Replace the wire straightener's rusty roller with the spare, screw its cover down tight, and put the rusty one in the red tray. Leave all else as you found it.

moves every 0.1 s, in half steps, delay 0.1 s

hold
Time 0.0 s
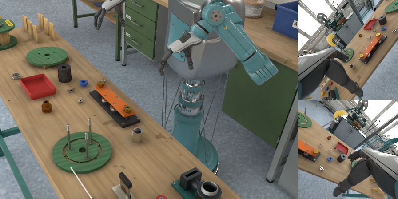C533 R462633602500600500407500464096t515488623i524605624m506606625e465595681 L529636514500600500593500536096t515512623i524395624m506394625e606634519

hold
Li501500500
Li502500500m501500500
Lm502500500
Li502500500
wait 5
Ri501500500
Ri502500500m501500500
Rm502500500
Rm502500500
hold
Ri501500500
hold
hold
hold
R500502500 L500502500
Re502494502 Le505496505
Re502490502 Le507492507
Re503488504 Le510490508
Re503488504 Le510490510
Re505484503 Le510486512
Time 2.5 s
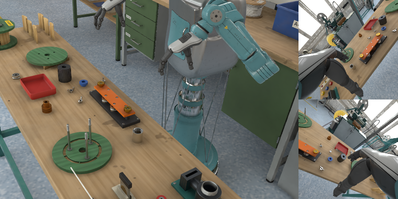C533 R463633602500600500407500464096t515488623i524605624m506606625e465592682 L529636514500600500593500536096t515512623i524395624m506394625e608632521

R500502500e505482503 L500502500e513486514
Re505482503 Le513484516
Re505480503 Le515480516
Re505480503 Le513480516
Re505482503 Le513480516
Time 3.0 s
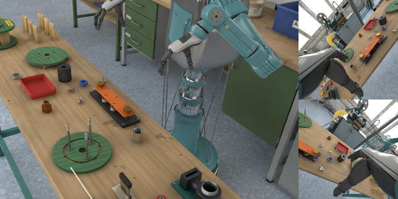C533 R462633602500600500407500464096t515488623i524605624m506606625e467587683 L529636514500600500593500536096t515512623i524395624m506394625e612627525

Re507480503 Le513480516
Re507480503 Le513478516
Re506480501 Le511478516
Re506478501 L500500500e511476516
R500500500e506478501 Le511476516
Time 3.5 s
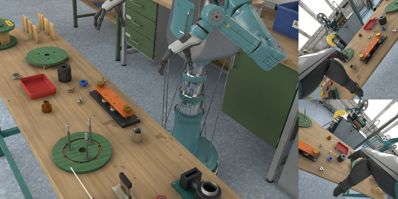C533 R462633602500600500407500464096t515488623i524605624m506606625e468582683 L529636514500600500593500536096t515512623i524395624m506394625e615621529

Re506480501 Le511478514
Re504486501 L500500500e508482511
Re504488499 Le506486509
R500498500 L500498500
Re502492500 Le503492504
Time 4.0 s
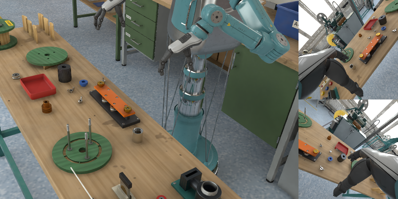C533 R462633602500600500407500464096t515488623i524605624m506606625e469578683 L529636514500600500593500536096t515512623i524395624m506394625e617617532

hold
hold
hold
hold
hold
B504503503
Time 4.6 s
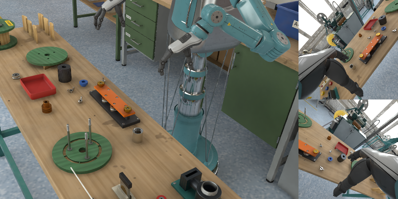C533 R462633602500600500407500464096t515488623i524605624m506606625e469577683 L529636514500600500593500536096t515512623i524395624m506394625e617616532

B513510507
B522518513
B531524518
B538530523
B543535526
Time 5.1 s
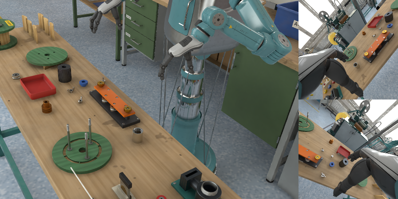C533 R458633585500600500409500460096t515488623i524605624m506606625e459577662 L528636500500600500591500540096t515512623i524395624m506394625e615616520

B547538528
B549540529
B549540529
B547538528
B543535526
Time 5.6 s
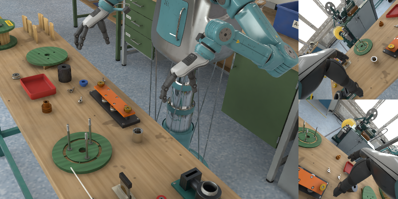C533 R450633547500600500413500451096t515488623i524605624m506606625e445577628 L528636469500600500587500549096t515512623i524395624m506394625e613616500

B538531523
B531525519
B523519515
B515512509
hold
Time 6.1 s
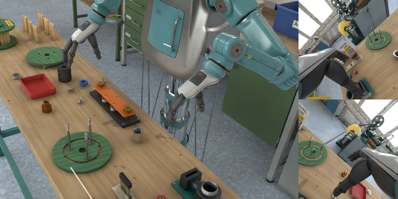C533 R446633513500600500418500443096t515488623i524605624m506606625e435577593 L531636442500600500582500557096t515512623i524395624m506394625e613616480

hold
hold
hold
hold
hold
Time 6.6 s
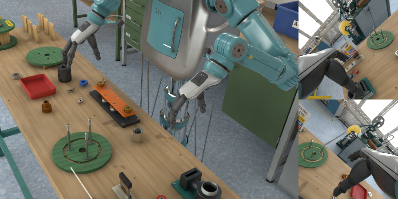C533 R446633513500600500418500443096t515488623i524605624m506606625e435577593 L532636442500600500582500557096t515512623i524395624m506394625e613616481

hold
hold
Re499520504
Re501560506
Re507586505
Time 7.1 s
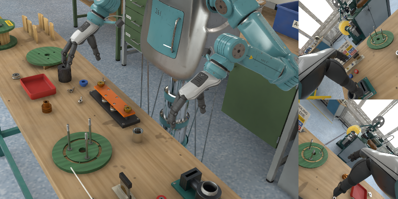C533 R446633513500600500418500443096t515488623i524605624m506606625e434579593 L531636442500600500582500557096t515512623i524395624m506394625e613616481

R500502500e514592502
Re524590498
Re532586494
R500500500e539582491
Re545580490
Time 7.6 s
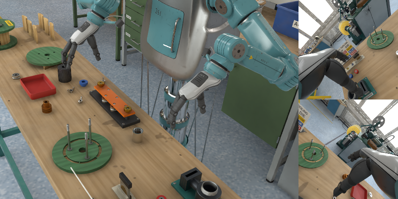C533 R446633513500600500418500443096t515488623i524605624m506606625e441606593 L531636442500600500582500557096t515512623i524395624m506394625e613616480

Re552574487
Re558568484
Re564562481
Re564552481
Re544532486
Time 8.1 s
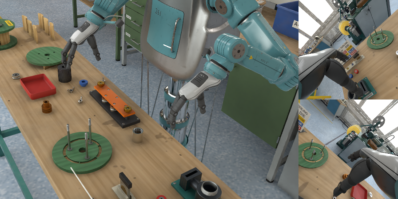C533 R446633513500600500418500443096t515488623i524605624m506606625e457623588 L531636442500600500582500557096t515512623i524395624m506394625e613616480

hold
hold
R502508510500504500500t500501500i500496501m500498500 L495502507500510500500t500499500i500504501m500502500
R506518521500508500500t500507501i500490501m500493500e491508520 L491506516500524500500t500493501i500510501m500507500
R511532541500514500500t500512501i500486501m500488500e482512538 L481512530500544500500t500488501i500514501m500512500
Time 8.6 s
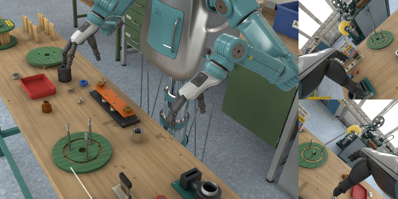C533 R446634513500600500417500444096t515488623i524604625m506606625e459625588 L531636442500600500584500555096t515512623i524396625m506394625e613616480

R514544556500520500500t500515501i500488500m500488500e476516551 L473518543500564500500t500485501i500512500m500512500
R516556570500526500500t500513500i500489500m500488500e478518561 L465522557500582500500t500487500i500511500m500512500
R519562574500528500500t500512500i500489500m500488500e481516562 L461524564500594500500t500488500i500511500m500512500
R519562576500530500500t500513500i500489500m500488500e452484561 L459524564500598500500t500487500i500511500m500512500e464476458
R520564578502530498500t500506500i500496500m500488500e432454555 L459526566500600500500t500494500i500504500m500512500e445486455
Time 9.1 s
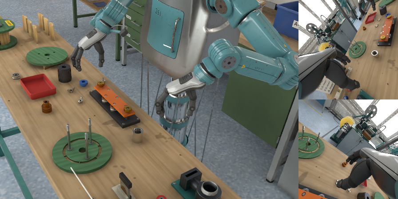C533 R451648530499600499407499464061t515509624i524583626m506586625e451628605 L522642456501600499599499486061t515491624i524417626m506414625e609611473

R516564580502530498500t500504500i500495500m500495500e437446546 L457526567500600502500t500496500i500505500m500505500e426504460
R516562578502530498500t500503500m500496500e456458536 L459526566502600502500t500497500m500504500e407526470
R517558572502528500500e472470527 L459526566502600500500e389542483
R515552564502524500500t500503500i500498500m500497500e483480519 L459524566500600500500t500497500i500502500m500503500
R510538547500518498500t501513498i499493499m500492498e490488514 L457524567498600500500t501487498i499507499m500508498e381524493
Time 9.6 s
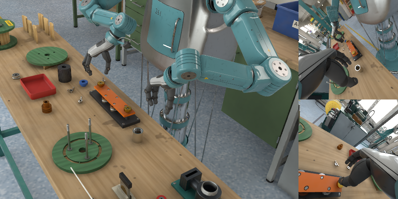C533 R455663549499600500401499487046t515515624i524577626m506577625e441620613 L513648472500600500557500418047t515485624i524423626m506423625e590615467

R507522529500512498500t500502500i500498500m500499500e495496509 L455526569500600500500t500498500i500501500m500501500e386494486
R502508514t500498500i500502500m500502500e498498502 L457526568500600500500t500501500i500498500m500498500e387470483
L459526566500598500500e386460488
L459526566500598500500i500498500e382456499
Rt500499500 L459528566500600500500e376452512
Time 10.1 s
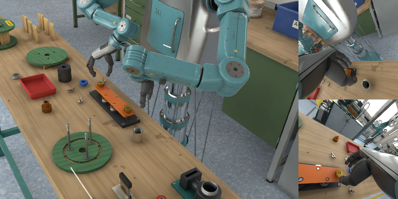C533 R457668557500600500400500496043t515518624i524576625m506576625e439618616 L500656492500600500460500408043t515482624i524424625m506424625e552611464

L459534568500600500500t500501500e375448528
L461540566500596500500e377448542
R502502500 L467540557500586500500e393456551
L473538545500572500500e420480553
L481528532500550502500e450496541
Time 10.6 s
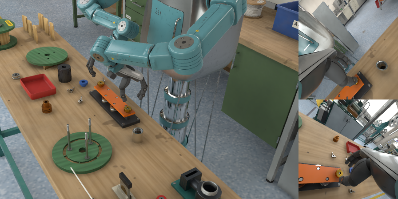C533 R457668557500600500400500496044t515517624i524577625m506577625e439618616 L490664507500600500407500464044t515482624i524424625m506424625e526601472

L489520520500530502500e470498528
L495508509500514500500e486494513
L499502504
hold
hold
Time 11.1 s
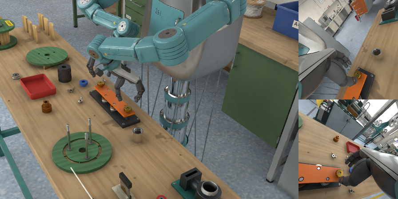C533 R457669556500600500400500496044t515517624i524577625m506577625e439618616 L487668512500600500401500490044t515482624i524424625m506424625e518600478

R500508500500512500500t500504500i500495500m500495500e497490484 L500508500500510500500t500496500i500504500m500504500
R498518500500524500500t500507500i500497500m500497500e497486472 L498520500500522500500t500494500m500503500
R496532499500530500500t500502500m500499500e505498471 L498534500500530500500t500498500i500502500m500501500
R498544498500532500500t500503500i500496500m500496500e514514477 L498544498500532500500t500497500i500504500m500504500
R500544500500522500500t500505499i500496499m500497499e516518487 L500544500500522500500t500495499i500504499m500503499
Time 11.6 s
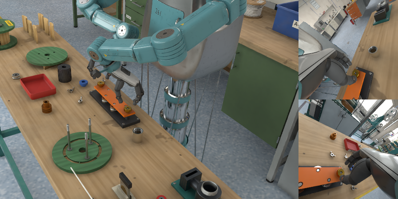C533 R456674556500600500401500514037t515522624i524573625m506574625e440618611 L487674512500600500400500506037t515479624i524427625m506426625e516602482

R500534500t500501500i500498500m500499500 L500536500500510502500t500499500i500502500m500501500
R498520500500502500500t500503500i500498500m500499500 L500518502t500497500i500502500m500501500
Rt501511498i499494499m500494499 L500506500t501489498i499506499m500506499
Rt500501500i500499500m500499500 Lt500499500i500501500m500501500
Rt500508498i500496499m500497499 Lt500492498i500504499m500504499
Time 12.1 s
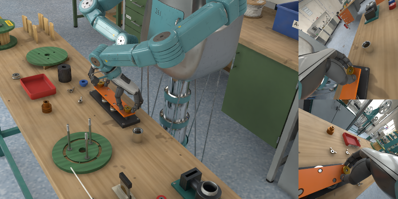C533 R457680556500600500402500521025t516527624i523567625m506568624e442620610 L487680512499600500401499514025t516472624i523433625m506432624e516604484

Rt501515496i499494498m500495498 Lt501484496i499508498m500506498
Rt502523493i499489497m500490497 Lt502477493i499512497m500510497
Ri499491498
Rt502523492i499490497m500491497 Lt502480493m500509497
Ri499490497m500490497 Lt502478492i498511497m500510497
Lt501480493i498510497m500509497
R498498500500498500500 L502500500500498498500t502478493i498511497m500510497
R498498500500482500500 L502500500500482500500t502478492
R498500500500460500500 L502500500500462500500
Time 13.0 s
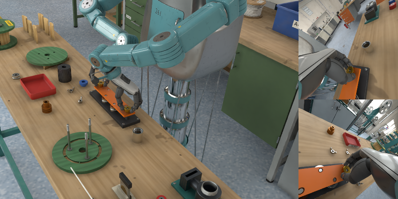C533 R457680556500600500402500519021t516529624i524565624m506566624e441619611 L487680512500600500401500512022t516471624i524435625m506433624e516605483

R498500500500426500500e465456535 L502500500500426500500
R498498500500404500500 L502500500500404500500
R500498502500430500500 L502500500500430500500
L500500500500472500500
R498500500500494500500
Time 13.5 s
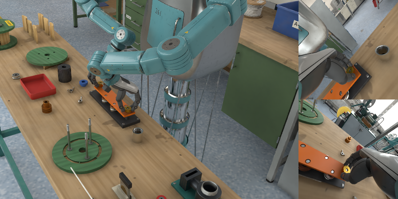C533 R457680556500600500407500462021t517529624i524565624m506566624e434610619 L487680512500600500410500456022t515471624i524435625m506433625e523607478

Lt502481494i499509498m500508497
Lt502485496i499507498m500506498
hold
Re509520517
R500500500e522546535
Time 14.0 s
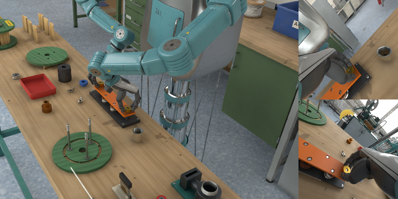C533 R457680556500600500408500461021t517529624i524565624m506566624e435612620 L487680512500600500411500455022t515471624i524435625m506433625e523607478

Re532558543
Re536558540
Re539556538
Re545554535
Re550552532
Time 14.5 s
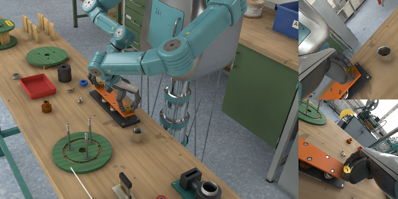C533 R457680556500600500408500461021t517529624i524565624m506566624e445627631 L487680512500600500411500455022t515471624i524435625m506433625e523607478

Re554552529
Re557550524
Rt500523492e561548522
Re564544517
Re565540513
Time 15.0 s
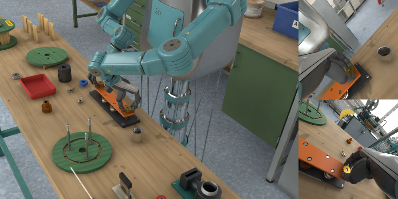C533 R457680556500600500408500461021t516529624i524565624m506566624e460640637 L487680512500600500411500455022t515471624i524435625m506433625e523607478

Re546526508
hold
hold
R500500500500492500500 L500500500500492500500
R498500500500450500500 L502500500500450500500e528502475
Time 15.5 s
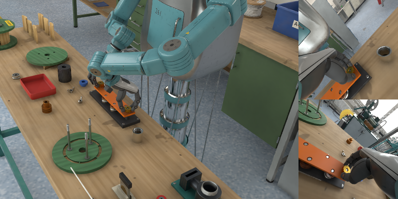C533 R457680556500600500408500461021t516529624i524565624m506566624e466643638 L487680512500600500411499455022t515471624i524435625m506433625e523607478

R498500500500404498500 L502502500500404500500
R500500502500382498500 L502500500502382500500t503483495m500507497
R500500502500380498500 L502500500502380500500t503480494i498509498m500508497e598506446
R500500502500386498500 L502500500502386500500t504478492i498510497m500510496
R499500504500392498500 L502500500500392502500t504477492i498511497
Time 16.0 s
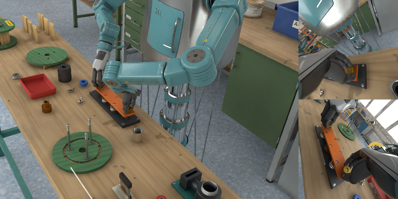C533 R457680557499600501473501404021t516529624i524565624m506566624e451629651 L487680512500600499479499402022t516471624i524435625m506433625e539609468

R498500502499400496500 L502500500500400502500
R500500502499406496500e438424458 L502502500500406502500t503478492e569490478
R498500502500408498500e443430443 L502502502500408500500e563498487
R496500501500408498500t502520494i498491498 L502500502502410500500e570532506
R498500500500406498500t502520493m500489496 L503500504502408502500e576566529
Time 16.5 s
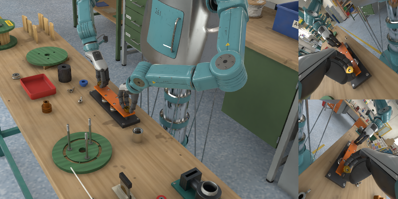C533 R456680557500600500564500423021t515530623i524565625m506567625e434608641 L488679512501600500569499428022t516470624i524434625m506433625e563611462

R498500500500404500500t502522492i498489497m500488495 L502502502500404500500
R500500500500400500500i498489497 L500502502498398500500
R500500500500394500500 L498500502498394500500
R500500500500386500500e506494393 L498500500498386502500
R500500500500380500500 L498500500498380502500
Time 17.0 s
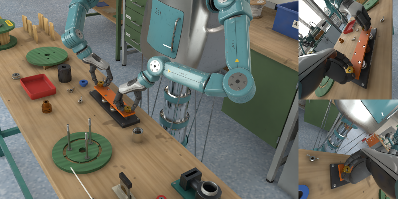C533 R456680557500600499600500507021t516529624i524565625m507567624e434608618 L488679513500600500599500513022t516470624i524434625m506433624e574630475

R500498498500378500500 L498500500498376500500
R500498498500378502500e522484409 L498500498498376498500
R500500498500378502500 L498500498498376498500
R500500500500384502500t501517495i499493498m499492497 L498500498498382500500t501483495i499509497m500508497
R500498500500420502500t500506498i500498499m500497499 L500500500498420500500t500494498i500503499m500502499e454524594
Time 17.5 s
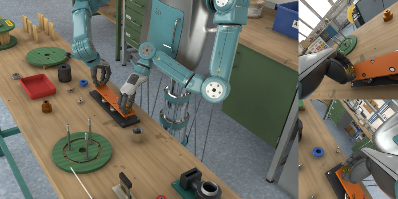C533 R456680556500600500539500592022t516529624i524565625m507567624e439605595 L487679513499600501533500595022t517471624i524435625m506434624e560648506

R500498500500462500500t500499500i500501500m500501500 L500500500498462498500t500500499i500499500m500499500e483514562
R500500500500488500500t500499500i500502500m501502500 L502500500500486498500t500501500i500498500m500498500
Rt500499500i500502500m500502500 Li499497500m500498500
Rt500499500i500503500m500502500 Lt501501500i499497500m500497500
Rt500498500m500502500 Lt501502500i500497500
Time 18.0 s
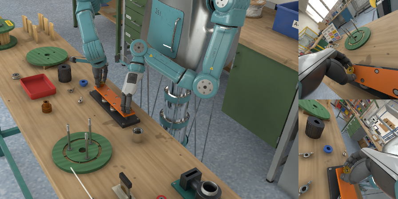C533 R456679556500600500522500597027t516526624i524567625m507569625e440604593 L487679512500600500515500599028t517474624i524431625m507431624e558650514

R502500500500508500500 L500500500500510500500i500498500m499500500
R502500502500550500500m500499500e493504516 L498500500500550500500t500501500m500501500
R502502502500596500500t500498500i500501500m500499500 L500502500500594500500t499502500
R502502502500618500500t499498500m500500501 L500500498500618500500m500500501
R502500502500620500500i500501500e475514579 L500500500500624500500t498502500e564444377
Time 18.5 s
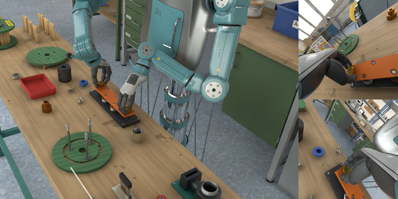C533 R456680557500600500564500577030t516524624i524569625m507570625e439606598 L487680512500600500557500582031t517476624i524429625m506430624e564648505

R500500500500620500500 L500498502500624500500m500499500
R500502500500622500500i500501501 L500500502502622500500m500499500
R500502500500620500500e487506610 L500498502502620500500
R500500500498616500500 L502498498502618500500
R500500500498610500500 L499498496502610500500
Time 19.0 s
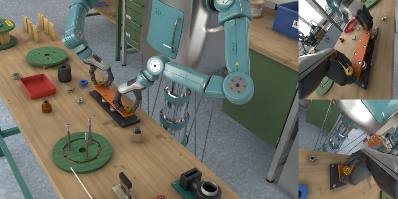C533 R456680557499600501597501477032t515523624i524571626m507570626e433609622 L487680513501600499599499484033t515477624i524429625m506429625e575631476

R502500502498602500500 L498498498504602501500e446424445
R504500501498596500500e516506576 L498498500504598501500e427420454
R504500499498594498500e535536573 L497498494500594500500
R504498499500594498500e557566567 L497498494500594500500
R502500500500596500500e573584554 L500498500502598500500
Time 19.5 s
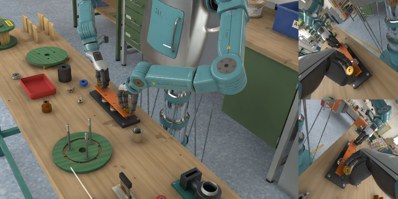C533 R457680557500600500542500409032t515523624i524571626m507570626e437612644 L487680512500600499548499412033t515477624i524429625m506429625e561612462

R498500500500602502500 L498498500502600500500
R498500500500608502500 L498498500500606500500e406494531
R500500498500614502500e587586487 L498500500498614500500
R500500498500620502500 L498500500498620500500
R500500500500624502500 L498500500498622498500e402482556
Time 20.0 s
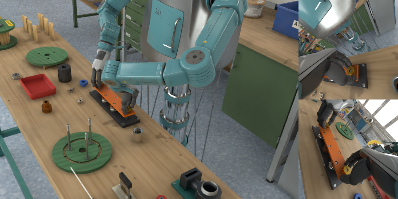C533 R457680557500600500439500420032t515523624i524571626m507570626e461637649 L487680512499600501444500417033t515477624i524429625m506429625e533610472

R502500500500624502500t500504501i500493500m500494500 L498500498498622498500t500496500i500504500m500505500
R502502500502624502500e593556392 L498500498498624500500e428476551
R504500499502612500500t500505500i500493499m500494499 L500500500498612500500i500504500m500505500
R506500497502586500500t500501500i500495500m500497500 L500500498498586500500t500497500i500505500m500505500
R506500499502556500500t501507499i499496499m499497499 L498500500498554500500t500499500i500501500m500501500
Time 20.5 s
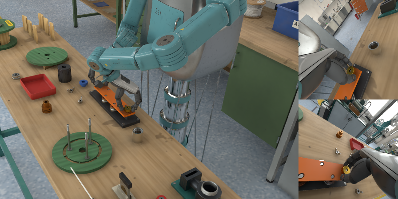C533 R456680556500600499400500509025t515526625i525565626m507566626e483650626 L487679512500600501400500503025t515474624i524433625m506434626e517605483

Rt502513497i498494498m499494498 L498500500498524500500t500493499i499503499m500503498
R504502499504498499500t502517495i498491497m499491496 L498500500498498500500t501487497i499505498m500506497
R504502499504476499500 L500500498500476500500t501486496i499507498m500507497
R504500499502448500500t501516495i498489497m500490496e464492547 L500500498500448500500t501486496i499508498m500509497
R502500500500412500500m500491497 L500500500500412500500
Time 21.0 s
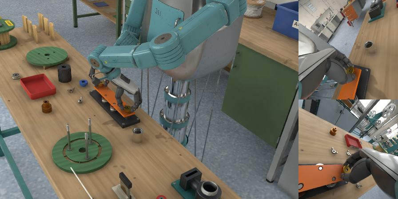C533 R456680556500600500400500509022t516528624i524565626m506565625e484650624 L487679512500600500400500501023t515472624i524434625m506434625e517605483

R502500500500386498500 L500500500500386502500e551512454
R502500502500378498500 L502500500500378502500
R504500501500376498500e402428588 L500500500502378500500
R504500501500376498500 L500500500502378500500
R502502502500380498500 L500500500500380500500e598504448
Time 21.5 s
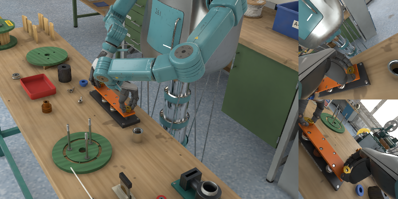C533 R457680556499600500452500412022t515528624i524564626m506565625e458635650 L487679512500600500457500410022t515472624i524434625m506435625e536610470

R502502502500388498500 L502500500500386502500
R500500502500392498500 L502500500500392502500
R502500502500396498500e429428468 L500500500502398502500
R500500502500400498500e434430447 L500500502502402500500e577508486
R498500500502402498500 L500500502502402500500e581540508
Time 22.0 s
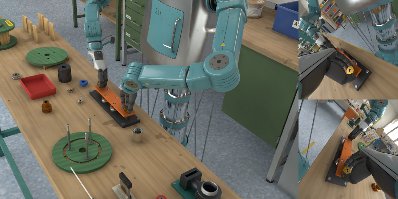C533 R457680557499600500546500411022t514527624i524564626m506565625e439615646 L487679512500600499551499414022t515472624i524434625m506435625e559610462

R498500500502400498500 L501500504502400502500e585570534
R500500500500396500500 L500500502500398500500e573576546
R500500500500392500500 L500500502500394500500
R500500500500390500500 L500500502500388500500
R500500500500384500500 L498500502500382500500
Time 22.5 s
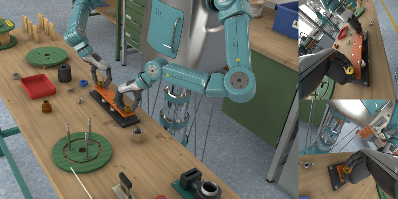C533 R457680557500600500599500486022t515527624i524564626m506565625e435613624 L487679512500600500600500492023t514472624i524435625m506435625e575629474

R500498498500380500500e509486389 L498500502498378500500
R500500498500378500500 L498500500498376500500
R500500498500378500500 L498500500500376500500t503485496
R502498498500378500500e521480421 L498500500500376500500e431552624
R502498498500384502500t500513497i499493498m500494498 L498500502500384498500t503488497i500504499m500505498
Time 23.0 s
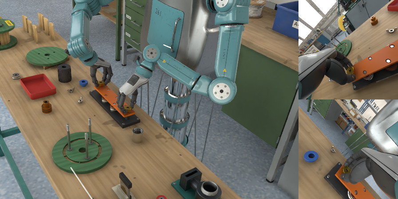C533 R456680557501600500557500582022t516527624i524564626m506564625e439609599 L487679512499600501551500586023t515473624i523436625m506436625e565648504

R502500498500420502500t500504499i500498499m500498499 L498500502498420498500t501496500i500501500m500501500
R502500498500462500500t500499500i500501500m500501500 L499500504498462498500t499500500i500499500m500499500
R502500498498486500500i500501500m500501500 L501500504500488498500t500501500i500498500m500499500
Rt499499500i500502500m500502500 Lt500501500i500498500m500498500
Rt499498500i500502500m500502500 L500500502t501502500i500497500m500498500
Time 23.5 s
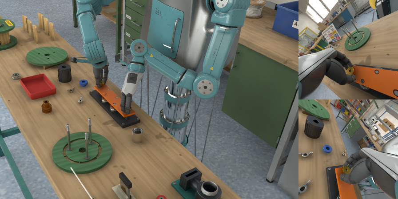C533 R457680557500600500522500598026t516525624i524566626m506566626e441607595 L487679512499600500515500599026t514475624i524434625m506434625e558650514

Rt499495500i499505500m500505500 L498500502500500498500t501502500m500498500
Rt499497500i499505500
Rt500499500 L500500500
R500500500500508500500t500501500i500501500 L500500500500508500500i500499500m500498500
R500500500500550500500 L500500500500550500500i500498500
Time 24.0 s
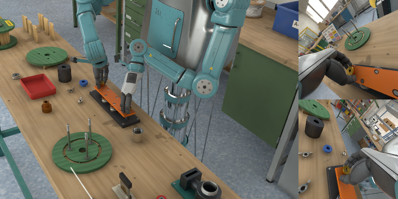C533 R457679556500600500524500597034t515522624i523572626m506571626e441607595 L487679512500600500517500598031t515477624i524431625m506431625e558650514

R500500500500596500500e487512541 L502502500500596500500e561480406
R500500502500618500500 L502502500500618500500m500499500
R498500500500622500500 L502500500500622500500
R498502502500622500500e482514593 L500498502502624500500e551428377
R498502502500620500500 L502500502502624500500
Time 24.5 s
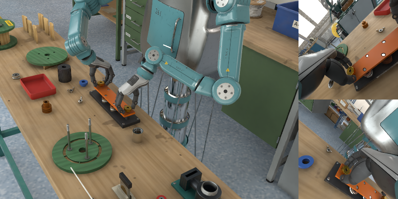C533 R456680557499600500595501531034t515522624i523571626m506571626e436611612 L487679512500600499592500538033t515477624i524430625m506429625e573639486

R500500502500618498500 L502500500502620500500
R502500502500616498500 L502500498502616500500
R500500502498610500500e502498601 L500498498502610500500
R500500500498602500500 L498496498502604502500e446424445
R502500500498598500500 L498498498502600502500e427420454
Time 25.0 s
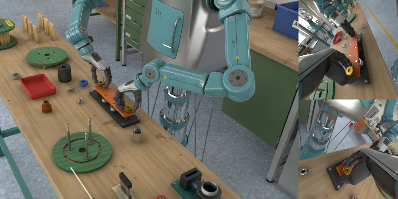C533 R456680557500600500576501434034t515522624i523571626m506571626e435612638 L487680513500600499580499440033t515477624i524430625m506429625e569618466

R506500501500598500500e535532573 L499498494502598500500
R506500499500600500500e565572568 L497498494500600498500e420472498
R502500500500604500500e584588552 L498498500502604498500
R498500500500608500500 L498498500500608500500
R498502500500612502500 L498500500500612500500
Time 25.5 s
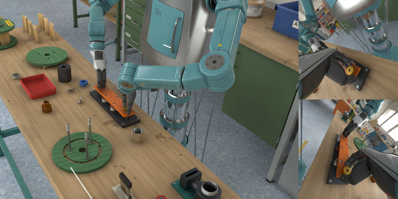C533 R457679557501600501503501400034t515522624i523571626m506571626e447624651 L487679512500600500509500400033t515477624i524430625m506429625e552611464

R500500498500618502500 L498500498500618500500
R500500498500624502500 L498500500500622500500e400488552
R500500500500624502500t500502500i500497500m500498500 L500500500498622498500t500499500m500501500e404476554
R500500500502624502500t500505500i500493500m500494500 L498498498496622501500t500495500i500504500m500505500
R502500500502624502500t500505500 L498500498498622500500e431478549
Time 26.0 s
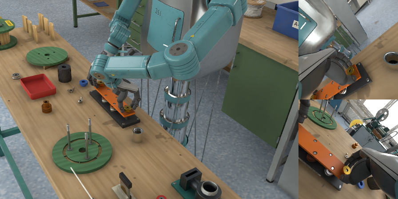C533 R456680556501600499413500451031t515523624i523570626m506570626e471644644 L487679512500600501416500445032t515477624i524430625m506430625e527609475

R506500499502604502500t500502500i500493500m500494500 L498500500498604500500t500495500i500504500m500505500
R504500499502578502500t500499500i500497500m500494500 L500500498498578500500t500501500i500504500m500501500
R504500499504546499500t500505499i500496499m500497499 L500500500498546500500t500499500i499500500m500501499
Rt501512497i499494498m500495497 Lt501493498i499502499m500504498
R504500499502490500500t502518495i499492497m500492496 L498500500500490500500t501486497i499504499m500507498
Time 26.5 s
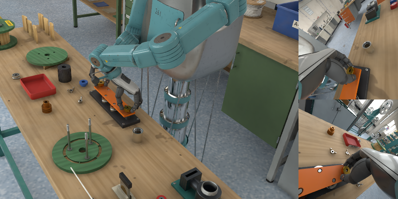C533 R456679556500600499402500520024t515526625i524564626m506566627e488651622 L487679512500600500401500514026t515474625i524433625m506433625e516605483

R504500499502470500500i499491497 L500500500500468500500t501488497
R502500500500436500500t502515496 L500500500500436500500t500490498
R502500500500402498500e435478595 L500500500500404500500e537510469
R502500500500382498500 L502500500500384500500
R502500500500378500500e402444601 L500500500500378500500
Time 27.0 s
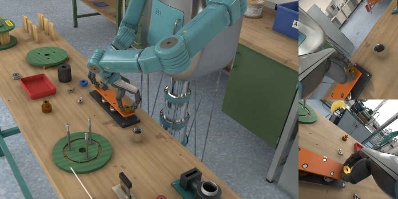C533 R456680556500600500406500466022t516527624i525564626m507565626e481650634 L487679512500600500408500460023t515472624i524434625m507433626e521607480

R502500502500378500500 L500500500500378500500
R502500502500378498500 L500500500500378502500t501490497m499507497e594508445
R502500502499384496500 L500500500502382502500t501488497i499505499
R502500502499390496500 L500500500502390502500t501487496i499506498m499508497
R500500502499394496500 L500500500500394500500t501486496i499507498m500508497
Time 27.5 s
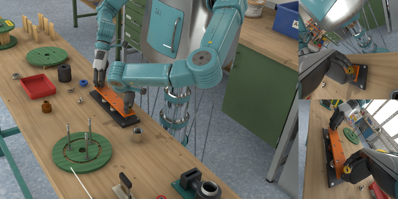C533 R457679557499600500488500401022t516527624i525564626m507565626e455631652 L487679512500600500495500400023t515472624i524434625m506434625e543610466

R502500500500396498500e426432462 L500500500500396500500
R500500500500398498500e433438443 L500500502502398502500e580516492
R498500500502398498500 L500500502502400502500e586552517
R500498500502398498500 L500500502502398500500e580576541
R500498500500396498500 L500500500500394500500
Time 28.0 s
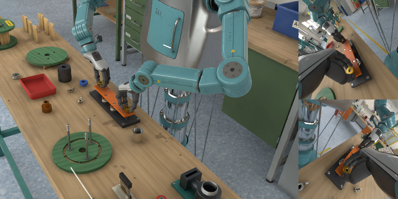C533 R456679557500600500579501439022t516527624i525564626m507565626e437615638 L487679512500600500583500444023t514472624i524434625m506434625e569619466

R500498500500392500500 L498500500498390500500
R500498500500386500500 L498500500498386500500
R500498500500382500500 L498500498500382500500
R500498500500378500500e510482395 L498500498500378500500
R500498500500378500500 L498500498498376500500
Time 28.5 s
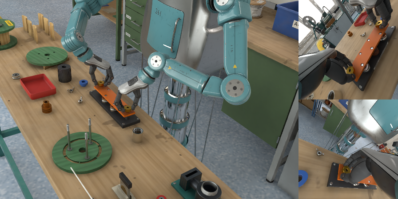C533 R456679557500600500596500527022t516527624i525564626m507565626e437614617 L487679512500600501595500533023t515472624i524435625m506434625e575635481

R500498498500378500500 L498500498498376500500
R500498498500378500500e513464425 L498498498498376498500
R500498498500398500500t500508498i499495499m500496498 L500498500498396498500t501491498i500502499m500504499
R500498498500438500500t500501500i500499500m500499500 L500500502498438498500t500499500i500499500m499500500
R500498498500474500500t500499500i500501500m500501500 L500500502500474498500t500501500i500499500m500499500
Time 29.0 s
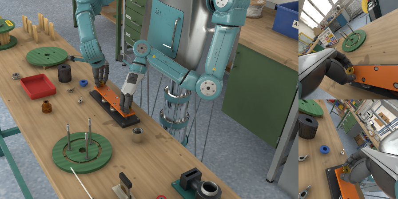C533 R456679557501600500528500596023t517527624i525564626m507565626e440608596 L487679512499600500521500598023t514473624i524435625m506435625e560650511

Rt500498500i500501500m500501500 Lt500501500i500498500m500498500
Rt499498500i500502500m500502500 L500500500t500502500i500498500m500498500
Rt500497500i500502500m500502500 Lt501502500i500497500m500497500
Ri500504499m500504499 Lt501503500
Rt500499500i500503500 Lt501502500m500498500
Ri500504500 Lt500501500i500499500
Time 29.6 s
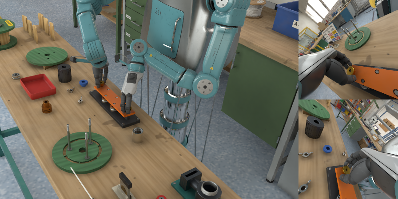C533 R456679556500600500522500597031t517523624i525569626m507570625e441607595 L487679512500600500515500599031t515477624i524431625m506431625e558650514

R500502502500532502500t499500500i499502500e494500509 L500500500500530500500i500499500m500499500
R500502502500580502500 L498500500500580500500
R500500502500610500500 L500500500500612500500e568470392
R500500502500620498500i500499500 L500500500500622500500
R500500502500622500500e479514589 L500500502500624500500
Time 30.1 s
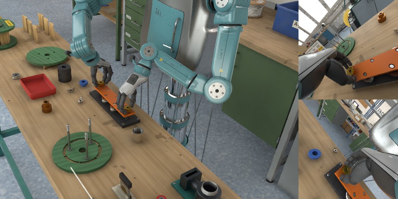C533 R456679557500600500573500568033t516523624i524571626m507571625e439609601 L487679512500600500568500573033t515478624i524430625m506429625e566647501

R500502502500622500500 L501500504502624500500
R502502502500620500500 L502498502502622500500
R500500502500618500500e493506611 L502498500502618500500
R500500502498614500500 L500498498502612502500
R502500500498608500500 L500498498504608501500e452420437
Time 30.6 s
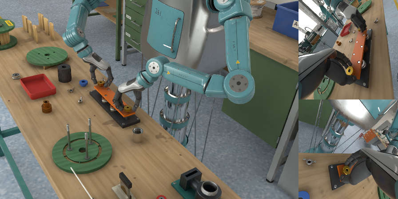C533 R456679557499600501594501465033t516523624i524570626m507571625e435612626 L487679512501600499596499472033t515478624i524430625m506429626e574628473

R502500500498602500500 L498498498502604500500e430418447
R504500499498598498500e525516573 L497498494502600500500
R504500501498596498500e551552568 L497498496502598500500
R504500501500600500500e575580558 L498498500502600500500
R500500502500604502500e582584538 L498498500500604500500
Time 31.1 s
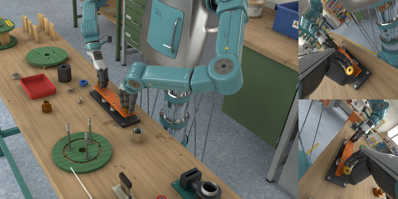C533 R457679557500600501520500402033t516523624i524570626m507571625e444621651 L487679512500600500526500403033t515478624i524430625m506429626e555613464

R500500498500610502500 L498500500500608500500
R500500498500616502500 L498500500500616500500e397490540
R500500498500620502500 L498500500498620500500
R500500498500624502500 L498500500498622500500
R500500500500624502500t499504500i500494500m500496500 L500502500498624498500t500495500i500503501m500505500
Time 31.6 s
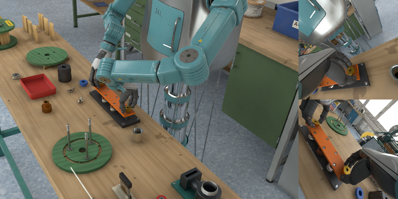C533 R456679556501600500424500434033t516523624i524570626m507571625e468642645 L487679512499600501429500430033t515478624i524430625m506429626e530611474

R502500500502624502500t499505500m500495500 L500500498498624498500i500504500e428480551
R504500499502614502500i500494500 L498500498496612501500t500495500i500505500m500505500
R506500499502588502500t500499500i500494500m500495500 L498500498498588500500t501500500i500506500m500506500
R504500499502558500500t501499500i499499500m500495500e532506440 L498500500498558500500t500498499i500501500m500502499
R504500499502528500500t501505499i499496499m499498499 L498500500498528500500t500491498i499503499m500504498
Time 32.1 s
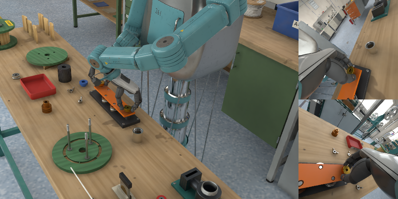C533 R456679556500600499401500517026t514525625i525565626m507566626e487651623 L487679512500600500401500510025t516474625i524434626m506434626e517607484

R504502499502502500500t501512498i498493498m499496498 L498500498498502500500t501485496i499505498m500506497
R504502499502478500500t502518496i498490497m499493497 L500500498500478502500t501484496i499507498m500508497
R504500499502450500500t501516496m500493497 L500500498500450502500i499508498m500509497
R502500500502414500500t501516496i498489497m500492497e443484581 L500500500500414500500e530510474
R502500502500388498500 L500500500500388500500
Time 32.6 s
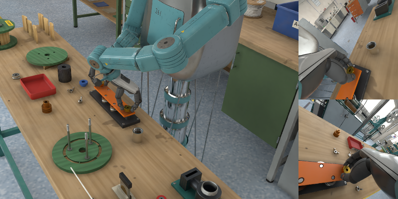C533 R456679556499600500401499486022t515528624i524565626m506566625e481650631 L487679512500600500402500478022t515472624i524435625m506434626e520608481

R502500502500378498500 L500500500500380500500
R502502502500376500500e401434593 L500500500500378500500e580514445
R502502502500376500500 L500500500502378502500t502487497i498507498m500508497
R502500502500380498500 L500500500502380502500t502486496
R502500502499386496500 L500500500500386500500t501485496m500509497e598504458
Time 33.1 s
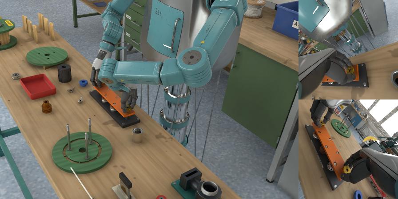C533 R457679556499600500469500405022t515528624i524564626m506566625e456632652 L487679512500600500476499403023t515472624i524434625m507434625e542612468

R500500502499390496500 L500500500500392500500t501485496
R500500502500394498500 L500500500500396502500
R500500502500398498500 L500500500502398502500
R498500502500398498500 L500500502502398502500e583534508
R498500500500394498500 L499500504502396500500e586574540
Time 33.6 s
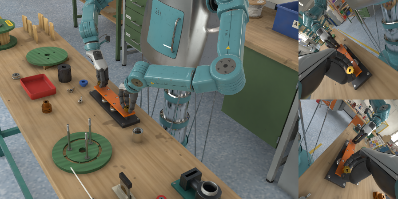C533 R457679557500600500560500420022t514528624i524564626m506566625e440618644 L487679512500600499566500425023t515472624i524435625m507435626e564615464

R500500500500390500500t501516496i499490497 L500500502500392500500e576588560
R500500500500388500500 L498500500500386500500
R500500500500384500500 L498500500500382500500
R500500498500380500500e499484389 L498500500500380502500
R502500498500378500500e503472388 L498500500498378502500
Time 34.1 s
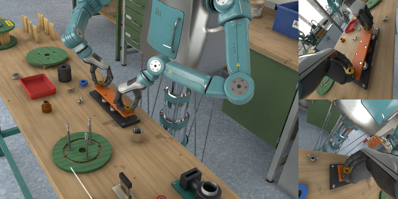C533 R456679557500600500600500500022t514527625i524563626m506565625e437617624 L487679512500600500600500507023t514472624i524435625m507435626e576632477

R502500498500378500500 L498500500498376500500
R502500498500378500500 L498500500500376498500
R502498498500378500500e515474424 L498500500500376498500
R502500498500390500500t500511497i499494498m500496499 L498500500500388498500t502489497i500504499m499505498
R502500498500428500500t500503500i500499500m500499500 L498500502498428498500t501497500i500501500m500501500
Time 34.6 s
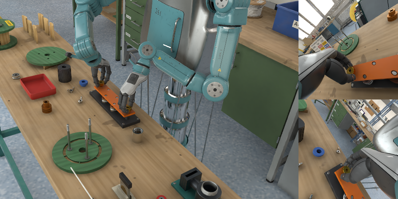C533 R456679557500600500545500590022t515527625i525563626m506565625e440610599 L487679512499600501538500593023t514473624i523436625m507435625e566650509

R502500498500468500500t500499500i500501500m500501500 L498500502498468498500t501500500i500499500m500499500
R502500500498490502500t500498500i500501500m500501500 Lt500501500i500498500m501498500
Rt500498500i500502500m500502500 L500500502t501501500i500497500m500498500
R500500500500500500500t500498500i500502500m500502500 Lt501502500i500497500m500497500
Rt500496499i499507499m500505499 Lt501503500i500497500m500496500
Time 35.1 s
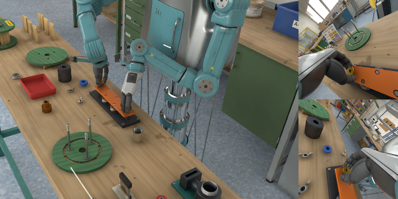C533 R456679557500600500522500597027t515524625i525566626m506567626e441609595 L487679512500600500515501599028t514476625i524433625m507433626e559651519

Rt500498499i499505499m500503499 Lm500496500
Rm500502500 Lt500501500i500498500
Rt500501500
L498500502m500500499
Li500499500
hold
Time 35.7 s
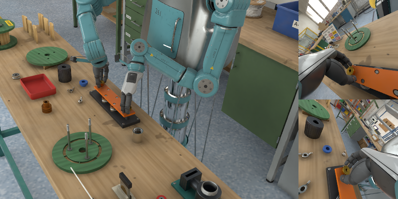C533 R456679557500600500522500597033t515522624i524571625m506571625e441609595 L487679512500600500516500599034t515478625i524430625m507429625e559651519

Ri500499500
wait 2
R500500500500536500500e496500511 L500500500500534500500e524496463
R500500500500584500500 L502500500500584500500
R500500500500614500500 L504502497500614500500
R500502500500620500500 L502502500500622500500e569458374
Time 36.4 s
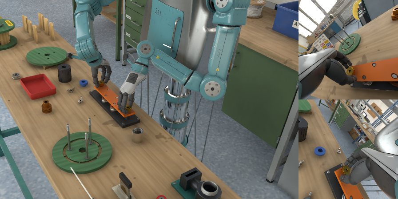C533 R456679556500600500558500581033t515523624i524570625m506571625e440609598 L487679512500600499552501585034t515478625i524429625m507429625e564650511

R500500500500622500500e479514587 L500498500500624500500
R498500500500622500500 L502498500502624500500
R500500502500622500500 L502498500502622500500
R500502502500620500500 L502500500502622500500
R500500502498616500500e503502607 L502498498502616500500
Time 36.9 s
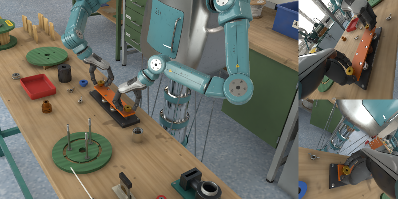C533 R456679557499600501598501483033t515523624i524570625m506571625e436614622 L487679513500600499599500490034t515478625i524429625m507429625e576634479

R500500500498608500500 L499498496502608500500
R502500502498604500500 L497498496502604500500e432430451
R506500501498602500500e538528575 L497498496502604500500e419442468
R506500499498604498500e564564566 L497498494502606500500
R502500500500606500500e576574550 L500500498502608500500
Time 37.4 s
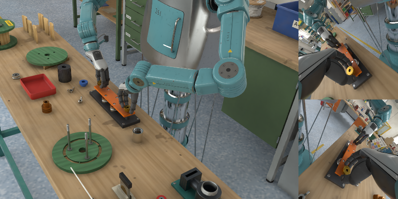C533 R457679557500600500531500405033t515523624i524570625m506571625e443620649 L487679512500600499538499407034t515478625i524429625m507429625e558615464

R500500500500608502500 L500498500500606500500
R500500498500612502500 L498498500500610500500
R500500498500618502500 L498500500500618498500
R500500498500622502500 L498500500498622498500
R500500498500624502500t500501500m500499500 L498500500498624500500t501497499e407480551
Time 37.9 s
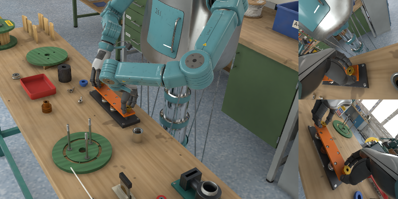C533 R457679556501600500434501425033t515523624i524570625m506571625e465640648 L487679512500600500439500421034t515478625i524429625m507429625e533613474

R500500500500624502500t500505500i500496500m500495500 L500500498498624500500t501494499i500504500m500504500
R502498500502624502500 L498500498498622500500t500494500e433474544
R504498499502604502500t500505500i500495500m500495500 L498500500498602498500i500504500m500504500e443466534
R506498497502578502500t500499500i500495500m500495500 L500500500498576498500t500503500i500504500m500504500
R504500499502546502500i500495500m501500500 L500500500498544500500t500499499i499500500m499500500
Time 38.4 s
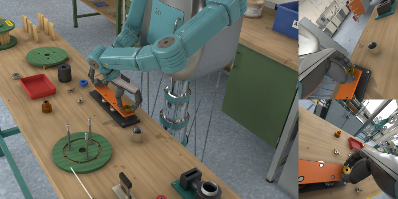C533 R456679556500600499400500507025t515526625i524566625m506567626e485651628 L487679512500600500400500500026t515474625i524433625m507432625e519607482

Rt501505499i499499500m500498499 Lt500492498i499502499m499502499
R504500499502490500500t501512497i499497498m500495497 L500500500500492500500t501486497i499505499m500505498
R504502499502468500500t502517496i498494498m499491497e477498529 L500500500500470500500t501484496i500507498m500507498
R502502502502436500500t501514496i499493498 L500500500500436500500
R500500500500402498500t500509498i499494499m500494498 L502500500500402500500i499507498e539512467
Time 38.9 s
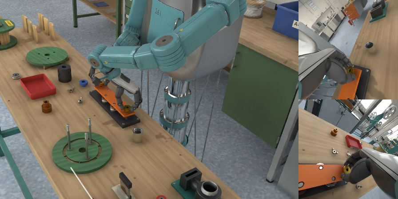C533 R457679556499600500400499497022t516528624i524566625m506566625e484651628 L487679512500600500401500490023t515472624i524434625m506434625e519607482

R500500500500382498500t499510498m500494498 L502500500500384502500
R502500500500378500500t499512497i499493498m500493498e402442603 L500500500502380500500t502485496
R502500502500376500500t500515496 L500500500502378500500
R502500502500376498500t500515496m500493497 L500500500500378500500
R500500502499382496500 L502500500500382502500
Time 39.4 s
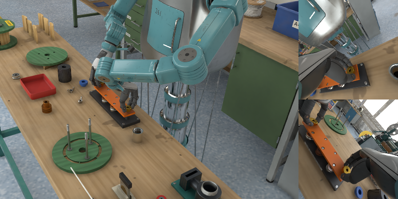C533 R457679556499600501457500410022t515528624i524565625m506566625e459635651 L487679512500600499464499407023t515472624i524434625m506434625e539612469

R500500502499388496500 L502500500500388502500
R500500500500392498500 L500500500502394500500
R500500500498396498500e429430464 L500500500502396500500
R500500500500398498500e435436444 L500500502500398502500e580516494
R498500500500398498500 L501500504502398502500e585552522
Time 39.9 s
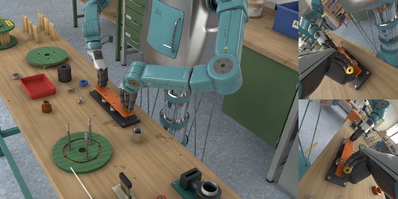C533 R457679557499600500543500410022t515528624i524565625m506566625e443619649 L487679512500600499549499413023t515472624i524434625m506434625e558612463

R500498498500394498500 L500500502502396500500e581576545
R500498500500390498500 L498500500500390500500
R500500498500386498500 L498500500500384500500
R502500498500382500500 L498500500500382500500
R502498498500378500500e506486385 L498500500500378500500
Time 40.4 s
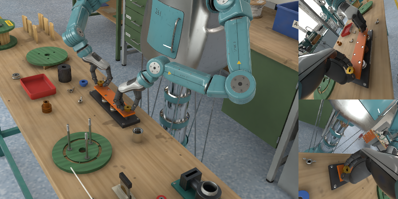C533 R456679557500600499599500487022t515528624i524565625m506566625e436615627 L487679512500600500600500493023t514472624i524434625m506433625e576629474

R502498498502376500500t499514496m500493498 L498500498498376500500
R502498498502376500500 L498500498498376500500
R502498498500376502500e518480416 L498500498498376500500
R504498497500376502500t498514496e513464425 L498500498500376498500t503485496
R504498497502404502500t499507498i500497499m500497499 L498500500500402498500t501493498i500502499m500503499
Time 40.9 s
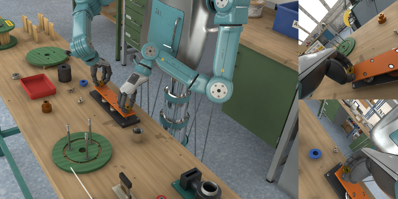C533 R456679557500600499546501589022t515528624i524565625m506566625e440608598 L487679512499600501540500592023t515473624i524435625m506435625e564650511

R502500498502446500500t501500500i500501500m500501500 L500500500498446498500t500499500i500499500m500499500
R502500500500478500500t501499500 L500500500498480498500t500501500i500498500m500498500
Rt500498500i500502500m500501500 L500500502500494498500t500501500i500498500m500498500
Rt499498500i500502500m500502500 Lt500501500i500497500m500497500
Rt499497500i500503500m500504500 Lt500502500i500497500m500497500
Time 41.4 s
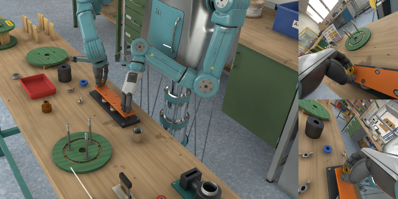C533 R456679556500600500522500598027t516526624i524567625m506567626e441606595 L487678512499600500515500599027t515475624i524433625m506433625e559651517

Rm500503500 Li500498500
R502500500500532500500 L498500500500532498500
R502500500500580500500i500501500e487508531 L498500500500580498500m500499500e550490424
R500500500500612500500 L500500500500610500500i500499500
R500500500500620500500 L502502500502620500500i500499501
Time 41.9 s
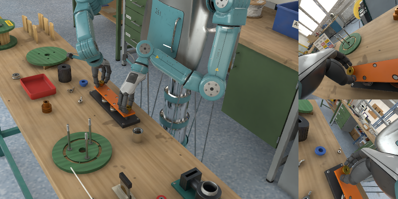C533 R457679556500600500556501583032t515523624i524570625m506571626e440607597 L487679512500600499550501586032t514477624i524431625m506430625e563650511

R500500502500622500500e479516589 L500502502502624500500e557440372
R500500502500622500500 L501500504502624500500
R500500500500622498500 L502498502502624500500
R500500502500622500500e494504613 L502498500502624500500
R500500502498616500500 L502498498502616500500
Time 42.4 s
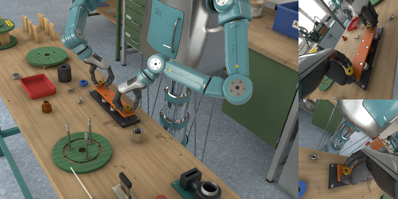C533 R457679557499600501597501474032t515523624i524570625m506571626e434612627 L487679513501600499598499480032t514477624i524430626m506429625e575629475

R500500502498608500500 L500498498502608502500
R500500500498604500500 L498498500504604501500e434430451
R504500499498600500500e527520574 L498500498502602500500e421440465
R506500499498600498500e555558568 L497500494500602498500
R504500499500604498500e579584555 L498498498502604498500
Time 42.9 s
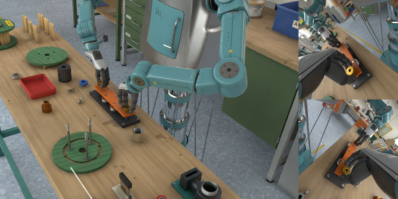C533 R457679556500600500535500406032t515523624i524570625m506571626e440617648 L487679512500600499541499409032t514477624i524430626m506429625e559614464

R500500502500606500500 L498498502502606500500
R498500500500610502500e583582510 L500500502500610500500
R498500498500618502500 L500500500500616500500
R500500498500624502500 L498498498500620500500
R500500498500624502500 L498500500498622500500
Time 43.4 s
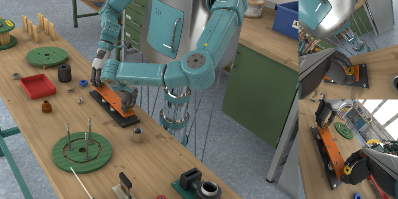C533 R457679556501600500446500416032t515523624i524570625m506571626e458634651 L487679512499600501452500412032t514477624i524430626m506429625e539614470

R502500500502624502500t500505500i500495500m500494500e597568406 L498500500496624501500t501495500i500506500m500504500e416478551
R502502500502624502500 L498500498496624501500
R504500499502608502500t500505500i500495500m500494500 L498500498498608498500t500495500i500507500m500504500
R506500499502582500500t500499500i500495500m500494500e552516416 L498500500498582498500t500498500i500501499e464482525
R504500499504552499500t501501500i500499500m500498499 L498500500498552500500t500495498i499505498m500502499e476478512
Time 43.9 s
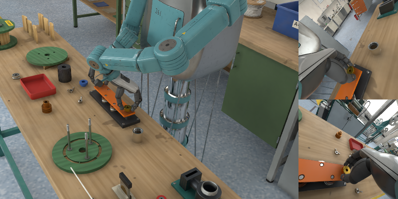C533 R456679556500600499400500504025t515526625i524566626m506567626e483650629 L487679512500600500400500498025t515473625i524434626m506433625e520609482

R504500499504524499500t501507498i499497499m500495497 Lt501489497i499507498m500504499
R506502499502496500500t502514496i499495498m500493496 L500500500500496500500t501485495i499510497m500507497e496490499
R504500499500474500500t502517495i498493497m499491496 L500500500500474500500t501486496e503496493
R502500500500444500500t501515496 L500500500500444500500t500491498i499507498m500504498
R502500500502410500500 L500500500500410502500
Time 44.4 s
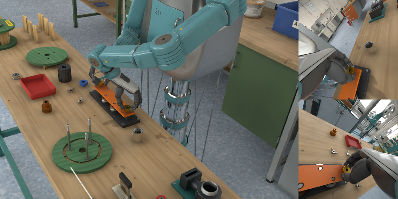C533 R457679556499600500400499500022t516528624i524565625m506566625e483650627 L487679512500600500400500493023t515471624i525434625m506433625e518607482

R502500500502388500500i499492498m500491497e420464601 L500500500500388502500
R502500500500380498500 L500500500502382500500t502491498
R502500500500380498500 L500500500502382500500
R502500500500382498500 L500500500500380500500
R502500500499384496500 L500500500500382500500t502489497i498507498m500505499
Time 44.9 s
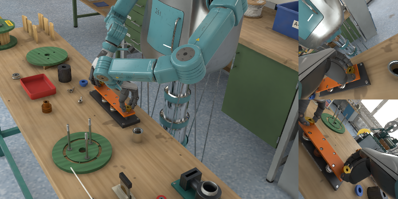C533 R457679557499600501452500412022t516528624i524565625m506566625e460636650 L487679512500600499458499409023t515472624i525434625m506433624e537612470

R502500502499388496500 L500500500502388500500
R502500502497392496500t499514496 L500500500502392502500t501491498m500504499e591498466
R502500500497396496500e428430470 L500500500500396502500i499507499
R502500500500398498500e430430447 L500500502500398500500t501489497e577504486
R500500500502398498500 L498500502502398500500t501487496i498508498m500505498e581540512
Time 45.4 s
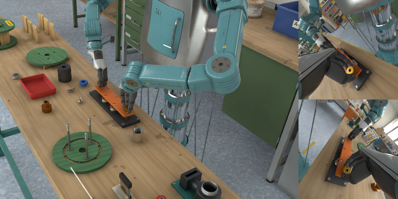C533 R457679557499600500538500407022t515527624i524564625m506565625e443620650 L487679512500600499544499410023t515472624i524434626m507434625e556612463

R500500500502396498500 L498500502502398502500t502485496i498508498m500506498e584572538
R500500500500394498500 L498500502500396502500e570578553
R502500500500392498500 L498500500500392500500
R502500500500388498500 L498500500500388500500
R502500498500384500500e503490390 L498500500500382500500
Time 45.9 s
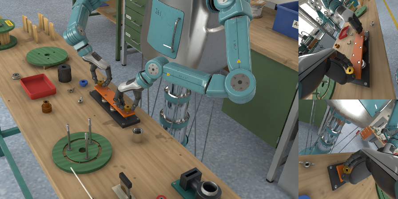C533 R456679557500600500597500477022t515527624i524564625m506565625e436614630 L487678512500600500599500484023t515472624i524435626m507434624e575627472

R502500498500380500500 L498500500500380500500
R502500500502378500500 L498500500498378500500
R502498498502398500500 L498498500498398500500
R504492497502438500500 L498494500498438498500
R504492499500474502500 L498494500500474498500
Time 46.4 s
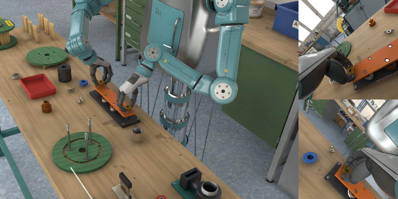C533 R456678557501600500571500570022t515527624i524565625m506565625e439610603 L487678512499600500566500575023t515472624i524435626m507434624e569647501

R502496500500492502500 L500498502500492498500
L500500502
hold
Lt501490497i499506498m499503499
hold
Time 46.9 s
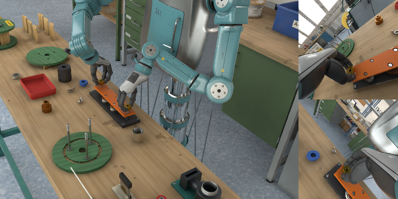C533 R456678557500600500569500573022t515527624i524565625m506565625e439610602 L487677512500600500563500578023t515472624i524435626m506434625e568648503

hold
R502500500 Lm500503499
hold
hold
R502486500t499515496 L500486500
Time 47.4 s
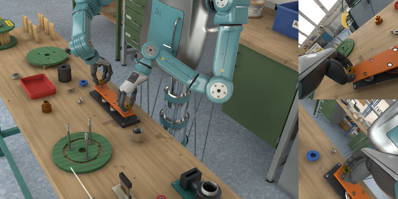C533 R456678557500600500569500573022t515527624i524565625m506565625e439610602 L487677512500600500563500577023t515472624i524435625m506434625e568648503

R502474500500502500500e491484504 L498472498500502500500
R493466497500520500500e486482511 L490466490500518500500
R483470493500542500500e486488523 L480470479500540500500t501489498
R472480489500568500500e486496537 L465482464500568500500t501488497i499507498m500504499
R463494486500590500500e487502551 L455496451500592500500t502486497i499508498m500505499
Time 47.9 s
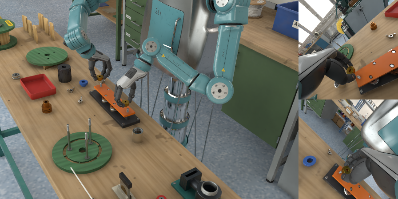C533 R454671555500600500582500557022t513527624i524564625m506565625e436607605 L484671509500600500578500563023t515472624i524435625m506434625e567646497

R459500485500602498500e486506561 L450504446500604500500t502485496m500505498
R458500483500604500500 L450510446502602500500
R458500483500602500500 L462540458502576502500i498509498m500506498
R459500485500602500500 L475572472500546502500
R459500485498604500500 L490582488500522502500
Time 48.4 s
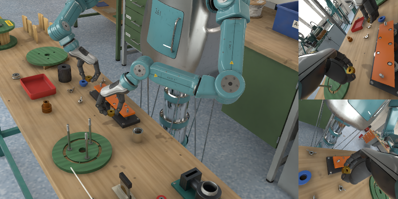C533 R444671551500600501595500468022t513527624i524564625m506565625e433609620 L472677497500600500599500488022t515472624i524434626m506434625e566630475

R459500485498604502500e498494569 L497568496
R459500485500602502500 L502548500
R461500485500602500500 L500530500t501489497i499507498m500504498
R463506484498600500500e513516538 L500516500t500496499i500502499m500501499
R465514484498596500500e527546524 L500508500t500501500i500499500m500499500
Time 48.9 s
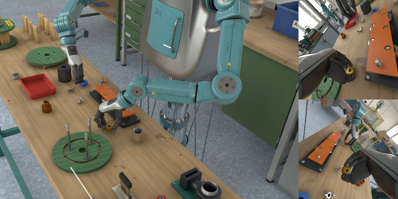C533 R431671546500600501521501402022t513527624i524564625m506565625e434609639 L471691496500600500598500482023t515472624i524434626m506433625e565632478

R473542486498574502500e531556505 Lt500501500i500499500m500499500
R482574491500546502500 Lt500502500i500498500m500498500
R493580495500522502500 Lt500502500i500497500m500497500
R500570500 Lt500506500i500493500m500494500
R502548502 Lt500507500i500492499m500493500
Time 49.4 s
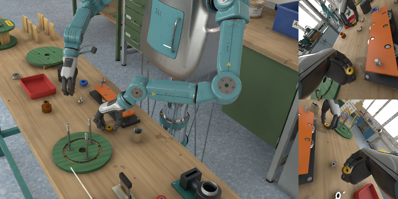C533 R427687544500600500481500402022t513527624i524564625m506565625e441621637 L471691496500600500598500482031t515475624i524430626m506429625e565633478

R502530500t501512497i499495499m500493498 Lm500495500
R500516500t500505499i500498499m500497499
Rt500499500i500501500m500501500 Li500499500
R500502500t500499500i500501500 Li500501500
Rt500498500i500502500m500502500
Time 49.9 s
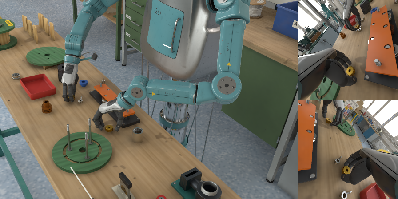C533 R427691544500600500482500402025t513526624i524565625m506567626e442623636 L471691496500600500598500482042t515481624i524424625m506424625e565633478

Rt500498500i500502500m500502500
Rt500495500i500505500m500506500
Rt501493500i500508500m500508499
Rt501495500
Rt501497500
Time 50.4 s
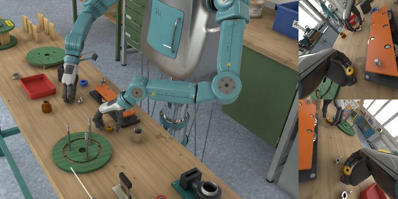C533 R427691544500600500482500402038t514520624i524572625m506574625e442623636 L471691496500600500598500482041t515481624i524425625m506424625e565633478

Rt501499500
R500494500 L502490500
R500484500 L502476500
R498464500i500501500 L500448500
R498446500m501499500 L498422502t500502500i500498500m501499500
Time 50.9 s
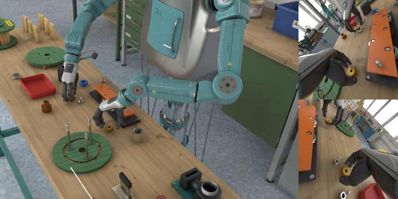C533 R427688544500600500482500402042t515519624i524575625m506576625e441621637 L472685496500600500598500482041t515481624i524425625m506424625e566631476

R500436500 L499410518500490500500t500508500i500493500m501493500
R502434500 L501412542500476500500t500510500i500490500m500490500
R500444500 L500440571500460498500
R500464500 L501474595500446498500
R498482500 L501494608500438500500
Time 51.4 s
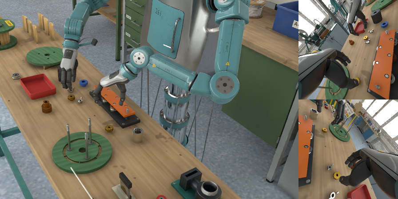C533 R427674544500600500482500402042t515518624i524575625m507575625e438617639 L472668507500600500600500504060t514490624i524415625m506415625e563632478

L501498609500434500500t501499500i500502500m500502500
L502512603500438500500e450546610
L500530591500446500500
L500550559500464500500
L500564524t500498500i500502500
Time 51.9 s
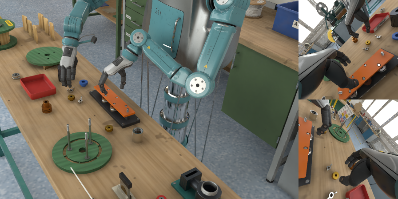C533 R427672544500600500482500402042t515518624i524575625m507575625e438616640 L472673534500600500583500556058t515490624i524417625m506417625e550647508

L501562504t500496500m500501500
L500546498t500499500m500500501
L500526498t500495500i500505500m500505500
L500510500t500495500
Li500505500m500505500
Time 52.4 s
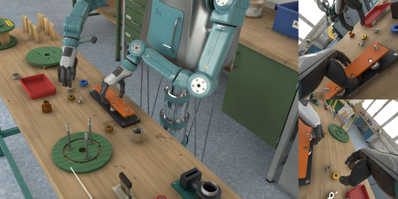C533 R427672544500600500482500402042t515518624i524575625m507575625e438616640 L472684535500600500582500557049t515485624i524422625m506420625e553648510

Lt500501500i500501500m500505500
Li500499500m500505500
Lt500494499i499503500m500502499
Lt501482497i499508499m500505498
Lt502473494i499513498m500510497
Lt502474494m500511497
Lt502474494i499514498m500513497
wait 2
L500490500
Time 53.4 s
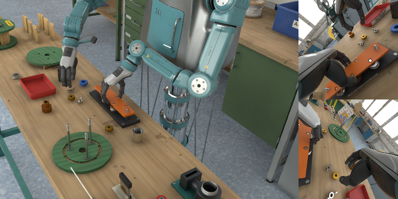C533 R427672544500600500482500402042t515518624i524575625m507575625e438616640 L472684535500600500582500557044t516483624i524424625m507424625e553648510

L500478500
L498468500
L500462500
L500450500e483494495
R502500500t500501500i500499500 L501442496e480492491
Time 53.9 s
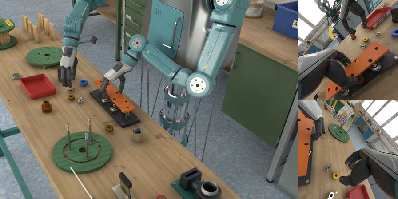C533 R427672544500600500482500402042t515518624i524575625m507575625e438616640 L472677534500600500582500557044t516483624i524424625m507424625e552648510

R512500498500506500500t501505500m499498500 L514440473e494492477
R530502495500514500500t500501500m500499500 L529444444e515492459
R557504490500524500500t501505500i500498500m500498500 L543458421e539490442
R581506486500536500500t500498500i500500501m500501500 L547472410e556486435
R597508483500544500500 L549480408e563482434
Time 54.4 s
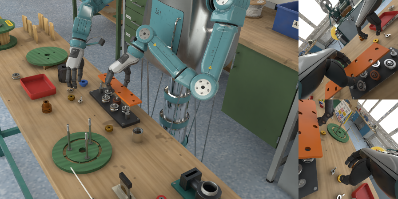C533 R438673543500600500465500406036t515522624i524574625m507573625e442622638 L480663519500600500582500557044t516483624i524424625m507424625e557645498

R604508482500548500500 L548482406e568476435
R606508481500550500500 L548480406e572468436
R606506481500552502500 L549480408e575462440
R600504482500548502500 L547482412e574458446
R589504484500542500500 L543484419e569456453
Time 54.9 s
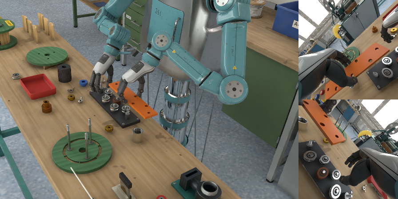C533 R463675538500600500431500428040t515519624i524575626m506575625e455636627 L492659497500600500582500557044t516483624i524424625m507424625e573638485

R563504489500530500500 L530486440e551462467
R540504495500520500500 L518490462e531476480
R518504499 L507496484e514488489
R506502499 L503498495e506496497
R500500500
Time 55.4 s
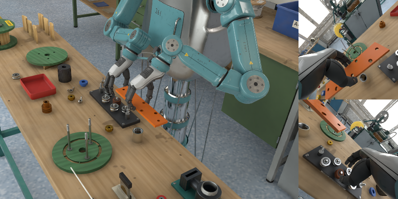C533 R476676536500600499418500443040t515519624i524575626m506575625e467643617 L498656486500600500582500557044t516483624i524424625m507424625e584630477

hold
hold
hold
R498500500
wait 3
R498514500
R496528501
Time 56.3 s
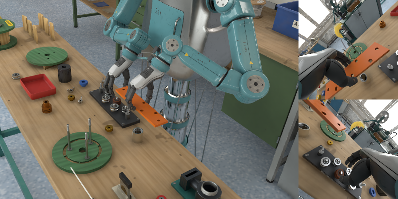C533 R476676536500600499418500443040t515519624i524575626m506575625e467643617 L498656486500600500582500557044t516483624i524424625m507424625e585630477

R496540501
R498548502t500502500i500498499m500498500
R498544502t500503500i500497499m500499500e503504506
R498532500t501509499i499494499m500497500e500502502
R500516498500500500500t500501500i499500500m500500501
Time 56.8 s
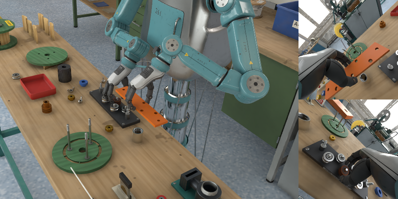C533 R475687537500600500418500443037t515521624i524572625m506574625e468644620 L498656486500600500582500557044t516483624i524424625m507424625e584630477

R502506500t500507499i500497500m500496500
Rt500497500i501502500m500500501
Ri501499501m500498500
Rt500497501i500497501m500495500
Ri500496500
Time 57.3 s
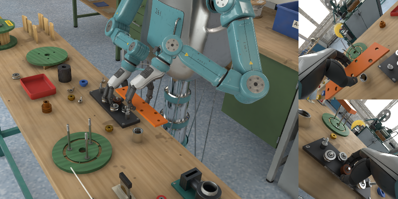C533 R475688537500600500418500443034t515522624i524571625m506572626e469645620 L498656486500600500582500557044t516483624i524424625m507424625e584630477

Ri500493500m500495500
Ri500493500m500495500 Lt503473494m499512497
Rt500503499i500499499m500499499
Rt501509498i499497498m500497498
Rt501516496i498494497m500494497
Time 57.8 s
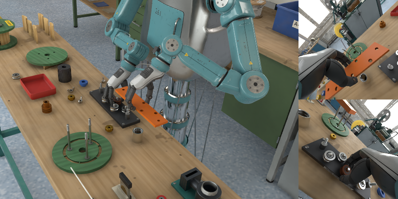C533 R475688536500600500418500443029t515522624i524566626m506566625e469645620 L498656486500600500582500557044t516483624i524424625m506424625e584630477

Rt501518496i498491498m500491497
Rt501514497i499492498m500493497
Rt501510498i499493498m500494498
hold
hold
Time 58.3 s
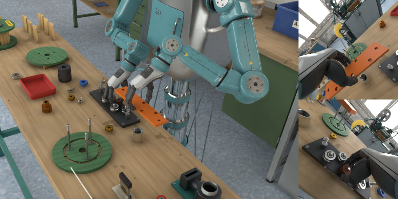C533 R475688537500600500418500443027t515524624i524566625m507566625e469645620 L498656486500600500582500557044t516483624i524424625m506423625e584630477

R500486500
R500470500
R500456500
R498446500
R489444504
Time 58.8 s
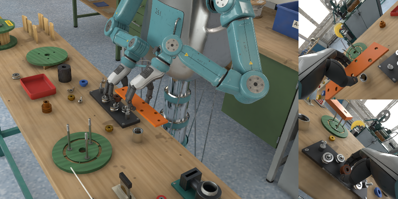C533 R475683537500600500418500443027t515524624i524566625m507566625e468644619 L498656486500600500582500557044t516483624i524424625m506423625e584630477

R475448508t500512498m499494498e475486496
R448462515t500514497i499492498m499493498e462480513
R425476521t501516496m499493497e457476532
R406488529t501517496i499491498m500492497e455474546
R400496532e456472552
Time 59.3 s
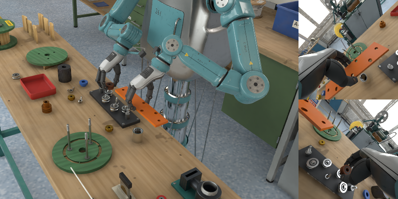C533 R464671539500600500418500443027t515524624i524566625m506565625e460640621 L498656486500600500582500557044t516483624i524424625m506423625e584630477

R396500533m500493497e458468552
R396500531
R396500531 Lt501474494
R396500533
R396500533
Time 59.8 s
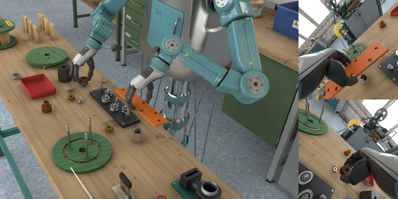C533 R437671547500600500418500443026t515524624i524566625m506565625e450632634 L498656486500600500582500557044t516483624i524424625m506423625e584630477

R396500533
R396498531
R396498533e477466518
R396498533e478468512
R400504530e481474505
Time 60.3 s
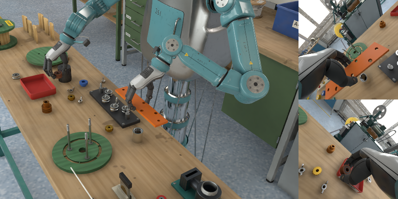C533 R406671557500600500418500443026t515524624i524566625m506565625e443622642 L498656486500600500582500557044t516483624i524424625m506423625e585630477

R411520528
R427534523
R458538514
R485532505
R500520500
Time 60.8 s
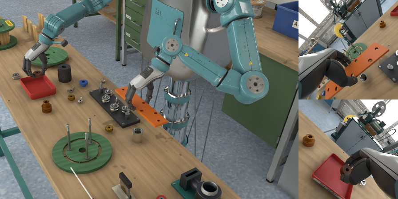C533 R388678562501600500418500443026t515524624i524566625m506565625e441621640 L498656486500600500582500557044t516483624i524424625m506423625e584630477

hold
hold
hold
hold
R498512500
R498528498
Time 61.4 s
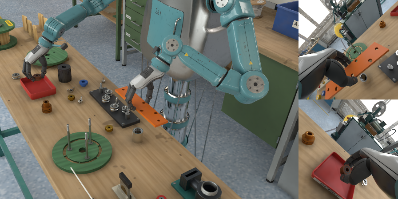C533 R388679562500600500418500443026t515524624i524566625m506565625e441621640 L498656486500600500582500557044t516483624i524424625m506423625e584630477

R498542498
R498548498
R498540498
R500526498t500513497i499494498m500495498
R500514500t500504499i500498499m500498499
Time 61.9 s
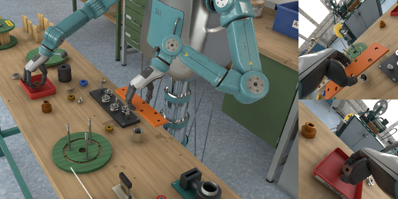C533 R387690561500600500418500443026t515524624i524566625m506565625e444625636 L498656486500600500582500557044t516483624i524424625m506423625e584630477

Rt500499500i500501500m500501500
R500506502t500499500i500501500m500501500
Rt500498500i500502500m500502500
Rt500497500i500503500m500502500
Rt500494500i500508500m500507500
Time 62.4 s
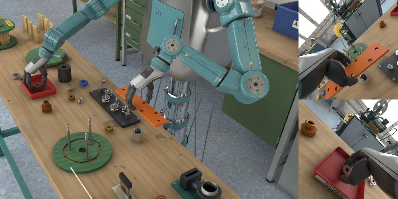C533 R387691561500600500418500443030t515522624i524567625m506567625e444625636 L498656486500600500582500557044t516483624i524424625m506423625e584630477

Rt500493500i500509500m500509500
R502504502t501492500i500509500m500510500
R500494500t501494501i500507501m500509501
R500478500i500505501
R498448500t500501501i500501501
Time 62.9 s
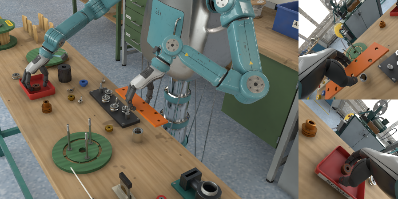C533 R387691561500600500418500443047t515515624i524577625m506577625e444625636 L498656486500600500582500557044t516483624i524424625m506423625e584630477

R497424505500502500500t500502500i500499500
R477418518500508500500m500498500
R455428534500516500500e479464518
R437456548500522500500i500499500
R423482556500526500500
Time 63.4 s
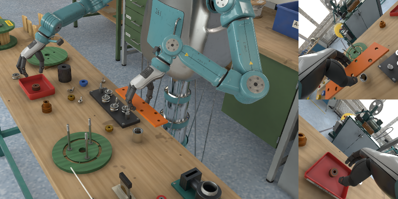C533 R382673565500600500415499448047t516516625i524578626m506578625e440619641 L498656486500600500582500557044t516483624i524424625m506423625e584630477

R417496561500528500500
R417502561500528500500
R430522553502524500500
R448544540502518500500
R471548521500512502500
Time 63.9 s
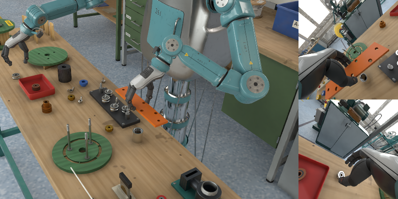C533 R362672580500600500405500470046t516516624i524577626m506578625e437615638 L498656486500600500582500557044t516483624i524424625m506423625e584630477

R489536508
R498520502
hold
R500502500
hold
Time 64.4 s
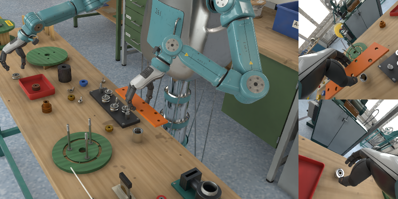C533 R358680583500600500403500475046t516516624i524577626m506578625e438617634 L498656486500600500582500557044t516483624i524424625m506423625e584630477

R500502500t500502500i500497500m500497500
R500510500i500498500m500499500
R498522500t500508499i500496499m500496499
R498538500t499500500i500499500m500499500
R498546498t500506499i500496499m500496499
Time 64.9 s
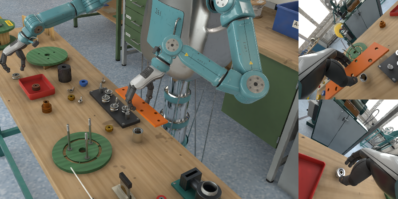C533 R357685583500600500403500475038t515521624i524574625m506574625e438618631 L498656486500600500582500557044t516483624i524424625m506423625e584630477

R498544500t499500500i500499500m500499500
R500532500t500504500i500498500m500498500
R500518500t500509498i499496499m500496499
R500506500500500500500t500501500i500499500m500499500
Rt501508499i500497500m500497500
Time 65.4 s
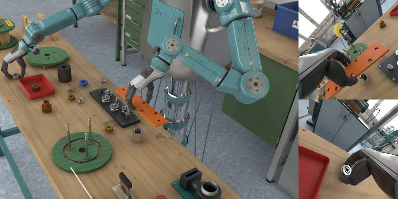C533 R357692583500600500403500475031t515525623i523570624m506571624e439619625 L498656486500600500582500557044t516483624i524424625m506423625e584630477

Rt501513498i500495500m500495499
Rt501516496i499494499m500493498
Rt501516496i499491498m500492498
Rm500491498
hold
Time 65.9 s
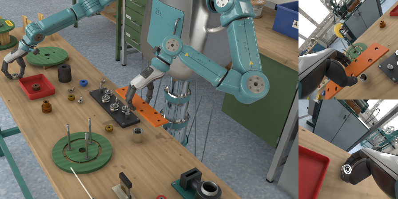C533 R357692583500600500403499475027t515527624i523569625m506569625e439619626 L498656486500600500582500557044t516483624i524424625m506423625e584630477

hold
R502490502
R502470502
R500436500t501513497i499493499m500493498
R509412496t501510498i499495499m500495498e489476555
R536414486500496500500t501512497i499494499m500494498
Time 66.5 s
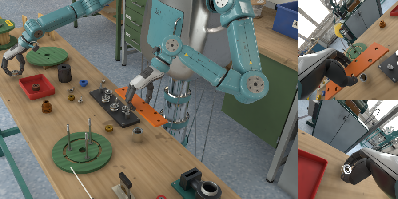C533 R358683583500600500403500475027t515527624i524568625m507569625e437617634 L498656486500600500582500557044t516483624i524424625m506423625e584630477

R566436474500494500500t502514496i499493498m499493497
R589466466500492498500t502516496i499492498m499492497
R601486460500492498500
R606498457500490498500
R606500457500490500500
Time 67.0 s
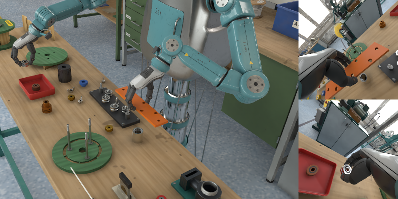C533 R378671575500600500405500469026t515527624i523568625m506569625e441618646 L498656486500600500582500557044t516483624i524424625m506423625e585630477

R604500459500492500500e514516510
R604500459500492498500e513516502
R604500457500490498500e513520494
R606500457500490498500e514524485
R604500457502492500500
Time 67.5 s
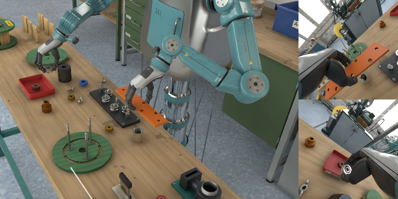C533 R403671565500600500407499462026t515527624i523568625m506569625e444622646 L498656486500600500582500557044t516483624i524424625m506423625e584630477

R604500457502492500500
R604500457500490498500
R604500459500490498500
R604500459500490500500
R604498457500492500500e524528451
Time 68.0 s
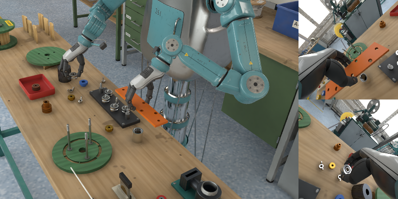C533 R431671554500600500411500454026t515527624i523568625m506569625e449631639 L498656486500600500582500557044t516483624i524424625m506423625e584630477

R604500457500492500500e525528447
R604500457500490500500e531528444
R604500459500490498500e539528442
R603502460500492498500e543526442
R593516463500492500500e544524448
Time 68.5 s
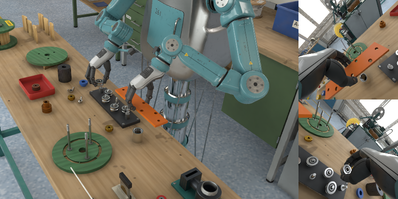C533 R459671543500600500415500447026t515527624i523568625m506569625e458638625 L498656486500600500582500557044t516483624i524424625m506423625e584630477

R578530470500492500500t500516496m500493498e540520460
R547534481
R519532493
R502520500
R500508500
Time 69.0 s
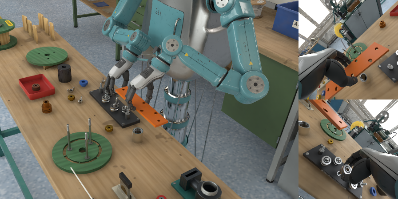C533 R476678537500600500418500443026t514527624i523568625m506569625e466643617 L498656486500600500582500557044t516483624i524424625m506423625e584630477

hold
hold
R498508500
R496518501
R498526500
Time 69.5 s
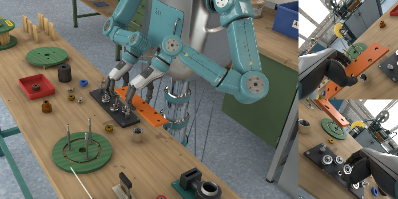C533 R476680537500600500418500443026t514527624i523568625m506569625e467643618 L498656486500600500582500557044t516483624i524424625m506423625e584630477

R500530500
R500528500
R500522500t502512497i499494499m500494498
R500512500t501504499i500498499m500498499
R500506500t500499500i500501500m500501500
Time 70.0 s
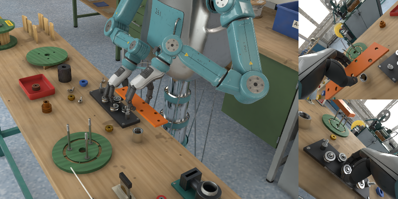C533 R475687537500600500418500443026t514527624i523568625m506569625e468644619 L498656486500600500582500557044t516483624i524424625m506423625e584630477

Ri500501500m500501500
Rt500498500i500502500m500502500
Rt500498500i500502500m500503500
Ri500502500
R500498500t500498500i500501500m500501500
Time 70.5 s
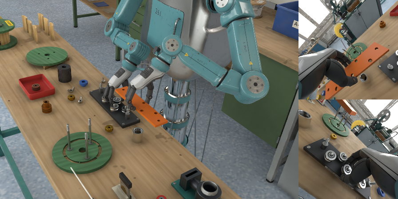C533 R475688537500600500418500443033t514524624i524571625m506572625e468644619 L498656486500600500582500557044t516483624i524424625m506423625e584630477

R500486500t500498500
R500472500m500499500 L498498502
R498448500e484490489 L494500513
R490432502500496500500t501496500i500503500m500502500 L484504527
R463438507502482500500i500504500m500503500 L473510554
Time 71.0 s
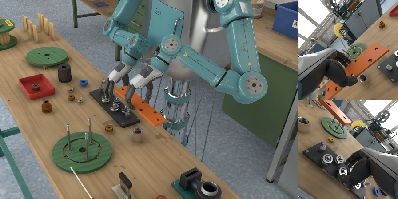C533 R475679536500600499418500443035t514522624i524572625m506572625e467643618 L497656488500600500582500557044t516483624i524424625m506423625e583631477

R435456511502470500500 L461514576
R412476518500460500500 L451514590
R402492519500454500500 L450516594
R396500518500452500500 L450516596
R395500516500452500500e438430562 L450516596
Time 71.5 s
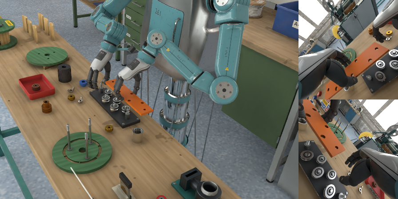C533 R455672540500600501441500419042t515519624i524575625m506575625e451634628 L486661509500600500582500557044t516483624i524424625m506423625e567641489

R396500518500452498500 L450516596
R400504520500452498500 L452520594e440512561
R415522515498460498500 L459538578e460508552
R437542509498470500500 L470554560t501474495i498514497m500512497e483508540
R467546506498484500500 L486552533
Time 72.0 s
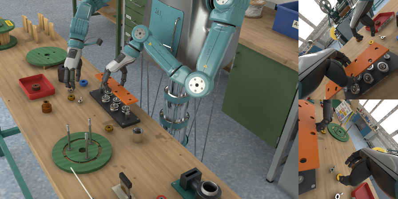C533 R430675544500600500477500403042t515519624i524575625m506575625e439617639 L473668532500600500582500557044t516483624i524424625m506423625e550646506

R488534502 L496538511
R500520500 L500520502
R502506500
hold
hold
hold
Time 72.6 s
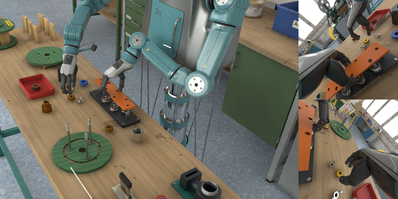C533 R427681545500600500481500402042t515519624i524575625m506575625e439618639 L472676535500600500582500557044t515483625i523424625m506424625e551647509

hold
L500498498
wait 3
L500502500500498500500
L500510502500498498500
L500516502
L500520500
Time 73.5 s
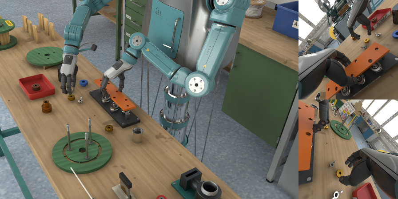C533 R427681545500600500481500402042t515519624i524575625m506575625e439618639 L472676535501600500582499557044t515483625i523424625m506424625e551647509

L500520500
L500520500
L500518500
L500514500t502480496i499510498m500509498
L500508500t501493499i500504499m500503499
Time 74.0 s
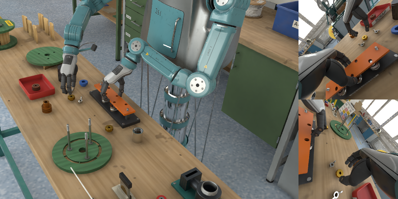C533 R427681545500600500481500402042t515519624i524575625m506575625e439618639 L472682535501600500582499557044t515483625i523424625m506424625e553648510

L500504500t500501500i500499500m500499500
Lt500501500i500499500m500499500
Lt500501500i500498500m500498500
Lt500502500i500498500m500498500
Lt500506500i500495500m500495500
Lt500507500i500494500m500494500
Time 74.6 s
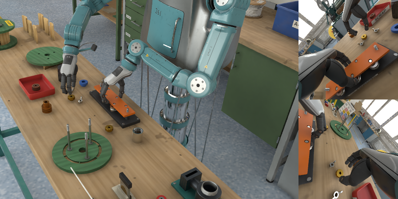C533 R427681545500600500481500402042t515519624i524575625m506575625e439618639 L472683535501600500582499557051t515486625i524421625m506420625e553648510

Lt500504500i500496500m500496500
hold
L500492500
L500480500i500501500m500501500
L499460492500504500500t500494500i500505500m500505500
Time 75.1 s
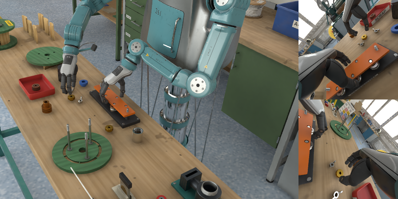C533 R427681545500600500481500402042t515519624i524575625m506575625e439618639 L472682535501600500582499557060t515491625i524416625m506416625e553648510

L499440482500510500500t500490500e485488472
L500444455500524500500t500496500i500505500m500505500
L501466425500542500500t500496500i500505500m500505500
L500486407500554500500t500499499i500501500m500501499
L501496402500560500500t501491499i500504500m500504499
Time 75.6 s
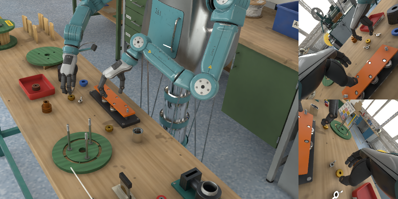C533 R427681545500600500481500402042t515519624i524575625m506575625e439618639 L472671520501600500595499532045t515484625i524423625m506423625e556642493

L499500403500560500500t500498500i500501500m500502500
L499502401500558500500t500493499i500504500m500504500
L499516415502548502500t500502500i501500500m500500501
L499538437502534502500t500502500i500499500m500499500
L500546465500520502500i500499500
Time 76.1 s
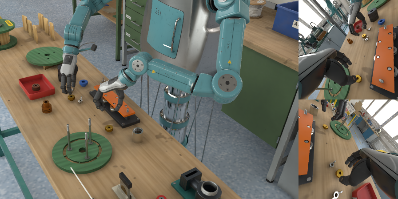C533 R427681545500600500481500402042t515519624i524575625m506575625e439618639 L471673499500600500599500489038t515479624i524426625m506426625e564629475

L502538487500510500500
L502524500
hold
hold
hold
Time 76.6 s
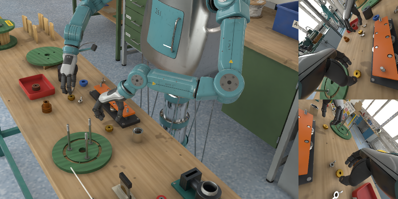C533 R427681545500600500481500402042t515519624i524575625m506575625e439618639 L472680496500600500598500482042t515481624i524425625m506424625e565629474

R500510500t500503500i500497500m500497500 L500510500t500497500i500503500m500504500
R500524500t500504500i500499500m500499500 L500524500t500495500i500502500m500502500
R500536500t500510499i500496500m500496499 L500536500t500498500
R500542498t500503500i500497500m500496500 L498542502t500498500i500501500m500501500
R500538498t500502500i500498500m500498500 L498538502t500493498i499505499m500504499
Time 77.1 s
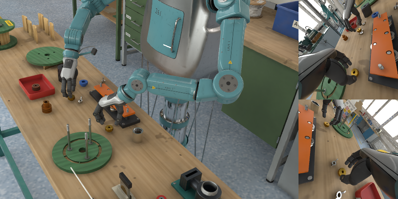C533 R427686545500600500481500402033t515525624i524573625m506572625e440620638 L472685496500600500598500482036t515478624i524427625m506427625e565630475

R500528498t500506499i500496499m500496499 L500530500t500501500i500501500m500501500
R500514500t500499500i501500500m501500500 L500516500t500494499i500503499m500503499
Rt500506499i500497500m500497500 Lt500502501i500500501m500501501
Rt501510498i499495500m500495499 Lt500497500i500501500m500501500
Rt501513497i499493499m500493498 Lt500492498i500504499m500504499
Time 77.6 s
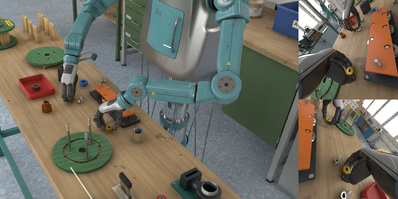C533 R427691544500600500481500402026t515528623i524569625m506569625e441622636 L472691496500600500598500482029t515474624i524430625m506430625e565632477

Rt501513497i499493499m500493498 Lt500497500i500504500m500504500
Rt501514496i499492498m500492498 Lt500503501m500501501
Ri499492498m500492498 Lt500499500i500499500m500501500
Rt501515496i499491498m500491498 Lt501490498i500502499m500503499
Lt501484495i499505498m500506497
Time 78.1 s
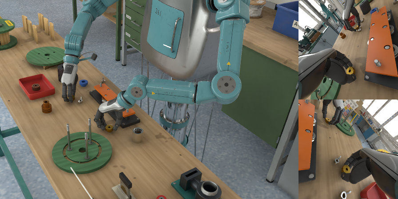C533 R427691544500600500481500402023t516530623i524567625m507567625e442622636 L471691496500600500598500482026t515473624i524433625m506432625e565632477

Ri499492498 Lt501485496m500507497
R500502500 Lt501485496i499508498m499509497
hold
hold
hold
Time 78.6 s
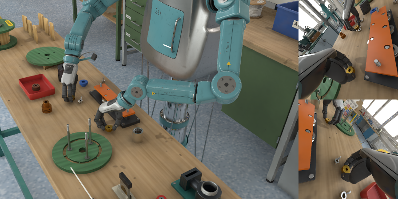C533 R427691544500600499481499402022t515529624i524567625m507566625e442622636 L472691496500600500598500482022t516470624i524434624m505432625e565632477

R500488500 L500486500
R500470500 L500468500
R500442500500498500500 L500440500500498500500
R502422502500494500500 L502420502500494500500
R509414503500470500500 L513416514500470500500
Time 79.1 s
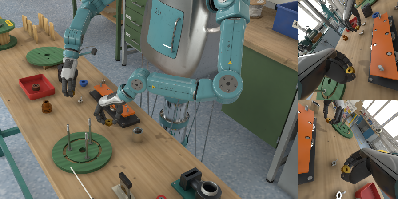C533 R427683544500600500482500402022t515529624i524567625m507566625e440620638 L471682496500600500599500483022t516470624i524434624m505433625e565630475

R520422509502444500500 L523426526500442498500
R528450511502420500500 L533456535500418500500e501540542
R533480513500406498500 L536482540500404500500
R535498512500398498500 L538498542500396500500t500486496
R537500514500396498500 L540502544500394500500
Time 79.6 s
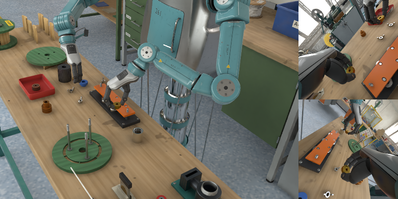C533 R434670548499600501552501415022t515529624i524567625m507566625e434610635 L480669505500600500584500554022t516470624i524434624m505433625e564640488

R537498514500394498500 L538506544500402500500
R539500513500394498500 L533512539500414500500
R539500511500394498500 L523522526500444498500
R539500511500396500500e503488422 L510528512498474498500
R537500512500396500500 L503520504
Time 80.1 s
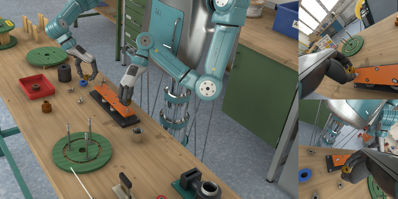C533 R444669551500600499600500493022t515529624i524567625m507566625e434610617 L487673513499600500536500593022t515470624i524434624m505433625e559649508

R537500514502394500500 L502508502500500498500
R537500514502394500500 L500502502
R537500514500396500500e508476444
R535504512500404500500e503460447
R528512511502416500500e506466452 L500500500
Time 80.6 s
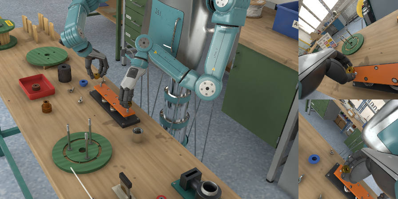C533 R453669555500600499570501572022t515529624i524567625m507566625e437607603 L487674513500600500536500593022t515470624i524434624m505433625e559649508

R519520507502446500500
R509526505500476500500 Lt499486496
R502518502
R500508500
hold
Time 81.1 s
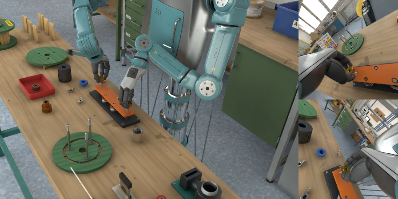C533 R456674556500600500542500591022t515529624i524567625m507566625e438604596 L487674513500600500536500593022t514470624i524434624m505432625e559649508

hold
R500504500500496500500 L500506500500496500500
R498510498500492500500 L498512500500490500500
R500514498500482500500 L498516500500482500500
R500516498500474500500 L500518498500476500500
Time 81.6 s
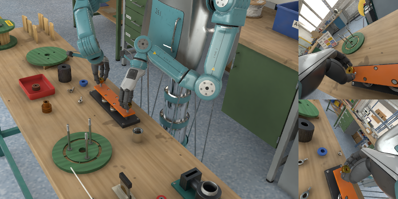C533 R456676556500600500538500592022t515529624i524567625m507566625e439604596 L487675513500600500531500595022t514470624i524434624m505432625e559649509

R500514500500476500500 L500516498500476500500
R500514500500482500500 L500512500500480500500e495506527
R500514500500490500500
hold
L502502500500500500500t502485496
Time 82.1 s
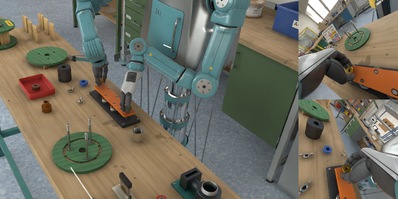C533 R456678556500600500523500597021t516529624i524567625m507565625e440605593 L486678513500600500516500599022t514470624i524434624m505432625e557650515

hold
L500502500500502500500
L500502500500518500500
L502502500500540500500
L502502500500574500500
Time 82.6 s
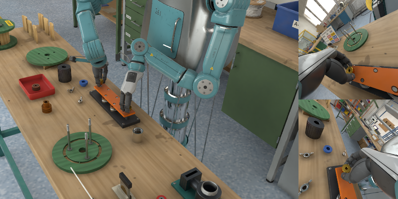C533 R456678556500600500523500597021t515530624i524567625m507564625e440605593 L487678513500600500529500596022t515470624i524434624m505432625e560650512

L502502500500604500500e565472397
L502502500500620500500
R502500500500500502500 L504502499500614500500
R502500500499500508500 L502502500500572500500
R504500499498498514500 L502502500502528500500
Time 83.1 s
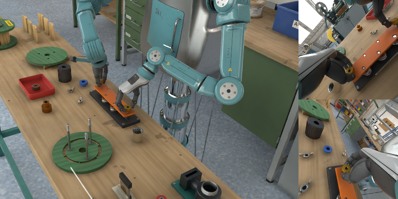C533 R456678556497600500523501597021t515530624i524567625m507564625e441605593 L487678513500600499592500539022t515471624i524435624m505433625e574640488

R506500501497498519500
R506502501498500521500 L500502500500502500500
R508502501498500523500
R508500501498500523500
R506500501498500523500t500516495m499496498
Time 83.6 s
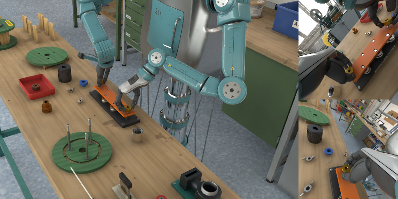C533 R457679556480598498521507597021t516530624i524568625m507564625e441605592 L487678513500600500593500536022t515471624i524435624m505433625e574640487

R506502501498500523500
R508502501500502520500e509496482
R508500501499502518500
Lm501507498
hold
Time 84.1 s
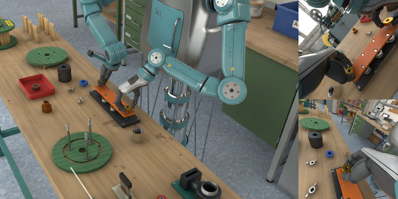C533 R457679556462592496520512597021t514530624i524568625m506564625e443605588 L487678513500600500593500536022t515471624i524435624m505433625e574640487

hold
R502502500
R502504500
R502506502
R502508502t501511497i499494499m500496499
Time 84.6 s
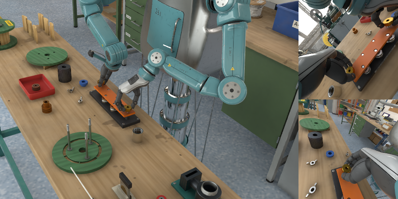C533 R457679556462592496520512597021t514530624i524568625m506564625e444605588 L487678513500600500593500536022t515471624i524435624m506433625e574640487

Rt500504499i500498499m500499499
Rt500499500i500501500m500501500
Rt500499500i500501500m500502500
Rt500499500i500502500m500503501
Rt500499500i500503500m500504501
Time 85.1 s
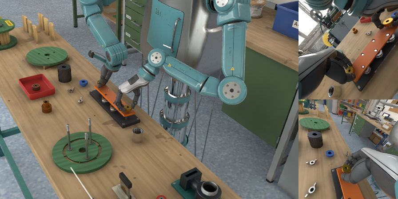C533 R457680556462592496520512597024t515528624i524569625m506564624e444605588 L487678513500600500593500536022t515471624i524435624m506433625e574640487

Rt500494500i500506500m500509501
Rt500491500m500511501
Rt500493500i499503500m500512501
Ri499500500m501510501
hold
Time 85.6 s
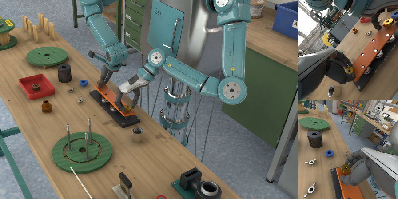C533 R458680556462593496520512597039t514520624i524575625m506573624e444605588 L487678513500600500593500536022t515471624i524435624m506433625e574640487

R496500501502500489500t501500500m501506502
R492498501502498475500
R490496500502498463500m500501501
R488494502503500459500t500502500i500498500m500499500
R490494502503500461500t500503500i500497500m500495499
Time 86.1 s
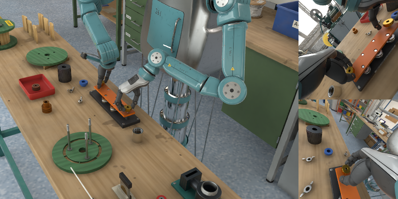C533 R457679556485599498522505597042t515520624i523574625m507580626e441605592 L487678513500600500593500536022t515471624i524435624m506433625e574640487

R494496501503500469500m500494499
R496498501501500482500m500494499
Rm500495500
Rt500503500i500498500m499499500
Rt500500501i501500500m500499500
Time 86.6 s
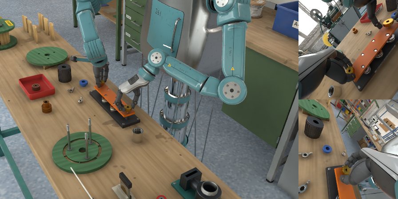C533 R457679557500600499522500597035t515522624i523571625m507572625e440605594 L487678513500600500593500536022t515471624i524435624m506433625e574640487

Rt500503500i500499500m500499500
Rt500501500i500499500 Lt499485496i498506499m501507498
Rt500505500i500496500m500496500
Ri500496500m500496500
Rt500501500i500496500m500496500 Lt500486496i499505499m500506498
R500500500t500499500i500496500m500496500
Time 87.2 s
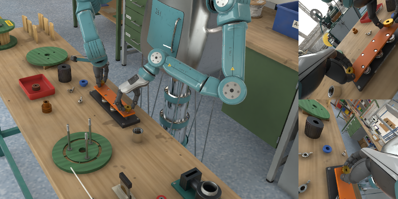C533 R457679556500600499522501598027t515526625i524567625m507568625e440605594 L487678513500600500593500536023t514471624i523435625m507433625e574640487

Ri500501500m500496500
Ri500501500m500496500
Rt500503500i500499500m499500500
Rt500509498i499495499m500498499
Rt501510498i499494499m500497499
Rt500507498i499496499m500497499
R500500500502504500500t501508498i499495499m500496499
R500500500502518500500t501509498m500496498
R500502500500538500500t501511497i499494498m500495498
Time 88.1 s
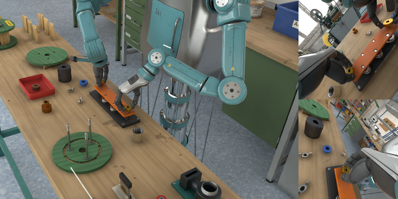C533 R457679557500600500525500597024t515527624i524566625m506565625e440605594 L487678513500600500593500536023t514471624i523434625m507432625e574640487

R500502500500574500500i499493498
R500502500500604500500e483512554 L500502500500504500500
R500502500500618500500 L500502500500518500500
R498502500500622500500t502513497m500495498 L500502500500540500500
R498502502500622500500t502515496i499493498m499494498e480512603 L502504500500572500500t502487496e504444432
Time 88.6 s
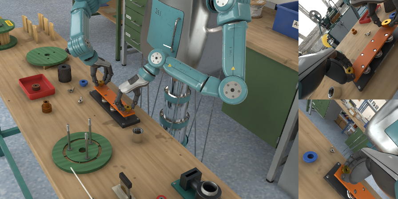C533 R457679556500600500582500558023t514527624i524565625m507564625e437608605 L487678513500600500595500532023t514471624i523434625m507432625e575639486

R500502502500620500500t503516496i499492498 L502504500500600498500
R500502502500616500500 L502504500502610498500
R500502502500610500500m500494498 L502502500502606500500
R500502502500602500500e504492589 L500500498502600502500
R500502502500596500500 L500502498502596500500e433438463
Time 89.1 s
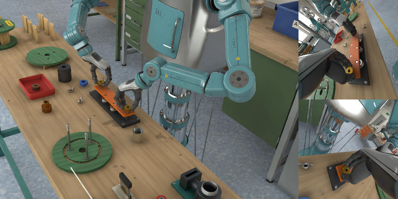C533 R456679556499600501589501455022t514527624i524565625m506564625e434611632 L488679513500600499588499452022t516471624i523435625m507432625e571622468

R503502504500594500500e516508568 L498502498502592500500
R502502502498592500500e540544568 L498500498500590500500
R504502501498592500500e559568559 L498500500500590500500
R505504503500598502500 L498502500500596500500t498487496
R502504502500606502500 L498502500500602500500
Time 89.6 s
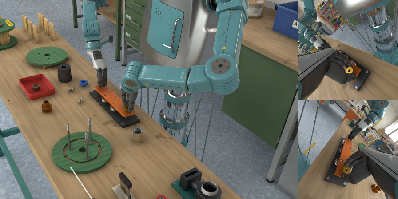C533 R456679557500600500523500403022t514527624i524565625m506564625e441617649 L488679512500600499523499403022t517471624i523435625m507433625e554613464

R502502502500612502500 L498502500500608500500e403492537
R502502502500618502500 L496502503500614500500
R502502500500622502500 L496502503500618498500
R502502500500624502500 L496500503500620498500e414484554
R502502500500624502500 L497500505500620498500t497487496
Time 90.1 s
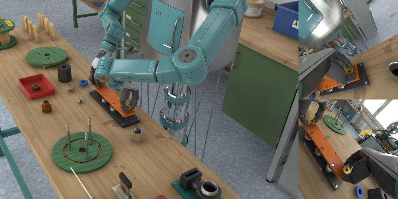C533 R456679557501600500429500430022t514527624i524565625m506565625e460637646 L487679512499600500431499427022t517471624i523435625m507433625e531611474

R502502500502624502500 L499502504500618500500
R504500499502606502500t503509498i499495499m500496499 L499502504500602500500t498492498i500503499m500503499e457482534
R504500499502566502500t500502500i500499500m500499500e557518433 L499502504500566498500t500499500i500501500m500501500
R504502499502530502500t500499500i500501500m500501500e541510466 L501502504500530498500t500501500i500499500m500499500
Rt500499500i500502500m500502500 L501500504500510500500t500502500i500499500m500499500
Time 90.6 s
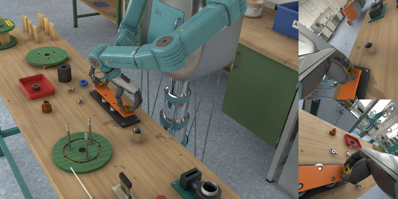C533 R456679557500600499401500517023t514527624i524565625m506565625e481650624 L487679512500600500400500509023t517471624i523434625m507432625e517607483

Rt500498500i500502500m500502500 Lt499502500i500498500m500498500
Rt500498500i500502500m500502500 Lm500498500
Rt500497500i500502500m500503500 Li499498500
Rt500498500i500502500
Rm500501500
Rt501500500m500501500
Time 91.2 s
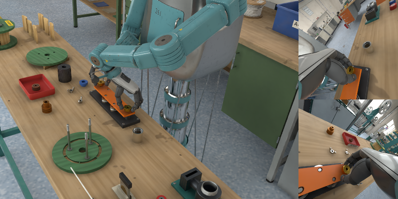C533 R457679557500600500402500521031t514523624i524570626m506570625e484650622 L487679512500600500401500513029t517474624i523431625m507430625e517607484

Rt501500500
hold
Lt499502500i501499500
hold
R500498500500496498500 L500502500500498500500t499502500
R500498498500460498500 L500502500500460500500m499499500
R498500498500414500500 L500500498500412500500t499501500
R500500500500386500500e423468607 L502498498500386500500
R500500502500378500500 L502500498500380500500
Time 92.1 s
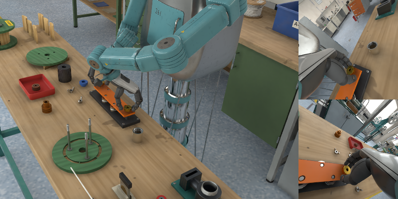C533 R457679556500600500400500490032t514523624i524570626m506570625e479649630 L487679512500600500402500483032t516476624i523430625m506429625e520609482

R502498502500376498500 L502500500502378500500e578512446
R502498500500376498500 L502500500502378500500
R500498500498380498500 L502500500500380502500
R498500500497382496500 L502500500500382502500
R498498500499388496500 L502500500502388502500e597500463
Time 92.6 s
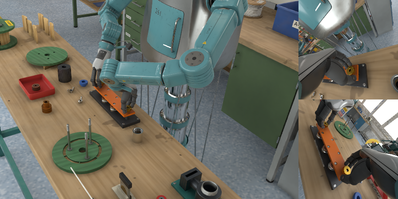C533 R457679557499600501475501403032t515523624i524570626m506570625e451627652 L487679512500600499483499402033t515477624i523430625m506429625e547613467

R498496500498394498500e424422473 L502500500502394502500
R498498498498398498500e429422452 L502500502500400500500
R494498499500400498500 L501500504502402502500e578526503
R494498499500402498500 L501500506502402502500e583564532
R500498500500398498500 L501500504500400502500e579586557
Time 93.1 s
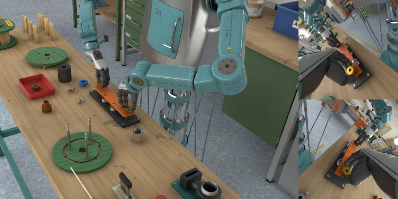C533 R456679557499600500565501424032t515523624i524570626m506570625e436613640 L487679512500600500570500429033t515477624i523430625m506429625e568618465

R502498500500396500500 L500500500500396500500
R500500498500390500500 L500500498500390500500e540582576
R497500496500384500500 L498500498498382500500
R500500498502378500500 L498500500498378500500
R500498500502378502500e513482392 L500500500498376500500
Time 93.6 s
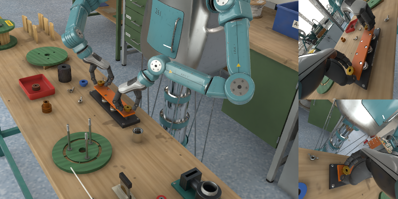C533 R457679556500600499599500513032t515523624i524570626m506570625e436612614 L487679512500600500598500520033t515477624i523430625m506429625e576640488

R498500500500378502500t501505500i499494500m500495500 L500500500498376500500t500496500i500504500m500505500
R498500498500376502500 L500500502498376498500e431548626
R500500498500390502500i500494500 L501500504500390498500t500501500i500504500
R500500498500418502500t500499500i500498500m500495500 L501500504500416498500i500504500m500505500
R498500498500450502500t500501500i500497499m501500500 L501500504500448498500i500504500m500505500
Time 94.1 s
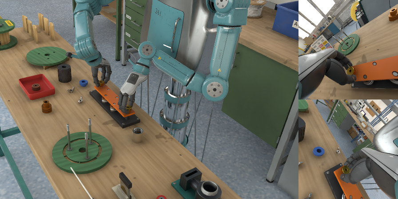C533 R457679556500600500538500593025t516526625i524566626m506566625e440608596 L487679512499600501531500595028t515476624i523434625m506434625e561651516

R500500498500478500500t500507499i499495499m500497499 L499500504498478498500i500504500m500505500
R498502498500504500500t501514497i499492498m500496498 L500500502500504498500t500497500i500501500m500501499
R498500498500526502500t501516495i499490497m500493497e497498505 L501502504500526498500t501492499i500502499m500503498
R500500500500556502500t501515496 L501502504500558500500t501486497i499505498m500505497
R500502500500590500500t502515496i498489497m500491497 L500500502500592500500t501486497i499507498m500507497e559482408
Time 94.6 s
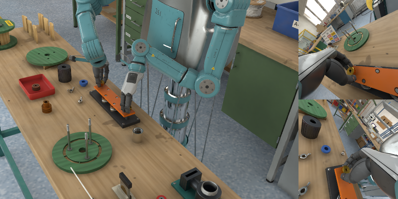C533 R456679556500600500531500595022t515528624i524565626m506565625e440607595 L487679512500600500523500597025t515475624i524435626m506435625e561651517

R500502500500614500500 L500500502500614498500t500486497i499508498m500508497
R500500500500622500500 L500500502500622498500
R500500502500622500500t503516496e479512597 L500500502502624500500e546432372
R500502502500622500500 L502500502502624500500
R500502502500618500500 L504500499502620500500
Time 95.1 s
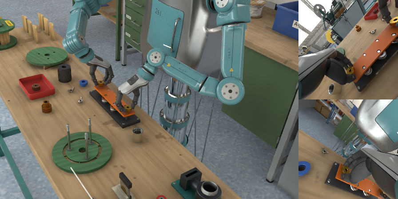C533 R456679556500600500599500516022t515527624i524564626m507564625e435612619 L487679512500600499597500523022t515473624i524436625m506436625e576637483

R500502502500614500500 L504500499502614500500
R500502502500612500500e504498601 L502502500502610500500
R500502502500608500500 L502500500502610500500e437426442
R502502502500606500500e525516583 L502500498502608498500e421430455
R504502501498604500500e554554576 L501502496500606498500
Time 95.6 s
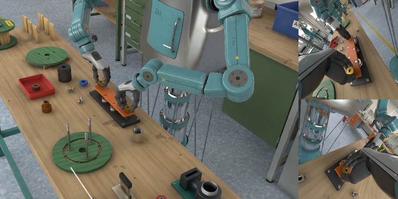C533 R456679556500600501564501423022t515527624i524564626m507564625e437614643 L487679512499600500569500428022t515473624i524436625m506435625e565617465

R504502501498606502500e578582563 L501500496500606498500
R504502501500610502500t505517495m499493497e587586542 L500500498500610498500
R504504501500614502500 L500502498500614500500
R504502499500618502500 L500500498500618500500
R504502499500622500500 L500500498498622498500
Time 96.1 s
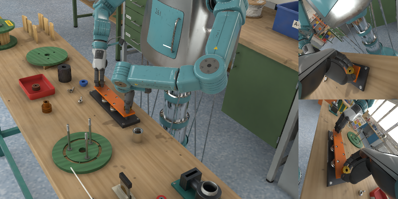C533 R456679556500600500470500404022t515527624i524564626m506564625e458634651 L487679512499600500477500403022t515473624i524436625m506435625e541615470

R504502499500624500500 L500500498498622498500e401480550
R504502499502624502500 L498500498498622500500
R504502497502624502500 L498500498500622500500
R504500497502624502500t504516496e587534381 L498500498500622500500t501488497e436466540
R506500497502596502500t502508498i499496499m500497499 L498500500500594500500t501494499i499504499m500504499
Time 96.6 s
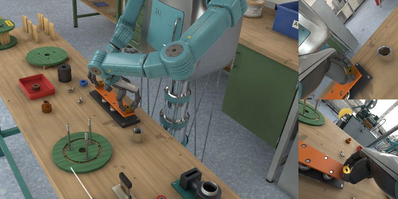C533 R456679557501600499403500474022t515527624i524564626m506564625e480649635 L487679512500600500405500468022t515473624i524436625m506436625e523611480

R506500497502552502500t500499500i500501500m500500501 L498500498500552500500t499500500i500499500m500499500
R506500497502520500500m500501500 L498500500500520500500t500501500
Rt500498500i500501500m500501500 Lt500502500i500498500m500498500
Rt500498500i500501500m500501499 Lt500502500i500498500m500498500
Rt500496500i500503500m500503500 Lt500503500i500497500m500497500
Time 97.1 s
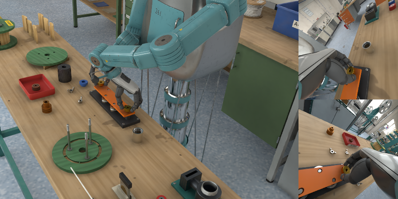C533 R456679556500600499402500521026t515525624i524567626m506567625e488651621 L487679512500600500401500514027t515475624i524434626m506433625e517607484

Ri500504499m500504499 Lt500502500
Lt500501500
R500500500500498500500i500501500 L500500500500496500500i500498500m500498500
R498500500500460500500i500501500m500500501 L502500500500460500500
R498502500500412500500t500501500 L502502500500412502500e532510472
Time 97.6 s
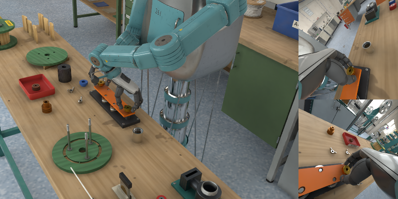C533 R457679556500600499401500517034t515522624i524571625m506571624e487651624 L487679512500600500400500510032t515477624i524430626m506430625e518607483

R500502502500384500500m501500501e420472612 L502502500500384500500
R500500502500378500500 L500500500500378500500
R500500502500376500500 L500500498500378500500
R500500502500376498500 L502500498502380500500e590512446
R500500502500378498500 L502500500502380502500
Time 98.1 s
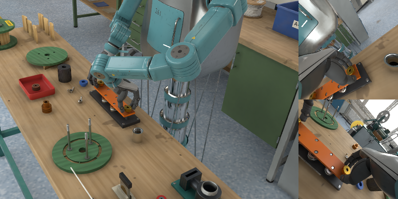C533 R457679557499600501437500423033t515523624i524571625m507571625e464639649 L487679512500600499442499418033t515477624i524429626m506429626e535611471

R498500502499378496500 L502500500500378502500
R498498500497384496500 L502500500500384500500
R496496499497392496500e422428475 L502500502502394502500e587494473
R498496498498396498500e427430452 L501500504502398502500
R496498499500398498500e442444437 L501500504502400502500e580528504
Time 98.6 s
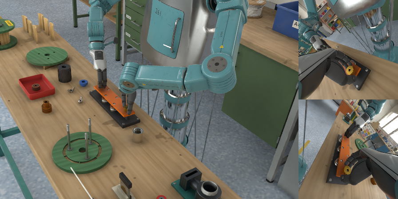C533 R457679557500600501536501407033t515523624i524571625m507571625e441618647 L487679512500600499542499409033t515477624i524429626m506429626e559611462

R496498499500398498500 L501498504502400502500e587570535
R500498498500396498500 L502500502500396500500e581588557
R500498500500394498500 L502500500498392500500
R498498500500388500500 L498500500498388500500
R498500498500382500500 L498500498498382502500
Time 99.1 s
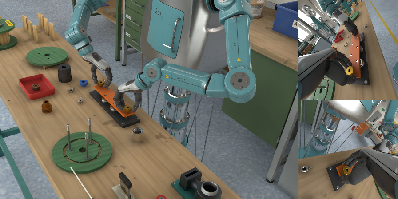C533 R456679557500600500597500475033t515523624i524571625m507571625e436615625 L488679512501600500598499481033t515477624i524429626m506429626e576631476

R500500498500378500500 L498500500498378502500
R500500498500378502500t500501500i500499500m500498500e512480394 L500500500500376500500t500499500i500502500m500502500
R500500498500378502500t500505500i500495500m500494500 L500500500500376500500t500495500i500506500m500505500
R498500498500378502500e516474420 L500500502498376498500m500505500
R498500498500396502500t500504500i500495500m500494500e509466437 L501500504498394498500t501500500i500506500m500506500
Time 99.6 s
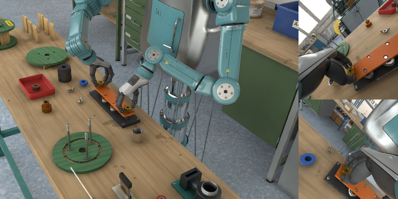C533 R457679556501600499566500575028t515525624i524568625m507567626e440610600 L487679512499600501561500580029t514476624i524433626m506432626e567649507

R498500500500422502500t500499500i500495500m500499500 L501500504500422498500t501501500i500506500m500506500
R498500500500456502500t500502500i499499500m500498499 L500500502500456498500i499501500m500506500
Rt501509498i499497499m500495498 Lt500494499i499503499m500502499
R500500498500510500500t501515496i499495498m500493497 L501500504500510498500t501487497i499506497m500504497
R500500500500530500500t501516496i499493498m499491497 L501502504500530498500t501482496i499509497m499507496
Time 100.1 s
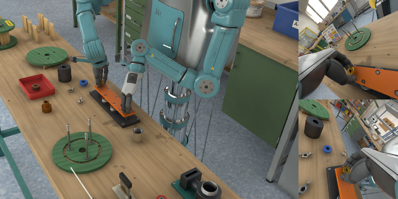C533 R456679557500600500523500597024t515526625i524566626m507566626e440607595 L487679512499600500516500599025t515476624i524436626m507436626e559651518

R500500500500562500500t501514496 L500500502500564498500t501487497i499508498m499506497e540490440
R500500500500596500500t501510498i499496499m500493498e486510545 L500500502500598500500i498508498
R500500500500616500500 L500500502500616500500t501486496i498509497m500507497
R500500500500622500500 L502500502500622500500e559444374
R500500502500622500500t501512497i499495499m499493497 L502500502500624500500
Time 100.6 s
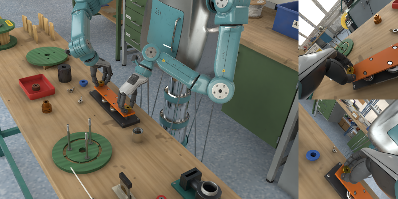C533 R456679557500600500584500554023t515527624i524566625m507566626e437610609 L487679512500600499580501560022t516473624i524436626m506436625e574644493

R500500502500622500500t502514496i499494498m499492496 L502500502502624498500t500486496
R500500502500618500500t502515496m499491496 L504500501502618498500
R500500502500612500500 L504500499502612500500
R500500500498606500500 L504500497502606500500
R500500500498604500500t502514496 L502500498502604500500e445436451
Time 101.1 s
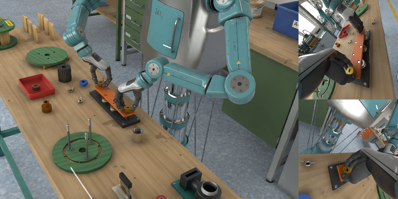C533 R456679557500600501587501451022t515528624i524566625m506565625e436614636 L487679512500600499591500458022t515473624i524436625m506435625e572623469

R502500502498602500500e526514579 L502500498502602498500
R504500499500602500500e551550570 L501500496500604498500
R504502499500604500500e573574558 L502500498500606500500
R502502500500610502500 L502500498500610500500
R502502500500614502500 L500500498500616498500
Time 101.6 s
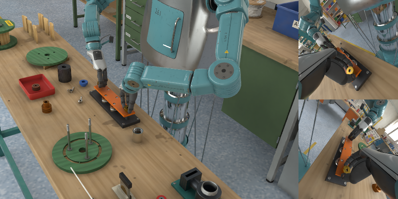C533 R457679557501600501521500402022t515528624i524565625m506565625e445622650 L487679512499600499529500404022t515473624i524436625m506435625e557617466

R502500500500618502500 L500500498500618498500
R502500498500622502500 L500500498500620500500e396482543
R500500498501624504500 L500500498498622500500
R500500500501624504500 L498500498498622500500e413476548
R500500500500624502500 L498500498498622500500
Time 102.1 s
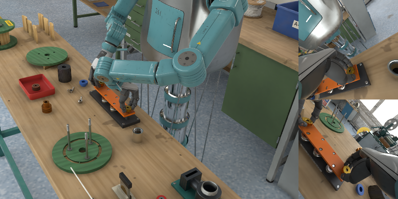C533 R456679556501600500417500444022t515528624i524565625m506565625e474646640 L487679512499600500421499438022t515473624i524436625m506436625e527613478

R500500498502624502500t501514496m500493497 L498500500498622500500t501487497e440470537
R502500500502596502500t500507498i499497499m500497499 L498500500500594498500t500494499i499504499m500503499
R504500499502552502500t500501500i500501500m500501500 L498500500500552498500t499500500i500499500m500499500e476478512
R502500500502520500500t500499500i500501500m500501500 L498500500500520500500t500501500
Rt501498500i500502500m500501500 Lt500501500i500498500m500498500
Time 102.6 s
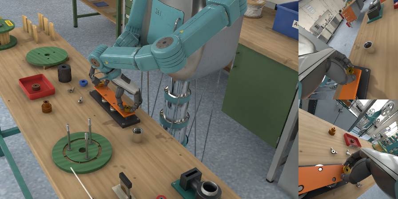C533 R456679556500600499402500519024t515527624i524566625m506566625e488651622 L487679512500600500401500511024t514474624i524436625m506435625e517608484

Rt501498500i500502500m500501500 L500500500t500502500i500498500m500498500
Rt501497500i500503500m500503500 Lt500503500i500497500m500497500
Rt500498500 Li500498500
R500500500500468500500t500498500i500501500 L500500502500468500500t500501500i500497500m500497500
R500500500500420500500m500501500 L500500502500420500500
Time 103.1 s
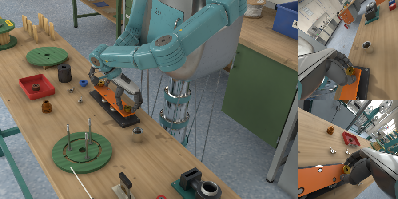C533 R456679556500600500401500513031t515524624i524570625m506570625e487651624 L487679512500600500400500505031t514477624i524431625m506430625e518607483

R500500500500388500500e425476607 L500500500500388500500t501500500e544514464
R500498500498378500500i500501500 L500500500500380500500
R502498500498378498500 L500500500500378502500
R504500501500378498500e397424583 L502500500500378502500
R502498502500376498500 L502498498502378500500
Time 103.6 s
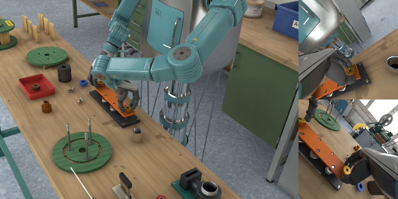C533 R457679556500600500433500426032t515523624i524571625m506570625e470644645 L487679512500600499439499421033t515477624i524430625m506429625e530611474

R498498502500376498500 L502500498502378500500e601504452
R498498500497382496500 L502500500500384502500
R496498501497392496500 L502500502500392502500
R498496498498396498500e432432457 L502500502502396502500
R498498498500396498500e440442437 L501500504502398502500e582524502
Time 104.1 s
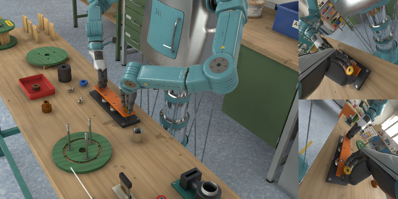C533 R457679557499600500541500409032t515523624i524571625m506570625e442619648 L487679512501600499548499412033t515477624i524430625m506429625e559612463

R496498499500394498500 L501498506502398502500e587564531
R498498498500394498500 L501500504500394502500e581588559
R500498498500392498500 L500500500498392500500
R500498498500388500500 L500500498498388500500
R500500498500382500500 L498500498498382502500
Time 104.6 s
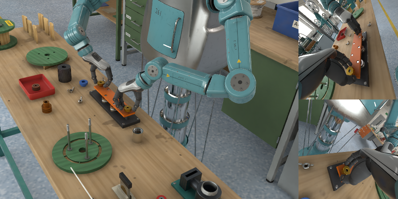C533 R456679557500600499596500473032t515523624i524571625m506570625e436615631 L487679512501600500598499479033t515477624i524430625m506429625e575627472

R500500498502380500500 L498500500498378502500
R500498500502378500500i500501500m500499500e511480392 L498500500500376500500i500501500m501501500
R500498500500376502500t500505500i500496500m500495500 L500500500500376500500t500496500i500505500m501505500
R498500498500378502500 L500500502498376498500m500505500
R500500498500394502500m500495500e516480438 L501500504498392498500i500506500m500505500
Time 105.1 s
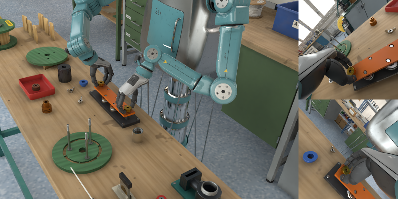C533 R456679557501600499559500581027t516526624i524568625m506567625e440611601 L487679512499600501553500585028t515476624i524433626m507433625e567650508

R500500498500420502500t499498500i500496500m500495500e506470454 L501500504498420498500t500501500i500506500m500505500
R500500498500452502500m501500500 L500500502500452498500i500506500m500505500
Ri500496500 L500500502500480498500t501496499i499502499m500502499
R498500498500506500500t500506499i499499499m500497498 L501500504500506498500t501490498i498504498m499504497
R498500500500528500500t501512498i499497499m500493498 L503500506500528498500t502484496i498506497m499507496
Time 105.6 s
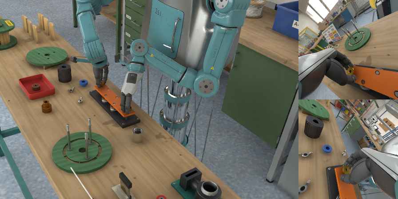C533 R456679557500600500525500597026t515525624i524566625m507566626e441607595 L487679512499600500518500598024t515475624i524437625m506435626e560651518

R500500500500560500500t502517496i499494498m499490497e492504522 L502500502500560498500t501485497i499508498
R500500500500596502500t502513497i499495499m500492497 L502500502500596498500i499509497m500508497e561482406
R500500500500616502500i499495499 L502500502500618500500t499487497
R500500500500622500500t502514496i499494498m500491496 L502500502500624500500
R500500502500624500500m499491497 L502500502500624498500i498508498e544428370
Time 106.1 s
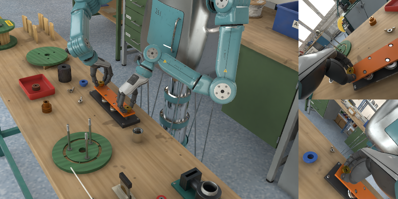C533 R456679556499600500583501556023t515527624i524565625m507565625e438609603 L487679512500600500578501562022t516473624i524437625m506435625e571648502

R500500502500624500500t501514496 L504500501500626498500
R500500502500620498500i499495499 L504500499502622500500
R500500502498616500500 L504500499502616500500
R500500502498612500500 L504500497502612500500
R500500502500608500500 L502500498502608500500t498487496e439426442
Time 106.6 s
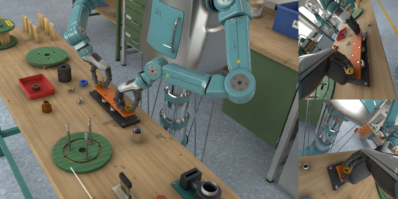C533 R456679557499600500583501444022t514528624i524565625m506565626e436613636 L487679513500600499587499450022t516473624i524437625m506435625e572624470

R502502502500604498500e524516579 L501500496502604500500e425434456
R504502499498602498500e552552574 L501500496500604500500
R504500499498606500500e574576562 L499500496500606500500
R502502502500610502500 L499500496500612500500
R502502500500616502500 L497500496500616500500
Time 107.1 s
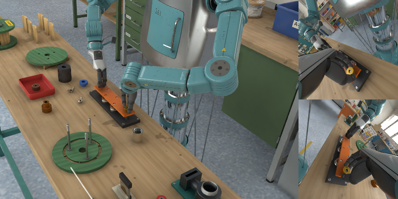C533 R457679557500600500512500401022t514527624i524565625m506565626e445622650 L488679512500600500519500402022t515473624i524437625m506435625e556615465

R502502500500620502500 L497500496500620500500
R502500500498622500500 L498500498500622500500
R502500500500624500500 L496500499500624500500e401480550
R502500500500626502500 L496500501498624500500
R502500500500626502500 L496500501498624500500
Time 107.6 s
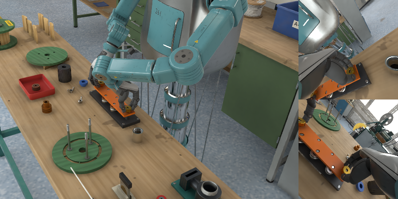C533 R456679556501600500418501443022t514527624i524565625m506565626e468642645 L487679512499600500422500437022t514473624i524437625m506435625e531613475

R502500500500624502500t503514497 L496500503500624500500t499488497i499507498m500507498e432464542
R502500500502596502500t501507499i500498500m500496499 L496500503500598498500t500494499i499503499m500503499
R504500499502554502500t499500500i500501500m500500501 L496500503500556498500t500501500i499500500m500499500
R504500499502522500500t500499500m500501500 L498500502500524500500i500499500
Rt500498500i500501500m500501500 Lt499502500i500499500m500499500
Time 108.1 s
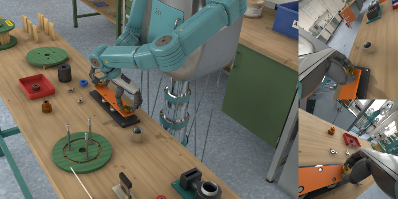C533 R457679556500600500402500520025t513527624i524567625m506567627e488651622 L487679512500600500401500513025t515475624i524435626m506433625e517607484

Rt500497500i500501500m500501499 Lt499502500i500498500m500498500
Rt500497500i500502500m500502499 Lt499503500i500498500m500497500
Rt500498500i499502500 Lt500502500i500498500
R500500500500494500500i499502499 L500500500500494500500t500499500
R498500500498454500500 L500500500500454500500
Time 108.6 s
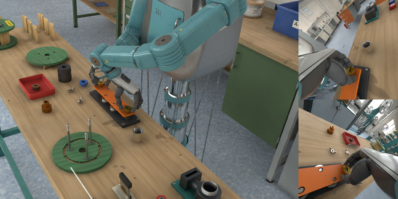C533 R457679556500600500402500520030t513524624i524569625m506570626e488651621 L487679512500600500401500513031t514477624i524433626m506430625e517607484

R498500500498408500500e441486592 L502500500500408500500t500499501i500497500m500499500e530510472
R498500502500384500500t501500500i501500501m500502500 L502500500502384500500
R500500502500378500500t501499500 L500500500502380500500t501501501
R500500500500378498500t501499500i500500501m500501500e399434595 L502500500500378500500t501501500e578514448
R500500500500378498500t501499500 L502500500500378500500
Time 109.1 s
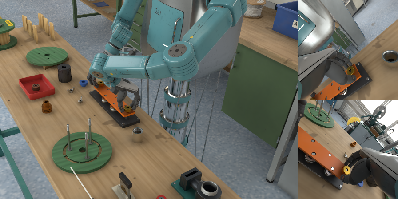C533 R457680556499600501422500437032t514523624i524570625m506571626e473646642 L487679512500600500427500432032t515476625i524430626m506429625e527610476

R498500502500376498500 L500500500502378502500
R500500502497378496500 L502500500502380502500e604506455
R498498500497386496500 L502500500500386502500
R496496501498394498500 L502500500500394502500
R496496499498396498500e430432449 L500500502502398502500
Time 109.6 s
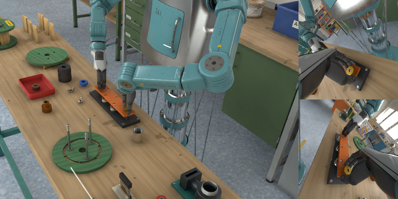C533 R457680557499600501528501404033t515523624i523570626m506571626e445621650 L487679512500600499535499406033t515477624i524429626m506429625e556612463

R496498499500398498500 L501498504502400502500e580532506
R494498499500398498500 L501498506502400502500e586572536
R500498498500396498500 L502500502500396500500e578588559
R500498498500394498500 L502502498500392500500
R500498498500388500500 L498502498500386500500
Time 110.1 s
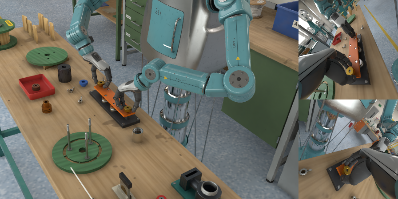C533 R456680557500600500591500458033t515523624i523570626m506571626e437615635 L488679512500600500593500464033t515477624i524429626m506429625e572623469

R500500498500382500500e498486387 L498500500498382500500
R498500498500378500500 L498500500498378500500
R498500498500376502500t500501501i500498500m500498500 L500500500498376500500t500498500i500504500m500502500
R500500498500376502500t500504501i500494500m500494500 L500500500498374500500t500495500i500507500m500505500
R498498498500380502500t500505500e519478424 L500500502500376498500t500495500i500507500m500505500e431546628
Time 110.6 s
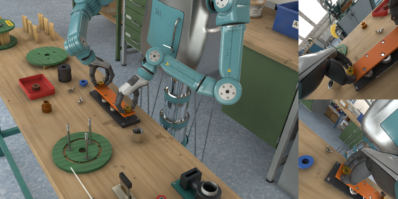C533 R457680557501600499572500569030t515524625i523568626m506569626e439612603 L487679512499600500567500574029t515476625i524433626m506431625e570648502

R498498498500400502500t500506500i500494500m500494500 L501500504500398498500t500499500i500507500m500505500
R498500498500426502500t500502500i500499500m500494500 L501500504498426498500i500502500m500505500
R500502500500458502500t500505499i500496499m500498499 L501502504498458498500t501496499i499504499m500501499
Rt501511497i499494498m500496498e498486490 Lt501489498i499506498m500503498
R498500498500512502500t501517495i499491497m500493496e495482495 L502500502502512498500t502484496i498509497m500506497
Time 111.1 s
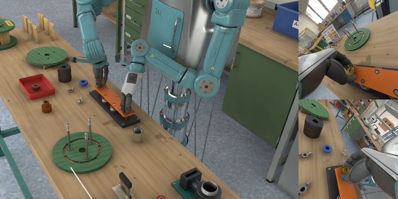C533 R456680557500600500523500597024t515526625i524565626m506565626e441609595 L487679512499600499516501599024t515475624i524436626m506434626e559651518

R500500498500534500500t501514496i499492498m500494497 L502500502502534498500t502483496i498509497m500508497
R500500500500566500500t501514496m500493497 L502500502500568498500i498510497e543492433
R500500502500600500500t502514496i499492498e482512550 L500500502500600500500
R500500500500618500500 L500500502500618500500
R500500500500622500500t503516495i499492497 L502500502500624500500
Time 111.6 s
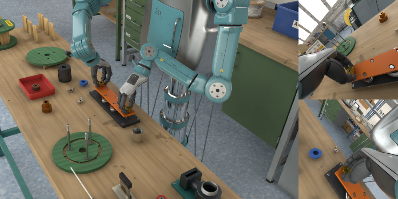C533 R456680557500600500579500561022t514528624i524565626m506565625e437609604 L487679512500600500574500567022t516473625i524437626m506435625e571646499

R500500502500622500500t503515496m500492497 L502502502500624500500e541426373
R500500502500622500500 L502502502500624498500
R500500502500616500500 L504500499502618498500
R500500502500610500500 L504500499502612500500
R500502502498606500500 L502500500502608500500
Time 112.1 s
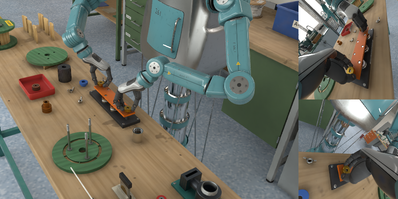C533 R456680557500600501591501459022t515528624i525565625m506565625e435613631 L487679512500600499594500466022t515473624i524436626m506435625e574626471

R500502502498604500500 L502500498502604500500
R502500502500602500500e526518579 L502502498502602500500t500484496
R504500501500600500500e551552570 L500502498500602500500
R502502502500602500500e571572558 L500500498500604498500
R502502502500606502500 L500500498500606498500
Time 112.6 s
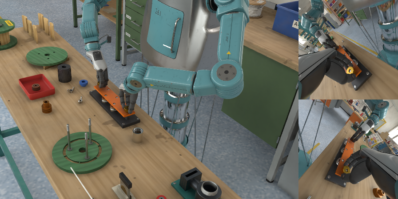C533 R457680557500600500530500405022t514528624i525564625m506565625e441617648 L487679512499600499537500407022t515473624i524436626m506435625e561618466

R502502500500608502500 L500500498500610500500
R502502500500614502500t504515496i498492498 L500500498500616500500
R502502500500620502500 L498500498500620498500e394480541
R502502500500622502500 L498500500500622498500
R502500500500624502500 L498500500500624500500e409474549
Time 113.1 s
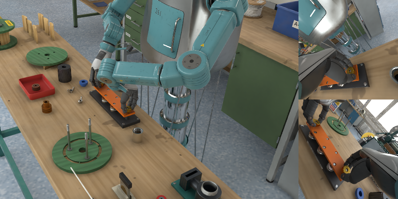C533 R456680557501600500434500425022t515528624i524565625m506565625e461637649 L487679512500600500439500420022t515473625i524437626m506435625e537615473

R502500500502624502500 L498500500498624500500
R502500498502624502500 L498500500498624500500e434470542
R502500498502600502500t502508498i499496499m500497499 L498500500500600498500t500492498i499505499m500504499
R504500499502558502500t500501500i500501500m500501500 L498500500500558498500t500499500i500500501m500501500
R504500499502524502500t500499500 L498500502500524500500t500501500i500499500m500499500
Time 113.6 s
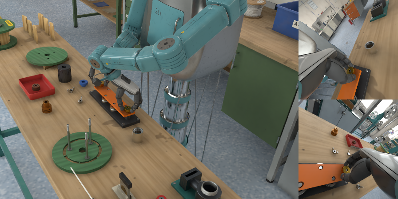C533 R456680556500600499401501515023t515527624i524565625m506565625e485651625 L487679512500600500400500508023t515473625i524436626m506435625e519609483

Rt500498500i500502500m500501500 L498500502500508500500t500502500i500499500m500498500
Rt500498500i500502500m500502500 Lt500502500i500498499m500498500
Rt500497500i500502500m500502500 Lt500503500i500498500m500497500
Rt500497500i500503500m500503500 Li499493499m500495500
Ri500502500 L500500500i499494499m500496500
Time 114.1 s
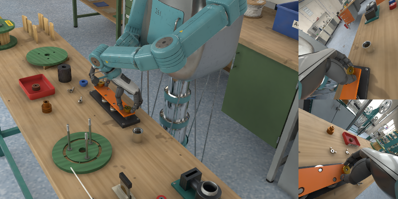C533 R457680556500600500402500521030t515524624i524569625m506569625e487651622 L487679512500600500401500514031t515477625i525432626m507431625e518608484

Li499497499m500499500
R498500500500488500500 L500500500500488500500
R498500500500446500500 L500500500500446500500i500501500
R498500500500402500500i500501500e435482593 L500500498500404500500e534512472
R500500500500382500500 L502502498500382500500
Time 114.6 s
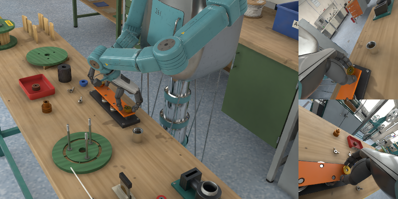C533 R456680556499600500401500484033t515522624i524570625m506570625e481649632 L487679512500600500403500477034t515478625i524429625m507429625e521610481

R500500500500378498500 L502502500500378500500t500499500
R502500502500378498500e400430591 L502500500500378500500e580516447
R500498502500378498500 L502500498500380500500
R500498502500378498500 L500500498500380502500
R498498500497380496500 L500500500502380502500
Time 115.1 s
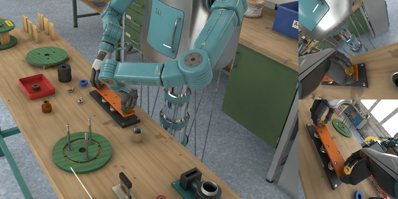C533 R457680557499600501471501404033t515522624i524571625m506570625e455632652 L487680512500600499478499402033t515477625i524429625m507429625e543614469

R498498500497386496500 L502500500502388502500e598500466
R496498501498394498500 L502500502500396502500
R496498501500398498500 L503500504500400502500e581508490
R496498499500398498500 L501500506502400502500e584542516
R498498498500398498500 L501500504502398502500e580566539
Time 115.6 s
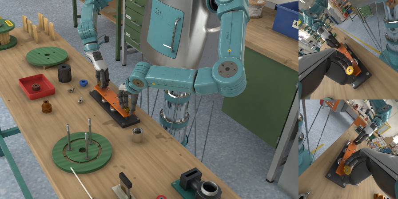C533 R456680557499600500563501423033t515522624i524571625m506570625e440618643 L487680512500600499568499427033t515477625i524429625m507429625e566618465

R500498498500396498500 L500500500500396500500
R500498498500394498500 L500500500500394500500e547568561
R500498498500388500500 L498500500500386502500
R500500498500380500500t500503500i500497500m500497500 L498500500498380500500t500496500i500502500m500503500
R500500498500378500500t500505500i500495500m500495500 L498498500498378500500t500494500i500505500m500505500
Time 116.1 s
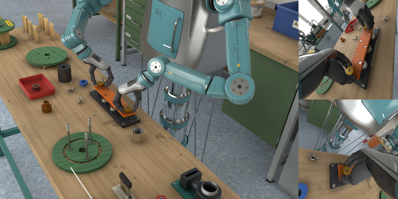C533 R456680557500600499600500501033t515522624i524571625m506570625e437617624 L487680512500600500600500507033t515477625i524429625m506430625e577633478

R500500498500382502500t500505500i500495500m500495500e511478403 L498500500498380500500t500494500m500505500
R498500500500404502500t500505500i500495500m500495500 L500500502498402500500t500499499i500505500m500505500
R498500500502432502500t500499500i500494500m500495500 L500500502498430500500t501499499i500505500m500505500
R498500500500464502500t500505499i499497499m500498499 L500500502500464498500t501496499i500501500m500501500
R498500500500490502500t501516496i498493498m500494497 L500500502500490498500t502486497i499503499m500504498
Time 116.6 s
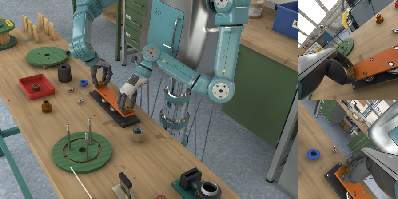C533 R456680557500600500564500576024t515525625i525565626m506565626e440612602 L487679512499600500559500581025t514475625i524435626m507435626e569649506

R498502498500516500500t502526492i498490496m499490495 L500502502500516498500t503476494i498508497m499508496e504494479
R500502498500540500500t502526491i498488496m499488495 L500502502500538498500t504471490i498512496m499513494
R500500500500572500500t503526491i498486496m499486495 L500500500500568500500i498513496
R500500500500598500500e485512574 L498500500500594500500t503474491
R502502500500610500500 L498500500500606500500
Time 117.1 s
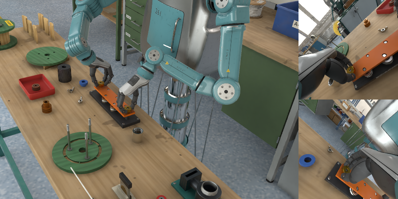C533 R456680557500600500588500547021t515528624i524565625m505565625e439614607 L487680512500600500584500555021t515471624i524434625m506436625e573646498

R500502500500612500500 L498500502500608500500t502474491e515422392
R500502500500614500500 L500500502502608500500
R500502500500614500500 L500500502502608500500
R500502502500612500500 L500500502502604500500
R500502502500610500500 L502500500502602500500
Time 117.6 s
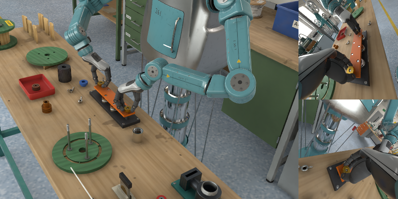C533 R456680557500600501585500448021t516528624i524564626m505564625e438617632 L487680512500600499592500460021t514471624i524434625m506436625e575627472

R502502500500608500500e534524579 L502500500502602500500e439468478
R502502500500606500500e564558566 L500500500500602498500
R502502500500608502500e580572549 L502500502500604498500
R502504500500608502500 L502500502502604500500
R500502500500610502500 L502500500502606500500
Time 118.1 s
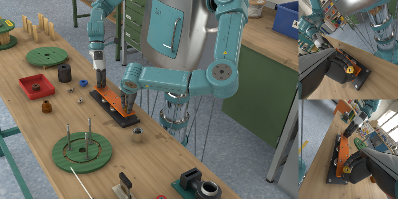C533 R457680557500600500504500400021t515528624i524564626m505564625e450627652 L487680512500600499523499403021t515471624i524434625m506435625e558618467

R500502500500614502500 L502500500500606500500
R500502500500616502500 L502500500498608500500
R500502500502616502500 L502500500498608500500
R500502500502602500500 L502500500498594498500
R500502500502580502500 L502500500498576498500
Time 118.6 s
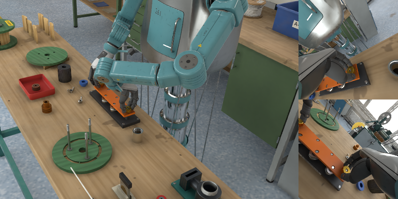C533 R456680556501600499413500451021t515528624i524564626m505564625e479648641 L487680512500600500428500431021t515471624i523434625m506436625e531616477

R502502500502566502500 L502500498500566500500t501474491i498514496
R502502500502562500500 L502500498500562500500e467484518
R502502500502562500500 L502500498498562500500e464472514
R502502500502562500500t504523492i498489496m500488495 L502500498498562500500t498477492i499513496m500510496e464466513
R502502502502548500500t503511498i499495499m500494498 L502500498498548500500t498489497i500506498m500505498
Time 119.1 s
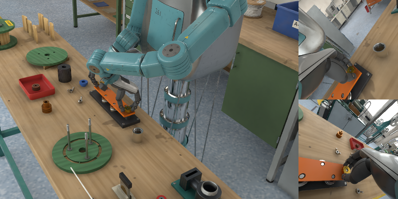C533 R456680556500600499400500507020t510529624i525563625m505565626e492652625 L487680512500600500402500482021t518471625i523434625m505436625e521610482

R502500502502528500500t503499500i500501500m500499500 L502500498500528500500t498500500i500499500m500499500
R502500500502512500500t503498500i499501500m500501500 L502500500500514500500t498501500
R502500500500504500500t503498500i499502500m500501500 Lt498502500i499497500m500499500
Rt502498500m500502499 Lt498502500i500497500m500499500
Rt501496500i500503499m500503499 Lt498503499i500495500m500497499
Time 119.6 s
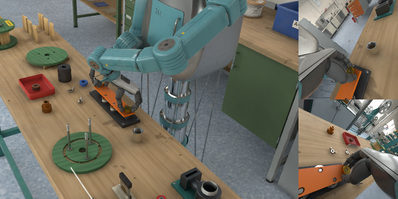C533 R457680556500600500402500521026t512526624i525567626m505568626e494652621 L487680512500600500400500496027t517475625i523432625m505434625e519609483

Rt502496500i499505499m500505499 Lt498504499i500497500m501495500
Rm501503500 L500502500i500498500m501496500
R500498500t502497500i499504500m501503500 L500498500t499503500i501498500m501496500e497490496
R498488500t501493500i500507500m501507500 L500488500t499507500i501493500m501492500e495482493
R498474500500496500500t501488500i500512500m500512500 L498472500500496502500t499512500i500487500m500487500e496474487
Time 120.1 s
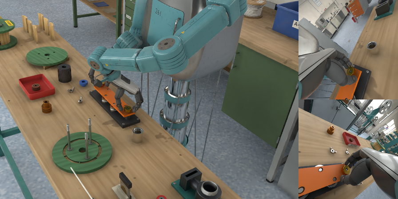C533 R457679556500600500402500521038t514520624i524574625m506573625e494652621 L487679512500600500400500496038t515480624i524427625m506427625e519608482

R500456500500480500500t501489500m500511500 L500456500500480500500i500489500e502468479
R497442505500460500500 L503442493500460500500t500507500e516468467
R487434519500440500500e444492549 L513434479500440500500m500498500
R477436530500432500500e433488567 L523436468500432500500
R474446537500436500500e440482572 L526446463502436500500
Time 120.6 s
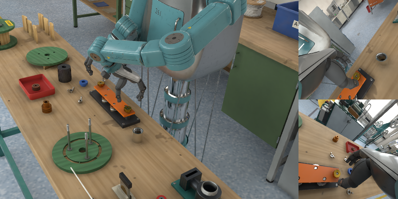C533 R454664560500600500402500481059t515510624i524584625m506584625e483650629 L490664508499600499410499457060t515491624i524416625m506416625e526600471

R478460534500448500500e452480563 L522460466502448500500
R484474525500466500500e468482546 L516474477500464500500
R488484514500480500500e480488526 L510484486500480498500
hold
R498498502 L502500498500498500500
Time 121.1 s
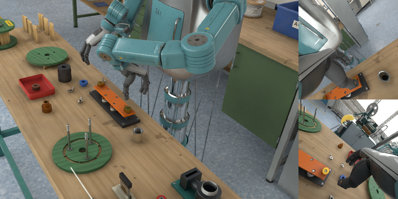C533 R450657566500600500412499453059t515509624i524584625m506584625e475647640 L494657503500600500426500433060t515491624i524416625m506416625e536597464

hold
L500500500
hold
hold
R500502500
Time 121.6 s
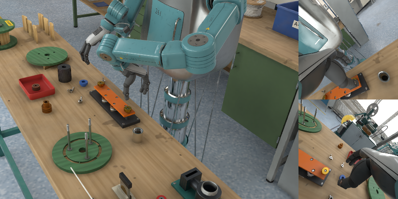C533 R450657566500600500412499453059t515509624i524584625m506584625e475647640 L494657503500600500426499432060t515491624i524416625m506416625e537597464

hold
hold
hold
hold
hold
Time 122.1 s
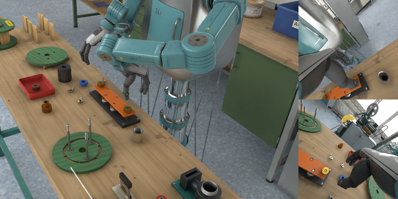C533 R450658566500600500411499453059t515509624i524584625m506584625e475647640 L494657503500600499426499432060t515491624i524416625m506416625e537597464

done
